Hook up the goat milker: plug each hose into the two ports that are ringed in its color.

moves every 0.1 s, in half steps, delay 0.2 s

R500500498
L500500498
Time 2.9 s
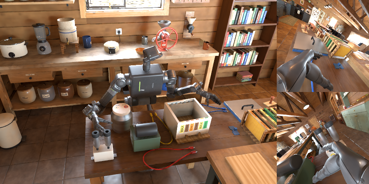C533 R449760527592531478480490403096t515488623i521606624m504606625r487607622l472604602e414792626 L666771617518541411402503482096t515512623i521394624m504394625r487393622l472396602e589798703

Li501500500r500511501l500502501
R502498500 L502500498i502500500m501500500r500542494l502524507
Lm502500500r502564467l506554496
Li502500500r503553448l507562468
Lr502526452l504540454
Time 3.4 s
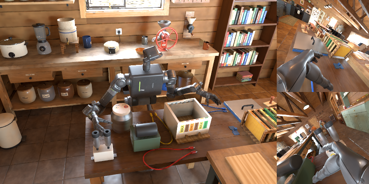C533 R449760527592531478480490403096t515488623i521606624m504606625r487607622l472604602e414792626 L666771617518541411402503482096t515512623i522395624m504394625r487420621l473409608e588798703

Ll502514464
Lr500500492
Lr500499497l501500497
R502496498 L500496498l501500498
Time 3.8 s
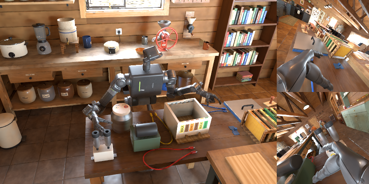C533 R449760527592531478480490403096t515488623i521606624m504606625r487607622l472604602e414792626 L666771617518541411402503482096t515512623i524395624m506394625r490461568l478462565e589798703

R500486498e486478507 L500486500l501500498e495498486
R500472500e481460513 L500474500e493492478
R500460502498500500500e479444515 L500462500498500500500l500500498e491482474
R500450500e481438513 L502454500e495474474
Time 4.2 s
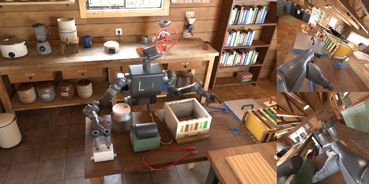C533 R449758527592531478480490403096t515488623i521606624m504606625r487607622l472604602e413791626 L666769617518541411402503482096t515512623i524395624m506394625r490460566l479462562e589798702

R502444500e480432509 L502444500e501468474
R500440498e482432507 L502442498l500499499e503464476
R502450498e486438507 L500448498e499464480
R500454498e490442506 L500454498e497462482
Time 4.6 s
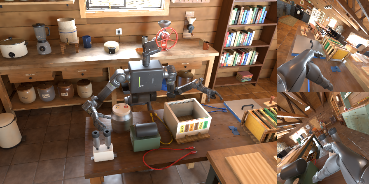C533 R449747528593530477480489403096t515488623i521606624m504606625r487607622l472604602e409779629 L666759618518540410402503482096t515512623i524395624m506394625r490460566l479462561e588794697

R502456498e492444506 L500456498e495462484
R502454498e492444504 L502454498e497460484
R502456498e492446506 L502456498e495460486
R502456498e492446504 L502456498e495460486
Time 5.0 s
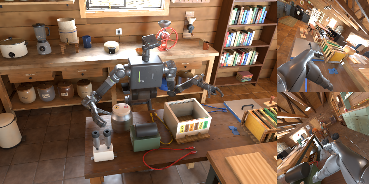C533 R449738528593530477480489403096t515488623i521606624m504606625r487607622l472604602e407767630 L665749618518540410402503482096t515512623i524395624m506394625r490459566l478461560e588786693

R500458498e494448504 L502458498e493460488
R500458498e494446504 L502456498e495460488
R502458498e492446504 L502456496e495460486
R502456496e492446502 L502456496e495460486
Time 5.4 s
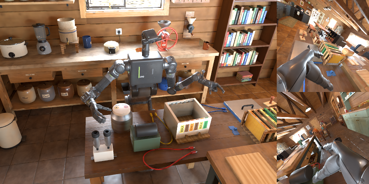C533 R449729528593530477480490403096t515488623i521606624m504606625r487607622l472604602e405757631 L666741618518540410402503482096t515512623i524395624m506394625r490459566l478461560e587778691

R502456496e494446502 L502458498e495458488
R502460496502500500500e494448504 L500460498502500500500e494458490
R502460498e494448504 L500458498e493458488
R502458498e492448504 L502458498e493458486
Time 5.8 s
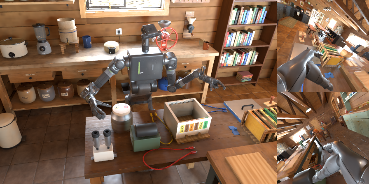C533 R449721527593531477480490403096t515488623i521606624m504606625r487607622l472604602e404746632 L666732618518540410402503482096t515512623i524395624m506394625r490459566l478461560e586770688

R502456498e492446504 L502456498e493458484
R502458498e492446504 L502460498e491458484
R502466498e494448506 L502466498e485458487
R502478498e494458506 L502478498e485468487
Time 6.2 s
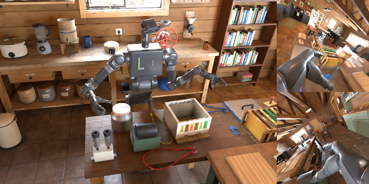C533 R449713527593530478480490403096t515488623i521606624m504606625r487607622l472604602e403736632 L665724618518541411402504482096t515512623i524395624m506394625r490459566l478461560e585762686

R502490498e494476504 L502488498e489484486
L502498498
hold
hold
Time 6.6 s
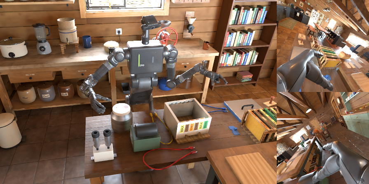C533 R449709527593531478480490403096t515488623i521606624m504606625r487607622l472604602e401728634 L666720617518541411402504482096t515512623i524395624m506394625r490459566l478461560e582756683

hold
hold
L504510502504492506500t500495501i500508501m500505500
L508524504509484512500t500490501i500514501m500511500
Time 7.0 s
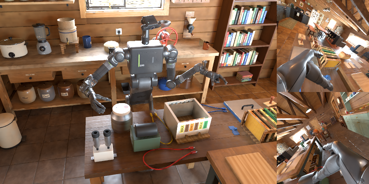C533 R449709527593530478480490403096t515488623i521606624m504606625r487607622l472604602e401728634 L666720617518541411402504482096t515512623i524395624m506394625r490459566l478461560e582756683

L514540505513472517500t500489501i500514501m500512500e490504464
L518552507515466521500t500487500i500511500m500512500e501502476
L520560509517460525500t500488500i500511500m500512500e514498489
L522562509519458527500t500487500i500511500m500512500e530496499
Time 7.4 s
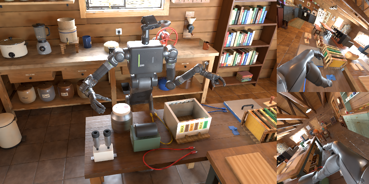C533 R449709527593530478480490403096t515488623i521606624m504606625r487607622l472604602e401728634 L668726619526548416405497469080t515502624i524409626m506405625r490459566l478461560e581757679

L525560511519456527500t500486500i500511500m500512500e542492498
L525562511519456527500t500488500i500512500m500512500e539494482
L525562511519456527500t500490500i500511500m500512500e530494459
L524562509519458527500t500491500i500506500m500507500e525494443
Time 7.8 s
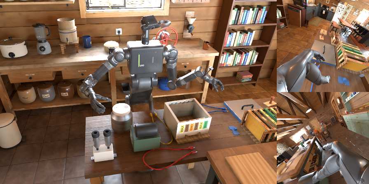C533 R449709527593530478480490403096t515488623i521606624m504606625r487607622l472604602e401728634 L672738622538563432419486443051t515486624i524422626m506419625r490459566l478461560e585756677

L524562509519458527500t500498500i500503500m500505500e525492437
L524562509519458527500t500497500m501503500e527488437
L526562509519458527500t500498499i500503499e531484438
L526562509519456529500t501486497i499508498m500507498r500500498l501500498e537480440
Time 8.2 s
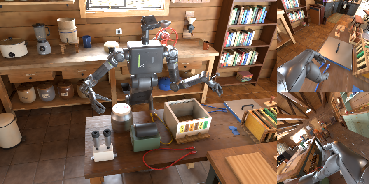C533 R449709527593530478480490403096t515488623i521606624m504606625r487607622l472604602e401728634 L677752625542578453442482420033t515478624i524430626m506429625r490459566l478461560e590755668

L527564511519456529500t500499500i500501500m500501500r500501500l501500500e535476434
L529562511519456527500t501490498i499504499m499505498r500500499l500500498e528470421
L529564511519458527500t499505502i500496501m500497501r500500501l500500501e524462409
L526562509519458527500e530452408
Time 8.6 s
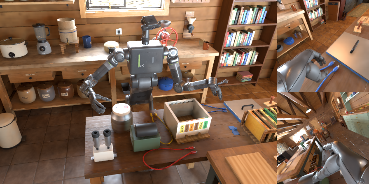C533 R449709527593531478480490403096t515488623i521606624m504606625r487607622l472604602e401728634 L682765627536590475472485405022t516471623i523435625m506433625r490460565l479461559e596752656

L524562509519460527500i501496501e544446420
R500498500 L524558507517462523500t500503500e559444445
L518546507515470519500
L512530507511480514500
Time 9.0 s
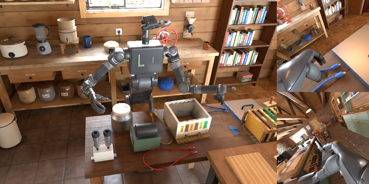C533 R449709527593531478480490403096t515488623i521606624m504606625r487607622l472604602e401728634 L687777630523597496501496400028t515474625i524432625m506431625r490460566l479461560e603743639

L506518506504488508500
L502508502
hold
hold
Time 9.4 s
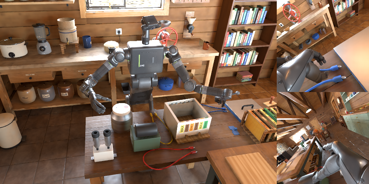C533 R449709527593531478480490403096t515488623i521606624m504606625r487607622l472604602e401728634 L689783631515599505515502401029t515475624i524431625m506431625r490460566l479461560e612735635

hold
hold
L510508502500508502500
L518518501500516502500
L524526503500522500500
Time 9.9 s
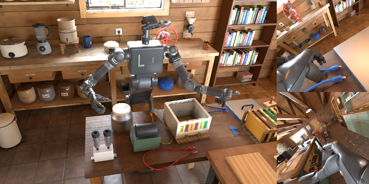C533 R449709527593531478480490403096t515488623i521606624m504606625r487607622l472604602e401728634 L689783631515599504515502401029t515475624i524431625m506431625r490460566l479461560e613735635

L522530503500522500500
L520528503500518500500
L514524501500510500500
L508520500500506500500
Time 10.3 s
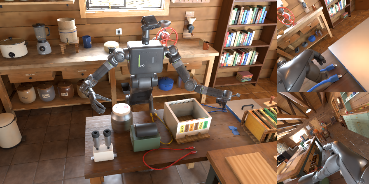C533 R449709527593531478480490403096t515488623i521606624m504606625r487607622l472604602e401728634 L693788631515599503503502400029t515475624i524431625m506431625r490460566l479461560e614735637

L504518500
L504512500
L502506500
hold
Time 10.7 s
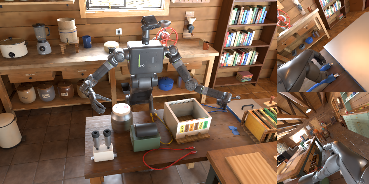C533 R449709527593531478480490403096t515488623i521606624m504606625r487607622l472604602e401728634 L695793632515599502497503400029t515475624i524431625m506431625r490460566l479461560e616735638

hold
hold
L502502500
L502500500498500498500t500498501i500503500m500502501
Lt500496501i500505500m500504501
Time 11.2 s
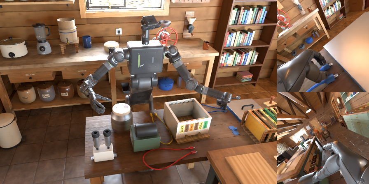C533 R449709527593530478480490403096t515488623i521606624m504606625r487607622l472604602e401728634 L695793632515599502497503400029t515475624i524431625m506431625r490460566l479461560e616734638

Lt500495500i500505500m500504500
Lt500494500i500506500m500505500
Lt500494500i500506500m500505500
Lt500495500i500506500m500505500
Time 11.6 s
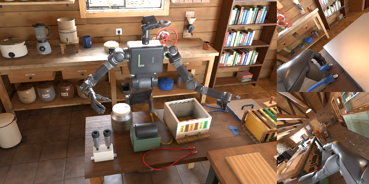C533 R449709527593531478480490403096t515488623i521606624m504606625r487607622l472604602e401728634 L695793632516599502497502400021t515471625i524436626m506435625r490460566l479461560e616735638

Lt500499499i500501499m500505500
Li499500499m500505500
Lt501492498i499505499m500502499
Lt502481495i498510498m500505498r500500498l500500498
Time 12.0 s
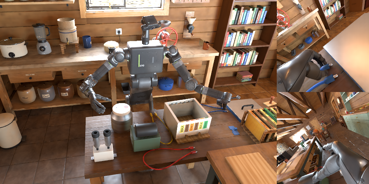C533 R449709527593531478480490403096t515488623i521606624m504606625r487607622l472604602e401728634 L695793632516599502497502400015t515469625i524439626m506439625r490460566l479461560e616735638

Lt503472490i498514496m499509495r500500497l501500497
Lt503471488i497516494m499512494
L500498500t503472489r500500497l501499497
L498488500r500500497
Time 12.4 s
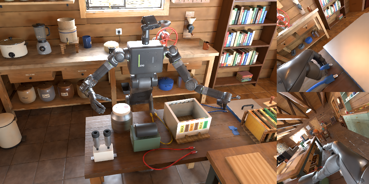C533 R449709527593531478480490403096t515488623i521606624m504606625r487607622l472604602e401728634 L695793632516599502497502400012t515466624i524440626m506439625r490460564l479461558e616735638

L500470500t504473489l501500498
L500444500r500500497l500500498
L500422500
L500406500r500499497l500500498
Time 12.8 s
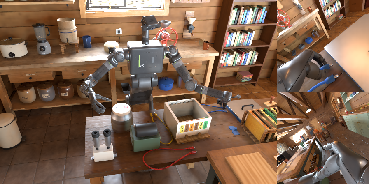C533 R449709527593531478480490403096t515488623i521606624m504606625r487607622l472604602e401728634 L695789632516599501497502400011t514466624i524440626m506440625r490460561l479460555e615735638

L500396500
L502392500r500499498l500499498e498480468
L500394500e494468448
L500396500e491456436
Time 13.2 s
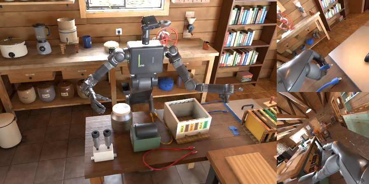C533 R449709527593531478480490403096t515488623i521606624m504606625r487607622l472604602e401728634 L695771631516599501497502400011t514466624i524440626m506440625r490459558l479460553e614735636

L500394500i497516493r500499499l500499499e493448434
L500394500e495438434
L500396500e497432436
L500408502t505473489r499499499e497432444
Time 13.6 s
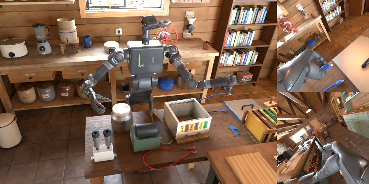C533 R449709527593531478480490403096t515488623i521606624m504606625r487607622l472604602e401728634 L695750631516599501497501400011t514466624i524441626m506440625r490458556l478459551e613727625

L500424502e496438452
L500454502e496454468
L500476500e495472480
Le498490492
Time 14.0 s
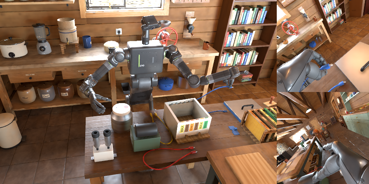C533 R449709527593531478480490403096t515488623i521606624m504606625r487607622l472604602e401728634 L695733631516599501497502400011t514466624i524441626m506440625r490457556l478458551e613714614

hold
hold
hold
hold
hold
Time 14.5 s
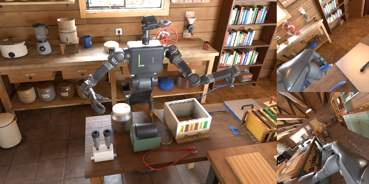C533 R449709527593531478480490403096t515488623i521606624m504606625r487607622l472604602e401728634 L695732631516599501497502400011t514466624i524441626m506440625r490457556l478458551e612710611

L500498502
L500496504
hold
L500498502
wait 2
B499498498
B497492494
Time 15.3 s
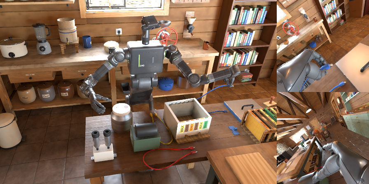C533 R449709527593531478480490403096t515488623i521606624m504606625r487607622l472604602e401728634 L695732631516599501497502400011t514466624i524441626m506440625r490457556l478458551e612710611

B493483488
R492500502500500500500 Lt506473489i497517493 B489473481
B485464474
B482456468
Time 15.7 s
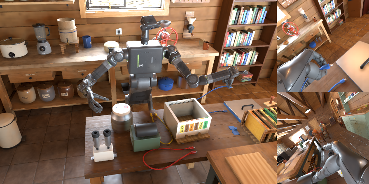C533 R442709529592531475477490403096t515488623i521606624m504606625r487607622l472604602e397728636 L691733628515599501495502400011t514466624i524441626m506440625r490457556l478458551e608710610

B479450463
B477445460
B474441457
B473439455
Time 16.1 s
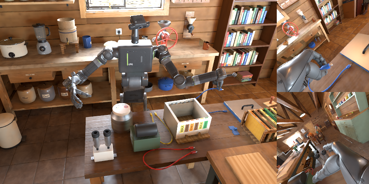C533 R407709542589531466468491406096t515488623i521606624m504606625r487607622l472604602e376728652 L664732616516599500485502401011t515466624i524441626m506440625r490457556l478458551e583710606

B472438453
B472437452
B473437453
B474440456
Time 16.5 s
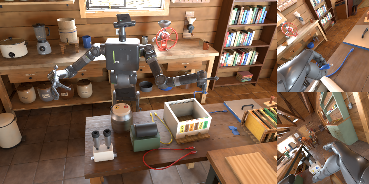C533 R364709566584531455455491411096t515488623i521606624m504606625r487607622l472604602e348727677 L629732603515599497472502404011t515466624i524441626m506440625r490457556l478458551e548710605

B476445460
B478449463
B481455466
B485464473
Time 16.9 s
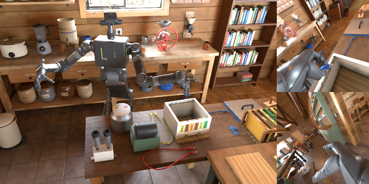C533 R325710593577531444444491417096t515488623i521606624m504606625r487607622l472604602e324727706 L592731596515599495459502409011t515466624i524441626m506440625r490457556l478458551e513710609

B489472479
B492480485
B496489492
hold
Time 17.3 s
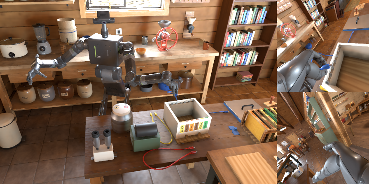C533 R304709611573531439438490422096t515488623i521606624m504606625r487607622l472604602e311727726 L572731595515599494453502412011t515466624i524441626m506440625r490457556l478458551e491710613

hold
Lt505474490i496518493
hold
hold
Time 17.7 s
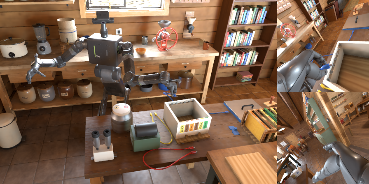C533 R303709613572531438438490422096t515488623i521606624m504606625r487607622l472604602e309727730 L570732594515599494452502412011t515466624i524441626m506440625r490457556l478458551e487710614

R498498504
hold
hold
hold
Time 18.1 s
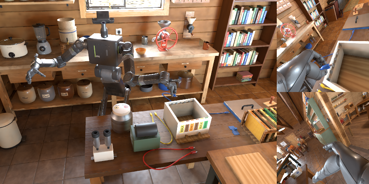C533 R303709613572531438438491422096t515488623i521606624m504606625r487607622l472604602e309727729 L570732594515599494452502412011t515467625i524441626m506440625r490457556l478458551e487710614

hold
hold
hold
hold
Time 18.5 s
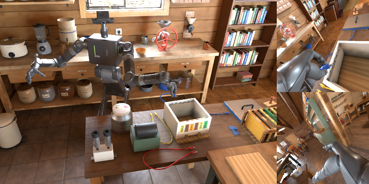C533 R303709613572531438438490422096t515488623i521606624m504606625r487607622l472604602e309727730 L570732594515599494452502412011t515467625i524441626m506440625r490457556l478458551e487710614

hold
hold
hold
L480498491498506504500
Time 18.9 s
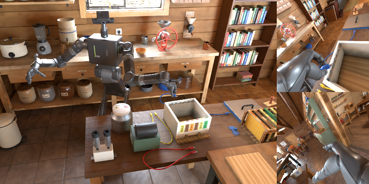C533 R303709613572531438438490422096t515488623i521606624m504606625r487607622l472604602e309727730 L570732594515599494452502412011t515467625i524441626m506440625r490457556l478458551e487710614

L457498480494510508500
L430498467491516512500i496519492m500511495
L414498460489520515500
L400498455489524517500
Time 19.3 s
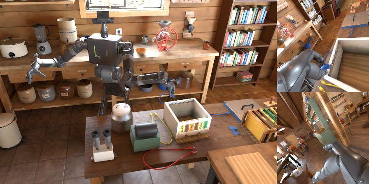C533 R303709613572531438438490422096t515488623i521606624m504606625r487607622l472604602e309727730 L564732591511599491448498414011t515467625i524441626m506440625r490457556l478458551e484710613

L396498453489526519500
L396498451489526519500
L398502451487526519500
L404524453487528521500
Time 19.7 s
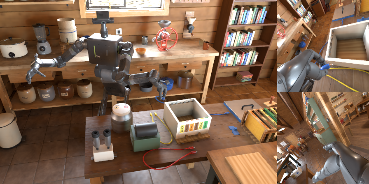C533 R303709613572531438438491422096t515488623i521606624m504606625r487607622l472604602e309727730 L544732582498599483436485425011t515467625i522441626m507440625r490457556l478458551e470709613

L412552458487528521500e459526522
L422574464487526521500e482558535
L428584465487526521500e498574542
L432588465487526521500e508576544
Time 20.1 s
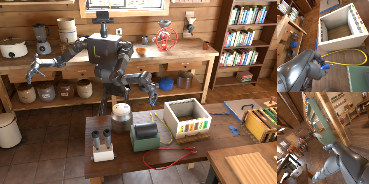C533 R302709613572531438438491422096t515488623i521606624m504606625r487607622l472604602e309727730 L525738572481595476426470440011t515467625i522441626m507440625r490457556l478458551e459709616

L432592467487526521500e512572545
L434592467487526521500e518568547
L436590467487526519500e524560545
L445584471489522517500e528552541
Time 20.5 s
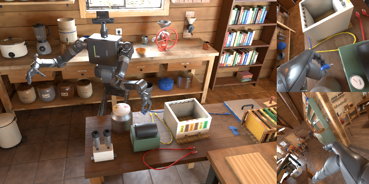C533 R303709613572531438438491422096t515488623i521606624m504606625r487607622l472604602e309728730 L510756565464590473422456456011t515467625i522441626m507440625r490457556l478458551e459724624

L455576474489518515500e520536531
L471564481492512510500e511520519
L483556485494508506500
L494550490
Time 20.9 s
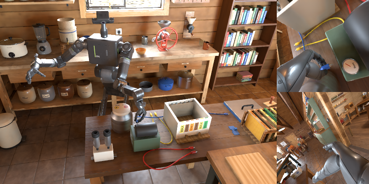C533 R303709613572531438438490422096t515488623i521606624m504606625r487607622l472604602e309727730 L499771559451583473422445471011t515467625i522441626m507440625r490457556l478458551e463734632

L500542494498502502500
L502526496
L504512498
hold
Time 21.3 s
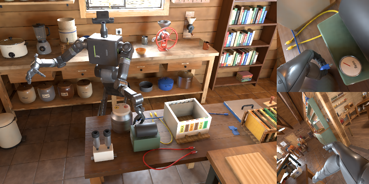C533 R303709613572531438438491422096t515488623i521606624m504606625r487607622l472604602e309727730 L497781557449582474422443474011t515467625i522441626m507440625r490457556l478458551e464735633

hold
hold
Lt504474490m499510496
hold
hold
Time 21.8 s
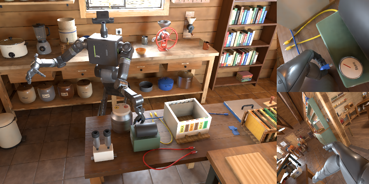C533 R303709613572531438438491422096t515488623i521606624m504606625r487607622l472604602e309727730 L497782557449582473422443475011t515467625i522441626m507440625r490457556l478458551e465735633

hold
L502494498498498500500
L500492494496498500500
L500494490
L501498488
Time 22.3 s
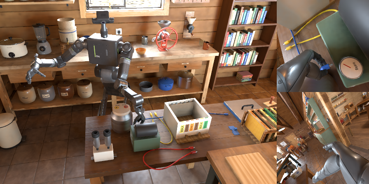C533 R303709613572531438438491422096t515488623i521606624m504606625r487607622l472604602e309727730 L497782557449582473422443474011t514467625i522441626m506440625r490457556l478458551e465735633

L503498488
L504498492
L502498496
L500500498
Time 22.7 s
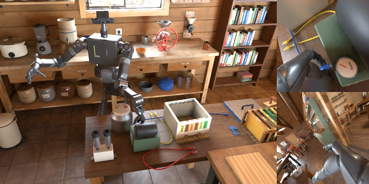C533 R303709613572531438438491422096t515488623i521606624m504606625r487607622l472604602e309727730 L497781555449581472422442475011t514467625i522441626m506440625r490457556l478458551e465734632

hold
L502502500
L506502500
L508500502
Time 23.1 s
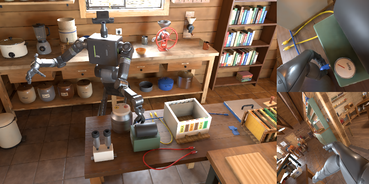C533 R303709613572531438438490422096t515488623i521606624m504606625r487607622l472604602e309727730 L497781554449581472422443475011t514467625i522441626m506440625r490457556l478458551e466734632

L506496502
L504492502
L500492500
L496494498
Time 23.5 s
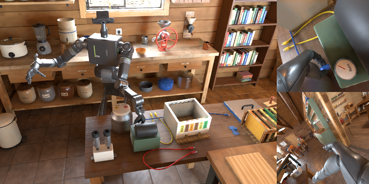C533 R303709613572531438438491422096t515488623i521606624m504606625r487607622l472604602e309727730 L497781554449581472422442475011t513467625i522441626m506440625r490457556l478458551e466734632

L494500498
L496502498
L502504498
L506502498
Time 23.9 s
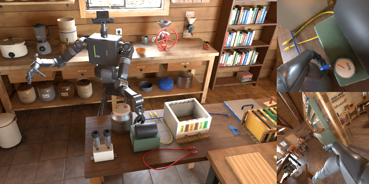C533 R303709613572531438438490422096t515488623i521606624m504606625r487607622l472604602e309727730 L497780554449581472422443475011t513467625i522441626m506440625r490457556l478458551e466734632

hold
L504500496
hold
L504498496
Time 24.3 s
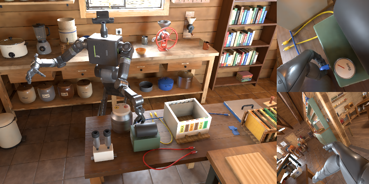C533 R303709613572531438438490422096t515488623i521606624m504606625r487607622l472604602e309727730 L497781554449581472422443475011t512467625i522442626m506440625r490457556l478458551e466734632

hold
hold
hold
L502498500t508474490i499517492m499511494
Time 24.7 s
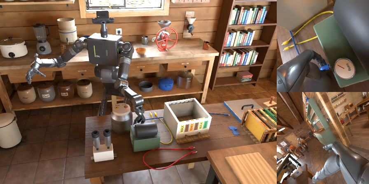C533 R303709613572531438438490422096t515488623i521606624m504606625r487607622l472604602e309727730 L497781554449581472422443475011t512467624i522442625m506440625r490457556l478458551e466734631

L502498502
L500498502
L498500500i497516493m500510495
hold
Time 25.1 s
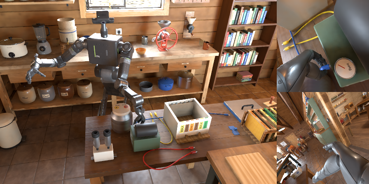C533 R303709613572531438438490422096t515488623i521606624m504606625r487607622l472604602e309727730 L497781554449581472422443475011t513467625i525442625m506440625r490457556l478458551e466734632

L502502498
L506502498
hold
L508498500
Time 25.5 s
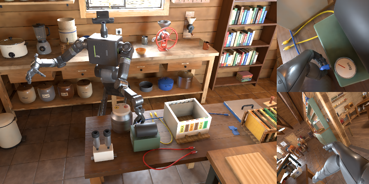C533 R303709613572531438438490422096t515488623i521606624m504606625r487607622l472604602e309727730 L497781554449581472422443475011t514467625i526443625m506440625r490457556l478458551e465734632

L508494500
L506492498t508474490m499511495
L502492498
L500494498
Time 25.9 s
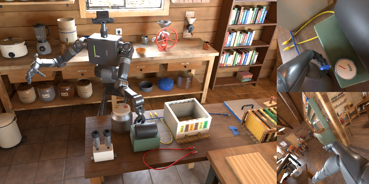C533 R303709613572531438438490422096t515488623i521606624m504606625r487607622l472604602e309727730 L497781554449581472422442475011t513467625i526443625m507440625r490457556l478458551e466734632

L498496496
L496500496
L496502496t509473490
L498504496
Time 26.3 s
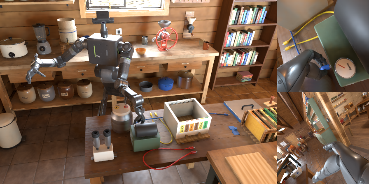C533 R303709613572531438438490422096t515488623i521606624m504606625r487607622l472604602e309727730 L497780554449581472422443475011t514467625i526443625m506440625r490457556l478458551e466734632

L502506498
L508506498
L510502498
L508498498
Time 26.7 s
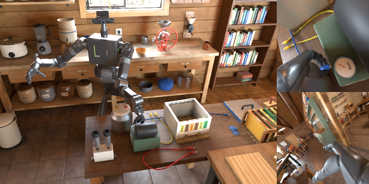C533 R303709613572531438438490422096t515488623i521606624m504606625r487607622l472604602e309727729 L496781554449581472422443475011t514467625i526443625m506440625r490457556l478458551e465734632

L504494496
Lt510473489i494516493
L504494494
hold
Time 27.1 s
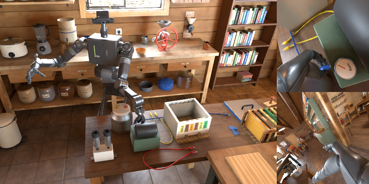C533 R303709613572531438438490422096t515488623i521606624m504606625r487607622l472604602e309727730 L497781554449581472422442475011t514467625i526443625m506440625r490457556l478458551e466734632

hold
hold
hold
hold
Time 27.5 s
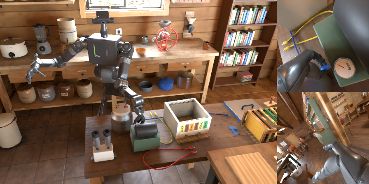C533 R302709613572531438438490422096t515488623i521606624m504606625r487607622l472604602e309727730 L497781554449581472422442475011t514467625i523442625m506440625r490457556l478458551e466734631

L504498500
L502498506
L501498514
L499500518i497518492m499509496
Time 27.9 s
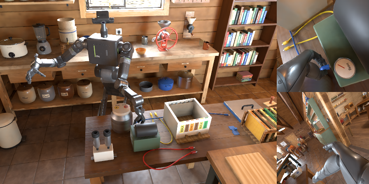C533 R303709613572531438438490422096t515488623i521606624m504606625r487607622l472604602e309727730 L497781554449581472422442475011t514467625i523442625m506440624r490457556l478458551e466734632

L501500514498496500500m500507497
L502500508498490500500e500510510
L502500502498488500500t504473490m500506498e506510508
L502502502500490500500
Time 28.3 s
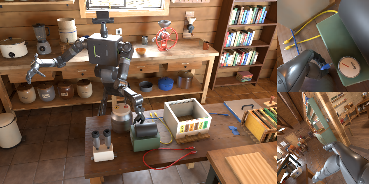C533 R303709613572531438438491422096t515488623i521606624m504606625r487607622l472604602e309727729 L497781556450581470422442474011t518467625i522441625m506442624r490457556l478458551e464736634

L502502500500494500500
L502500500500496500500
Lt503473490
hold
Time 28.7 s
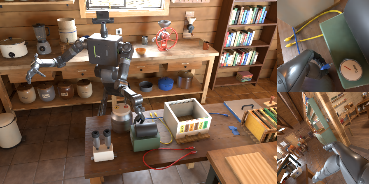C533 R303709613572531438438491422096t515488623i521606624m504606625r487607622l472604602e309727729 L497781556452581467424443470011t517467625i522441625m505442625r490457556l478458551e465737635

hold
hold
Lt503473490
hold
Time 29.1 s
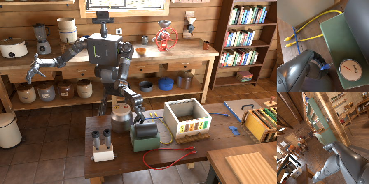C533 R303709613572531438438490422096t515488623i521606624m504606625r487607622l472604602e309727730 L497781556452581467424443469011t517467625i522441625m505442625r490457556l478458551e465737635

L502498502498502500500
L502500502496508498500t502473490
L502500502492514498500
L502500502488518499500
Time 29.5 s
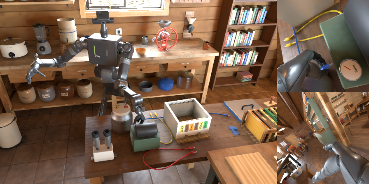C533 R303709613572531438438491422096t515488623i521606624m504606625r487607622l472604602e309727730 L497781556452581467424442470011t516467625i522441625m505442625r490457556l478458551e465737635

L502500504488520499500
L502500504490516498500
L502500502492512498500e507512516
hold
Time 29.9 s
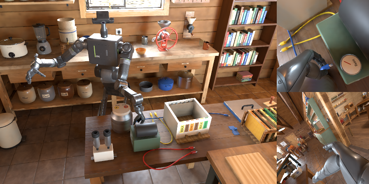C533 R303709613572531438438491422096t515488623i521606624m504606625r487607622l472604602e309727730 L497782557449579467420442484011t514467625i522441625m505441625r490457556l478458551e465739638

L502498502498504500500
hold
hold
L502500500
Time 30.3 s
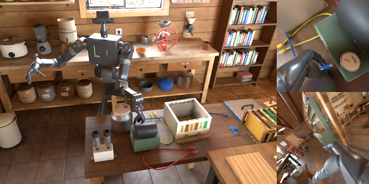C533 R303709613572531438438490422096t515488623i521606624m504606625r487607622l472604602e309727730 L497782557448579467419442489011t515467625i522441625m505441625r490457556l478458551e466741640

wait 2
L504498500502496500500t503474489i499518492m500508496
L504500498504494502500
L504500498506492502500
L504500498508494502500t504474490i495515494m500509496
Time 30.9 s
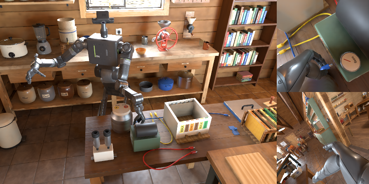C533 R303709613572531438438491422096t515488623i521606624m504606625r487607622l472604602e309727730 L497782557448579467419442489011t514467625i523442625m505441625r490457556l478458551e466741640

L504498494t505470488i495512496m500513494
L506498490502498500500
L506498490
L504498490
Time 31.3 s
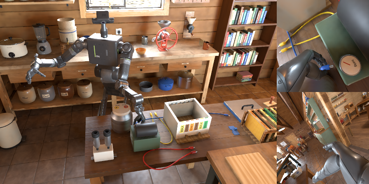C533 R303709613572531438438491422096t515488623i521606624m504606625r487607622l472604602e309727730 L497782556448580469420442483011t513467625i524443625m506440625r490457556l478458551e466739637

hold
L500500498
hold
L500504498
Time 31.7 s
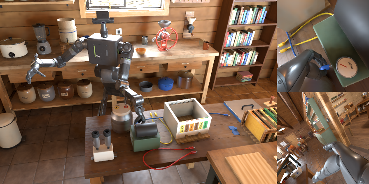C533 R303709613572531438438491422096t515488623i521606624m504606625r487607622l472604602e309727730 L498782554449580468420442482011t513467624i524442626m506440625r490457556l478458551e467738636

L504502500
L506500500
L506496500i497514494
L504494500
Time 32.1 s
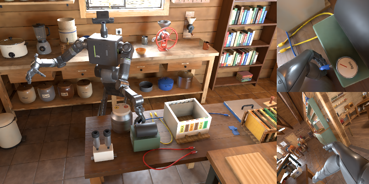C533 R303709613572531438438490422096t515488623i521606624m504606625r487607622l472604602e309727730 L498782554449580468420442482011t512466624i524442626m506439626r490457556l478458551e467738636

L502492500
L498494498
L496498496
L496500496
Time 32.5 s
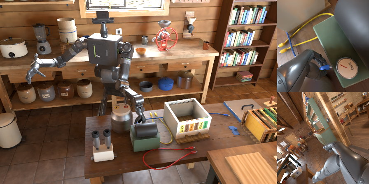C533 R303709613572531438438491422096t515488623i521606624m504606625r487607622l472604602e309727730 L498782554449580468420442482011t512467624i525443625m506439626r490457556l478458551e468738636

hold
L504500496
hold
L504500494
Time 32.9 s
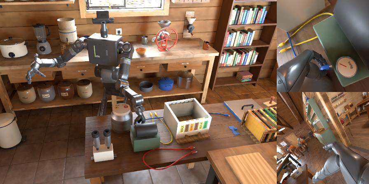C533 R303709613572531438438490422096t515488623i521606624m504606625r487607622l472604602e309727730 L497782554449580468420442482011t512466624i525443625m506439626r490457556l478458551e467738636

hold
hold
L502498498
L500498502
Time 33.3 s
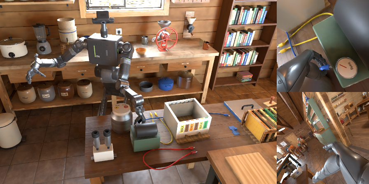C533 R303709613572531438438490422096t515488623i521606624m504606625r487607622l472604602e309727730 L498782554449580468420442482010t511466624i525443625m506439626r490457556l478458551e468738635

L502500502
L504502500
L506500500
L506496500
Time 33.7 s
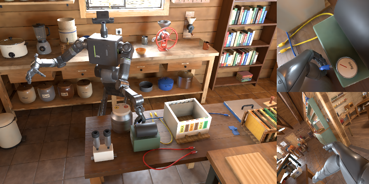C533 R303709613572531438438490422096t515488623i521606624m504606625r487607622l472604602e309727730 L498782554449580468420442482011t512466624i525443625m506439626r490457556l478458551e467738636

L504494500
L500492500
L496492498
L494494498
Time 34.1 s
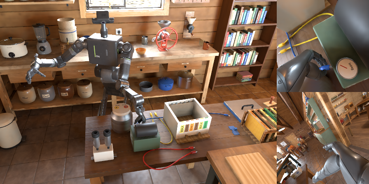C533 R303709613572531438438490422096t515488623i521606624m504606625r487607622l472604602e309727730 L498782554449580468420442482010t511466624i525443625m506439626r490457556l478458551e468738636

L494500498
L496504498
L498508498
L502510498
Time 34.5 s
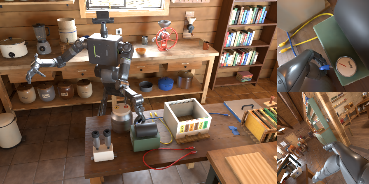C533 R303709613572531438438490422096t515488623i521606624m504606625r487607622l472604602e309727729 L497781554449580468420442482010t512466624i525443625m506439626r490457556l478458551e467738636

L506508500
L510502500
L512496501
L510492502
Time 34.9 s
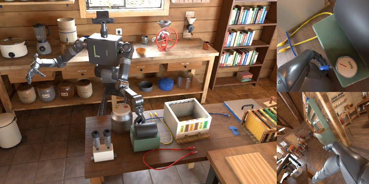C533 R303709613572531438438490422096t515488623i521606624m504606625r487607622l472604602e309727730 L497783554449580468420442482010t511466624i525443625m506439626r490457556l478458551e467738636

L504490500
L500490500
L496494498
L496500496
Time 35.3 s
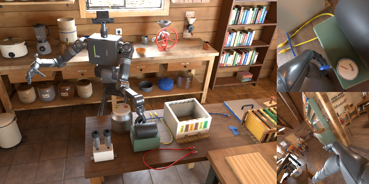C533 R303709613572531438438491422096t515488623i521606624m504606625r487607622l472604602e309727730 L499782554449580468420442482010t511466624i525443625m506439626r490457556l478458551e468738636

L498504494
L500502494
L502500494
hold
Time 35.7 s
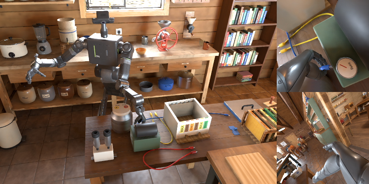C533 R303709613572531438438490422096t515488623i521606624m504606625r487607622l472604602e309727730 L498782554449580468420442482010t511466624i525443625m506439626r490457556l478458551e468738636

hold
hold
L498498500
L498498506
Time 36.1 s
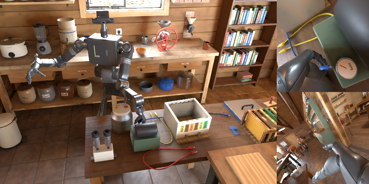C533 R303709613572531438438490422096t515488623i521606624m504606625r487607622l472604602e309727730 L498782554449580468420442482010t510466624i525443625m506438626r490457556l478458551e468738635

L497500512
L497502516
L499500512506496502500
L500498506510490504500
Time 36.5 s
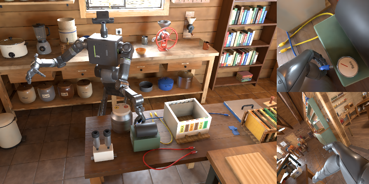C533 R303709613572531438438491422096t515488623i521606624m504606625r487607622l472604602e309727730 L497782555449580468420442482010t511466624i525443625m506439626r490457556l478458551e467738636

L502496500516486503500
L500498498520482505500
L500498498524482505500
L500498498522482505500
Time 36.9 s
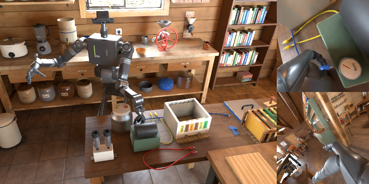C533 R303709613572531438438490422096t515488623i521606624m504606625r487607622l472604602e309727730 L497782556450581471423443472010t511466624i525443625m506439626r490457556l478458551e467737635

L502496500518484503500
L500498500514488501500
L502498500508492502500
hold
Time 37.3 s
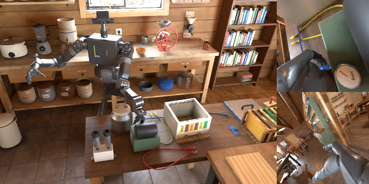C533 R303709613572531438438491422096t515488623i521606624m504606625r487607622l472604602e309727730 L497782556451584477429445456010t511466624i525443625m506439626r490457556l478458551e469732629

hold
hold
hold
hold
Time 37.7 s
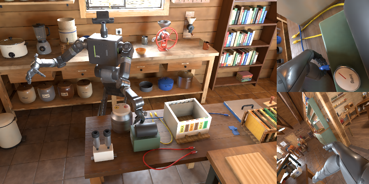C533 R303709613572531438438491422096t515488623i521606624m504606625r487607622l472604602e309727730 L497782556451584477430446453010t511466624i525443625m506439626r490457556l478458551e470730627

L502496500
L502496496
L504496492
L504498492
L504498494
L502498496
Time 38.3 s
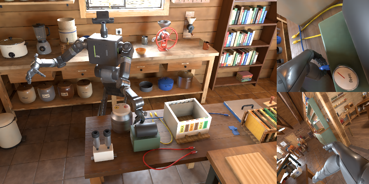C533 R303709613572531438438491422096t515488623i521606624m504606625r487607622l472604602e309727730 L497781555451584477430446453010t511466624i525443625m506439626r490457556l478458551e470729626

L500498498
L500500500
L502502500
L504502502
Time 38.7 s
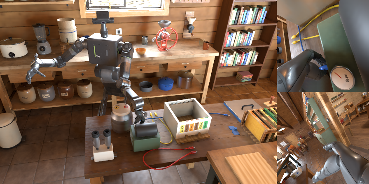C533 R303709613572531438438491422096t515488623i521606624m504606625r487607622l472604602e309727730 L497781554451584477430446453010t511466624i525443625m506439626r490457556l478458551e471728625

L506500502
L506496502
L504494502
L500492500t507474490i496512496m499513494r500499500
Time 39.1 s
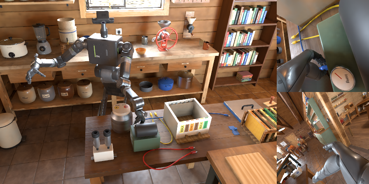C533 R303709613572531438438491422096t515488623i521606624m504606625r487607622l472604602e309727730 L497782554451584477430446453010t511466624i525443625m506439626r490457556l478458551e471728625

L498494500t506479493i497510497m499511495
L496498498
L496502500
L500502500
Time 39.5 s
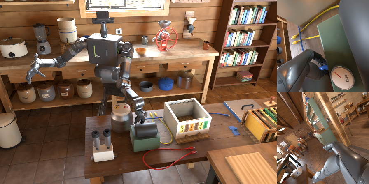C533 R303709613572531438438491422096t515488623i521606624m504606625r487607622l472604602e309727730 L497781554451584477430446453011t512466624i524442626m506439626r490457556l478458551e471728625

L504502500
L506502498
L504500498
hold
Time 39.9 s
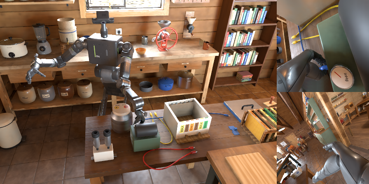C533 R303709613572531438438490422096t515488623i521606624m504606625r487607622l472604602e309727729 L497781553451584477430446453011t512467624i525443626m506439626r490457556l478458551e471728625

Lt506475491i497512495m500512494
L502500498t506473490i497513495m500513494
Lt507470488i496514494m500514493
hold
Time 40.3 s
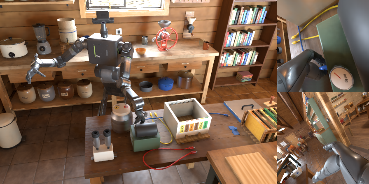C533 R303709613572531438438490422096t515488623i521606624m504606625r487607622l472604602e309727730 L497781553451584477430446453011t511467624i525443626m506439626r490457556l478458551e472728625

Lt508465484i496517493m498517492
L500498494t511451470i495526487m497525486r500500501
L498496490t513446462i494529484m498529482
L497496484i493529484
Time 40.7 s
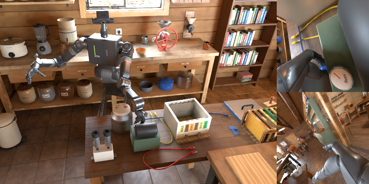C533 R303709613572531438438490422096t515488623i521606624m504606625r487607622l472604602e309727730 L497781553451584477430446453010t511466624i524443626m507439626r490457556l478458551e472728625

L497494480t514447462r500500499
L497494476m499530482
L497494474t514447462i493531483
L497492470
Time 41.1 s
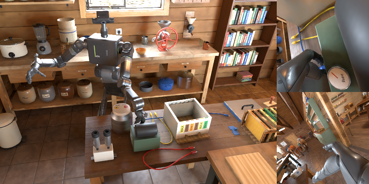C533 R303709613572531438438490422096t515488623i521606624m504606625r487607622l472604602e309727729 L497781552451584477430446452009t510464624i524442626m505438626r490457557l478458551e473726623

L496490466
L492490468m499533481
L491488472
L489488477
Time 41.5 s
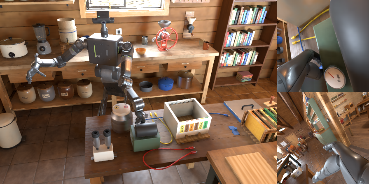C533 R303709614572531438438490422096t515488623i521606624m504606625r487607622l472604602e309727729 L498781550451584479430447451008t509462623i525441626m505436627r490457556l478458551e475723621

L491488476
L497492478i491535481m499536478
L501494478
L505496480
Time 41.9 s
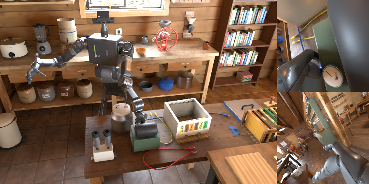C533 R303709614572531438438490422096t515488623i521606624m504606625r487607622l472604602e309727729 L497781549451585479431448451008t509460622i525439627m506434628r490457556l478458551e475722620

L507498480
L507498480
hold
L501496480
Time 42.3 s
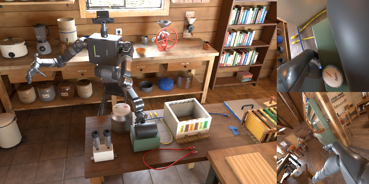C533 R302709614572531438438490423096t515488623i521606624m504606625r487607622l472604602e309727730 L497781549451584479431447451008t508460622i525440627m505434628r490457556l478458551e476722620

L499494480
L499496486
L502498492
L502500500
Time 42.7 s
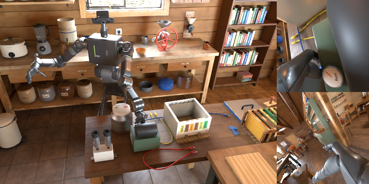C533 R303709614572531438438490422096t515488623i521606624m504606625r487607622l472604602e309727729 L497781549451584479431447451008t508460622i525440627m505434628r490457556l478458551e476722620

L504502504
L504502504
hold
hold
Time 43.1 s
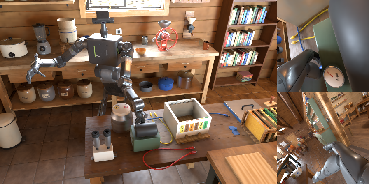C533 R303709613572531438438490422096t515488623i521606624m504606625r487607622l472604602e309727730 L497781550451584478431446452008t509461623i526441627m505435628r490457556l478458551e474724622

Lt515450464i491533482m499535479
Lt512461477i493524488m499527485r500501502l500501501
Lt508488495i497506496m500510494r500501503l501502505
Lt506510501i498493499m500498497r500502508
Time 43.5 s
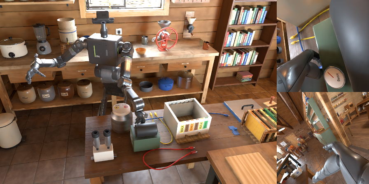C533 R303709613572531438438491422096t515488623i521606624m504606625r487607622l472604602e309727730 L497781550451584477430446452008t509461623i526441627m506435628r490457556l478458551e474725622

Lt506513501i498490499m499496498r500501505l501501507
Lt506513501i499490499m500496498
Lt503509501i499494500r500500502
Lt500502500i500499500m500499500r500500502
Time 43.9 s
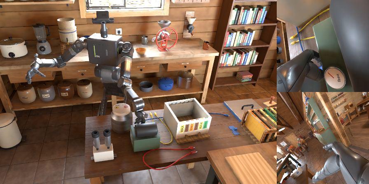C533 R303709613572531438438491422096t515488623i521606624m504606625r487607622l472604602e309727730 L498781550451584477430446453022t515471624i524434625m506433625r490459563l479461557e474725622

Lm500500501r500500502
L502496508496506498500t499498500m500501501r500500502
L503494512492514496500
L503492518488520495500r500501501
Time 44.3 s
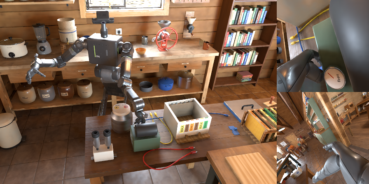C533 R303709613572531438438491422096t515488623i521606624m504606625r487607622l472604602e309727730 L498781550451584477430446453029t516475624i524432625m506431625r490459564l479461559e474725622

L503490520484522493500
L503490522484524493500
L505490520484524493500
L505492518486520493500
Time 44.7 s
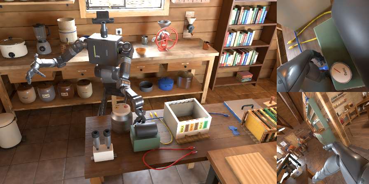C533 R303709613572531438438491422096t515488623i521606624m504606625r487607622l472604602e309727730 L498780553451584476423446468027t515474624i524432625m506432625r490460566l479461559e470731628

L503494514488516495500
L502496508492510498500
hold
L502500502
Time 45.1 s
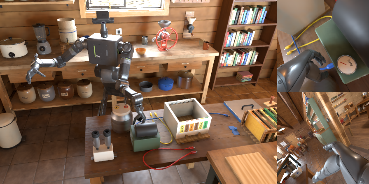C533 R303709613572531438438491422096t515488623i521606624m504606625r487607622l472604602e309727730 L498778556452584475417447483027t515474624i524432625m506432625r490460566l479460559e468737634

L502500502500500500500
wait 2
L510484508t500501500i500499500m500499500
L519466515
L527442523
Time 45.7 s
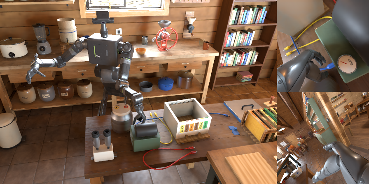C533 R303709613572531438438491422096t515488623i521606624m504606625r487607622l472604602e309727730 L498778556451584475417447484027t515474624i524432625m506432625r490460566l479460559e467738635

L527426529
L524406533
L516390535
L510380534e488468469
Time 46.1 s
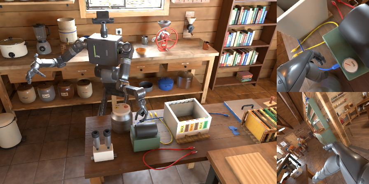C533 R303709613572531438438491422096t515488623i521606624m504606625r487607622l472604602e309727730 L503766561451584475417447484029t515475624i524431625m506431625r490460566l479460559e468737635

L508380532e447436448
L506378534e419406436
L502380536e417390436
L492382538e425388450
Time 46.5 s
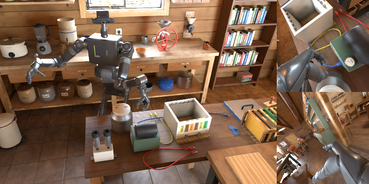C533 R303709613572531438438490422096t515488623i521606624m504606625r487607622l472604602e309727730 L505744567451583474417447485029t515475624i524431625m506431625r490460566l479460559e465731629

L476392537e428394467
L443420527e422426496
L412456508e419458520
L401482479e433484527
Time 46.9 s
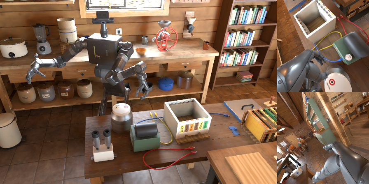C533 R303709613572531438438490422096t515488623i521606624m504606625r487607622l472604602e309727730 L502722574451583474417446484029t515475624i524431625m506431625r490460566l479460559e450711619

L408492454e457494522
L431498447e481498511
L454500456e492498504
L479500475e498500502
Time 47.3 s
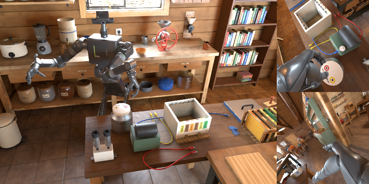C533 R302709613572531438438491422096t515488623i521606624m504606625r487607622l472604602e309728730 L483718570452584475417447484029t515475624i524431625m506431625r490460566l479460559e437705623

L494498492
hold
hold
hold
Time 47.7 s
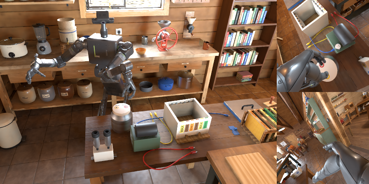C533 R303709613572531438438490422096t515488623i521606624m504606625r487607622l472604602e309727730 L479718565451584475417447484029t515475624i524431625m506431625r490460566l479460559e437705624

hold
Ri501500500r500492501l500499501
Ri502500500m501500500r500462496l502480507
Rm502500500r502437471l505448499
Ri502500500m502500500r502445450l507437472
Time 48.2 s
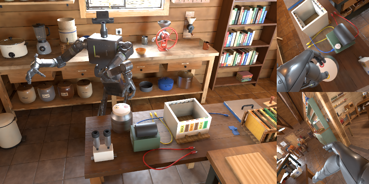C533 R303709613572531438438491422096t515488623i522605624m504606625r487602622l472603603e309727730 L479718565451584475417447484029t515475624i524431625m506431625r490460566l479460559e437705624

Rr502471450l505456452
Rr501494474l502485459
Rl500500480
Rr501500498
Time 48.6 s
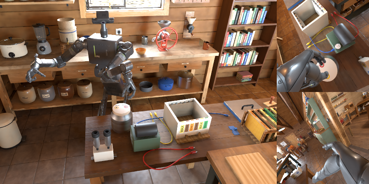C533 R303709613572531438438491422096t515488623i524605624m506606625r489540572l479537571e309727730 L479718565451584475417447484029t515475624i524431625m506431625r490460566l479460559e437705624

Rl501500498 B500501501
Rr500500498 B501505505
Rr500500498 B502512510
B504518516
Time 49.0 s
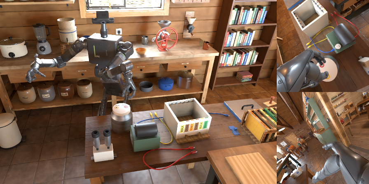C533 R303709613572531438438491422096t515488623i524605624m506606625r490540568l479539560e309727729 L479718565451584475417447484029t515475624i524431625m506431625r490460566l479460559e437705624

B505524521
B506530526
B506536531
B507541536
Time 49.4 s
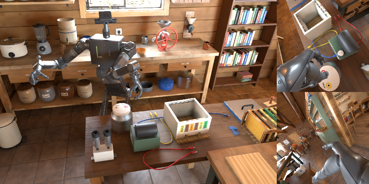C533 R316709602575531442442490419096t515488623i524605624m506606625r490540567l479539560e314727721 L494718564453584472418447480029t515475624i524431625m506431625r490460566l479460559e447705621

B508545540
B509550544
B509555548
B509560552
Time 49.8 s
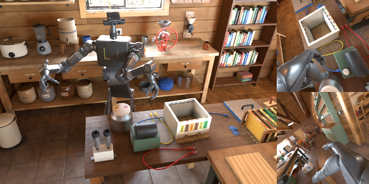C533 R344709583581531451451491413096t515488623i524605624m506606625r490540567l479539560e329727702 L526718565456584467420447471029t515475624i524431625m506431625r490460566l479460559e471705616

B510563555
L504498504500500500500 B510565557
B510569561
B510571562
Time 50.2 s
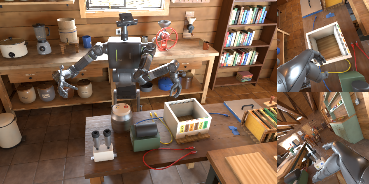C533 R388709561588531464465490407096t515488623i524605624m506606625r490540567l479539560e353727678 L571719572462584461426447459029t515475624i524431625m506431625r490460566l479460559e507705614

B511572563
B511574564
B511574565
B511574565
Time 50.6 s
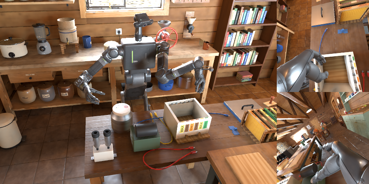C533 R444709545593531481483491402096t515488623i524605624m506606625r490540567l479539560e388727653 L621718589470584454435447446029t515475624i524431625m506431625r490460566l479460559e550705618

B511572564
L498498504 B511572563
B511571563
B510569560
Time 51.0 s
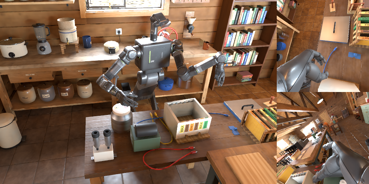C533 R504709539595531499502491400096t515488623i524605624m506606625r490540567l479539560e428727634 L670718616479584449446447434029t515475624i524431625m506431625r490460566l479460559e594705631

B510567559
B510564555
B510560552
B509555549
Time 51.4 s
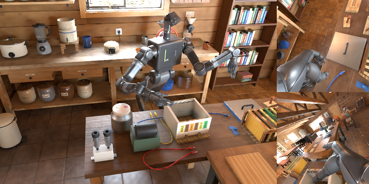C533 R560709544594531516520491403096t515488623i524605624m506606625r490540567l479539560e469727624 L709719650488584447459447426029t515475624i524431625m506431625r490460566l479460559e633705652

B508551546
B508547542
B507542537
B507537532
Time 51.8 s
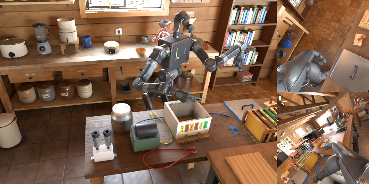C533 R604709555590531530534491406096t515488623i524605624m506606625r490540567l479539560e503727621 L736719681496584445470447421029t515475624i524431625m506431625r490460566l479460559e661705673

B506532528
B505526523
B504520517
B503514512
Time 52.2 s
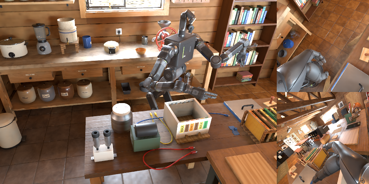C533 R631709566587531538542490410096t515488623i524605624m506606625r490540567l479539560e526727622 L751719704501584445478447418029t515475624i524431625m506431625r490460566l479460559e678705689

B501507507
hold
hold
hold
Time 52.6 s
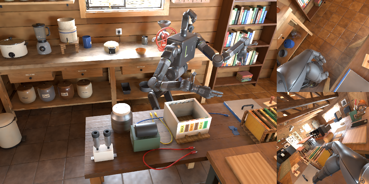C533 R640709571586531541545490411096t515488623i524605624m506606625r490540567l479539560e535727624 L756719712503584445480447418029t515475624i524431625m506431625r490460566l479460559e684705697

hold
hold
hold
hold
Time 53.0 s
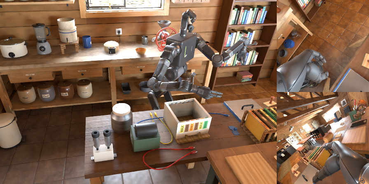C533 R639709570586531541545491411096t515488623i524605624m506606625r490540567l479539560e535727623 L755718711503584445480447418029t515475624i524431625m506431625r490460566l479460559e684705696

hold
hold
Re490488494
Re467460486
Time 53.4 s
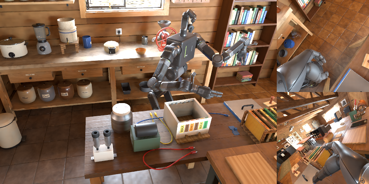C533 R639709570586531541545490411096t515488623i524605624m506606625r490540567l479539560e535727623 L755718711503584445480447418029t515475624i524431625m506431625r490460566l479460559e684705697

Re451434478
R500496504e451422474
Re459422476
Re467424478
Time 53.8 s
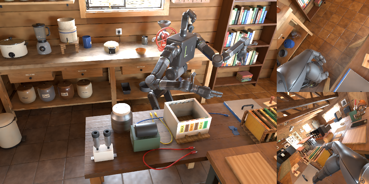C533 R639709570586531541545490411096t515488623i524605624m506606625r490540567l479539560e530721621 L755718711503584445480447418029t515475624i524431625m506431625r490460566l479460559e684705697

R500498504e475430481
Re483438483
Re487444485
Re491450486
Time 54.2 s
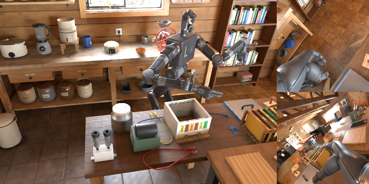C533 R639709570586531541545491411096t515488623i524605624m506606625r490540567l479539560e523706617 L755718711503584445480447418029t515475624i524431625m506431625r490460566l479460559e684705697

hold
Re496484498
hold
hold
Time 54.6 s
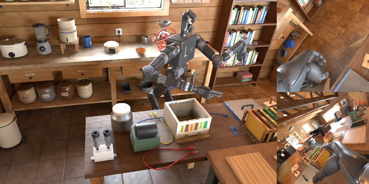C533 R639709570586531540545491411096t515488623i524605624m506606625r490540567l479539560e521696614 L755718711503584445480447418029t515475624i524431625m506431625r490460566l479460559e684705697

hold
R507512514508496506500t500503501i500494501m500497500
R513528525519492513500t500508501i500489501m500492500e510490490
R520546541529488521500t500512501i500486501m500488500e515496487
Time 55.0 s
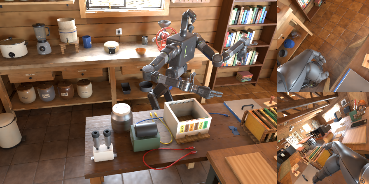C533 R639709570586531541545491411096t515488623i524605624m506606625r490540567l479539560e521695614 L755719711503584445480447418029t515475624i524431625m506431625r490460566l479460559e684705697

R525558553535486526500t500512501i500488500m500488500e521502485
R533568562540486532500t500512500i500489500m500488500e531508480
R537574568538486536500t500512500i500489500m500488500
R542576574534488540500t500511500i500489500m500488500
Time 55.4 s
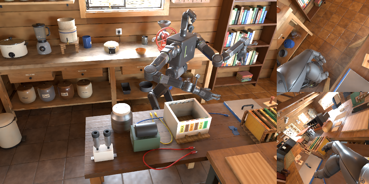C533 R643720579577533554552516416076t515500625i524589626m506593625r490540567l479539560e524694611 L755718711503584445480447418029t515475624i524431625m506431625r490460566l479460559e684705697

R544580578530488543500t500512500i500489500m500488500
R546580578524490545500t500510500i500488500m500488500
R544582576520492547500t500510500i500494500m500488500
R544586576514494551500t500509500i500495500m500495500
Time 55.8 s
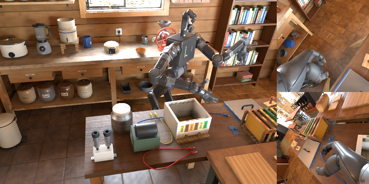C533 R651736594562538568550548428048t515514625i524576626m506579625r490540567l479539560e533700607 L755719711503584445480447418029t515475624i524431625m506431625r490460566l479460559e684705697

R546588572509496554500t500503500m500496500
R545588564498498552500t500503500
R543588556491502553500t500506499i499495499m500495499r500501498l500500499
R542584546482504551500t500502500i500499500m500499500r500500499l500500499
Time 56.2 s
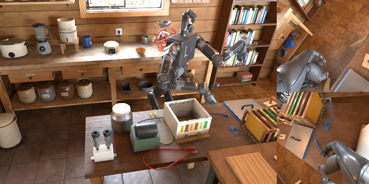C533 R659754608544550575532569435032t515523625i524569626m506570625r490540567l479539560e549709604 L755719711503584445480447418029t515475624i524431625m506431625r490460566l479460559e684705697

R542578534474508547500l500500501
R543572520468510544500i500502500l500500501
R542564508462512538500
R544548496457514530500i500501500e601504519
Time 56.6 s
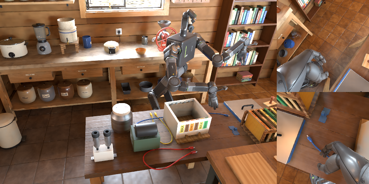C533 R667771615526571566506567426028t515525625i524568626m506568625r490540566l479539560e570715605 L755719711503584445480447418029t515475624i524431625m506431625r490460566l479460559e684705697

R544538490451516522500e597500523
R545524484449516516500
R545516482446516511500
R545506480448516506500
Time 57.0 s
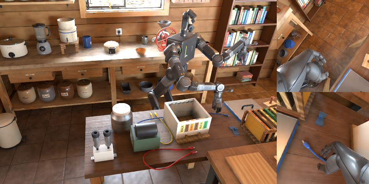C533 R675782613516590540487542410029t515525625i524569625m506569625r490540566l479539560e590717608 L755719711503584445480447418029t515475624i524431625m506431625r490460566l479460559e684705697

R543500482450514502500e576486530
R535496484458512500500e567476523
R525496487468508500500e553474515
R514498493482506499500e533482510
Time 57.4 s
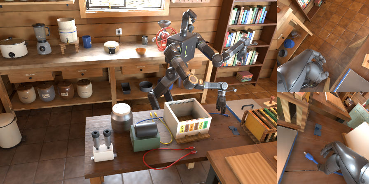C533 R684784608514599505477509403029t515525625i524569625m506569625r490540566l479539560e606716615 L755719712503584445480447418029t515475624i524431625m506431625r490460566l479460559e684705697

R506498498e518488505
Re508492502
hold
hold
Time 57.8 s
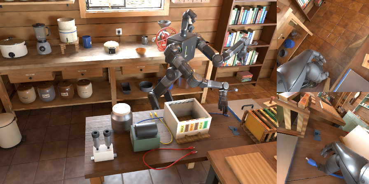C533 R687783606515599493473498404029t515525625i524569625m506569625r490540566l479539560e613712617 L755719712503584445480447418029t515475624i524431625m506431625r490460566l479460559e684705696

hold
hold
hold
R496496502
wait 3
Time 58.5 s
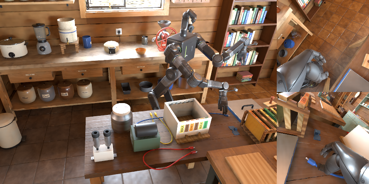C533 R687783606515599494473498404029t515525625i524569625m506569625r490540566l479539560e613712617 L755719712503584445480447418029t515475624i524431625m506431625r490460566l479460559e684705697

R510514506498506500500e525500519
R523530511498512500500e546502536
R527534513500512500500
R520530507500508500500
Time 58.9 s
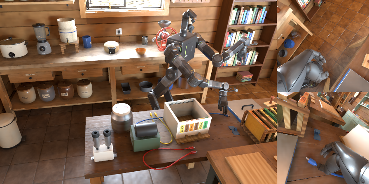C533 R688785606514599493471498404029t515525625i524569625m506569625r490540566l479539560e614711617 L755718711503584445480447418029t515475624i524431625m506431625r490460566l479460559e684705697

R510526504500504500500
R506524502500502500500
R500514500
hold
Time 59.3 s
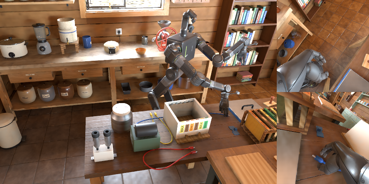C533 R692792608514599492466498406029t515525625i524569625m506569625r490540566l479539560e621713624 L755719712503584445480447418029t515475624i524431625m506431625r490460566l479460559e684705697

R498498500
Rt500504500i500497500m500497500
Rt500506500i500495500m500495500
Ri500495500
Rt500505500i500494500m500495500
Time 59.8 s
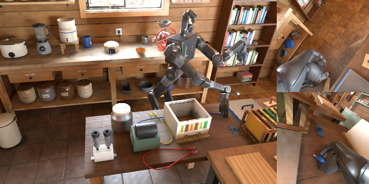C533 R692793607514599492466497406028t515525625i524569625m506568625r490540566l479539560e622714626 L755719712503584445480447418029t515475624i524431625m506431625r490460566l479460559e684705697

Rt500505500i500495500m500495500
Rt500505500i500494500m500495500
Rt500500499i500499500m500495500
Rt500506498i499496499m500498499
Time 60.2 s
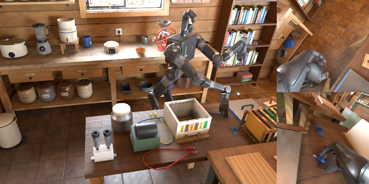C533 R692793607514599492466497406016t515532625i524562626m506562625r490540566l479539560e622714626 L755719712503584445480447418029t515475624i524431625m506431625r490460566l479460559e684705697

Rt502517494i498492497m500494497r500501498l500500498
Rt503527490i498488495m500491495r500500497l501500497
R498496500t503528489i498486495m499488495
R498486500m499488494r500500497l501501497
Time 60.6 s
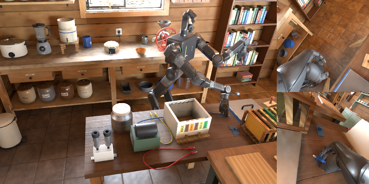C533 R692793607514599492466497406013t515532624i524561626m506560625r490540566l479539560e622714626 L755719712503584445480447418029t515475624i524431625m506431625r490460566l479460559e684705697

R498470500i498486495r500500497
R490446506500502500500l500500498
R481428515500506500500r500500497l500500498
R459418526500512500500e480462459
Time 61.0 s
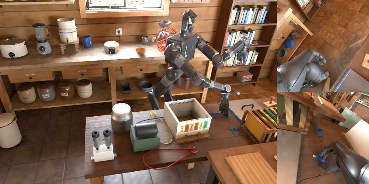C533 R692791607514599492466497406011t515534624i524561626m506560625r490540562l479540556e622713625 L755719712503584445480447418029t515475624i524431625m506431625r490460566l479460559e684705697

R444416539500518500500t503526489i497486495r500500497l500501498e482448457
R432418547500520500500e488428457
R428418547500522500500r499501498l500501498e494418462
R428416546500522502500e496410468
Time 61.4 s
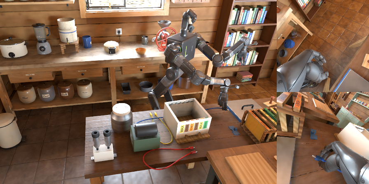C533 R686776612514599491459498409010t515535624i524560626m506559625r491540559l479540554e618706617 L755719712503584445480447418029t515475624i524431625m506431625r490460566l479460559e684705697

R430414543500522502500e501404476
R430412541502522502500r500501499l500501499e503400484
R432412539502522502500e495396486
R432410537502522502500e498392496 Le498496498
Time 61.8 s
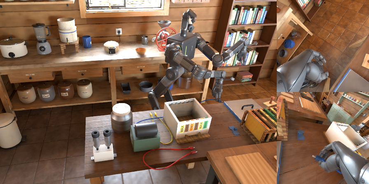C533 R672760621513599489447497415010t515535624i524560626m506559625r490541557l478541552e617689610 L755719712503584445480447418029t515475624i524431625m506431625r490460566l479460559e684705697

R434408537500522502500r500502499e496382504
R432410537500522502500e493380512 L498500502
R434408537500522502500e489380521
R444422533502520502500e485388525
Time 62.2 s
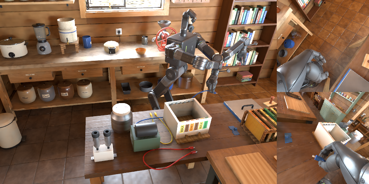C533 R659743628511599488435498424010t515535624i524560626m506559625r490542556l478542551e616668608 L755719711503584445480447418029t515475624i524431625m506431625r490460566l479460559e684705696

R455440524502516502500e487406529
R473462515e491440520
R486480509
R496494504500502500500
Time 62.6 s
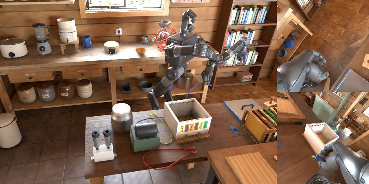C533 R648728634509599487426498432010t515535624i524560626m506559625r490543556l478542551e613646613 L755719712503584445480447418029t515475624i524431625m506431625r490460566l479460559e684705696

R498498500500502500500
hold
hold
R498498502
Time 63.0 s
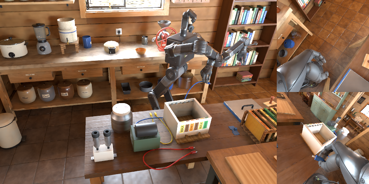C533 R647726635509599486425497434010t515535624i524560626m506559625r490543556l478542551e612643614 L755719712503584445480447418029t515475624i524431625m506431625r490460566l479460559e684705696

B499498500
B497493498
B494486496
B490478493
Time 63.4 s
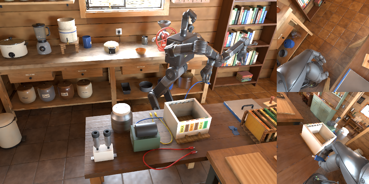C533 R646726635508599487425497434010t515535624i524560626m506559625r490543556l478542551e612643614 L755719712503584445480447418029t515475624i524431625m506431625r490460566l479460559e684705696

B487470491
B484463489
B481457487
B478451485
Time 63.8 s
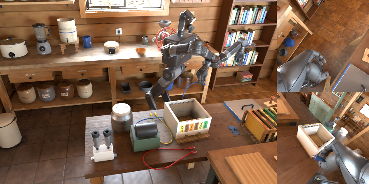C533 R634726629508599486423497436010t515535624i524560626m506559625r490543556l478542551e601643609 L744719703502584445478447418029t515475624i524431625m506431625r490460566l479460559e674705690

B476447484
B474443483
B473440482
B472437481
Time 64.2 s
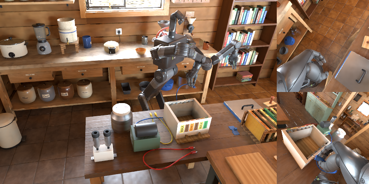C533 R609726618507599486421497439010t515535624i524560626m506559625r490543556l478542551e577643600 L722719687499584445475447419029t515475624i524431625m506431625r490460566l479460559e653705678

R498498500 B471434480
B470433479
B470435480
B471436481
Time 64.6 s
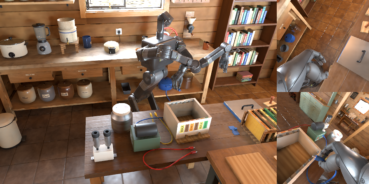C533 R576726605506599486417497444010t515535624i524560626m506559625r490543556l478542551e543643590 L693719668496584445470447421029t515475624i524431625m506431625r490460566l479460559e624705663

B472438481
B473441482
B475444483
B477449485
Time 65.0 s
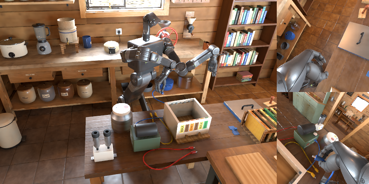C533 R541726594506599485414498449010t515535624i524560626m506559625r490543556l478542551e508643581 L662719650493584446465447423029t515475624i524431625m506431625r490460566l479460559e593705650

B479454486
B482460488
B486467490
B489474492
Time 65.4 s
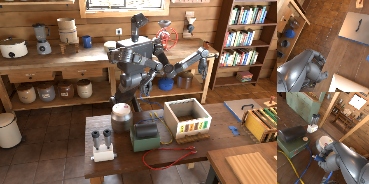C533 R514726588505599485412498453010t515535624i524560626m506560625r490543556l478542551e479643576 L637718638491584446462447424029t515475624i524431625m506431625r490460566l479460559e567705640

B492481494
B495489496
hold
hold
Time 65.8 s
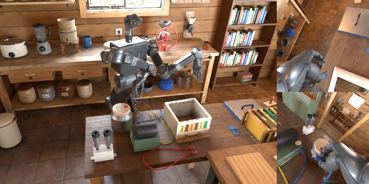C533 R501726585505599485411498455010t515535624i524560626m506559625r490543556l478542551e465643573 L626718632490584446460447425029t515475624i524431625m506431625r490460566l479460559e554705636

hold
hold
hold
hold
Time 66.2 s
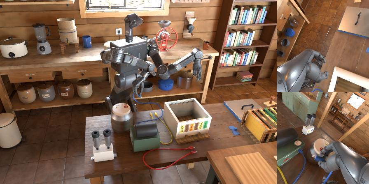C533 R502726585505599485411497455010t515535624i524560626m506559625r490543556l478542551e463643573 L626719632489584446460447425029t515475624i524431625m506431625r490460566l479460559e553705635

hold
hold
hold
hold
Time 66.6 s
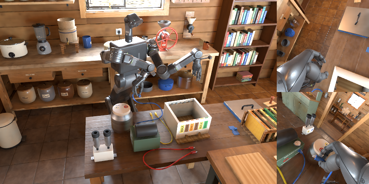C533 R501726585505599485411497455010t515535624i524560626m506559625r490543556l478542551e463643573 L625719632489584446460447425029t515475624i524431625m506431625r490460566l479460559e553705635

R474498495500502502500
R443496489498504504500
R411494478498508504500
R393492473496510506500
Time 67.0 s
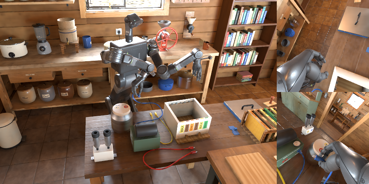C533 R499726584504599485411497455010t515535624i524560626m506559625r490543556l478542551e462643573 L626719632489584446460447425029t515475624i524431625m506431625r490460566l479460559e553705635

R381494472498512508500
R377494472496512508500e392496493
R378494470496512508500e384500500
R380498468496510508500e382508506
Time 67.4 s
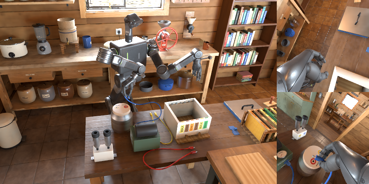C533 R478725579499599483408493462010t515535624i524560626m506559625r490543556l478542551e445642569 L625719632489584446460447425029t515475624i524431625m506431625r490460566l479460559e553705635

R388516461498512510500
R396534453496512510500
R405554444496512510500
R413564440496510508500
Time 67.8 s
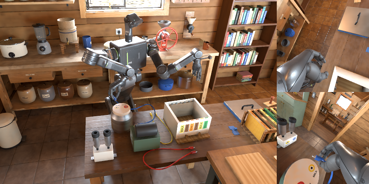C533 R455726572493598482406487469010t515535624i524560626m506559625r490543556l478542551e422644570 L625718632489584446460447425029t515475624i524431625m506431625r490460566l479460559e553705635

R421572438496510508500e436562507
R425574436496510508500e442570507
R433576431496510508500e452576506
R442576425494510508500e472574501
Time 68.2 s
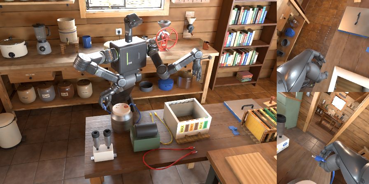C533 R438740560486597482405482476010t515535624i524560626m506559625r490543556l478542551e406654571 L625719632489584446460447425029t515475624i524431625m506431625r490460566l479460559e553705635

R468578415494510508500e502572490
R489574406494512508500e533564476
R507576398496510508500e563560471
R513572399496510506500e573558470
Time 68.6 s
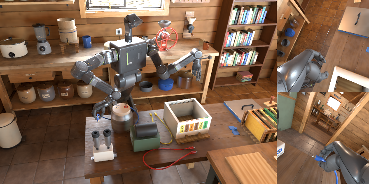C533 R427755544480596481404476483010t515535624i524560626m506559625r490543556l478542551e400669572 L625718632489584446460447425029t515475624i524431625m506431625r490460566l479460559e553705635

R515572403496508506500e579558474
R514564413496508504500e577556480
R513556431496506504500
R511546447
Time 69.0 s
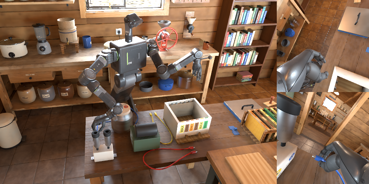C533 R429769525473594481405471490010t515535624i524560626m506559625r490543556l478542551e413680566 L626718632489584446460447425029t515475624i524431625m506431625r490460566l479460559e553704635

R512538461498502500500
R511532469
R507522484
R504510494
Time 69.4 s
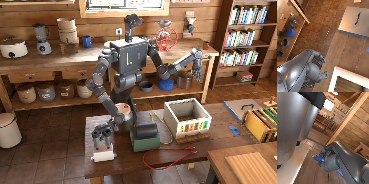C533 R430779514471594481405469494010t515535624i524560626m506559625r490543556l478542551e425689564 L625719632489584446460447425029t515475624i524431625m506431625r490460566l479460559e553705635

hold
hold
R500496502
hold
hold
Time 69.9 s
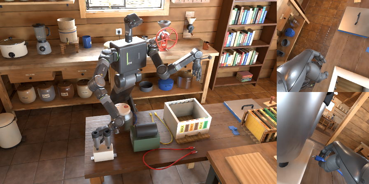C533 R431781512471594481405470494010t515535624i524560626m506559625r490543556l478542551e428692564 L625719632489584446460447425029t515475624i524431625m506431625r490460566l479460559e553705635

hold
hold
R502496502
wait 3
R504494500
R506492498
R506492494
R504496492
R504498492
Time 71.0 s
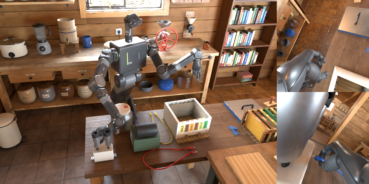C533 R432781512471594481405470494010t515535624i524560626m506559625r490543556l478542551e429692564 L625719632489584446460447425029t515475624i524431625m506431625r490460566l479460559e553705635

R504498494
R500496498
R498496500
R498498502
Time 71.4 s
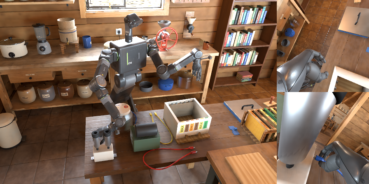C533 R432781510471594481405470494010t515535624i524560626m506559625r490543556l478542551e430692564 L625719632489584446460447425029t515475624i524431625m506431625r490460566l479460559e553705635

R500500502
R504498502
R506496502
R504492504
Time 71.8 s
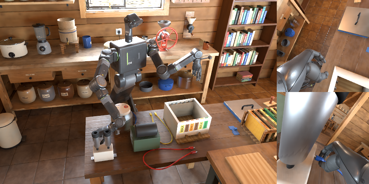C533 R432781510471594481405470494009t514535624i524560626m506560625r490543556l478542551e430692564 L625719632489584446460447425029t515475624i524431625m506431625r490460566l479460559e553705635

R502490504
R498490502
R496494500
R494498500
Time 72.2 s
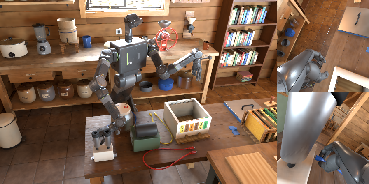C533 R433780510471594481405470494009t515535624i524560626m506559625r490543556l478542551e430692564 L625719632489584446460447425029t515475624i524431625m506431625r490460566l479460559e553705635

R494500502
R498500502
R502498502
R504498500
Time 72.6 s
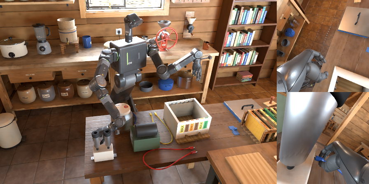C533 R432780509472594481405470494009t514535624i524559626m506560625r490543556l478542551e430692564 L625719632489584446460447425029t515475624i524431625m506431625r490460566l479460559e553705635

R504496498
hold
hold
hold
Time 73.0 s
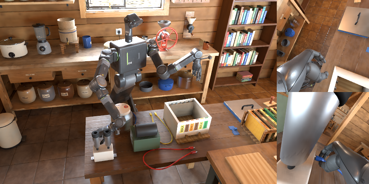C533 R432781509471594481405470494009t514535624i524559626m506560625r490543556l478542551e430693564 L625719632489584446460447425029t515475624i524431625m506431625r490460566l479460559e553705635

R506498498
R510500494
R514500491
R514498489
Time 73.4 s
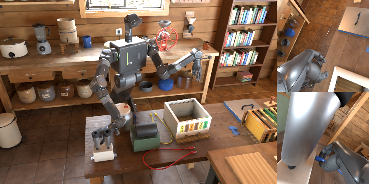C533 R432781509471594481405470494009t514535624i524560626m506560625r490543556l478542551e431693564 L625719632489584446460447425029t515475624i524431625m506431625r490460566l479460559e553705635

R513498487
R511498485
R504498496
R496496500
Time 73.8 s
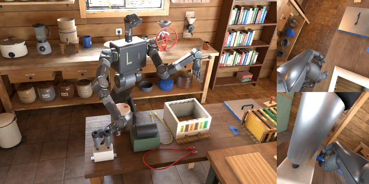C533 R433781508471594481405469495009t514536624i524561626m505560625r490543556l478542551e433694565 L625718632489584446460447425029t515475624i524431625m506431625r490460566l479460559e553705635

R494496502
R494496502
hold
hold
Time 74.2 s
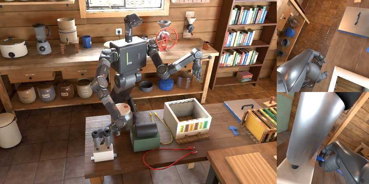C533 R433781508471594481405470494009t514536624i524560626m505560625r490543556l478542551e432693564 L625719632489584446460447425029t515475624i524431625m506431625r490460566l479460559e553705635

hold
hold
hold
Rt503518493i498491496m500493496r500499502l500499501
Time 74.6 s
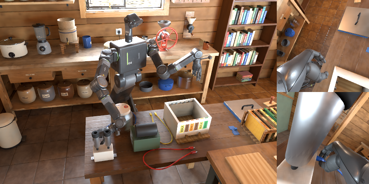C533 R433781508471594481405470494009t514536624i524560626m506560625r490543556l478542551e432693564 L625719632489584446460447425029t515475624i524431625m506431625r490460566l479460559e553705635

Rt502502498i499501498m501501499r500498506l501497503
Rt501491501i500507500m501507501r500499506l501498507
Rt501490501i500508500m500508501r500498508
R500496502t501489501i500507501m500508501r500499505l500500505
Rt500495500i500503500m500503500l500500502
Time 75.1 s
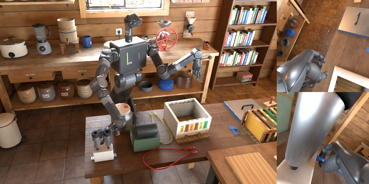C533 R433781508471594481405470494013t514534623i523562625m506562624r490541560l479539554e432693564 L625719632489584446460447425029t515475624i524431625m506431625r490460566l479460559e553705635

Rt500499500r500500502l500500501
R500496504500498500500m500499500r500500501l500500501
R502492506500494502500
R502486508500488502500
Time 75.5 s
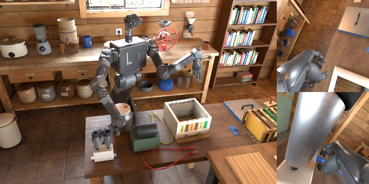C533 R433780508471594481405470494029t515525624i524568625m506569625r490540565l479539559e431693564 L625719632489584446460447425029t515475624i524431625m506431625r490460566l479460559e553705635

R502484510502486504500
R501486512502486502500
R502490508502490502500
R500492504
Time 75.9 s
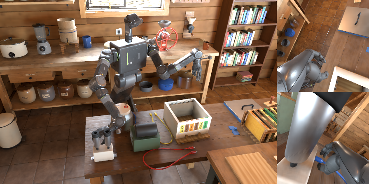C533 R433779509472594479406469487028t515525624i524568625m506568625r490540566l478539560e429691564 L625719632489584446460447425029t515475624i524431625m506431625r490460566l479460559e553705635

hold
hold
hold
R498504500
R496512498
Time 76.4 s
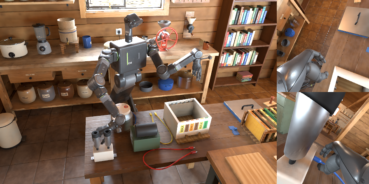C533 R433778509472594479407468483028t515525624i524568625m506568625r490540566l478539560e428689564 L625719632489584446460447425029t515475624i524431625m506431625r490460566l479460559e553705635

R496516496
R496514494
R498508496
hold
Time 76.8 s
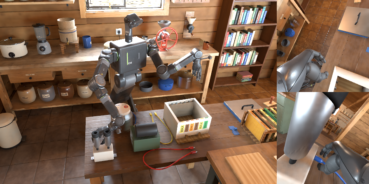C533 R432780508472594479407468483028t515525624i524568625m506568625r490540566l478539560e429691564 L625719632489584446460447425029t515475624i524431625m506431625r490460566l479460559e553705635

hold
Rt500503500i500498500m500497500
Rt500505500i500496500m500495500
Rt500505500i500496500m500495500
Rt500505500i500496500m500495500
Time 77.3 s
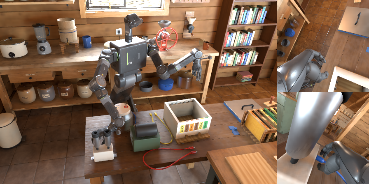C533 R432782508472594479407468483027t515526624i524568625m506568625r490540566l478539560e429692564 L625719632489584446460447425029t515475624i524431625m506431625r490460566l479460559e553705635

Rt500504500i500496500m500495500
Rt500505500i500496500m500495500
Rt500499500i500495500m500494500
Ri500497500m500499499
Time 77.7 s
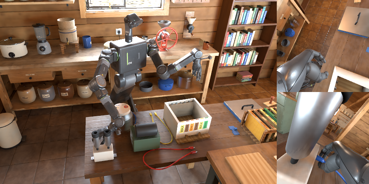C533 R432782508472594479407468483016t515531625i524563625m506561626r490540566l478539560e429692564 L625719632489584446460447425029t515475624i524431625m506431625r490460566l479460559e553705635

Rt501512496i499496498m500495497r500500499l501500499
Rt502524492i499493497m499492495r500500497l501500497
Rt503531488i498490496m499489495
Rt503528489i498489496m499488495r500500497
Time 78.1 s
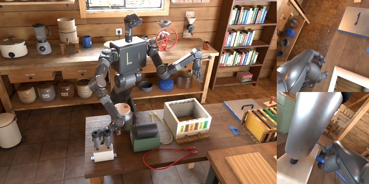C533 R432781508472594479407468483014t515530625i524560625m506559625r490540566l479539560e429692564 L625719632489584446460447425029t515475624i524431625m506431625r490460566l479460559e553705635

Ri498488496m500488494r500500497l500500498
Rm500487494l501500498
R500496502498500500500r500500497l501501498
Rt503526489r500500497l500501498
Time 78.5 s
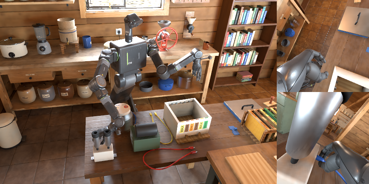C533 R432782508472594479407468483011t515534624i524560625m506559625r490540562l479539557e429692564 L625719632489584446460447425029t515475624i524431625m506431625r490460566l479460559e553705635

hold
Rr500501497l500500498
R502496502t505539479i496481491m498480489l500501498
R506494500t509550465i495473486m497473483
R508494496t509552463i495472485m498472482r499501499
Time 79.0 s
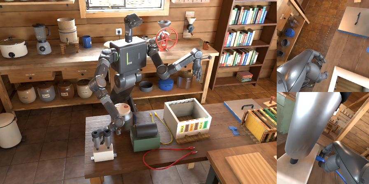C533 R432782508472593479407468483011t515534624i524560625m507559625r491540559l479540553e429692564 L625719632489584446460447425029t515475624i524431625m506431625r490460566l479460559e553705635

R510494494l500501499
R511496487r499501499
R515496483t510551463i495471485m499471482r500501499
R517498477
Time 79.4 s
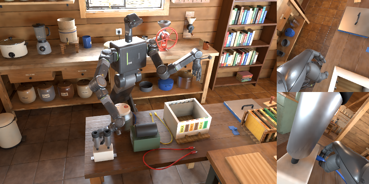C533 R432781508471593479407468483009t514536624i523560625m506559625r490541557l478541552e430692564 L625718632489584446460447425029t515475624i524431625m506431625r490460566l479460559e553705635

R521498473
R523498473
R523502479
R523504483
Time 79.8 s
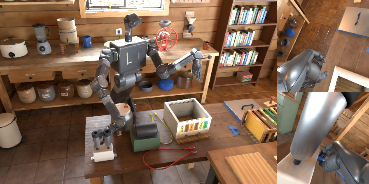C533 R433781506471593479407467484007t513538623i523560625m505560626r490542556l478542551e433694565 L625718633489584446460447425029t515475624i524431625m506431625r490460566l479460559e553705635

Rt511547467i495471486r500501500
R514518491t507523483i496481490m499472482
R512516493t506518487
R508514494t506519486i496483492m499473483
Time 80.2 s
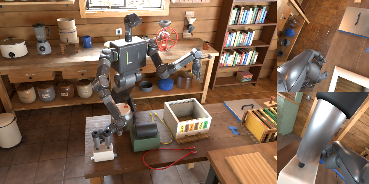C533 R434779504469593478407466485000t515561612i523551621m505559626r490542556l478542551e435694564 L625718633489584446460447425029t515475624i524431625m506431625r490460566l479460559e553705635

R504512492t506520485m498473483
R504512492t506520483
Rt506522482i496484492m498474483
R510512494t506520484i496486493m499475484r499501499l500500499
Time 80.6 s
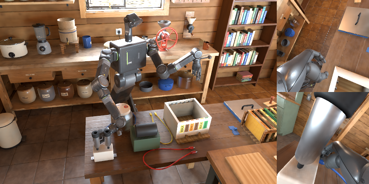C533 R433779504470593478407466485000t516561613i523548621m506556625r490543556l478542551e433693564 L625718633489584446460447425029t515475624i524431625m506431625r490460566l479460559e553705635

R514514493t504514490i498490494m499479487r499501498l500501498
R514514497t502508495i499494496m499482490
R512514499t501501500i499500499m500486493r500501498l500501498
R512512503t498491505i500507502m500493496r500501498l500501498
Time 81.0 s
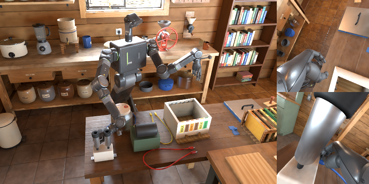C533 R433779504470593478407466485000t516561613i523547620m505555625r490544555l478542550e433693564 L625718633489584446460447425029t515475624i524431625m506431625r490460566l479460559e553705635

R504512510t496484509i501509503m499495498r500501498l499501498
R501512512t495477512i502511504m498499500r500501498
Rt495473513i503513504m499500500r500500501l501499502
Rt496474511r500499503l502498504
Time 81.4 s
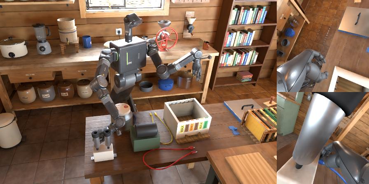C533 R433779504471593477407467484000t517563613i523548619m506555624r490544553l477544548e432693564 L625718633489584446460447425029t515475624i524431625m506431625r490460566l479460559e553705635

Rt496474510i503511504r500499505l502497505
Rt495475509i503509504r500498505l501498504
R502508508l501499503
R502502506t495475508i504509504r500499502
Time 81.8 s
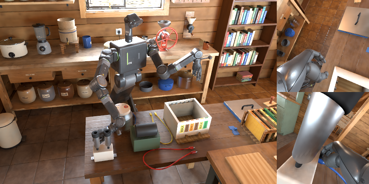C533 R433780505471593477407467483000t516561616i524552620m505556625r490543556l478542551e431692564 L625719632489584446460447425029t515475624i524431625m506431625r490460566l479460559e553705635

R502496502l501499502
R504494500t496486504i500500501m501498500r500500501
Rt497489503m500499499r500500502
Rt498487504i499501501m500502500l500500502
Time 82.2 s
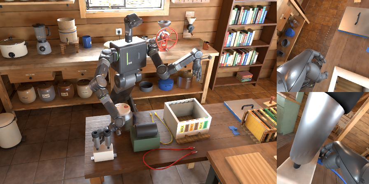C533 R432779505471593478407467484000t516551619i527559624m505555624r490541560l479541554e430692564 L625718632489584446460447425029t515475624i524431625m506431625r490460566l479460559e553705635

Rt498481505i499506501m500509501r500500502l500500503
Rt498477505i499508500m501513501r500500502l500500503
Rt499475505i499508501r500500502
R506504504t499473505i499506500r500500502l500500502
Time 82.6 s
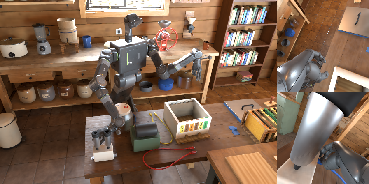C533 R432779505471593478407467484000t515549620i526560625m505557624r490541562l479540556e430692564 L625719632489584446460447425029t515475624i524431625m506431625r490460566l479460559e553705635

Rt500472505i498504500r500500502
Rt500490501i499501500
R500496504t501500500i499501500m500502500r500499501l500499501
R502486510t500505499r500499501
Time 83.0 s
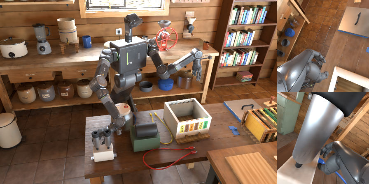C533 R433779505472593478407468483030t514523625i525568625m506567625r490541564l478540559e431692564 L626719632489584446460447425029t515475624i524431625m506431625r490460566l479460559e553705635

R507472514t500504500
R511454517
R513438517
R511418516
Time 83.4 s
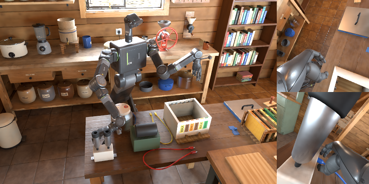C533 R434778506472593479407468483031t515523624i524569625m506569625r490540566l478539560e430690564 L625718632489584446460447425029t515475624i524431625m506431625r490460566l479460559e553705635

R507400512
R502386506
R500382504
R500386502
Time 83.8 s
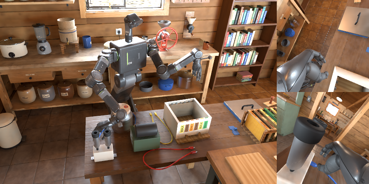C533 R436763508472593478407468483030t515524625i524569625m506569625r490540566l478539560e424681564 L625719632489584446460447425029t515475624i524431625m506431625r490460566l479460559e553705635

R502394502
R500412502
R500430504
R500460504
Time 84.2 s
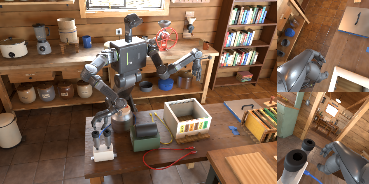C533 R436741508472593478407468483030t515524625i524569625m506569625r490540566l478539560e416670565 L625719632489584446460447425029t515475624i524431625m506431625r490460566l479460559e553705635

hold
R500496502
hold
hold
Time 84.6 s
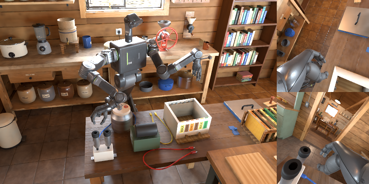C533 R436732509472594479407468483030t515524625i524569625m506569625r490540566l478539560e414667566 L625719632489584446460447425029t515475624i524431625m506431625r490460566l479460559e553705635

B501503501
B504511505
B508523511
B511534517
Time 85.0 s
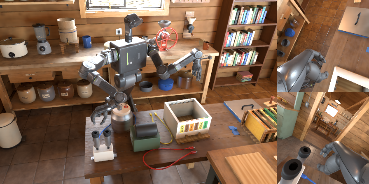C533 R436732508472594479407468483030t515524625i524569625m506569625r490540566l478539560e415667566 L625718632490584446460447425029t515475624i524431625m506431625r490460566l479460559e553705636

B514545522
B517552526
B519559528
B520562530
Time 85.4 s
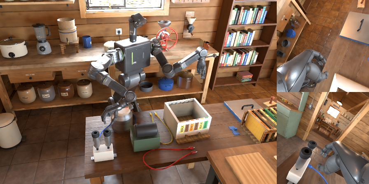C533 R457732511473594477408468479030t515524625i524569625m506569625r490540566l478539560e434666567 L641718643492584446464447423029t515475624i524431625m506431625r490460566l479460559e569705643

B520562530
B519560530
B518557528
B516551525
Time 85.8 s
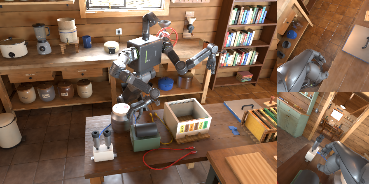C533 R498732518475593475410468471030t515524625i524569625m506569625r490540566l478539560e469666572 L670719666497584445471447420029t515475624i524431625m506431625r490460566l479460559e597705659

B514543521
B510532516
B507521511
B503509504
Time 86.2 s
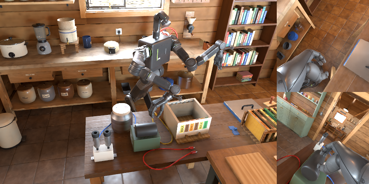C533 R533732527476593473412467464030t515524625i524569625m506569625r490540566l478539560e498666578 L693719688500584445477447419029t515475624i524431625m506431625r490460566l479460559e620705675

hold
hold
hold
hold
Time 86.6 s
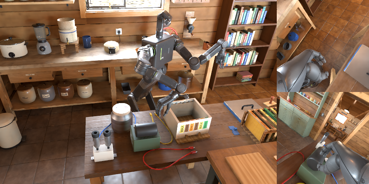C533 R541732529477593473413468463030t515524625i524569625m506569625r490540566l478539560e506667581 L697719693502584445478447418029t515475624i524431625m506431625r490460566l479460559e625705679

hold
hold
hold
hold
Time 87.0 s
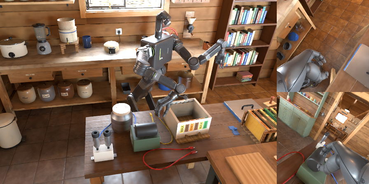C533 R540732529477593473413468463030t515524625i524569625m506569625r490540566l478539560e506667580 L697719692502584445478447418029t515475624i524431625m506431625r490460566l479460559e626705679

hold
hold
R499504514500508490500
R495514526501516478500
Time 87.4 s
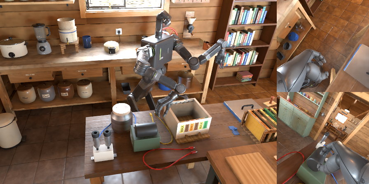C533 R540732529477593473413468463030t515524625i524569625m506569625r490540566l478539560e506667580 L697718692502584445478447418029t515475624i524431625m506431625r490460566l479460559e626705679

R490526539502526468500
R488530547502532462500
R489532553502538458500
R489530555502540458500
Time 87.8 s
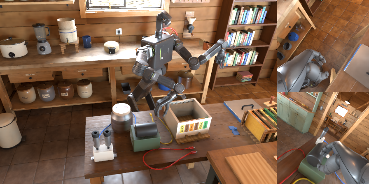C533 R540735533486596475407479471030t515524625i524569625m506569625r490540566l478539560e502668581 L697719693502584445478447418029t515475624i524431625m506431625r490460566l479460559e626705679

R489528557504544462500
R491524557504546466500
R491522557504548468500
R491520557505548470500
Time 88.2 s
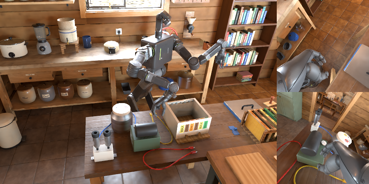C533 R538742543507597477400506497030t515524625i524569625m506569625r490540566l478539560e492671582 L697718692502584445478447418029t515475624i524431625m506431625r490460566l479460559e626705679

R491518559507550472500
R491518557507550476500
R493518554507552478500
R491520555509554480500
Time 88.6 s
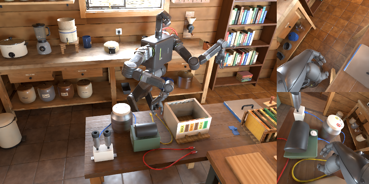C533 R537747554519595476408526530030t515524625i524569625m506569625r490540566l478539560e483674585 L697719692502584445478447418029t515475624i524431625m506431625r490460566l479460559e626705679

R493518554509554482500
R493518552509554484500
R492520550509554486500
R492520550509556488500
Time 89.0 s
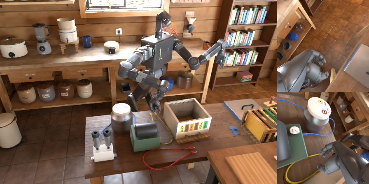C533 R535751564523593473430535562030t515524625i524569625m506569625r490540566l478539560e476676588 L697719692502584445478447418029t515475624i524431625m506431625r490460566l479460559e626705679

R492520548512556489500
R494522546512556491500
R494524544512556493500
R494524544512556493500
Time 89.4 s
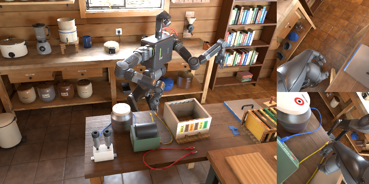C533 R534755573520593470461535585030t515524625i524569625m506569625r490540566l478539560e470677592 L697719692502584445478447418029t515475624i524431625m506431625r490460566l479460559e626705679

R494524542514556495500
R494524540514556495500
R496526536514556497500
R496526536516556497500
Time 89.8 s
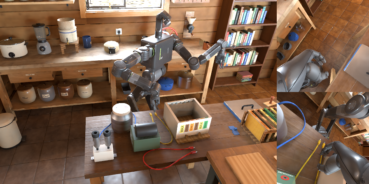C533 R533760582513595472498529596030t515524625i524569625m506569625r490540566l478539560e465678595 L697719692502584445478447418029t515475624i524431625m506431625r490460566l479460559e626705679

R496528534516554499500
R496528532516554499500
R497528528516554501500
R497530526516554501500
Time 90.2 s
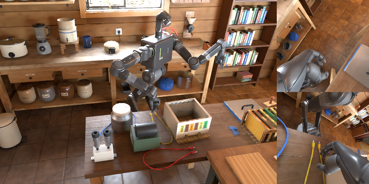C533 R531766589504598479535519592030t515524625i524569625m506569625r490540566l478539560e461678597 L697718693502584445478447418029t515475624i524431625m506431625r490460566l479460559e626705679

R499530524518554501500
R499530524518554499500
R499532522518554501500
R499532522520554501500
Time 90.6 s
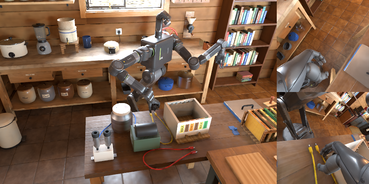C533 R531772594497599490566510575030t515524625i524569625m506569625r490540566l478539560e459678599 L697718693502584445478447418029t515475624i524431625m506431625r490460566l479460559e626705679

R501532520520554499500
R503530518520552499500
R503524514516544499500
R503518512512532499500
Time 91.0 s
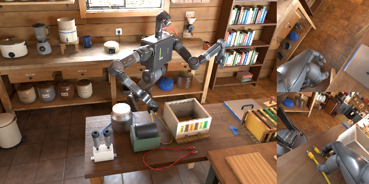C533 R530779598495600505589502546030t515524625i524569625m506569625r490540566l478539560e459678599 L697718693502584445478447418029t515475624i524431625m506431625r490460566l479460559e626705679

R502508508506516500500
R500504506504506500500
hold
R500498502
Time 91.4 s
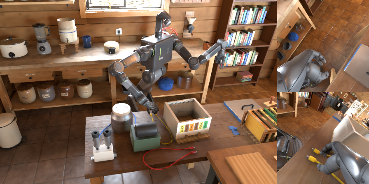C533 R531783601498599515597498525030t515524625i524569625m506569625r490540566l478539560e460679599 L697718693502584445478447418029t515475624i524431625m506431625r490460566l479460559e626705679

hold
hold
R499512514498502500500
R495528526
R493534528500502500500
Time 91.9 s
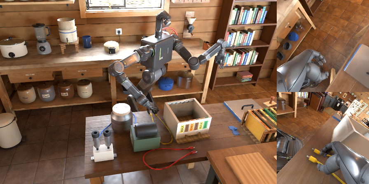C533 R531784601498599516597498524030t515524625i524569625m506569625r490540566l478539560e460679599 L697718693502584445478447418029t515475624i524431625m506431625r490460566l479460559e626705679

R495530520
R497526514500502500500
R498524508
R500514506
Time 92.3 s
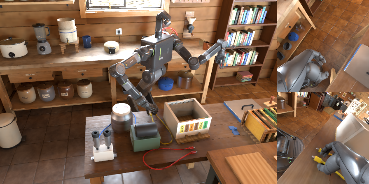C533 R530790605498599516597498523030t515524625i524569625m506569625r490540566l478539560e462681597 L697718693502584445478447418029t515475624i524431625m506431625r490460566l479460559e626705679

hold
hold
Rt500503500i500498501m500498501
Rt500506500i500496501m500496501
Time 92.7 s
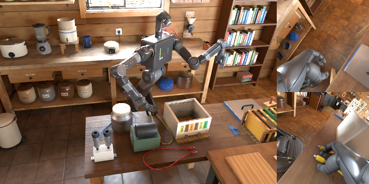C533 R530793606499599516598498522030t515524625i524569625m506568625r490540566l478539560e464683596 L697718693502584445478447418029t515475624i524431625m506431625r490460566l479460559e626705679

Ri500495500
Rt500505500i500493500m500494500
Rt500505500i500493500m500494500
Rt500505500i500494500m500494500
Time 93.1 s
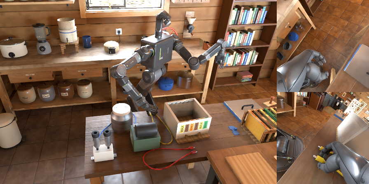C533 R530793606499599515598498522021t515530625i524565626m506565626r490540566l478539560e464683596 L697719693502584445478447418029t515475624i524431625m506431625r490460566l479460559e626705679

Rt500500499i500495500m500494500
Rt501506498i499495498m500497498
Rt502517494i498491496m499493496r500500498l501501498
Rt503528490i498489495m499491495r500500497
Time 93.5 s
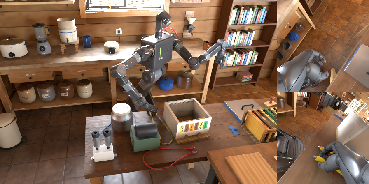C533 R530793606499599515598498522015t515530625i524560626m506560626r490540566l478539560e464683596 L697718693502584445478447418029t515475624i524431625m506431625r490460566l479460559e626705679

R500496502t503529489i498488495m499489495l501501497
R502488502i498487495r500500497l501500497
R502480502r500500497
R502470502t504526489l500500498
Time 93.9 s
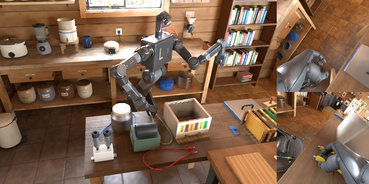C533 R529793606498599515598498522012t514533624i524559625m506560625r490540563l479540557e464683596 L697718692502584445478447418029t515475624i524431625m506431625r490460566l479460559e626705679

R500468502r500500497l500500498
R500476502
R500486502r500501497l500501498
hold
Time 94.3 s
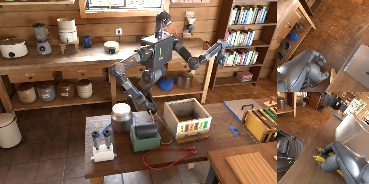C533 R530788606498599515598498522011t514533624i524559625m506560625r490540560l479540555e461681598 L697718693502584445478447418029t515475624i524431625m506431625r490460566l479460559e626705679

Rl500501498
Rr499501498l500501498
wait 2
R498470498500494496500r500502499
R496440490498488492500
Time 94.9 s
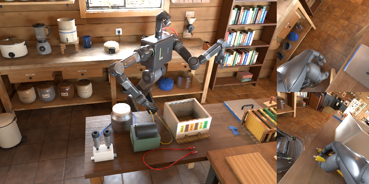C533 R530787606498599515598498522011t514533624i524559625m506560625r490542556l478541551e460680598 L697718693502584445478447418029t515475624i524431625m506431625r490460566l479460559e626705679

R493408484497480488500
R491390480495476484500e448472551
R489378475495470484500e451478554
R484376469493466484500e456488552
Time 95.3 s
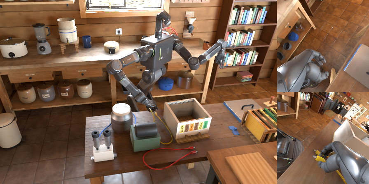C533 R529777604502599514596494529011t515533624i524559625m506560625r490543556l478542551e455676603 L697719692502584445478447418029t515475624i524431625m506431625r490460566l479460559e626705679

R478386459489456486500
R470402451485450489500
R465424446482446493500
R463444444478446497500
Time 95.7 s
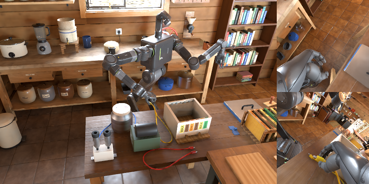C533 R526754598510599511585486550011t515533624i524559625m506560625r490543556l478542551e446673613 L697718693502584445478447418029t515475624i524431625m506431625r490460566l479460559e626705679

R463462444476446499500
R461472444474446501500
R459480444474448501500
R457486444474448501500
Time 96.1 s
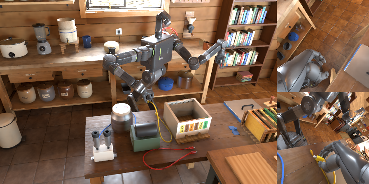C533 R519743586511599500561493579011t515533624i524559625m506560625r490543556l478542551e446673612 L697718693502584445478447418029t515475624i524431625m506431625r490460566l479460559e626705679

R457488446474448503500
R457490446472448503500
R457490446472448503500
R457492446472448503500
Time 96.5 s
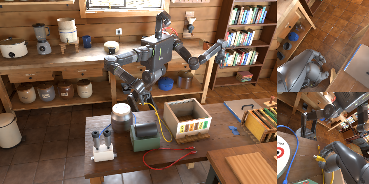C533 R510740574513598487530509595011t515533624i524559625m506560625r490543556l478542551e449673609 L697718693502584445478447418029t515475624i524431625m506431625r490460566l479460559e626705679

R457490444472448503500e500506498
R455490444472448501500e498506500
R455490444474448501500e496504504
R455492446474450503500
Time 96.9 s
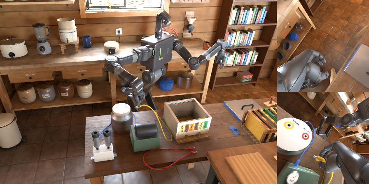C533 R502738563518595474495527596011t515533624i524559625m506560625r490543556l478542551e450673608 L697719693502584445478447418029t515475624i524431625m506431625r490460566l479460559e626705679

R453496446474448505500
R451500446474448505500
R445506447476446507500
R441514447480446509500
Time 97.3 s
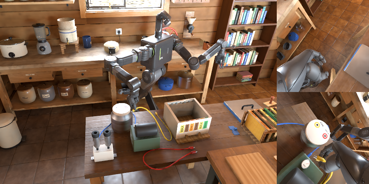C533 R493737551528590466463542583011t515533624i524559625m506560625r490543556l478542551e449674609 L697718693502584445478447418029t515475624i524431625m506431625r490460566l479460559e626705679

R437524449483446513500
R434536453487446517500
R430552457491448524500
R426566463495450530500
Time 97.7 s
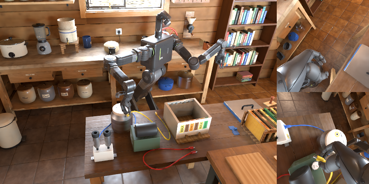C533 R482740540536587466434549557011t515533624i524559625m506560625r490543556l478542551e448673610 L697718693502584445478447418029t515475624i524431625m506431625r490460566l479460559e626705679

R424580470500454534500
R421588474502456538500
R421594478504458540500
R421594478504458540500
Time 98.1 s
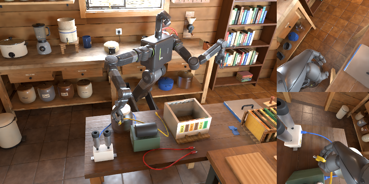C533 R467753532530592474412536529011t515533624i524559625m506560625r490543556l478542551e450673607 L697718693502584445478447418029t515475624i524431625m506431625r490460566l479460559e626705679

R429588477504462538500
R439576475502468532500
R460556468501478522500i497485494m500488494
R478538459501486514500
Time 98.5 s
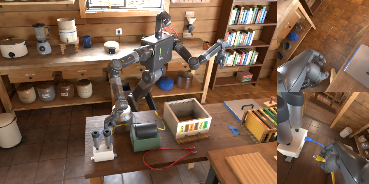C533 R451771528511598483401511503011t515533624i524560625m506560625r490543556l478542551e458677600 L697718693502584445478447418029t515475624i524431625m506431625r490460566l479460559e626705679

R496520454500492508500e558540465
R504510458e555534471
R505502472m499490495
R501500488
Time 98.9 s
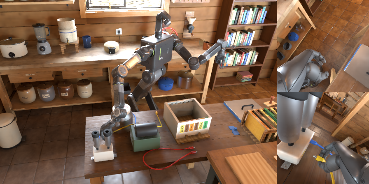C533 R445781520502599486400501491011t516533624i524560625m506559624r490543556l478542551e468685593 L697718693502584445478447418029t515475624i524431625m506431625r490460566l479460559e626705679

hold
hold
hold
hold
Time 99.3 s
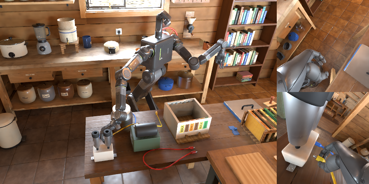C533 R446781516501599485400500491011t516533624i524560625m506559624r490543556l478542551e473688591 L697719693502584445478447418029t515475624i524431625m506431625r490460566l479460559e626705679

R502498500496494500500
R502498496492486498500
R502498494490484498500
R502498496492484498500
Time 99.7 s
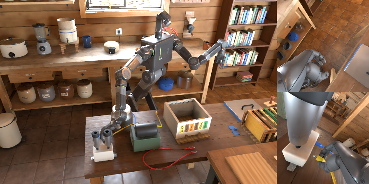C533 R446781515502599484401500488011t516533624i524560625m506559624r490543556l478542551e473688591 L697719693502584445478447418029t515475624i524431625m506431625r490460566l479460559e626705679

hold
R502498500498494500500t501527489m500491496
hold
R500498502
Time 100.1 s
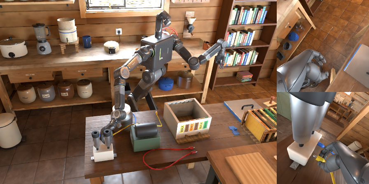C533 R446782514504598480402500480011t516533624i524560625m506559624r490543556l478542551e470687592 L697718693502584445478447418029t515475624i524431625m506431625r490460566l479460559e626705679

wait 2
R500496500
R500494498
R502496494
R502496494
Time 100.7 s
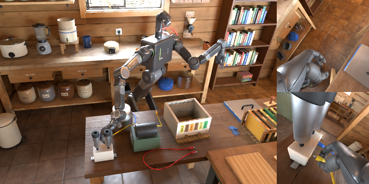C533 R446782514504598480402500479012t516533624i524560625m506559624r490543556l478542551e470687592 L697719693502584445478447418029t515475624i524431625m506431625r490460566l479460559e626705679

R502498494t500527489
R500496494
R498496496
hold
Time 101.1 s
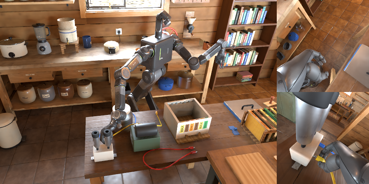C533 R447782512504598480402500479012t516533624i524559625m506559624r490543556l478542551e472688591 L697719693502584445478447418029t515475624i524431625m506431625r490460566l479460559e626705679

R498500502
R500500504
R502500504
R506496504
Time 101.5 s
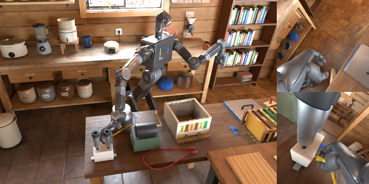C533 R447782511504598480402500479011t515533624i524559625m506559624r490543556l478542551e472688591 L697719693502584445478447418029t515475624i524431625m506431625r490460566l479460559e626705679

R506494504
R504492502
R500492502
R496492502
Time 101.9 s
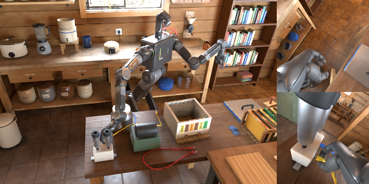C533 R447782512504598480402500480011t515533624i524560625m506559624r490543556l478542551e472688591 L697718692502584445478447418029t515475624i524431625m506431625r490460566l479460559e626705679

R494496502
R494498500
R498498500
R502498502
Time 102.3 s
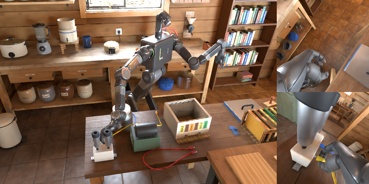C533 R447781511504598480402500479011t515533624i524559625m506559624r490543556l478542551e472688591 L697719693502584445478447418029t515475624i524431625m506431625r490460566l479460559e626705679

R504498500
hold
hold
hold
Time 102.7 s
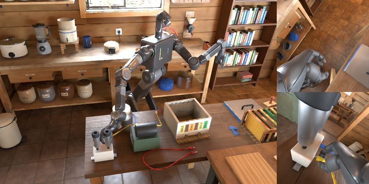C533 R447782511504598480402500479011t515533624i524559625m506559624r490543556l478542551e473689591 L697719693502584445478447418029t515475624i524431625m506431625r490460566l479460559e626705679

R504498496t504540479i496479491m499484493r500500501
R506500492t507551465i495472485m498477487
R509500488t508552464i494471485
R515500485t509553463i494470485m498475486
R519500481m498475485r500500499
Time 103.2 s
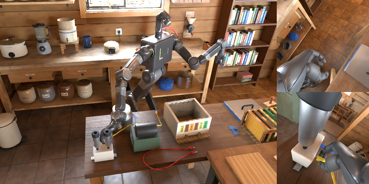C533 R447782511504598480402499480011t514533624i524559625m507559625r490543556l478542551e474690591 L697718693502584445478447418029t515475624i524431625m506431625r490460566l479460559e626705679

R521500479t509551464i494469484m498474485
R525500475
R529502473t511551464i495470484m499473483
R533504472
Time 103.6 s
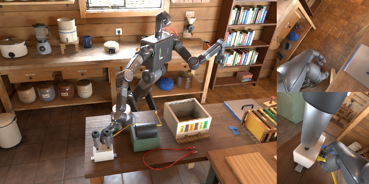C533 R447781509503598480402499481010t513534623i523559626m506560625r490543556l478541551e477692590 L697718693502584445478447418029t515475624i524431625m506431625r490460566l479460559e626705679

R535504478
hold
hold
R527506483
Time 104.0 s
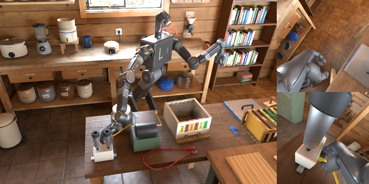C533 R448781508502598481402498481010t509535623i522559626m505561625r490543556l478541551e480695589 L696718693502584445478447418029t515475624i524431625m506431625r490460566l479460559e626705679

R521504481
R515504481
R513504483
R513504483
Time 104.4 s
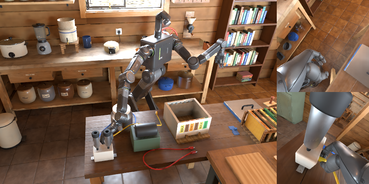C533 R448781507502598481402498481010t508535623i522559626m505561625r490543556l478541551e480695589 L696718693502584445478447418029t515475624i524431625m506431625r490460566l479460559e626705679

hold
R521504483
R525504483
R521502487
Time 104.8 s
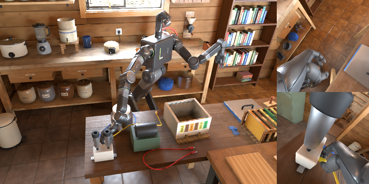C533 R448781507502598481402499481010t507535623i522559626m505561625r490543556l478541551e481695589 L697718694502584445478447418029t515475624i524431625m506431625r490460566l479460559e626705679

R514502495
R506502502
R502500504498496496500
R502500504
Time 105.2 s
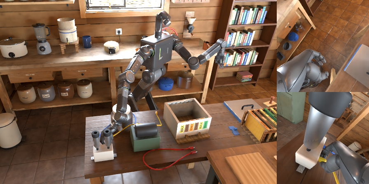C533 R448781508503598480402499481010t508535623i523559626m506561625r490543556l478541551e479694589 L697718693502584445478447418029t515475624i524431625m506431625r490460566l479460559e626705679

hold
hold
Rt510542477i496477489m499478488
Rt503516495i499492497m500492497
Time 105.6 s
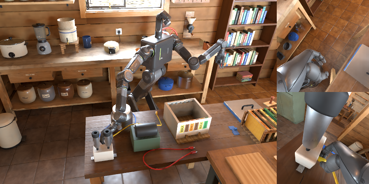C533 R447781508504598479402500480010t510535623i523559626m506560625r490543556l478541551e476691590 L697718693502584445478447418029t515475624i524431625m506431625r490460566l479460559e626705679

Rt500499500i499501500m500501500
Ri497502500
Rt500499499i499502500m500502500
Rt500500499i499502500m500503500
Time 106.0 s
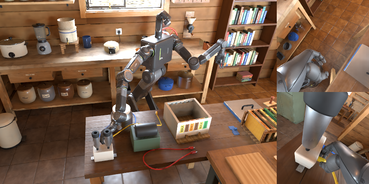C533 R447781508504598479402500480013t510533624i524560626m506561626r490543556l478541551e476691590 L697718693502584445478447418029t515475624i524431625m506431625r490460566l479460559e626705679

Rt501495500i499505500m500506500r500499501l500499501
Rt504493501i500508500m500507500r500499502l501498503
Rt506493501i501505500m500504500r500498506l501498505
Rt504498501m500501500r500499504
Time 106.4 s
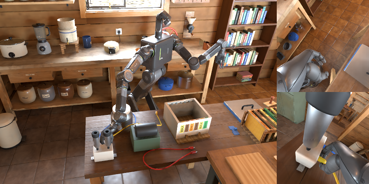C533 R448782508505598480402500479019t509530623i523563626m506564626r490543556l478541551e476692590 L697719693502584445478447418029t515475624i524431625m506431625r490460566l479460559e626705679

R500494504r500497504
R500490508502500500500r500498504l500500502
R498486510504502502500t500501500
R499484514504502502500l500500502
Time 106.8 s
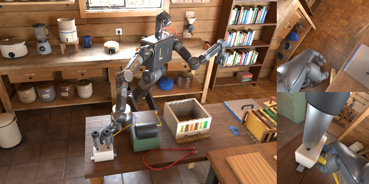C533 R448782508505598480402500479029t515524624i524568626m506568626r490541561l479539556e476691590 L697719693502584445478447418029t515475624i524431625m506431625r490460566l479460559e626705679

R499482514504502502500r500501501l500500502
R499482514504502500500r500501501
R499484512504502500500r500501501l500500502
R500488510504500500500
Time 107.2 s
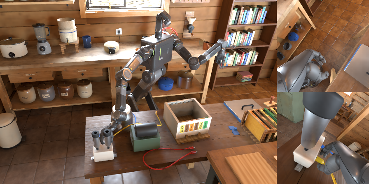C533 R447779510503598482402500480028t515525625i524568626m506568626r490539565l478539558e474689590 L697719693502584445478447418029t515475624i524431625m506431625r490460566l479460559e626705679

hold
R500496504
hold
hold
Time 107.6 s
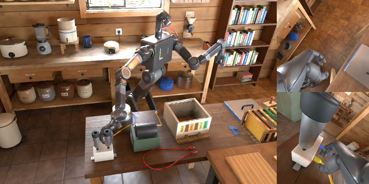C533 R447778511503599485402500480028t515525625i524568626m506568626r490540566l478539560e472687591 L697719693502584445478447418029t515475624i524431625m506431625r490460566l479460559e626705679

hold
R502504502500502500500
R504510500
R506516498500502500500
R506514498
R504508500
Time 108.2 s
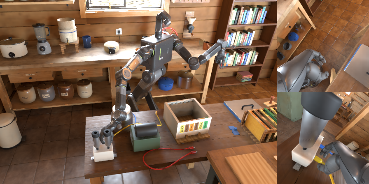C533 R447779511503599485402501481028t515525625i524568626m506568626r490540566l478539560e474689590 L697718693502584445478447418029t515475624i524431625m506431625r490460566l479460559e626705679

hold
hold
Rt500504500i500496500m500497500
Rt500506500i500493500m500495500
Rm500495500
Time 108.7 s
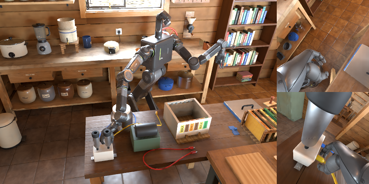C533 R448781510503599485402500482028t515525625i524568626m506568626r490540566l478539560e476691590 L697719692502584445478447418029t515475624i524431625m506431625r490460566l479460559e626705679

Rt500505500i500493500m500494500
Rt500505500i500493500m500494500
Rt501500500i500498499m500494500
Rm500494500
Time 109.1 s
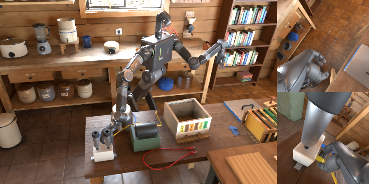C533 R448781510503599485402500482017t515531625i524562626m506562626r490540566l478539560e476691590 L697719693502584445478447418029t515475624i524431625m506431625r490460566l479460559e626705679

Rt500504499i499494498m500499499
Rt501515496i498489498m500496497r500500499l501500498
Rt502524492i498486496m500492495r500500497
Rt502527490i497485495m499489495l501500497
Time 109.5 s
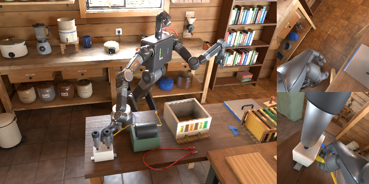C533 R448781510503599485402500482014t515530625i524561626m506558626r490540566l478539560e476691590 L697718693502584445478447418029t515475624i524431625m506431625r490460566l479460559e626705679

Rt502528489i497483494m499489495r500500497l501500497
Rt502529488i496483493m499489494r500500497
Rl500500498
Rr500500497l500500498
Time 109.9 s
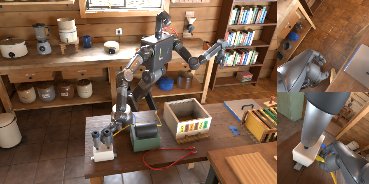C533 R448781510503599485402500482011t515532625i525559627m506557625r490540562l479539556e476691590 L697718693502584445478447418029t515475624i524431625m506431625r490460566l479460559e626705679

hold
R502496502t505541478i496475489m499482490r500501497l500501498
R502496498t508552464i494468483m498475484l500501498
R504496496t509553463i494467482
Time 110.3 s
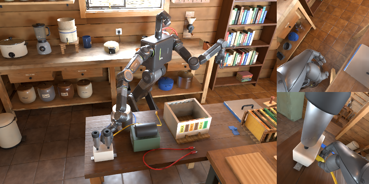C533 R448781510503599485402500482011t515533624i523560626m506557625r491540559l479539554e476691590 L697718693502584445478447418029t515475624i524431625m506431625r490460566l479460559e626705679

R508496492r499501498l500501498
R513498487
R517498483m498474483r499501499
R521498477
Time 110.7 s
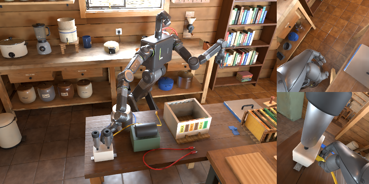C533 R447781510503599485402500482009t514534624i524559626m506557625r490541557l479541552e477692589 L697718693502584445478447418029t515475624i524431625m506431625r490460566l479460559e626705679

R525500473r500502499l500501500
R527502475
R531500478
R533500480496498496500
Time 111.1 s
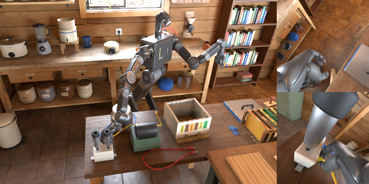C533 R448781508502599486401499483009t512534624i524559626m505558625r490543556l478542551e482696588 L696718693502584445478447418029t515475624i524431625m506431625r490460566l479460559e626705679

hold
R529500481
R523500481
R517500481
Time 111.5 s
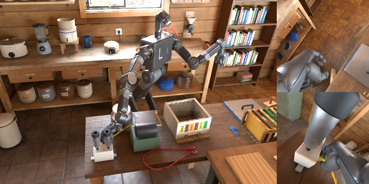C533 R448781508501599486401499484009t512535623i524560626m505559625r490543556l478542551e484697588 L696718693502584445478447418029t515475624i524431625m506431625r490460566l479460559e626705679

R513498481
R511498481
hold
R517500479
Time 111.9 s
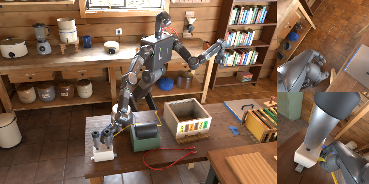C533 R448781508502599487401499484009t512535624i524559626m505558625r490543556l478542551e484698588 L697718693502584445478447418029t515475624i524431625m506431625r490460566l479460559e626705679

R523500479
R523500483
R516498489
R510498494
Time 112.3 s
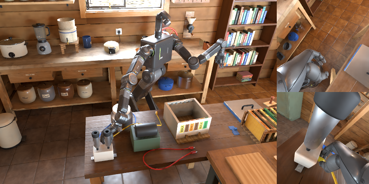C533 R448781508501599486401499484009t512535623i524559626m505558625r490543556l478542551e484699588 L697718693502584445478447418029t515475624i524431625m506431625r490460566l479460559e626705679

R504498500
R502496502
hold
hold
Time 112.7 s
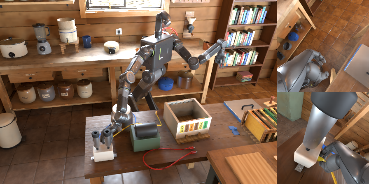C533 R448781509503599485401500483009t513534624i524559626m506558625r490543556l478542551e481695588 L697718693502584445478447418029t515475624i524431625m506431625r490460566l479460559e626705679

hold
R504496500
R502496502
R502496502
Rt507543476i495475488m499479488
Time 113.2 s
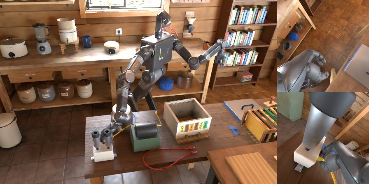C533 R448781509503599485401500483009t514534624i524559626m506558625r490543556l478542551e479693589 L697718693502584445478447418029t515475624i524431625m506431625r490460566l479460559e626705679

Rt502516495i498491497m500492497
Rt500499500i500501500m500501500
Rt500499500i501501500m500501500
Rt500499500i500502500m500502500
Rt500499499i500502499m500502499
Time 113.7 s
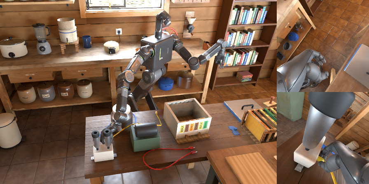C533 R448781509503599485402501482012t514533624i524560626m506559625r490543556l478542551e478693589 L697718693502584445478447418029t515475624i524431625m506431625r490460566l479460559e626705679

Rt500495499i500505499m500505499r500499501l500499501
Rt501493500i499507499m500509500r500499502l500500503
Rt501495501i499505500m500507501r500498506l500499504
Rt501499501i500501500m500502501r500499504l501498506
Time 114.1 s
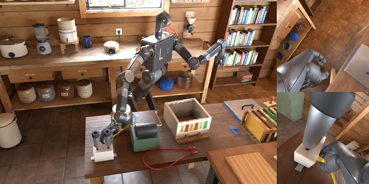C533 R448781509504599485402501482017t514530624i524563626m506562625r490543556l478542551e478693589 L697719693502584445478447418029t515475624i524431625m506431625r490460566l479460559e626705679

R500494504t501499500i500501500m500501500r500498507
R498478508r500499505l500499502
R499460512r500499504l500500502
R497438516r500500502
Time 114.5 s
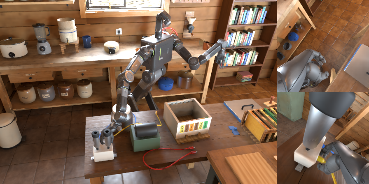C533 R448781509503599485402501482027t515526624i524568626m506568625r490541562l478540557e478693589 L697719693502584445478447418029t515475624i524431625m506431625r490460566l479460559e626705679

R499422520
R499402516
R498386510l501499501
R500380504
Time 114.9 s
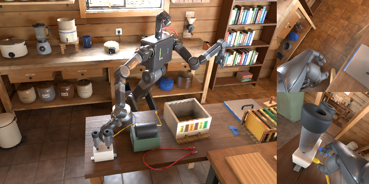C533 R447771511503599485402500482029t515525624i524569626m506569625r490540566l478540559e469684592 L697719692502584445478447418029t515475624i524431625m506431625r490460566l479460559e626705679

R500376502
R500378502
R500380504
R502382504
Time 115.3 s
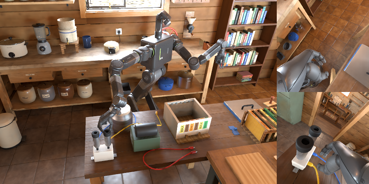C533 R447748512503599484402500482029t515525624i524569626m506569625r490540566l479539560e459677599 L697718693502584445478447418029t515475624i524431625m506431625r490460566l479460559e626705679

R502388502
R502402502
R502422502
R502454502
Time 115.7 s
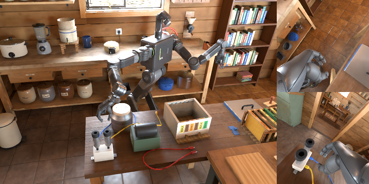C533 R447726512503599484402500482029t515525624i524569626m506569625r490540566l479539560e455675603 L697718693502584445478447418029t515475624i524431625m506431625r490460566l479460559e626705679

hold
hold
hold
hold
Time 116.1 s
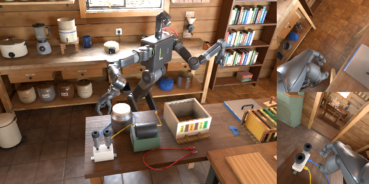C533 R447715512503599485402501482029t515525624i524569626m506569625r490540566l479539560e455674602 L697718693502584445478447418029t515475624i524431625m506431625r490460566l479460559e626705679

hold
B501500500
B506503503
B516509509
B527517515
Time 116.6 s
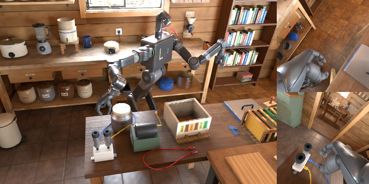C533 R447716512503599485402501482029t515525624i524569626m506569625r490540566l479539560e455674602 L697718693502584445478447418029t515475624i524431625m506431625r490460566l479460559e626705679

B537523520
B546528524
B552531528
B555533530
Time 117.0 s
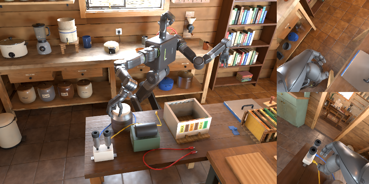C533 R470716505505599485403501477029t515525624i524569626m506569625r490540566l479539560e471674597 L711718697505584445482447417029t515475624i524431625m506431625r490460566l479460559e639705681

B555533530
B552532528
B548529526
B541525522
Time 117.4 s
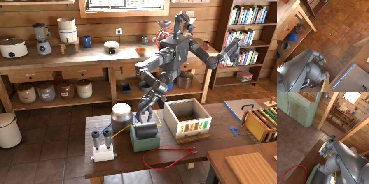C533 R516716494505599485405500469029t515525624i524569626m506569625r490540566l479539560e507674586 L739719707509584446490447416029t515475624i524431625m506431625r490460566l479460559e667705684

B533520518
B523514512
B512506506
hold
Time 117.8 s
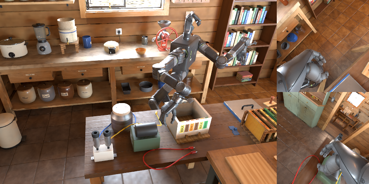C533 R549715489506599486407500463029t515525624i524569626m506569625r490540566l479539560e536674580 L758719715512584447495447415029t515475624i524431625m506431625r490460566l479460559e689705688

hold
hold
hold
hold
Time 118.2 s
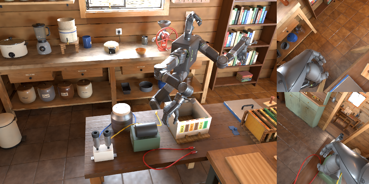C533 R549716489507599486407501463029t515525624i524569626m506569625r490540566l479539560e540674579 L758718716513584447495447415029t515475624i524431625m506431625r490460566l479460559e692705688

hold
hold
hold
hold
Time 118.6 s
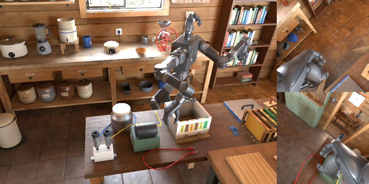C533 R551715489506599486407500463029t515525624i524569626m506569625r490540566l479539560e540674579 L759719716513584447495447415029t515475624i524431625m506431625r490460566l479460559e692705689

hold
R512516505500488500500
R527536511500476500500
R543564516502462500500
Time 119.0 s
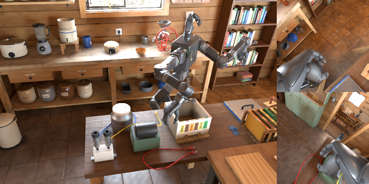C533 R551716489507599486407501462029t515525624i524569626m506569625r490540566l479539560e541674579 L759718716513584447495447415029t515475624i524431625m506431625r490460566l479460559e692705689

R551582520502452498500
R559592519502446498500
R561596521502442498500
R563596521502442498500
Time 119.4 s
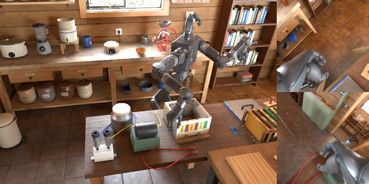C533 R559730491510599489421501439029t515525624i524569626m506569625r490540566l479539560e536674581 L759719716513584447495447415029t515475624i524431625m506431625r490460566l479460559e692705689

R561596521502442498500
R563596519502442498500
R565598519502442498500
R563598519502442498500
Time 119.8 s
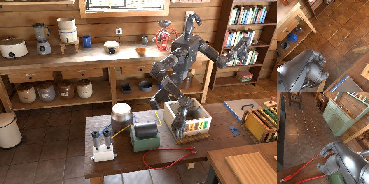C533 R571749495514599496450503413029t515525624i524569626m506569625r490540566l479539560e535674582 L759718716513584447495447415029t515475624i524431625m506431625r490460566l479460559e692705689

R563596519502442498500
R561594519502444498500
R559588517502448498500
R547570514500458500500
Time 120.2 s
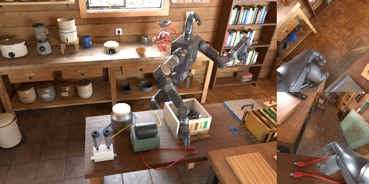C533 R584769499515599504488506401029t515525624i524569626m506569625r490540566l479539560e542676578 L759718716513584447495447415029t515475624i524431625m506431625r490460566l479460559e692705689

R535548510500470500500
R516524507500482500500
R506508506
R502498504
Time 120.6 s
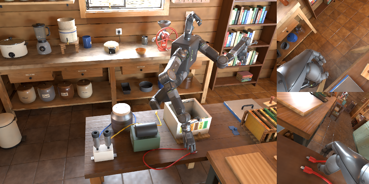C533 R593783501514599509514507401029t515525624i524569626m506569625r490540566l479539560e551682574 L759719716513584447495447415029t515475624i524431625m506431625r490460566l479460559e692705689

hold
hold
hold
R510512506498498500500
R518528507e528516491
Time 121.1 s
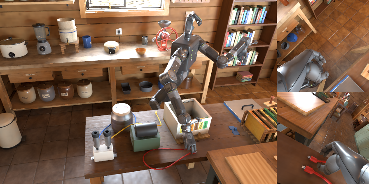C533 R593783501514599509516507402029t515525624i524569626m506569625r490540566l479539560e552683573 L759718716513584447495447415029t515475624i524431625m506431625r490460566l479460559e692705689

R520536509e535518488
R516528505500498500500
R510524504
R504522506
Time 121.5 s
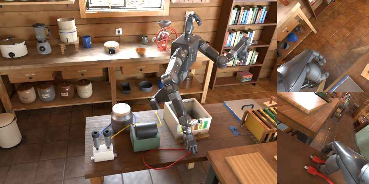C533 R596788502514599509517506402029t515525624i524569626m506569625r490540566l479539560e556685572 L759718716513584447495447415029t515475624i524431625m506431625r490460566l479460559e692705689

R504512504
R500504504
hold
Rt500502501i500497500m500498501
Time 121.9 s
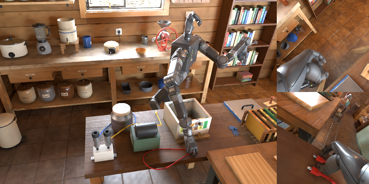C533 R597793502514599509518506402029t515525624i524569626m506569625r490540566l479539560e560688571 L759719716513584447495447415029t515475624i524431625m506431625r490460566l479460559e692705689

Rt500504501i500494500m500496501
Rt500504500
Rt500506500i500494500m500495500
Rt500506500i500494500m500495500
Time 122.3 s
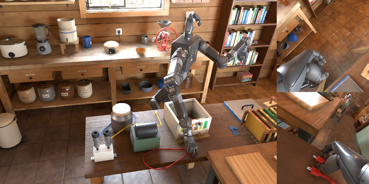C533 R597793502514599509518506402024t515527625i524565626m506566625r490540566l479539560e560689571 L759719716513584447495447415029t515475624i524431625m506431625r490460566l479460559e692705689

Ri500494500m500495500
Rt500501500i500498500m500495500
Rm500495500
Rt500508498i499495499m500498499
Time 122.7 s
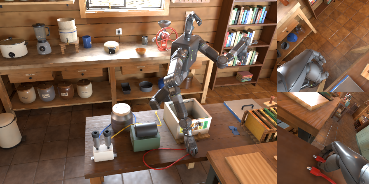C533 R597793502514599509518506402015t515531625i524560626m506561625r490540566l479539560e560689571 L759719716513584447495447415029t515475624i524431625m506431625r490460566l479460559e692705689

Rt501520494i498490497m500495497r500500498l500501498
Rt503529489i498486495m500491495r500500497l501500497
Rt503530488i497485494m499488494
R500496504i497484494r500500497l501500497
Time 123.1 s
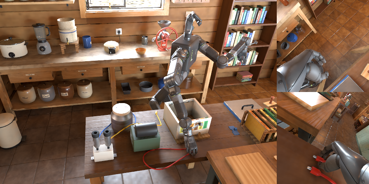C533 R597793502514599509518506402012t515532625i524559626m506560625r490540565l479539559e560689571 L759719716513584447495447415029t515475624i524431625m506431625r490460566l479460559e692705689

R500488504r500500497
R500478504l500500497
R500468502r500500497l500500498
R500466504
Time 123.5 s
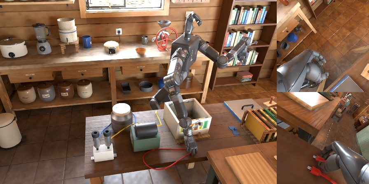C533 R597792502514599509518507402011t514533625i523559626m505560625r490540561l479539555e560688571 L759719716513584447495447415029t515475624i524431625m506431625r490460566l479460559e692705689

R500472504r500501497l500501498
hold
hold
Rr499501498l500501499
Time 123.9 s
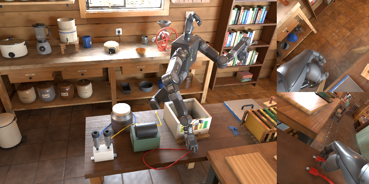C533 R597787502514599509518506402011t514533625i523559626m505560625r490540558l479540553e557685572 L759719716513584447495447415029t515475624i524431625m506431625r490460566l479460559e692705689

hold
R500496504
Rt505528489r500502499l500501499
hold
R500492504
R492470510500508500500
R485442519498516500500
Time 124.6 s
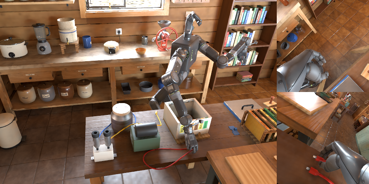C533 R597787502514599509518506402011t515533625i523559626m505560625r490543556l478542551e556685572 L759719716513584447495447415029t515475624i524431625m506431625r490460566l479460559e692705689

R473410527498526500500
R468392534498532500500
R464380536498534500500
R464378536498534500500
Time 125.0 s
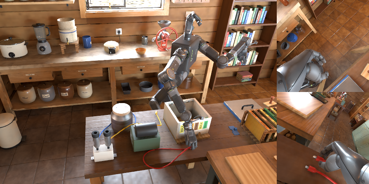C533 R595778504515599507508506401011t515533625i523559626m505560625r490543556l478542551e548680575 L759719716513584447495447415029t515475624i524431625m506431625r490460566l479460559e692705689

R462378538500536500500e428482553
R458378542500538500500e433488557
R446386553500540500500
R433396565500540502500
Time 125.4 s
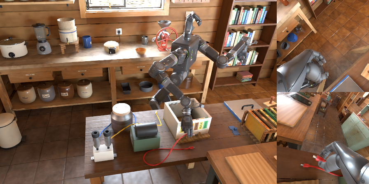C533 R587754511516599501484504401011t515533625i523559626m505560625r490543556l478542551e531673585 L759718716513584447495447415029t515475624i524431625m506431625r490460566l479460559e692705689

R420416576500540502500
R412434584500540500500e444486579
R406458589502540500500i497483493e444488587
R406474589502538500500e450488590
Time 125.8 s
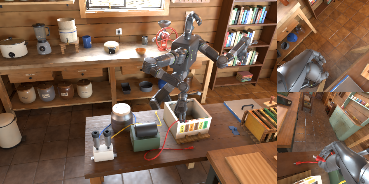C533 R575734522515599496458502409011t515534625i524559626m505560625r490543556l478542551e519670598 L759718716513584447495447415029t515475624i524431625m506431625r490460566l479460559e692705689

R404486591502536500500e455488596
R404496591500536502500e461486600
R406510589500538502500e469490596
R410528586500538502500e476496591
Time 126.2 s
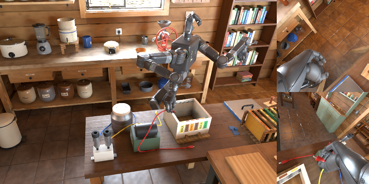C533 R556727539514599491436502423011t515533625i523559626m505560625r490543556l478542551e509668617 L759718716513584447495447415029t515475624i524431625m506431625r490460566l479460559e692705689

R416552580500540500500e482506579
R425576572500540500500e492486548
R437600559500540500500e506460498
R448614551500540502500e516450451
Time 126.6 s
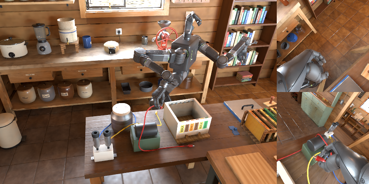C533 R538732555510599487418501442011t515533625i523559626m505560625r490543556l478542551e503667635 L759718716513584447495447415029t515475624i524431625m506431625r490460566l479460559e692705689

R458624542500538502500e524466415
R462628538500538502500e529492398
R463620532498534500500e526524411
R469606526498530500500e519552433
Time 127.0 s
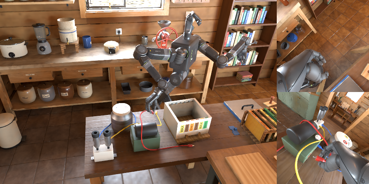C533 R526755566506599484406501466011t514533625i523559626m505560625r490543556l478542551e505660629 L759718716513584447495447415029t515475624i524431625m506431625r490460566l479460559e692705688

R482580503500522500500e514556451
R493556478500516500500e516548455
R502530462e516534463
R506514460
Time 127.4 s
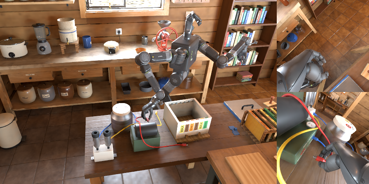C533 R519776570503598482401500485011t514533625i523559626m505560625r490543556l478542551e509668615 L759718716513584447495447415029t515475624i524431625m506431625r490460566l479460559e692705688

R507504472
R505498486
hold
hold
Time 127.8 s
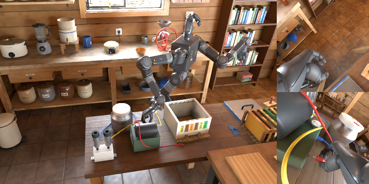C533 R520781563502598482401501489011t514533625i523559626m505560625r490543556l478542551e512672609 L759718716513584447495447415029t515475624i524431625m506431625r490460566l479460559e692705689

hold
hold
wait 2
R502498500
hold
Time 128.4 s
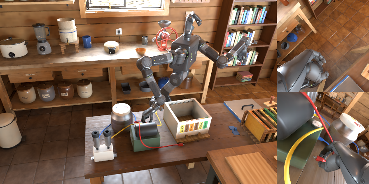C533 R520781562502598482401500489011t514533625i523559626m505560625r490543556l478542551e512672608 L759718716513584447495447415029t515475624i524431625m506431625r490460566l479460559e692705689

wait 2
R502498496
R502498492
R503498486
R505496484
R505496484
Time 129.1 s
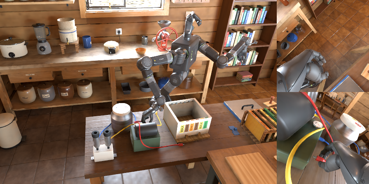C533 R520781561502598482401500489011t514533625i523559626m505560625r490543556l478542551e513672608 L759718716513584447495447415029t515475624i524431625m506431625r490460566l479460559e692705689

R504496490
R502498494
R502498494
hold
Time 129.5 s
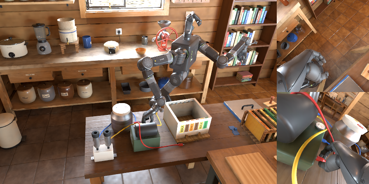C533 R520781558502598482401500489011t514533625i523559626m505560625r490543556l478542551e514673606 L759718716513584447495447415029t515475624i524431625m506431625r490460566l479460559e692705689

hold
R504498498
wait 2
R508498494t508540479i496476488m500480489r500500501
R512498489t511552465i495469483m499474484
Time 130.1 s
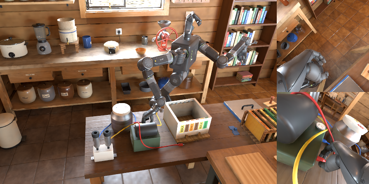C533 R520781558502598483401500489011t514533625i523559626m505560625r490543556l478542551e514673606 L759718716513584447495447415029t515475624i524431625m506431625r490460566l479460559e692705688

R515498485t511553463i494468482m499473483
R519498481r500500499e515500477
R521498479e517496475
R525498475e519496473
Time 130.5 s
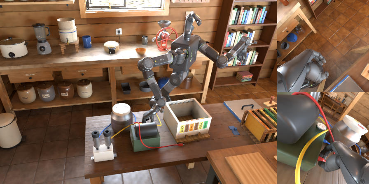C533 R521781557502598483401500490010t515534624i524559626m506559625r490543557l478542551e515673605 L758718716513584447495447415029t515475624i524431625m506431625r490460566l479460559e692705688

R529498471e523498469
R530498467t510553462i494469483e523498471
R533500470e521496473
R537500474e517500479
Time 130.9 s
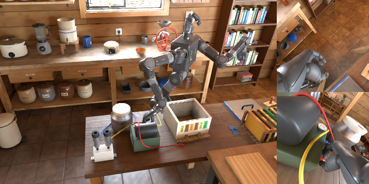C533 R521781555500599484400499491010t514535624i524560626m506560625r490543556l478542551e517672601 L758718716513584447495447415029t515475624i524431625m506431625r490460566l479460559e692705688

R537502474
R535502474
R529500475
R523502475e510496490
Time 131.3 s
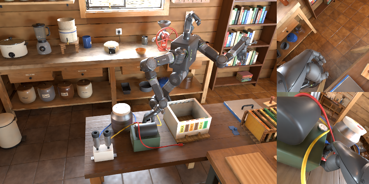C533 R522781555499599484400498492010t513537623i524561626m506563626r490543556l478542551e520671597 L758718716513584447495447416029t515475624i524431625m506431625r490460566l479460559e692705688

R517502475e511490487
R515500475
R515502473
hold
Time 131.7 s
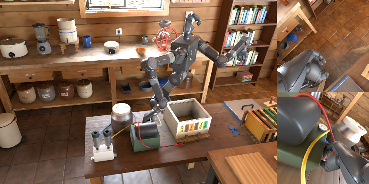C533 R522781555500599484400498491010t513537623i523561626m506562625r490543556l478542551e521669596 L759718717513584447495447416029t515475624i524431625m506431625r490460566l479460559e692705689

R521502475
R525502475e515498483
R521502479e513492485
R513500485e508492492
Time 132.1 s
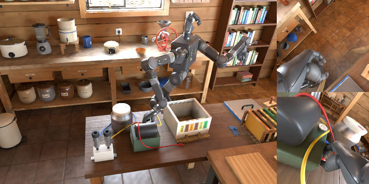C533 R522781555500599484400499491010t513537623i523561626m506562625r490543556l478542551e521669596 L759718717513584447495447416029t515475624i524431625m506431625r490460566l479460559e692705689

R506500492
R500500496
R500500496
hold
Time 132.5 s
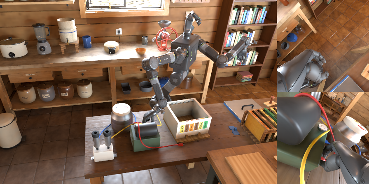C533 R521781555501599483400500490010t514537624i524561626m506562625r490543556l478542551e522667595 L759718716513584447495447415029t515475624i524431625m506431625r490460566l479460559e692704688

hold
R504498498
R504498500
hold
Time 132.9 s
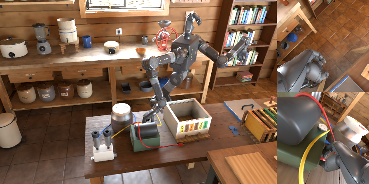C533 R521781555502599483401500490010t514537624i524561626m506561625r490543556l478542551e522666595 L759718716513584447495447415029t515475624i524431625m506431625r490460566l479460559e692704688

Rt506542475i495474488m498478488
Rt501516494i498491497m499492497
Rt500499500i500501500m499500500
R504498498m499501500
Rt500499500i500502500m500502500
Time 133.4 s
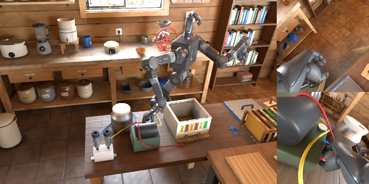C533 R521781555502598483401500490010t515536624i525561626m508561625r490543556l478542551e522666596 L759718716513584447495447415029t515475624i524431625m506431625r490460566l479460559e692704688

Rt500499500i499502500m500502500
Rt500494499i499505499m500505499r500499501l500499501
Rt501491500i499506499m500507500r500497503
Rt500493500i500503499m500507499r500498506l501498505
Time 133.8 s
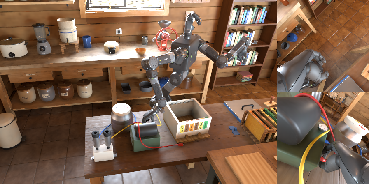C533 R521781555502598482401500489016t514533624i524564627m506565626r490543556l478542551e522666596 L759718716513584447495447415029t515475624i524431625m506431625r490460566l479460559e692704689

Rt500497501m500502500r500499504l501499504
R500494502t500498501i500501500r500500503l501498504
R500480506t500499500i500501500m500498500r500500502l500499505
R498460510m500498500r500500502
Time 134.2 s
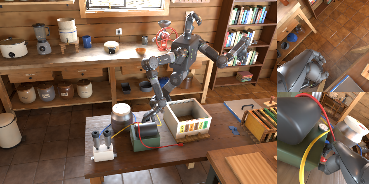C533 R522781555502598482401501489029t515526624i524568626m506571625r490540561l479540555e522666596 L759718716513584447495447415029t515475624i524431625m506431625r490460566l479460559e692704689

R501436516r500500502
R503414518500496502500r500500502e469452560
R511394514500490500500r500500502e469442572
R518380505500484500500r500500502e476432575
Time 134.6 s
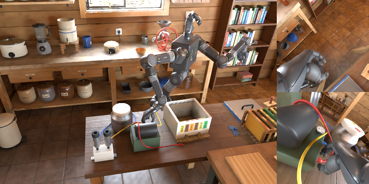C533 R521775556502598482401500489029t515525624i524569626m506569625r490540563l478539559e519662600 L759718716513584447495447415029t515475624i524431625m506431625r490460566l479460559e692704689

R529378489500472500500e487432565
R543390472500460500500e497440552
R552408457500448500500e502454538
R556426449500444500500
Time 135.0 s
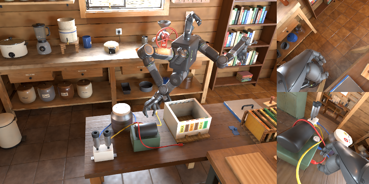C533 R524753557504598483402500479029t515525624i524569626m506569625r490540565l478539560e514650614 L759718716513584447495447415029t515475624i524431625m506431625r490460566l479460559e692705689

R554440447500444500500
R550452452498450500500
R540464462498458500500
R531474472500470500500
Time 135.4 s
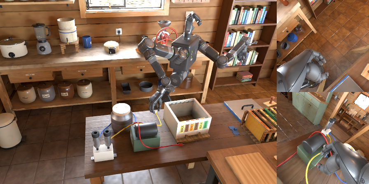C533 R535738548509599486416500446029t515525624i524569626m506569625r490540566l478539560e515642619 L759718716513584447495447415029t515475624i524431625m506431625r490460566l479460559e692705688

R517484485500482500500
R510490494
hold
hold
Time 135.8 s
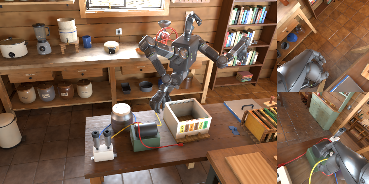C533 R541733542512599488430500429029t515525624i524569626m506569625r490540566l478539560e516639619 L759718716513584447495447415029t515475624i524431625m506431625r490460566l479460559e692705689

hold
B498499503
B490495510
B480489520
B469483531
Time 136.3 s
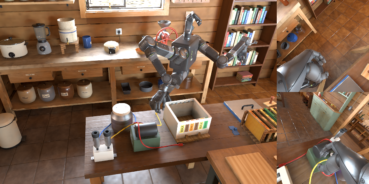C533 R541732542512598488431500428029t515525624i524569626m506569625r490540566l478539560e516639619 L759718716513584447495447415029t515475624i524431625m506431625r490460566l479460559e692705689

B460478540
B452474549
B447470554
B443468558
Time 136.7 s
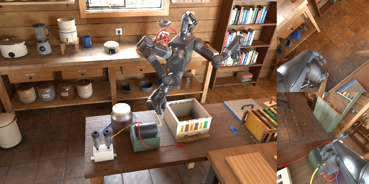C533 R542732537513599489437500422029t515525624i524569626m506569625r490540566l478539560e510639612 L744719729517584448503447415029t515475624i524431625m506431625r490460566l479460559e679705696

B444467558
B444467559
B447470555
B452473549
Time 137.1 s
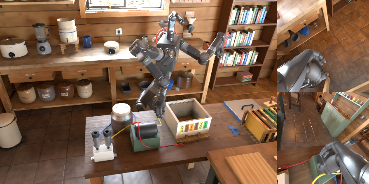C533 R542732527515598491451500413029t515525624i524569626m506569625r490540566l478539560e498639596 L709718751526584452517447417029t515475624i524431625m506431625r490460566l479460559e651705707

B457476544
B466481535
B476487525
B487493513
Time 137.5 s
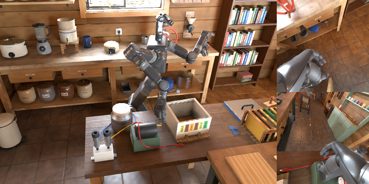C533 R543732518516598494464500407029t515525624i524569626m506569625r490540566l478539560e491639580 L675718764533584456529447420029t515475624i524431625m506431625r490460566l479460559e625705713

hold
hold
hold
hold
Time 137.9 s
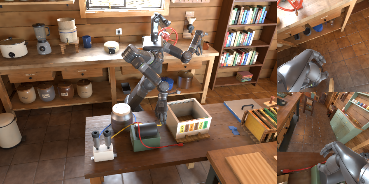C533 R545732515517598495469500405029t515525624i524569626m506569625r490540566l478539560e489639574 L664718767535584458533447422029t515475624i524431625m506431625r490460566l479460559e617705714

hold
hold
hold
hold
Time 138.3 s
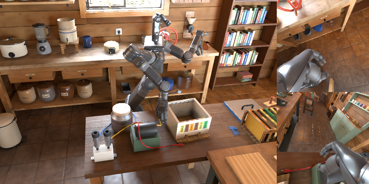C533 R545732516516598495469500405029t515525624i524569626m506569625r490540566l478539560e489639575 L665718768535584458533447422029t515475624i524431625m506431625r490460566l479460559e617705714

hold
R510512492502496500500t500504500i500495500m500496500
R519532479504492500500
R530556465508488498500t501500500i500499500m500500501
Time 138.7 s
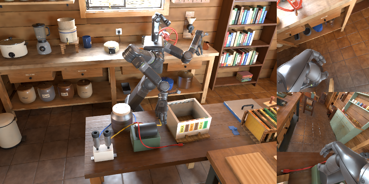C533 R545732516517598495469500405029t515525624i524569626m506569625r490540566l478539560e489639575 L665718768535584458533447422029t515475624i524431625m506431625r490460566l479460559e617705714

R536570456510486498500t501512497i499494498m500495498r500500499l501501499
R544580450512482497500t500501500i500499500m500499500r500500501l501500500 L502500500
R546584454512480497500t500508498i500495499m500495498r500500499l500500499
R547586472512480497500t501516495i499491498m499491497r500500498l500500498
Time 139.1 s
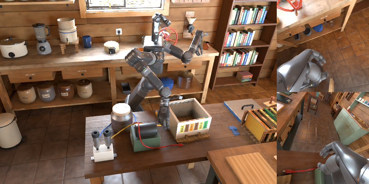C533 R550742510518598501476505403022t515528624i523565625m506566625r490540565l478539559e495645567 L665718768535584458533447422029t515475624i524431625m506431625r490460566l479460559e617705714

R544590496512480497500t500497501i500501500m500501501r500500501l500500501e552560457
R541590526512480497500r500500501l500500501
R538586546512480495500
R535580554512482495500
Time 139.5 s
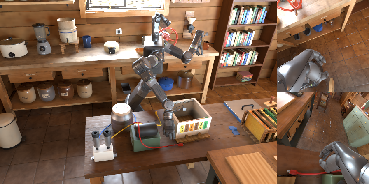C533 R559760504519597512490514402001t516542621i523558624m506558623r490540564l479539558e506655557 L665718767535584458533447422029t515475624i524431625m506431625r490460566l479460559e617705714

R531574553510482498500
R524556541508486498500
R517540529506490498500
R509520518
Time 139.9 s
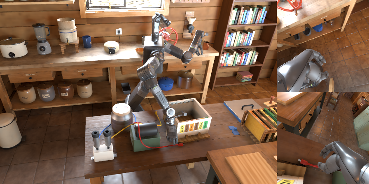C533 R566776513519596523503522403019t515530624i523564625m506564625r490540566l478539560e514663553 L665718768535584458533447422029t515475624i524431625m506431625r490460566l479460559e617705714

R505508512
hold
hold
R500498502
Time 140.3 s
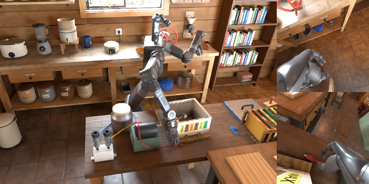C533 R568782517519595526507525403020t515529624i523564625m506564625r490540566l478539560e517667551 L665718767535584458533447422029t515475624i524431625m506431625r490460566l479460559e617705714

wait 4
R498498502
hold
hold
hold
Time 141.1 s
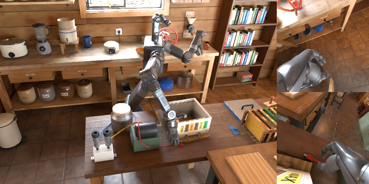C533 R568782517519595526507525403020t515529624i523564625m506564625r490540566l478539560e517667551 L665718767535584458533447422029t515475624i524431625m506431625r490460566l479460559e617705714

R500514502
R500530502
R500538504502498502500
R500532502
R498526502
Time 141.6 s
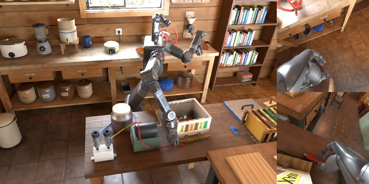C533 R568785518519595526507525404020t515529624i523564625m506564625r490540566l478539560e519669551 L665718768535584458533447422029t515475624i524431625m506431625r490460566l479460559e617705714

R500522502
hold
R500504504
hold
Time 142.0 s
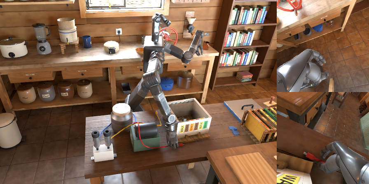C533 R568791518518595527508526404020t515529624i523564625m506564625r490540566l478539560e523672550 L665718767535584458533447422029t515475624i524431625m506431625r490460566l479460559e617705714

Rt500505500i500497500m500495500
hold
R500498502i500496500m500495500
Rt500504500i500496500m500495500
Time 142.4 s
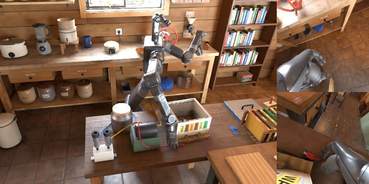C533 R568792518518595527508526404018t515530624i523563625m506563625r490540566l478539560e523673550 L665718768535584458533447422029t515475624i524431625m506431625r490460566l479460559e617705714

Rt500504500i500496500m500495500
Rt500504500i500496500m500495500
Rt500505500i500496500m500494500
Rt500506499i500496500m500494499
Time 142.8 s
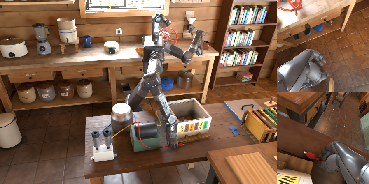C533 R568792518518595527508526404008t515535625i523558625m506557626r490540566l478539560e523673549 L665718767535584458533447422029t515475624i524431625m506431625r490460566l479460559e617705714

Rt500507499i500496500m500493499
Rt500503499i500495500m500497498
Ri500495500
Ri500494499
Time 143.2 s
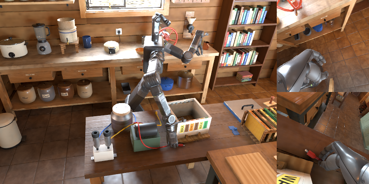C533 R568792518518595527508526404005t516535625i524555626m507554627r490540566l478539560e523673550 L665718767535584458533447422029t515475624i524431625m506431625r490460566l479460559e617705714

Rt499506498i500496499m499496498
Rt500516495i499496498m499492497r500500499l501500499
Rt502526491i497492496m498488494r500500497l501500497
Rt503533486i496488494m498485492
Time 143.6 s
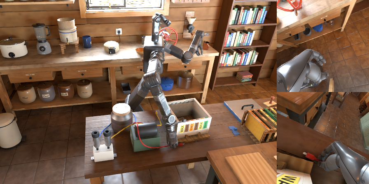C533 R568792518518595527508526404004t516533626i524550626m507554626r490540566l478539560e523673550 L665718767535584458533447422029t515475624i524431625m506431625r490460566l479460559e617705714

Rr500500497
Rr500500497l501500497
Rm497485492
Rr500500497
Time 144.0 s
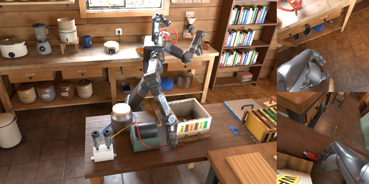C533 R568792518518595527508526404002t516535625i524551626m508553626r490540563l479539557e523673550 L665718767535584458533447422029t515475624i524431625m506431625r490460566l479460559e617705714

Rr500500497l500500498
Rl500500498
R500498500498500500500r499501498l500501498
R500498494496500500500
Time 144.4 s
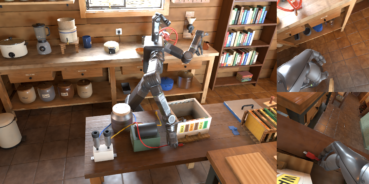C533 R568792518518595527508526404002t516535625i525551626m509553626r491540559l479539554e523673550 L665718767535584458533447422029t515475624i524431625m506431625r490460566l479460559e617705714

R501498484492498500500r499501499l500501499
R503498474490494502500r500501499l500501499
R502498466486490505500
R502498460484488507500r500501499l500501499
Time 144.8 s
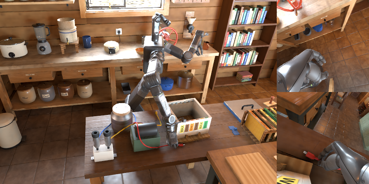C533 R568792516518595525508524403002t516535625i525551626m509553626r490541558l479540552e523673549 L665718767535584458533447422029t515475624i524431625m506431625r490460566l479460559e617705714

R500498456484488507500r500501499
R502498454484488505500
R500498454486490505500r500502499
R502498456488492505500
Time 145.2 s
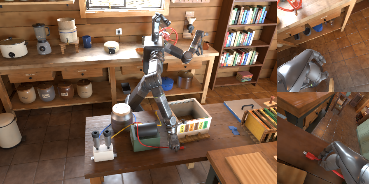C533 R568792508513598517515515402002t516535625i525551626m509553626r490542556l478541551e526675549 L665718767535584458533447422029t515475624i524431625m506431625r490460566l479460559e617705714

R500498462492494504500
R501498478494496502500t501524490i497492496m497491494r500499502l500500501
R500498492t500507496i499505499m498503497r500498506l500499503
Rt499494499i500514500m499512499r500498505l501498507
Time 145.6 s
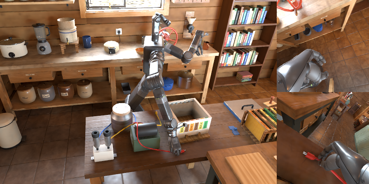C533 R568792499509599510521508402002t516535625i525551625m509553626r490543556l478541551e529677549 L665718767535584458533447422029t515475624i524431625m506431625r490460566l479460559e617705714

Rt499490500i500515500m499513500r500498508l501498505
Rt499488500i499515500m498512500r500499505
Rt499494500i499506500m499505500r500499504l500500502
Rt500499500i499501500m499501500l500500502
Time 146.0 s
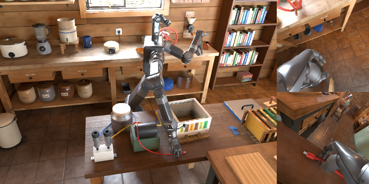C533 R568793498508599509521507403015t515532624i524562625m507563625r490541562l479539556e529678549 L665718767535584458533447422029t515475624i524431625m506431625r490460566l479460559e617705714

R502496502t500499500i500500501m500501500
R506480504500500498500l500500502
R512464505m500501500l500500501
R518462509500500494500
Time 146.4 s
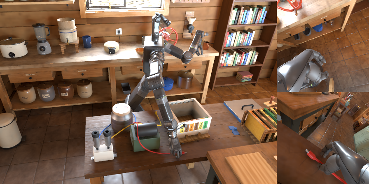C533 R568793498508599509521507403027t515526624i523568625m506568625r490540566l479539559e529678549 L665718767535584458533447422029t515475624i524431625m506431625r490460566l479460559e617705714

R525472515502500492500
R521486513502502492500
R512492505500502496500
hold
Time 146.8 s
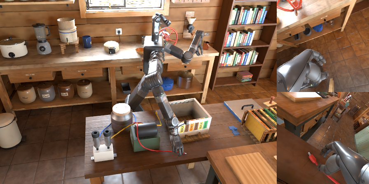C533 R572787499512599509522506403029t515525624i523569626m506569625r490540566l478539560e526675549 L665718767535584458533447422029t515475624i524431625m506431625r490460566l479460559e617705714

hold
hold
hold
R504502506504508500500
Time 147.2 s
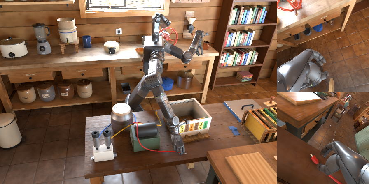C533 R574786499514599509521506402029t515525624i523569626m506569625r490540566l478539560e525674549 L665718767535584458533447422029t515475624i524431625m506431625r490460566l479460559e617705714

R508508508506516500500
R512516509508520500500
R512520507506520502500
R512522505504516502500
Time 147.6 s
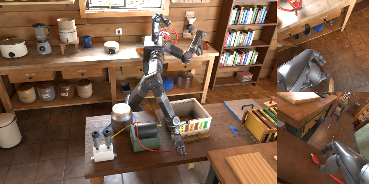C533 R574787500514598511516508402029t515525624i523569626m506569625r490540566l478539560e527675549 L665718767535584458533447422029t515475624i524431625m506431625r490460566l479460559e617705714

R508522504
R502514502
R500504502500500500500
hold
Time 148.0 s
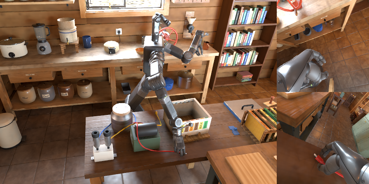C533 R577792501515598512505512401029t515525624i523569626m506569625r490540566l478539560e531678549 L665719767535584458533447422029t515475624i524431625m506431625r490460566l479460559e617705714

Rt500502500i500496499m500498500
Rt500505500i500494499m500496500
hold
Rt500504500i500496500m500496500
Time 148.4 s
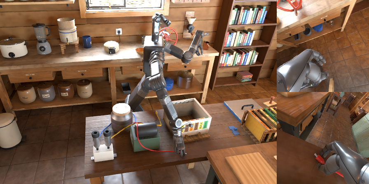C533 R577792501515598512505512401028t515525624i523568626m506568625r490540566l478539560e532679548 L665718767535584458533447422029t515475624i524431625m506431625r490460566l479460559e617705714

Rt500504500i500497500m500496500
Ri500496500
Rt500499500i500501500m500496500
Rm500496500
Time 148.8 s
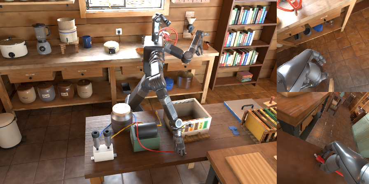C533 R577793501515598512505512401018t515530624i524563625m506563625r490540566l478539560e532679548 L665718767535584458533447422029t515475624i524431625m506431625r490460566l479460559e617705714

Rm500496501
Rm500496500
Rt500501500m501500500
Rt501511498i499496499m500497498r500501499l501500499
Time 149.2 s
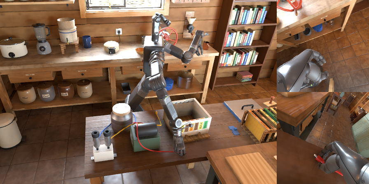C533 R577792501515598512505512401017t515529624i524563625m506559625r490540566l478539560e532679548 L665718767535584458533447422029t515475624i524431625m506431625r490460566l479460559e617705714

Rt502521494i499491498m500493496r500500497l501500497
Rt503527490i498487496m499488494
Rt502524490m499487493r500500497
R500488502t502524491i498487496m499485493r500500497l500500498
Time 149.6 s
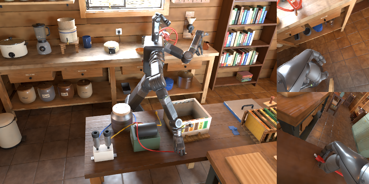C533 R577792501515598512505512401013t515532624i523562625m506559625r490540565l479539559e532679548 L665718767535584458533447422029t515475624i524431625m506431625r490460566l479460559e617705714

R498480502l501500498
R498470502r500500497l501501498
R498468502t502525490i499489496r500500497l500501498
R500474502
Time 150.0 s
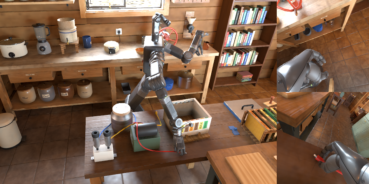C533 R577791501515598512505512401011t515533624i523560625m508558625r491540561l479539556e531678549 L665718767535584458533447422029t515475624i524431625m506431625r490460566l479460559e617705714

R500486502i499490496r499501497l500500498
hold
Rl500501498
hold
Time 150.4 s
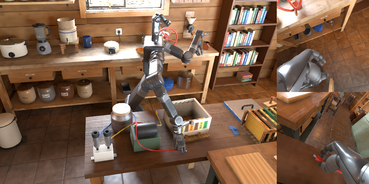C533 R577787501515598512505512401011t515533624i524559625m508558625r491540558l479540553e528676549 L665718767535584458533447422029t515475624i524431625m506431625r490460566l479460559e617705714

hold
R489472513502502508500t503525490i498491497r500502499l500501499
R475446523505504518500e452476506
R462418534505504526500
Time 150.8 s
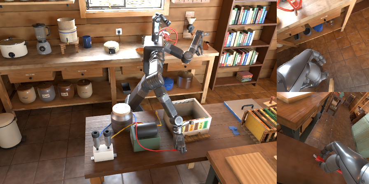C533 R577787501514598512505512401011t515533624i524559625m508558625r490541557l478541552e528676549 L665718767535584458533447422029t515475624i524431625m506431625r490460566l479460559e617705714

R452406540508504532500
R446398543508506536500
R446396543510506536500
R448394543510506538500
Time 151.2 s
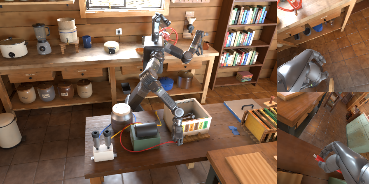C533 R568771507497599516499516401011t515533624i523559625m508558625r490543556l478542551e516669551 L665718768535584458533447422029t515475624i524431625m506431625r490460566l479460559e617705714

R448394543510506538500e465470518
R446398545510506538500e469472518
R442400547510506538500e473474517
R434408551510508540500e481474515
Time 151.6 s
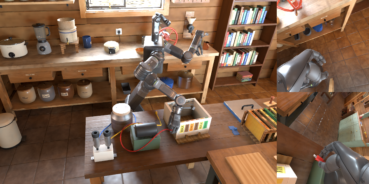C533 R557751516475594522491520403011t515533624i523559625m508558626r490543556l478542551e508662555 L665718767535584458533447422029t515475624i524431625m506431625r490460566l479460559e617705714

R427420558510508542500t504525490m497484491
R419438564510508544500
R411454568510506544500
R405474571508506542500t504526490i499489496m498484492e495450520
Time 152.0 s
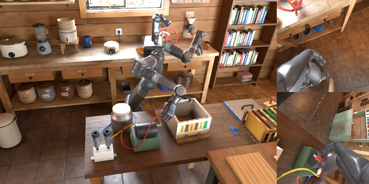C533 R543734526453583529481523405011t515533624i523559625m507558625r490543556l478542551e502656559 L665718767535584458533447422029t515475624i524431625m506431625r490460566l479460559e617705714

R401490573508508540500t501512494i499493497m500496499r500501500e501446520
R399500575508508538500t500511495i499492497e517440517
R403502575510508538500t498491505i500500501m501507506r500498510l501497509
R401502575510506538500t498492505i500500502m501505506r500497510
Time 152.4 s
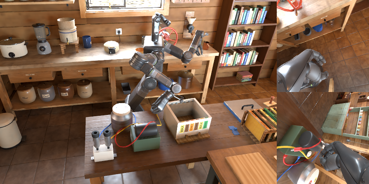C533 R523729540434566536470522407000t517548619i523556624m505545619r490543556l478542551e500647563 L665718768535584458533447422029t515475624i524431625m506431625r490460566l479460559e617705714

R401502575508506538500t498494504i500499501
R413502564508506532500t498499502i500496500e528478499
R448500541505504520500i500495500e526486497
hold
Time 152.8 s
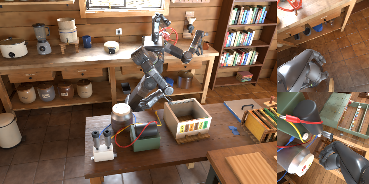C533 R503729555422545543461518410000t517541624i524555625m506550625r490540566l479539560e503639565 L665718767535584458533447422029t515475624i524431625m506431625r490460566l479460559e617705714

Rt499504499i499498499m500498499r500500499l500500499
Rr500500497l500500497
R500498502
Rr500500497 B500501498
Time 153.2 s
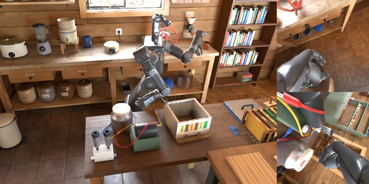C533 R499729558420540544459517410000t516542625i524553625m506550625r490540565l479539559e506637565 L665718767535584458533447422029t515475624i524431625m506431625r490460566l479460559e617705714

Rr500501498l501501498 B499504491
Rr500501498 B498508479
B498513467
Rl500500499 B498518456
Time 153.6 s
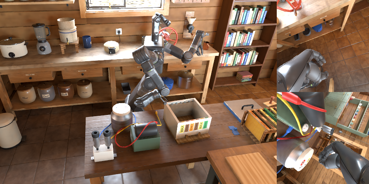C533 R496729559420540546458518411000t516543624i523553625m507550625r490541562l479539556e505637566 L666718766534584457531447421029t515475624i524431625m506431625r490460566l479460559e617705714

B497522446
B496526437
B496528431
L500500500 B497530425
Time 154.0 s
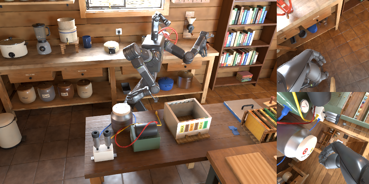C533 R479729575428540556446518418000t516543624i523553625m507550625r490541561l479540555e490637578 L676718756528584453520447418029t515475624i524431625m506431625r490460566l479460559e620705711

B497531422
B496532422
B496532422
B496531424
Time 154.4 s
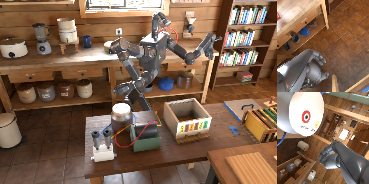C533 R455729604442540571429518432000t516543624i523553625m507550625r490541561l479540555e468637604 L688718737517584448501447415029t515475624i524431625m506431625r490460566l479460559e623705705

B497530427
B497527434
B497524440
B497521448
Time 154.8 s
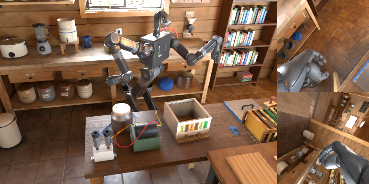C533 R439729638459540582416518449000t516543624i523553625m507550625r490541561l479540555e451637635 L695718716505584445482447417029t515475624i524431625m506431625r490460566l479460559e625705699

B498517458
R502498500 B498512470
B498507482
hold
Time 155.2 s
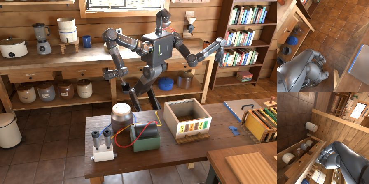C533 R433729661471540587409518462000t516543624i523553625m507550625r490541561l479540555e444637659 L698718701497584445471447421029t515475624i524431625m506431625r490460566l479460559e626705695

hold
hold
hold
hold
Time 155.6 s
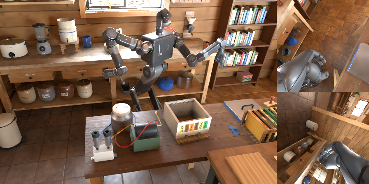C533 R433729664473540588408518464000t516543624i523553625m507550625r490541561l479540555e443637664 L698718699496584445469447421029t515475624i524431625m506431625r490460566l479460559e626705694

hold
hold
hold
hold
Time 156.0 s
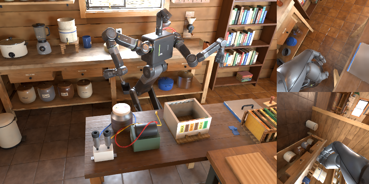C533 R433729664473540588408518464000t516543624i523553625m507550625r490541561l479540555e443637664 L698719699496584445469447421029t515475624i524431625m506431625r490460566l479460559e626705694

R514504493492508498500m500499499
R525510489482516495500t499497500i500503500m500505500r500500501l500500501
R539516482470526493500t499487500i501512500m501515500r500500502l500500502
R545520478464532492500t499481500i501517500m500520500
R553522473459536490500t499483500i500514500r500500502l500500502
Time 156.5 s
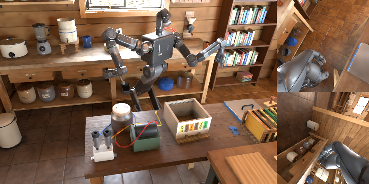C533 R435730663478545587407517468000t516543624i523554625m507551625r490541561l479540555e442638665 L698718699496584445469447421029t515475624i524431625m506431625r490460566l479460559e626705694

R555522471459538490500r500500502l500500502
R557522469461540490500e483520523
R556520467463542490500r500500502
R558516463465544490500t500499500l500500501
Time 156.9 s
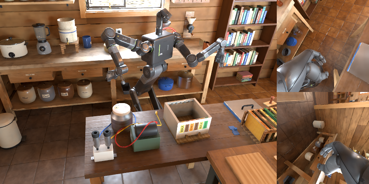C533 R445735658500567574402517485031t515524624i524570625m507570625r490541564l478540558e440639669 L698719699496584445469447421029t515475624i524431625m506431625r490460566l479460559e626705694

R560512461465548490500
R560510459469548489500r500499501
R558508457472548491500l501499501
R560506455474550491500e488524505
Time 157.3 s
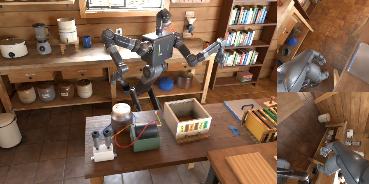C533 R457740650524582552403523510033t515523624i523570625m507571625r490541565l478540559e437643672 L698718699496584445469447421029t515475624i524431625m506431625r490460566l479460559e626705694

R560504455475550489500
R558504453477552489500
R556502453479552489500
R556500451481554489500
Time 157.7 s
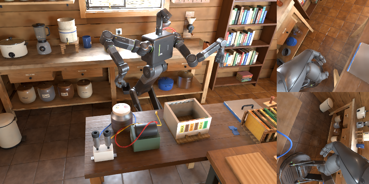C533 R470742640543587525413533536033t515523624i523570625m507571625r490540566l479539560e435647673 L698719699496584445469447421029t515475624i524431625m506431625r490460566l479460559e626705694

R556498451483554487500
R556498449485554487500e496524490
R554498449487554487500e495526488
R552498449491554486500 L502500502
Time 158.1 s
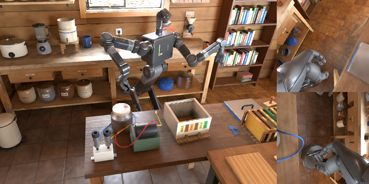C533 R481742629553584496433545560033t515523624i523570625m507571625r490540566l479539560e434651671 L698719699496584445469447421029t515475624i524431625m506431625r490460566l479460559e626705694

R550498452493554484500
R552498449493556482500
R550496450495556482500
R548496450497554482500
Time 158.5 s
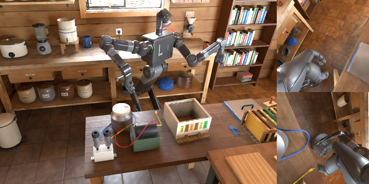C533 R491742618555578471463554576033t515523624i523570625m507571625r490540566l479539560e434655668 L698719699496584445469447421029t515475624i524431625m506431625r490460566l479460559e626705694

R546496450499554482500
R544498450501554482500
R542498452501554480500e503518480
R540498452503552478500e505522478
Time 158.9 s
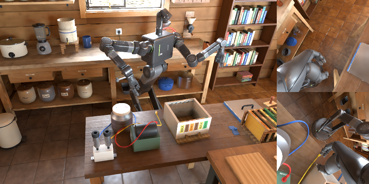C533 R500742607548571449500558582033t515523624i523570625m507571625r490540566l479539560e435658663 L698719699496584445469447421029t515475624i524431625m506431625r490460566l479460559e626705694

R540498452505552478500
R540498452507552476500
R540500452507550476500
R538500452507550474500
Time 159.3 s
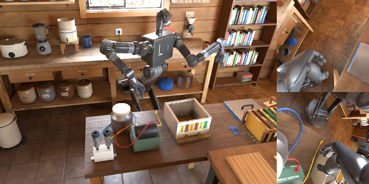C533 R507742596537567435538553576033t515523624i523570625m507571625r490540566l479539560e436662658 L698719699496584445469447421029t515475624i524431625m506431625r490460566l479460559e626705694

R536500452509550474500
R536500454511548471500
R534502454511546471500
R532502454511548469500
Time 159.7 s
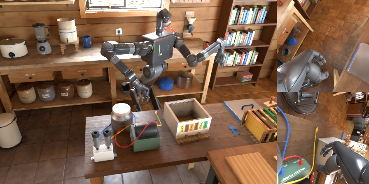C533 R514742586524565428570540560033t515523624i523570625m507571625r490540566l479539560e438664652 L698719699496584445469447421029t515475624i524431625m506431625r490460566l479460559e626705694

R532500454510546467500
R532500454512544467500
R530500455512542467500
R524500463511536471500
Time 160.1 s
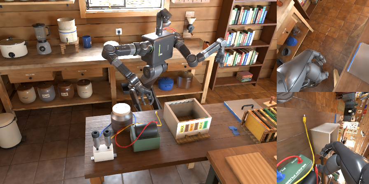C533 R520743576515567427591519536033t515523624i523570625m507571625r490540566l479539560e442666646 L698719699496584445469447421029t515475624i524431625m506431625r490460566l479460559e626705694

R519498473507528478500
R515498479507522480500
R517498479507522480500e519496479
R519498471509528474500e523498473
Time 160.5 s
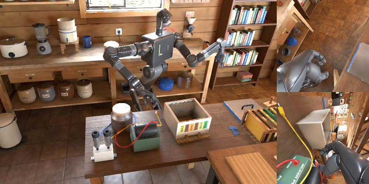C533 R524744568510570430599498513033t515523624i523570625m507571625r490540566l479539560e445668640 L698719699496584446469447421029t515475624i524431625m506431625r490460566l479460559e626705694

R522500467511532469500
R520498467509530472500
R513498477507522480500
R508498490503512488500
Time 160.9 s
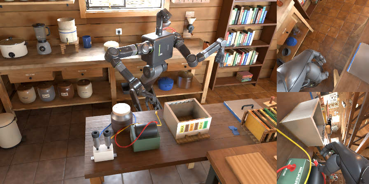C533 R528744562510573433598481494033t515523624i523570625m507571625r490540566l479539560e449668636 L698718699496584445469447421029t515475624i524431625m506431625r490460566l479460559e626705694

R504496498
hold
hold
hold
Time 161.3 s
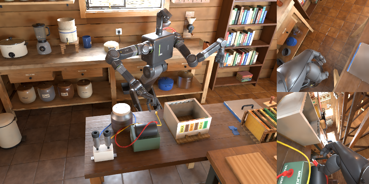C533 R529744559511574434594472483033t515523624i523570625m507571625r490540566l479539560e450671634 L698719699496584446469447421029t515475624i524431625m506431625r490460566l479460559e626705694

R502498494502508494500
R503498486505516486500
R503498476507522478500
R503496472507526474500
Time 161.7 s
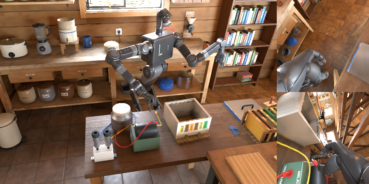C533 R529744558511575434593469480033t515523624i523570625m507571625r490540566l479539560e450672634 L698719699496584445469447421029t515475624i524431625m506431625r490460566l479460559e626705694

R505498476507522476500
R503498482505518482500
R502496490504510490500
R502496498502506496500
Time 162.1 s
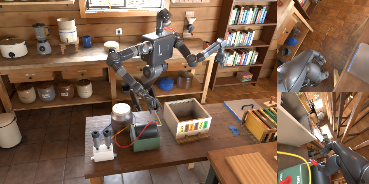C533 R530744553513576436583457465033t515523624i523570625m507571625r490540566l479539560e451676633 L698719699496584446469447421029t515475624i524431625m506431625r490460566l479460559e626705694

R502496502
hold
hold
R501514488
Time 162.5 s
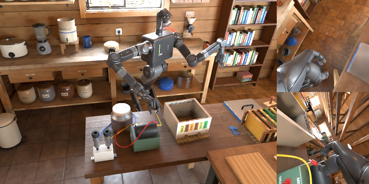C533 R530744552513577437580455461033t515523624i523570625m507571625r490540566l479539560e452677632 L698719699496584445469447421029t515475624i524431625m506431625r490460566l479460559e626705694

R503530472500500498500
R506540462
R506538462
R505530470
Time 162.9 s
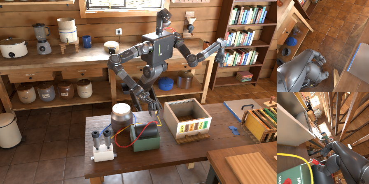C533 R531748548513576437580454461033t515523624i523570625m507571625r490540566l479539560e453681631 L698719699496584445469447421029t515475624i524431625m506431625r490460566l479460559e626705694

R501522478
R501514484
R501512488
R502508492
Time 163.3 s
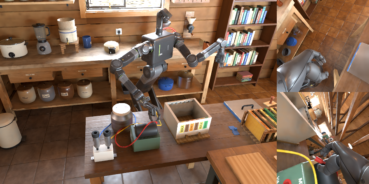C533 R531754542514577437580454461033t515523624i523570625m507571625r490540566l479539560e457690630 L698719699495584446469447421029t515475624i524431625m506431625r490460566l479460559e626705694

R500504498
hold
R500496502
hold
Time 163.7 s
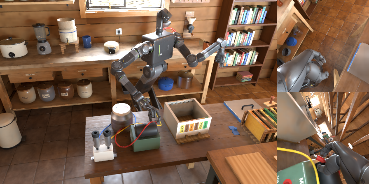C533 R531757540513577437580454461033t515523624i523570625m507571625r490540566l479539560e458694629 L698719699496584446469447421029t515475624i524431625m506431625r490460566l479460559e626705694

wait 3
Rt500505500i500496500m500495500
hold
Rt500505500
Rt500504500i500496500m500495500
Rt500504500i500496500m500495500
Rt500504500i500496500
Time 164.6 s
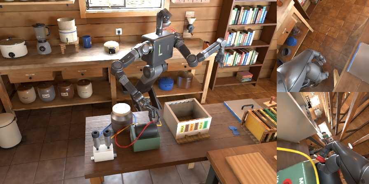C533 R531757540513576437580454461024t515527624i523567625m507566625r490540566l479539560e458694629 L698719699496584446469447421029t515475624i524431625m506431625r490460566l479460559e626705694

Rt500504500i500496500m500495500
Rt500504500i500496500m500495500
Rt500499500i500496500m499500500
Rt500502499i500499500m500499499
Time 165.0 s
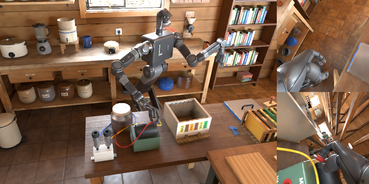C533 R531757540513576437580454461016t515531624i523563625m507561625r490540566l479539560e458694629 L698719699496584446469447421029t515475624i524431625m506431625r490460566l479460559e626705694

Rt501513496i499496498m499495497r500501498l500501498
Rt502523492i499492497m499490496r500500497l500500497
Rt503528489i498488495m499487494l501500497
Rt503526490r500500497l501500497
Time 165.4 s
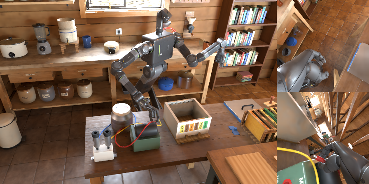C533 R531757540513576437580454461014t515531624i524561625m506560625r490540566l479539560e458694629 L698719699496584446469447421029t515475624i524431625m506431625r490460566l479460559e626705694

R500490506t503525490m500487494r500500497
R500480510l500500497
R501468514r500500497l500500498
R501460520
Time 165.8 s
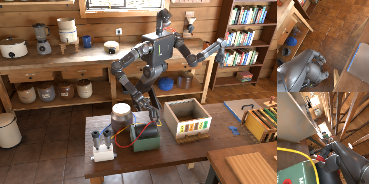C533 R531756540513577437580454461011t515534624i523561625m506559625r491540562l479539556e458693629 L698719699496584446469447421029t515475624i524431625m506431625r490460566l479460559e626705694

R501464518r500500497l500501498
R501476512
R500488506
Rr499501499l500501499
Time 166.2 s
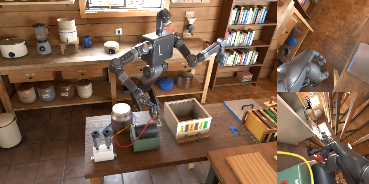C533 R531750543513576437580454461011t515534624i524561625m507560625r491540559l479539554e456687630 L698719699496584446469447421029t515475624i524431625m506431625r490460566l479460559e626705694

hold
hold
R475488519488496507500r500501499l500501499
R446480537477492515500
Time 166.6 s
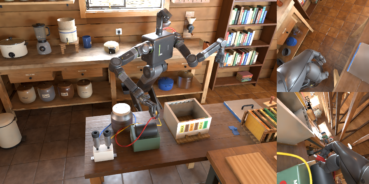C533 R531749543513577437580454461011t515534624i524561625m507560625r490541557l479541552e455686630 L698719699496584446469447421029t515475624i524431625m506431625r490460566l479460559e626705694

R421470556465486524500
R409464566459480526500r500502499
R403462571457478528500
R399464569455478530500
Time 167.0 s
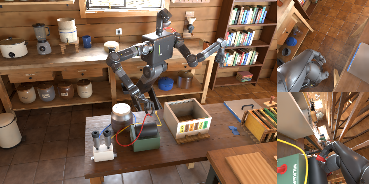C533 R519745550510566426587458474011t515534624i524561625m507560625r490541557l478542551e451676633 L698719699496584445469447421029t515475624i524431625m506431625r490460566l479460559e626705694

R395466567453480532500
R395466567453480530500
R395464565455482530500
R397468563457482530500
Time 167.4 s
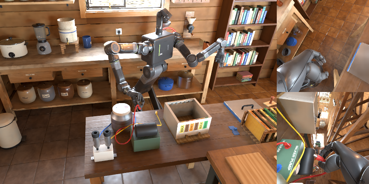C533 R500737562511543410596472498011t516534624i524561625m507560625r490543556l478542551e450656637 L698719699496584445469447421029t515475624i524431625m506431625r490460566l479460559e626705694

R410482552461484526500
R430500541469488522500
R457520524481494513500
R479532511488498507500
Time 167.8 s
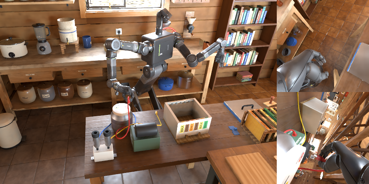C533 R481732574517521404598491516011t516534624i524561625m507560625r490543556l478542551e452648640 L698719699496584445469447421029t515475624i524431625m506431625r490460566l479460559e626705694

R494528504
R500514502
hold
hold
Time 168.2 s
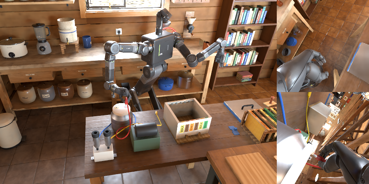C533 R477737576518515403598496518011t516534624i524561625m507560625r490543556l478542551e450653638 L698719699496584445469447421029t515475624i524431625m506431625r490460566l479460559e626705694

hold
hold
R500498500
hold
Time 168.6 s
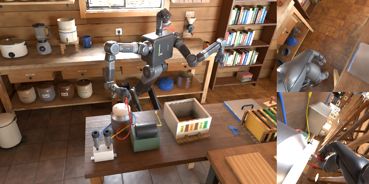C533 R477737576518515403598497518011t516534624i524561625m507560625r490543556l478542551e450654638 L698719699496584445469447421029t515475624i524431625m506431625r490460566l479460559e626705694

R500500500t502524490m499486493
R498502500
R498508500
R498512502
R500512502
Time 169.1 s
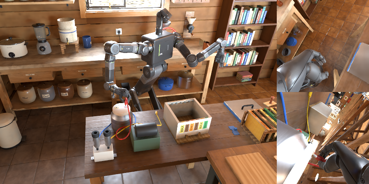C533 R477738575518514403598497518011t516534624i524561625m507560625r490543556l478542551e450654638 L698719699496584445469447421029t515475624i524431625m506431625r490460566l479460559e626705694

R500508502
R502506502
R502506502
hold
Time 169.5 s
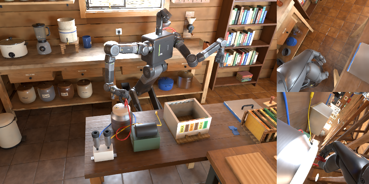C533 R476740575518514403598497518011t516534624i524561625m507560625r490543556l478542551e450657638 L698719699496584445469447421029t515475624i524431625m506431625r490460566l479460559e626705694

R500504502
R500504502
hold
hold
R502500502
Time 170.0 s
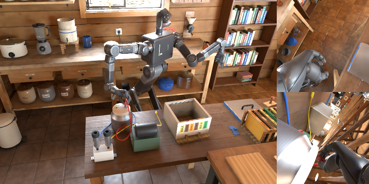C533 R477741575518514403598497518011t515534624i523560625m507560625r490543556l478542551e450658637 L698719699496584445469447421029t515475624i524431625m506431625r490460566l479460559e626705694

R500498502
R498498502
hold
R498498504
R500498506
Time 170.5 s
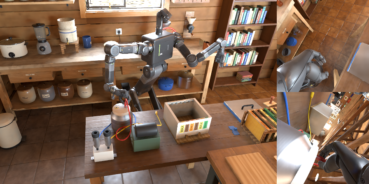C533 R476740575518514403598496518011t515534624i523561625m507560625r490543556l478542551e450657637 L698719699496584445469447421029t515475624i524431625m506431625r490460566l479460559e626705694

R502500506
R506500506
R508500502
R508498500
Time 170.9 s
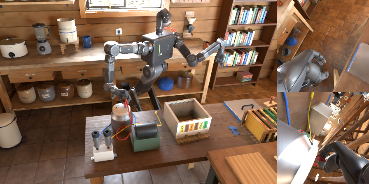C533 R476740576518514403598497518011t515534624i523561625m507560625r490543556l478542551e450657637 L698719699496584445469447421029t515475624i524431625m506431625r490460566l479460559e626705694

R504498496
R502498496
R498498496t505524491
R496498498
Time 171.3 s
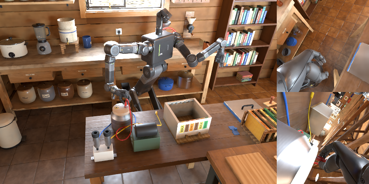C533 R477741576518514403598497518011t514534624i523560625m507560625r490543556l478542551e450657637 L698719699496584445469447421029t515475624i524431625m506431625r490460566l479460559e626705694

R494500502
R494500504
R498500508
R500500510
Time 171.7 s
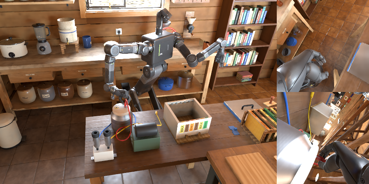C533 R476740575518514403598496518011t516533624i523560625m507559625r490543556l478542551e450657637 L698719699496584445469447421029t515475624i524431625m506431625r490460566l479460559e626705694

R504500508
R508500506
R506502502
R502502498
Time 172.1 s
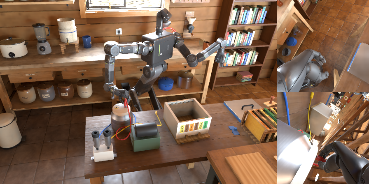C533 R476740576518514403598497518011t516533624i523560625m507559625r490543556l478542551e450657637 L698719699496584445469447421029t515475624i524431625m506431625r490460566l479460559e626705694

R500502498
R500504500
hold
hold
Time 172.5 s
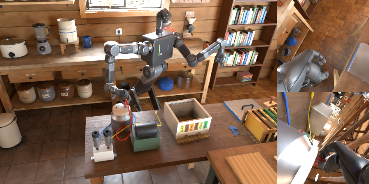C533 R477741576518514403598497518011t515533624i523560624m507559625r490543556l478542551e450658637 L698719699496584445469447421029t515475624i524431625m506431625r490460566l479460559e626705694

R502498502
R502492502
R502484502
R502478502
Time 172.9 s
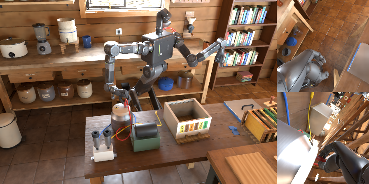C533 R477740576518514403598497518011t515533624i523560624m507559625r490543556l478542551e450658637 L698719699496584445469447421029t515475624i524431625m506431625r490460566l479460559e626705694

R502482502498500498500
R504492502498500496500
hold
R502500502498500498500
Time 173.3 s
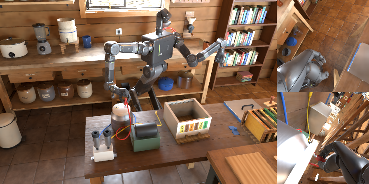C533 R477738576518514403598496518011t516533624i523560625m507558625r490543556l478542551e450655638 L698719699496584445469447421029t515475624i524431625m506431625r490460566l479460559e626705694

hold
hold
hold
R500498502
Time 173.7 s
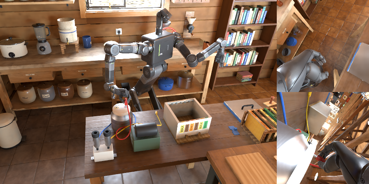C533 R477738576518513403598495518011t516533624i523560625m507558625r490543556l478542551e450656638 L698719699496584445469447421029t515475624i524431625m506431625r490460566l479460559e626705694

R498500502498500502500
R498504502
R500506502
R502506502t502525490i499490497
R502506502
R500502502
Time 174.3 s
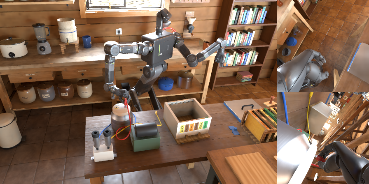C533 R476739576518513402598496518011t516533624i523560625m507558625r490543556l478542551e450657638 L698719699496584445469447421029t515475624i524431625m506431625r490460566l479460559e626705694

R498500502
R498498504
R502498506
R506498506
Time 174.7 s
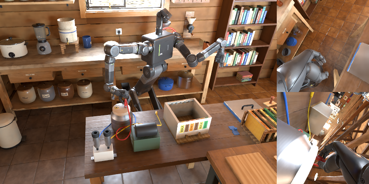C533 R476740576518512402598496518011t516533624i524560625m507559625r490543556l478542551e450658637 L698719699496584445469447421029t515475624i524431625m506431625r490460566l479460559e626705694

R508498504
R506498498
R504498496
R500498494
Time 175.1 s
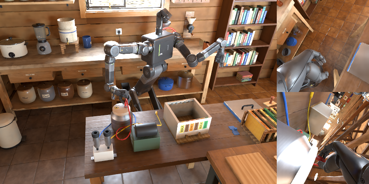C533 R477740576518513402598496518011t516533624i524560625m507559625r490543556l478542551e450658637 L698719699496584445469447421029t515475624i524431625m506431625r490460566l479460559e626705694

R496498496
R494498500
R494498504
R498500504
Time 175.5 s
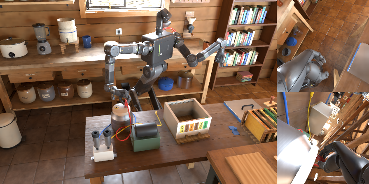C533 R477740575518513402598496518011t517533624i524560625m507559625r490543556l478542551e450658637 L698719699496584445469447421029t515475624i524431625m506431625r490460566l479460559e626705694

R502500504t500524490i497488495
R504502504
R502504502
R502502502
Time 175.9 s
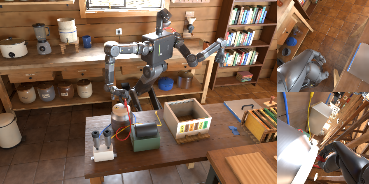C533 R476740576518512402598496518011t517533624i524561625m507559625r490543556l478542551e450658637 L698719699496584445469447421029t515475624i524431625m506431625r490460566l479460559e626705694

hold
hold
hold
R502502504
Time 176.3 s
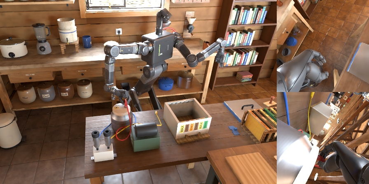C533 R477741576518513402598496518011t516533624i523561625m507559625r490543556l478542551e450659637 L698719699496584445469447421029t515475624i524431625m506431625r490460566l479460559e626705694

R502508504t503537481i497481493m498480489
R498512504t506549468i496474488m498474483
R496516502t507550466i496473487m498473482
R494522502t508550466i496472486m498472482
R494526502502500502500
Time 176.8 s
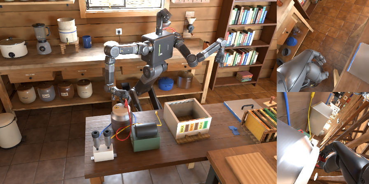C533 R477742576518512402598496518010t515534624i523560625m506559625r490543556l478542551e450660637 L698719699496584445469447421029t515475624i524431625m506431625r490460566l479460559e626705694

R492526502
R490532502t509550465m499473484
R488532503
R486530503
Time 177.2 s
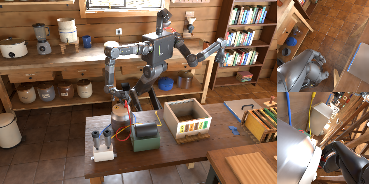C533 R477743576519510402598495518010t515535623i523561625m506559625r490543556l478542551e449663636 L698719700495584445469447421029t515475624i524431625m506431625r490460566l479460559e626705694

hold
hold
R490522502
R494520504
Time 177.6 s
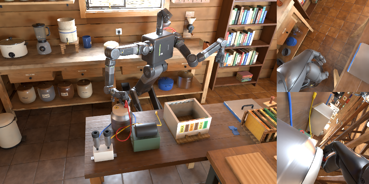C533 R476745576519510402598495519010t514536623i523562626m505560626r490543556l478542551e449664636 L698719700495584445469447421029t515475624i524431625m506431625r490460566l479460559e626705694

R498520504
R500520506
hold
hold
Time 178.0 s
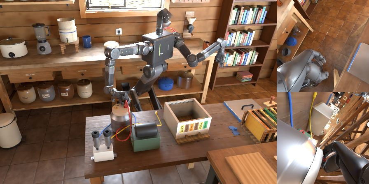C533 R476745575519510402598495518010t513536623i523561625m505560626r490543556l478542551e449664636 L698719699495584445469447421029t515475624i524431625m506431625r490460566l479460559e626705694

R498520508
R496518508
R498514508
R502506508
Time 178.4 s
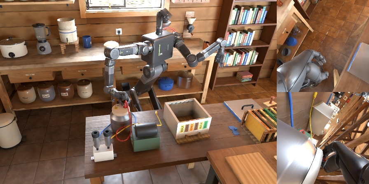C533 R476745575518510402598495518010t513536623i523561625m505560626r490543556l478542551e449664636 L698719699496584445469447421029t515475624i524431625m506431625r490460566l479460559e625705694

R504500508
R506496508
R506496508
R506496508
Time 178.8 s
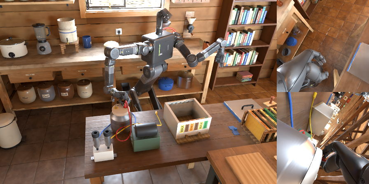C533 R476744575518512402598496518010t514536623i523561625m505560626r490543556l478542551e449663636 L698719699496584445469447421029t515475624i524431625m506431625r490460566l479460559e626705694

hold
hold
hold
R502496504
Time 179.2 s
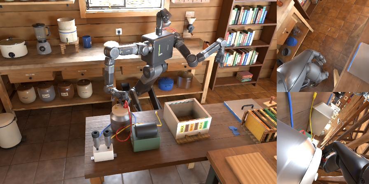C533 R476744575518513402598496518010t515535623i524561625m506559626r490543556l478542551e449661637 L698719699496584446469447421029t515475624i524431625m506431625r490460566l479460559e626705694

R500494502
R500496502
Rt505541477i496478490m499478488
Rt501515495i499492498m500492497
Rt500499500i501500500m499500500
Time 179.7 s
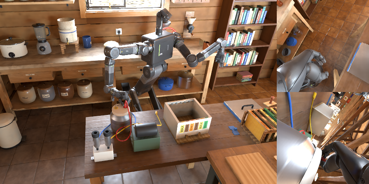C533 R476744575518513403598496518010t515535623i524561625m506559626r490543556l478542551e449661637 L698719699496584445469447421029t515475624i524431625m506431625r490460566l479460559e626705694

Rt500499500i502501500m499501500
Rt500499499i501502499m500502499
Rt500499499i500502499m500502499
Rt500495500i500505500m500505500r500499501l500499501
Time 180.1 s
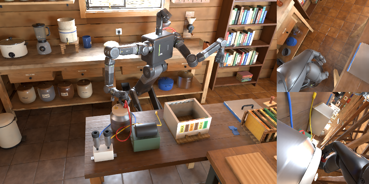C533 R476744575518513402598496518015t515532624i523563626m505561626r490543556l478542551e449661637 L698719699496584445469447421029t515475624i524431625m506431625r490460566l479460559e626705694

Rt500493501i500506501m500506500r500499502l500500503
Rt500495501i500504500m501504500r500498506l500499503
Ri500499500r500499504l501498506
R502498504t500498501i500500499m501502500r500497504
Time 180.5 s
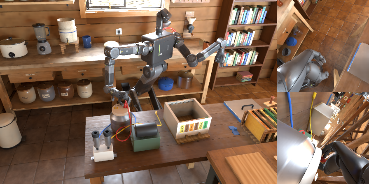C533 R476744575518513402598496518025t515527624i524568626m505566626r490542557l478541553e449661637 L698719699496584445469447421029t515475624i524431625m506431625r490460566l479460559e626705694

R499494516t500498500i500501500r500498503l500500503
R497488528t500499500r500499503l500500502
R494480538r500500502l500500502
R494476540
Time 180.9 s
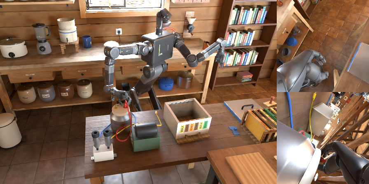C533 R476744577518513402598496518029t515525625i524568625m507569626r490539563l478540558e449661637 L698719699496584445469447421029t515475624i524431625m506431625r490460566l479460559e626705694

R494476538r500501501
R495478530r500501501e498480510
R497486518r500501501
R500492508r500500501
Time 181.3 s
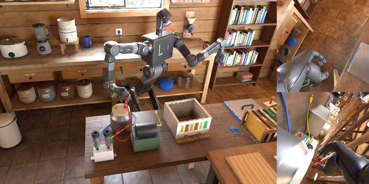C533 R474739584518513402598496518029t515525624i524569625m507569626r490540565l478539559e450656637 L698719699496584445469447421029t515475624i524431625m506431625r490460566l479460559e626705694

hold
hold
hold
B500501497
B499502487
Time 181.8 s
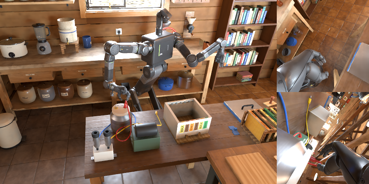C533 R474738586518513402598496518029t515525624i524569625m507569626r490540566l478539559e450655639 L698719699496584445469447421029t515475624i524431625m506431625r490460566l479460559e626705694

B498505472
B497507457
B496510445
B496511436
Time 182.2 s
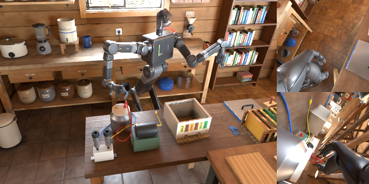C533 R467739591513513402599496512029t515525624i524569625m507569626r490540566l478539559e447655643 L697719692493584446465447423029t515475624i524431625m506431625r490460566l479460559e625705692

B495512429
B495513425
B495513426
B496512430
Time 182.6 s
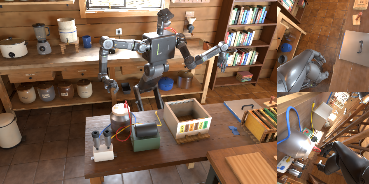C533 R444738615493513401600496493029t515525624i524569625m507569626r490540566l478539559e435655668 L689719669482584448450447431029t515475624i524431625m506431625r490460566l479460559e620705683

B496511436
B497510445
B497508457
B498505470
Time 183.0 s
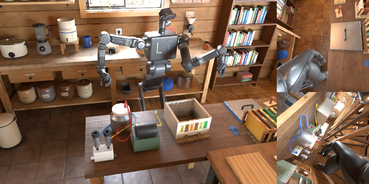C533 R426738643474513404596496473029t515525624i524569625m507569626r490540566l478539559e428655698 L677719647472584453438447443029t515475624i524431625m506431625r490460566l479460559e611705675

B499502485
hold
hold
hold
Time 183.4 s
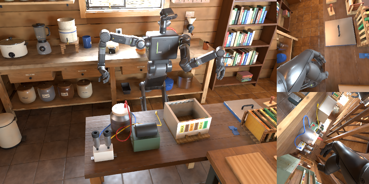C533 R421738655467512407594496466029t515525624i524569625m507569626r490540566l478539559e427655712 L672719640469584455433447448029t515475624i524431625m506431625r490460566l479460559e607705671

hold
hold
hold
hold
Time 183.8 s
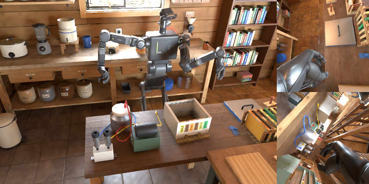C533 R421738654467513407594496466029t515525624i524569625m507569626r490540566l478539559e427655712 L672719639469584455433447447029t515475624i524431625m506431625r490460566l479460559e607705671

hold
Re498500508
Re495504524
Re494504536
Re494506538
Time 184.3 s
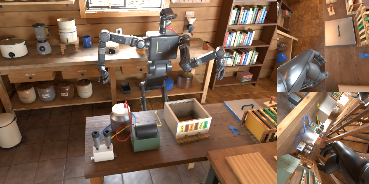C533 R421738654467513407594496466029t515525624i524569625m507569626r490540566l478539559e427655713 L672719640469584455433447447029t515475624i524431625m506431625r490460566l479460559e607705671

Re496504536
Re496506536
Re496510540
Re498506538
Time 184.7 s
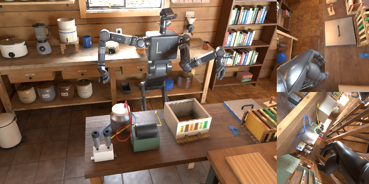C533 R421738654467512407594496466029t515525624i524569625m507569626r490540566l478539559e426655720 L672719640469584455433447447029t515475624i524431625m506431625r490460566l479460559e607705671

Re498510542
Re498512544
Re498518546
Re500518546
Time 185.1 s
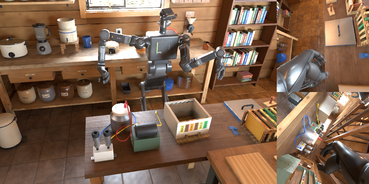C533 R421738654467513407594496466029t515525624i524569625m507569626r490540566l478539559e425657727 L672719640469584455434447447029t515475624i524431625m506431625r490460566l479460559e607705671

Re502518550
Re504520552
Re504524550
Re506526552
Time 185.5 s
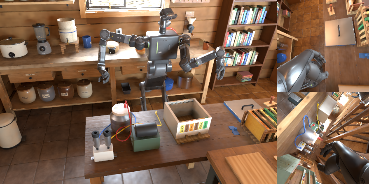C533 R421738654467512407594496466029t515525624i524569625m507569626r490540566l478539559e425660737 L672719640469584455434447447029t515475624i524431625m506431625r490460566l479460559e607705671

Re508528552
Re508534546
Re510536546
Re510530538
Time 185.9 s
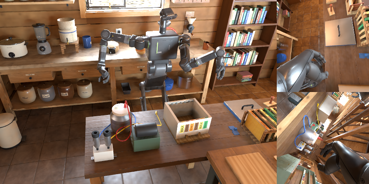C533 R421738654467512407594496466029t515525624i524569625m507569626r490540566l478539559e427665747 L672719640469584455433447447029t515475624i524431625m506431625r490460566l479460559e607705671

hold
hold
hold
R502498500
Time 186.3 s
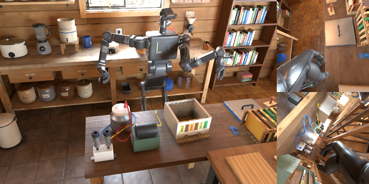C533 R421738654467512407594496466029t515525624i524569625m507569626r490540566l478539559e428671754 L672719640469584455434447447029t515475624i524431625m506431625r490460566l479460559e607705671

hold
R504498500
R522504493508498498500
R543510482516498495500
R573520470526494495500e495490482
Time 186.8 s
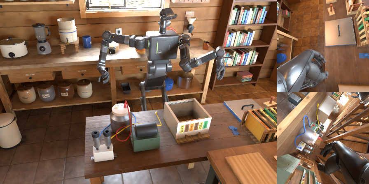C533 R421739654467513407594496466029t515525624i524569625m507569626r490540566l478539559e428671754 L672719640469584455433447447029t515475624i524431625m506431625r490460566l479460559e607705671

R594528461534492492500
R606532457540492490500
R610532455542492490500
R612534453544490490500e483506437
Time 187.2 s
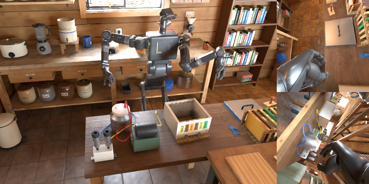C533 R436744648471531409595498469029t515525624i524569625m507569626r490540566l478539559e427669751 L672719640469584455434447447029t515475624i524431625m506431625r490460566l479460559e607705671

R612536453543490488500e484520425
R614534452541492488500e488522406
R612536455542492490500e491522396
R596530461536492492500
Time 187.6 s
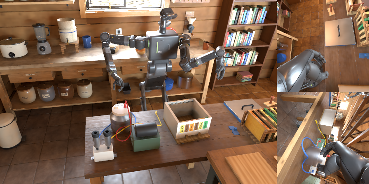C533 R458752640480558421597499474029t515525624i524569625m507569626r490540566l478539559e424670739 L672718640469584455433447448029t515475624i524431625m506431625r490460566l479460559e607705671

R573522468528494493500
R559520475522496495500e506502422 Le498498500
R559518477522496495500
R577524470528494493500
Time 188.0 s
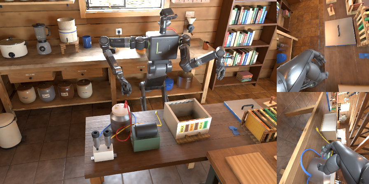C533 R475759633487575435598499478029t515525624i524569625m507569626r490540566l478539559e423674720 L672719639469584455433447447029t515475624i524431625m506431625r490460566l479460559e607705671

R596530459536492490500
R616536452543490488500
R622538450543490488500
R612536451541492488500e561582399
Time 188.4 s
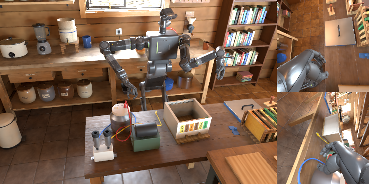C533 R491765627493587452598498482029t515525624i524569625m507569626r490540566l478539559e426679705 L672719640469584455433447447029t515475624i524431625m506431625r490460566l479460559e607705671

R612536451541492488500
R612538455541492488500
R614538452542490490500
R610540453540490490500
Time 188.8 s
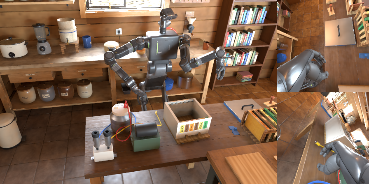C533 R513773617503598479599494487029t515525624i524569625m507569626r490540566l478539559e438696684 L672719639469584455433447447029t515475624i524431625m506431625r490460566l479460559e607705671

R604538455538492490500
R584530464530494493500
R561520475522496495500
R533510486512498497500
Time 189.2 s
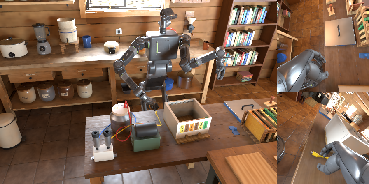C533 R534781609511599507599490491029t515525624i524569625m507569626r490540566l478539559e460709666 L672719639469584455433447447029t515475624i524431625m506431625r490460566l479460559e607705671

R514504495
hold
R500498500
hold
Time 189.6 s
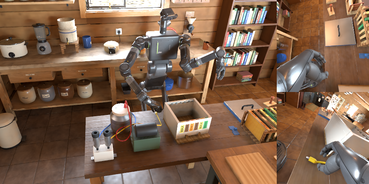C533 R541784607512598515599489492029t515525624i524569625m507569626r490540566l478539559e473712660 L672719639469584455434447447029t515475624i524431625m506431625r490460566l479460559e607705671

hold
hold
R503512514
R503526526500498500500
R503534528
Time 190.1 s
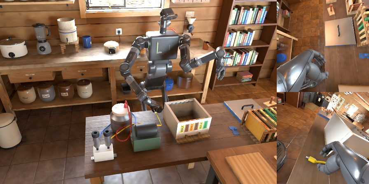C533 R541784607512598515599489492029t515525624i524569625m507569626r490540566l478539559e473712660 L672719639469584455434447447029t515475624i524431625m506431625r490460566l479460559e607705671

R503528520500498500500
R503524514
R502522510
R500514506
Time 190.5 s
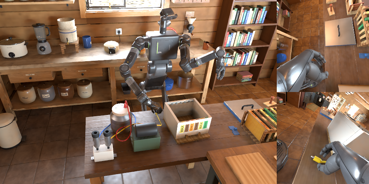C533 R541790611512598515599489493029t515525624i524569625m507569626r490540566l478539559e473715661 L672719639469584455434447447029t515475624i524431625m506431625r490460566l479460559e607705671

hold
hold
R500500502t500504500i500495500m500494500
Rt500504500
Rt500504500i500495500m500494499
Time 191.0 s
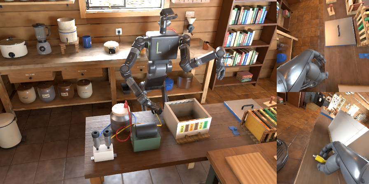C533 R541793612512598515599489493029t515525624i524569625m507569626r490540566l478539559e474717662 L672719639469584455434447447029t515475624i524431625m506431625r490460566l479460559e607705671

Rt500504500i500495500m500494499
Rt499504500i500495500m500494500
Rt499504500i500495500
Rt499505500i500495500m500495500
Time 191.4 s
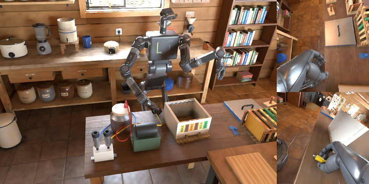C533 R541793612512598515599489493018t516529624i524562625m507561625r490540566l478539559e474717662 L672719639469584455434447447029t515475624i524431625m506431625r490460566l479460559e607705671

Rt500502499i500499499m500499499
Rt501512496i499495498m499495497r500501499l500500499
Rt502522492i498491496m499490495r500500497l501500497
Rt503527489i498487495m499487493
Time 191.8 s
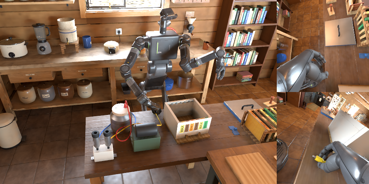C533 R541793612512598515599489493014t515530625i524560625m507558626r490540566l478539559e474717662 L672719639469584455434447447029t515475624i524431625m506431625r490460566l479460559e607705671

Rt502526490m499487494r500500497
R502492504r500500497l501500498
R502482504l500500498
R500474502t503526490m499487494r500500497l500500498
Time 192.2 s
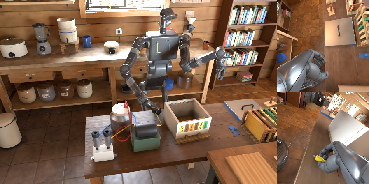C533 R541793612512598515599489493011t515532624i524559625m506558625r491540562l479539557e474717662 L672719639469584455434447447029t515475624i524431625m506431625r490460566l479460559e607705671

R500468500r500500497l500500498
R500472502
R500480502i497487496m500486494r499501498l500501498
hold
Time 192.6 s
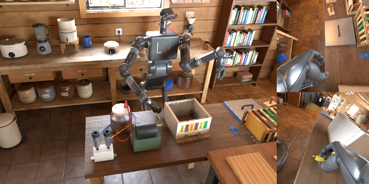C533 R542788612512598515599489493011t515533624i525559625m505558625r491540559l479539554e472715662 L672719639469584455434447447029t515475624i524431625m506431625r490460566l479460559e607705671

hold
Rt503527490i497486495m500486493r500501499l500501498
hold
hold
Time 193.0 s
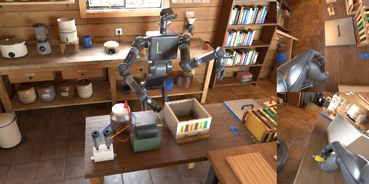C533 R541787612512598515599489493011t515532624i524559626m506558626r490541558l478541552e471714662 L672719639469584455434447447029t515475624i524431625m506431625r490460566l479460559e607705671

Rt502524491i498488495m498487494r500501499
R498492502t501520493i498490496m498489495l500501500
R486472503492498500500r500501499
R468448502482498501500t502521493r500501499
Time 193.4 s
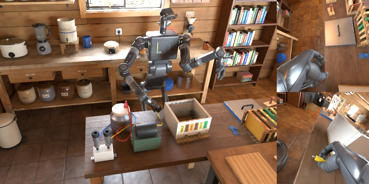C533 R541787612512598515599489493011t515532624i524558625m507558626r490542556l478541551e471714662 L672719639469584455434447447029t515475624i524431625m506431625r490460566l479460559e607705671

R450424502470498499500
R438408505464498498500
R434400505462498498500
R432398503462498500500t502522492i498489496m498488494
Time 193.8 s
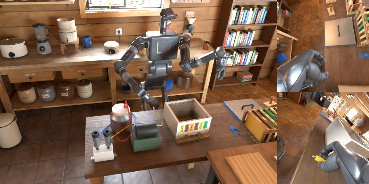C533 R535776611512599501599488496011t515532624i524558625m507558626r490543556l478542551e461709665 L672719639469584455434447447029t515475624i524431625m506431625r490460566l479460559e607705671

R432398503462498500500t502525491i497488496m498487494
R432398503462498500500t503527489i497486495m499485493
R432400503460498500500t503529489
R428400499460498498500
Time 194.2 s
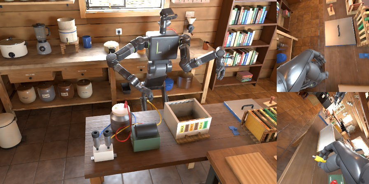C533 R521757611512596475599487501011t515532624i524558626m505557626r490543556l478542551e444697675 L672719639469584455433447447029t515475624i524431625m506431625r490460566l479460559e607705671

R422408496458498498500
R413420488458498498500
R405436481456498500500
R398454471456498500500t502522492i498490496m497488494
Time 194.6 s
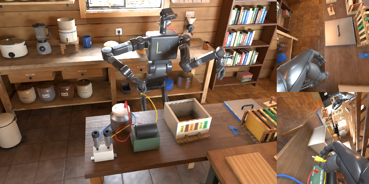C533 R506738609514585450599487505011t515532625i524558626m509558626r490543556l478542551e432687689 L672719639469584455433447447029t515475624i524431625m506431625r490460566l479460559e607705671

R394472463456498500500t502521492
R390486457458496500500
R388494453458496500500t502522493
R389498449458498500500
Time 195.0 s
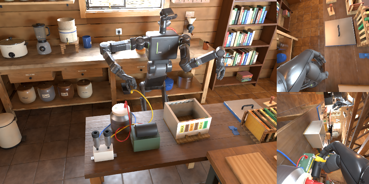C533 R486729602515567427599489510011t515532625i524558625m507558626r490543556l478542551e427680701 L672719639469584455433447447029t515475624i524431625m506431625r490460566l479460559e607705671

R395502445456498500500t502523492i497489496m499487494
R405504438456498500500t503526490i497488495m498486493
R432504425454498500500t503528489i497486495m498485493
R462506418456498500500t503530488m498484492
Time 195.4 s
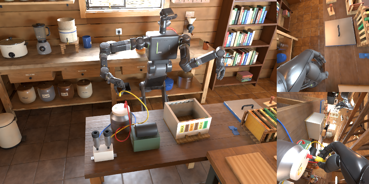C533 R464729591517544412599492515011t515532625i524558625m507558626r490543556l478542551e427682701 L672719639469584455433447447029t515475624i524431625m506431625r490460566l479460559e607705671

R495516428466498500500e543564434
R513524445476500499500
R517532469486502501500
R509534488
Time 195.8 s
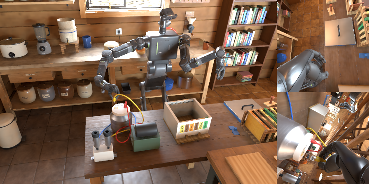C533 R457731576519520404598495518010t514532625i524557626m506557626r490543556l478542551e434694690 L672719639469584455433447447029t515475624i524431625m506431625r490460566l479460559e607705671

R502524500
R502512502
hold
hold
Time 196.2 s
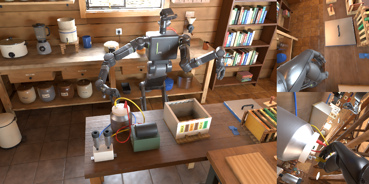C533 R458736572518516403598496518010t514532625i524557626m506557626r490543556l478542551e438700685 L672719639469584455434447447029t515475624i524431625m506431625r490460566l479460559e607705671

hold
hold
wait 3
R502496504
hold
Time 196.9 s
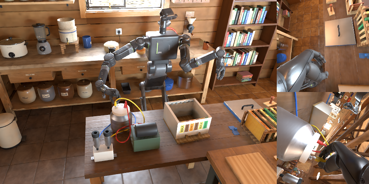C533 R459737572518516403598496517010t514532625i524557626m506557626r490543556l478542551e438701685 L672719639469584455433447447029t515475624i524431625m506431625r490460566l479460559e607705671

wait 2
R502498504498500496500
R502502506500500494500
R504506506500500492500
R504504506500500494500
R504504504500500496500
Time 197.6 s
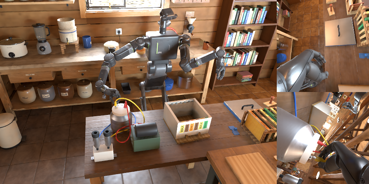C533 R459738573518516403598494517010t514532625i524557626m506557626r490543556l478542551e438701685 L672719639469584455433447447029t515475624i524431625m506431625r490460566l479460559e607705671

R502502504
hold
hold
hold
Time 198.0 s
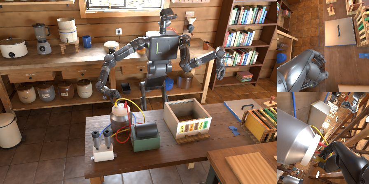C533 R459739573519515403598491517010t514532625i524557626m506557626r490543556l478542551e439703685 L672719639469584455433447447029t515475624i524431625m506431625r490460566l479460559e607705671

R502498502
R502502502
R502504502
R502504504
R502504504
R502504504
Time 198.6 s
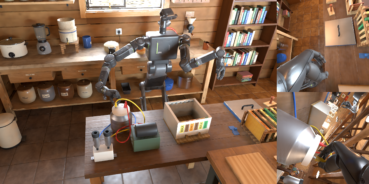C533 R459740573519515403598491517010t514532625i524557626m506557626r490543556l478542551e439703685 L672719639469584455433447447029t515475624i524431625m506431625r490460566l479460559e607705671

R502502502
hold
hold
R496504502t505535484i497483492m499481490r499500500
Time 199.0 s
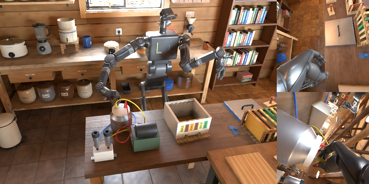C533 R459741573519515403598491517010t514532625i524557626m506557626r490543556l478542551e440704684 L672719639469584455433447447029t515475624i524431625m506431625r490460566l479460559e607705671

R492510500t509550469i495474486m498473483r499500501l501499501
R492516500t510554463i494471484m497470480
R490522500t510555462i493471484
R488528501r500501499l500500499
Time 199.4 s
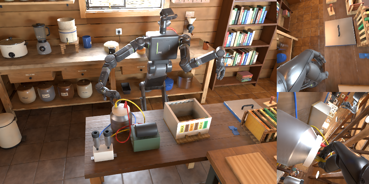C533 R459741573519514403598491518010t514532624i525557625m508557626r490543556l478542551e441704684 L672719639469584455434447447029t515475624i524431625m506431625r490460566l479460559e607705671

R488528499i494469483m497469479
R486534501
R486540499
R484540497
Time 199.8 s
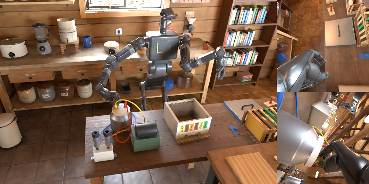C533 R458743573520513403598490519009t514534624i523558626m506558626r490543556l478541551e443706682 L672719640469584455434447448029t515475624i524431625m506431625r490460566l479460559e607705671

R480532495
hold
hold
R486530499
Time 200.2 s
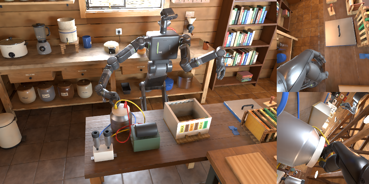C533 R458744573520512403598490519009t513535624i523558626m506559627r490543556l478541551e445708680 L673719640468583455434447448029t515475624i524431625m506431625r490460566l479460559e607705671

R490530498
R496530500
R498528500
hold
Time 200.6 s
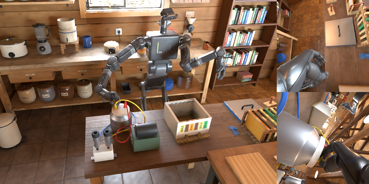C533 R458744573520512403598490519009t513535624i523558626m506559627r490543556l478541551e445708680 L672719640468584455434447448029t515475624i524431625m506431625r490460566l479460559e607705671

hold
R492530500
R490528498
R492522500
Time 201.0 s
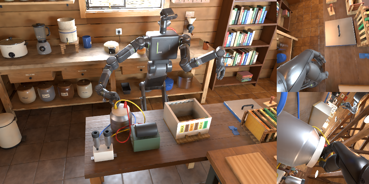C533 R458744573519512403598490518009t513535624i523558626m506559627r490543556l478541551e444708681 L672719640468584455434447448029t515475624i524431625m506431625r490460566l479460559e607705671

R498514500
R502506500
R506498502
R506498502502500502500
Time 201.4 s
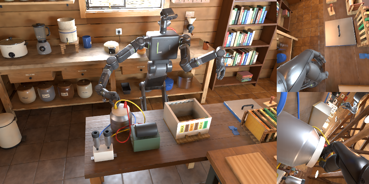C533 R458744573519513403598490518009t513535624i523558626m506558627r490543556l478541551e443707681 L672719640469584455434447448029t515475624i524431625m506431625r490460566l479460559e607705671

hold
Rt511554462m497467479
hold
hold
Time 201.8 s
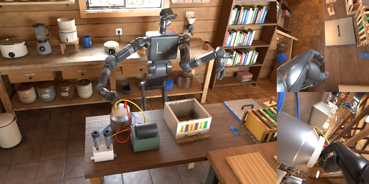C533 R458744573519515403598490518009t514534624i524558626m506558627r490543556l478541551e442706683 L671719639469584455433447447029t515475624i524431625m506431625r490460566l479460559e607705671

Ri493469483m497468478
Rt507546473i495476488m498476484r500499502l500499501
Rt503520492i498494496m499494494r500499503l501498505
Rt501496500i499508499m500508498r500498508
Rt501492500i499511499m500511498r500499505l501499507
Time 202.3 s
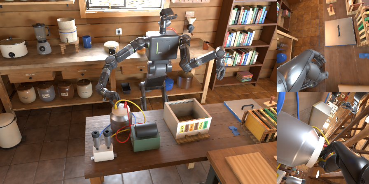C533 R458744573519515403598491518009t514534624i524557626m506557627r490543557l478541551e442706683 L672719639469584455433447447029t515475624i524431625m506431625r490460566l479460559e607705671

R506500504t501490500i500510500m500510499
Rt501492500i500506500m500506500r500500502l500500504
Rt500497500i500501500m500501500r500500502
R500494504t500501500r500500502
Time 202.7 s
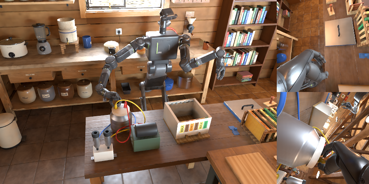C533 R459744573519515403598491518027t515526624i523568625m506568625r490541563l479539558e442706683 L672719639469584455433447447029t515475624i524431625m506431625r490460566l479460559e607705671

R498490506500500504500
R498484510498498508500r500499501
R499480514498498510500
R499480514498498510500m500500501r500499501
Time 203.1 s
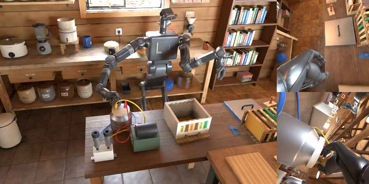C533 R459743573519515403598493518028t515525624i523568625m506568625r490541565l478539560e441706684 L672719639469584455434447447029t515475624i524431625m506431625r490460566l479460559e607705671

R499480512500498508500
R499480512500498508500
hold
R498490506498500504500
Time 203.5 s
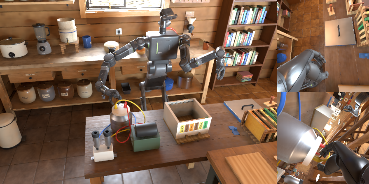C533 R458740575519516403598499519028t515526624i523568625m506568626r490540566l478539560e438702686 L672719639469584455433447447029t515475624i524431625m506431625r490460566l479460559e607705671

hold
hold
hold
R499490520t500499501i500501501m500501500
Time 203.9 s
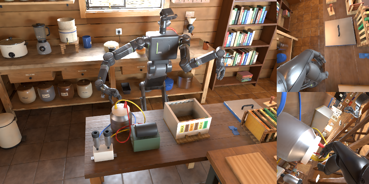C533 R458739576519516403598501519028t515526624i523568625m506568626r490540566l478539560e436700688 L672719639469584455433447447029t515475624i524431625m506431625r490460566l479460559e607705671

R496482538
R493466556t500499500
R497450564
R505428570
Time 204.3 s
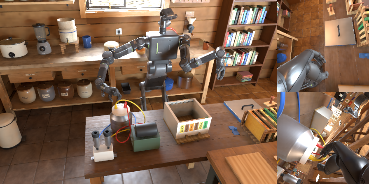C533 R457737580519516403598501519029t515525625i523569626m506569626r490540566l478539560e434698691 L672719639469584455433447447029t515475624i524431625m506431625r490460566l479460559e607705671

R517414571
R525410569
R525414563
R520432551
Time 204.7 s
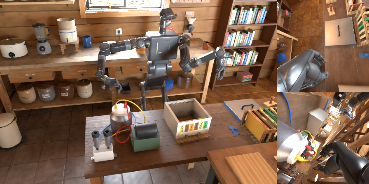C533 R458724594519516403598501519030t515525624i523569626m506569626r490540566l478539560e427683703 L672719639469584455433447447029t515475624i524431625m506431625r490460566l479460559e607705671

R514450537
R509472522
hold
hold
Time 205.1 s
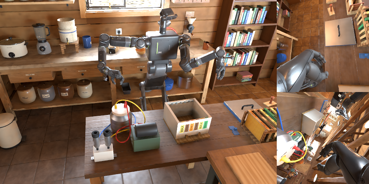C533 R461712603519516403598501519030t515525624i523569626m506569626r490540566l478539560e425666711 L672719640469584455434447447029t515475624i524431625m506431625r490460566l479460559e607705671

hold
hold
hold
hold
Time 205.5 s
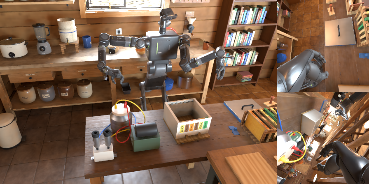C533 R461711603519516403598501519030t515525624i523569626m506569626r490540566l478539560e425664712 L672719639469584455433447447029t515475624i524431625m506431625r490460566l479460559e607705671

hold
hold
hold
hold
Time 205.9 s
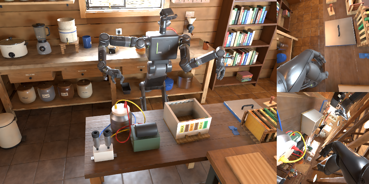C533 R461711603519516403598501519030t515525624i523569626m506569626r490540566l478539560e425664712 L672719639469584455433447447029t515475624i524431625m506431625r490460566l479460559e607705671

hold
hold
hold
hold
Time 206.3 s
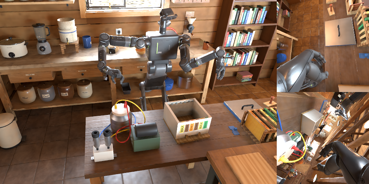C533 R461711603519516403598501519030t515525624i523569626m506569626r490540566l478539560e425664712 L672719639469584455433447447029t515475624i524431625m506431625r490460566l479460559e607705671

done
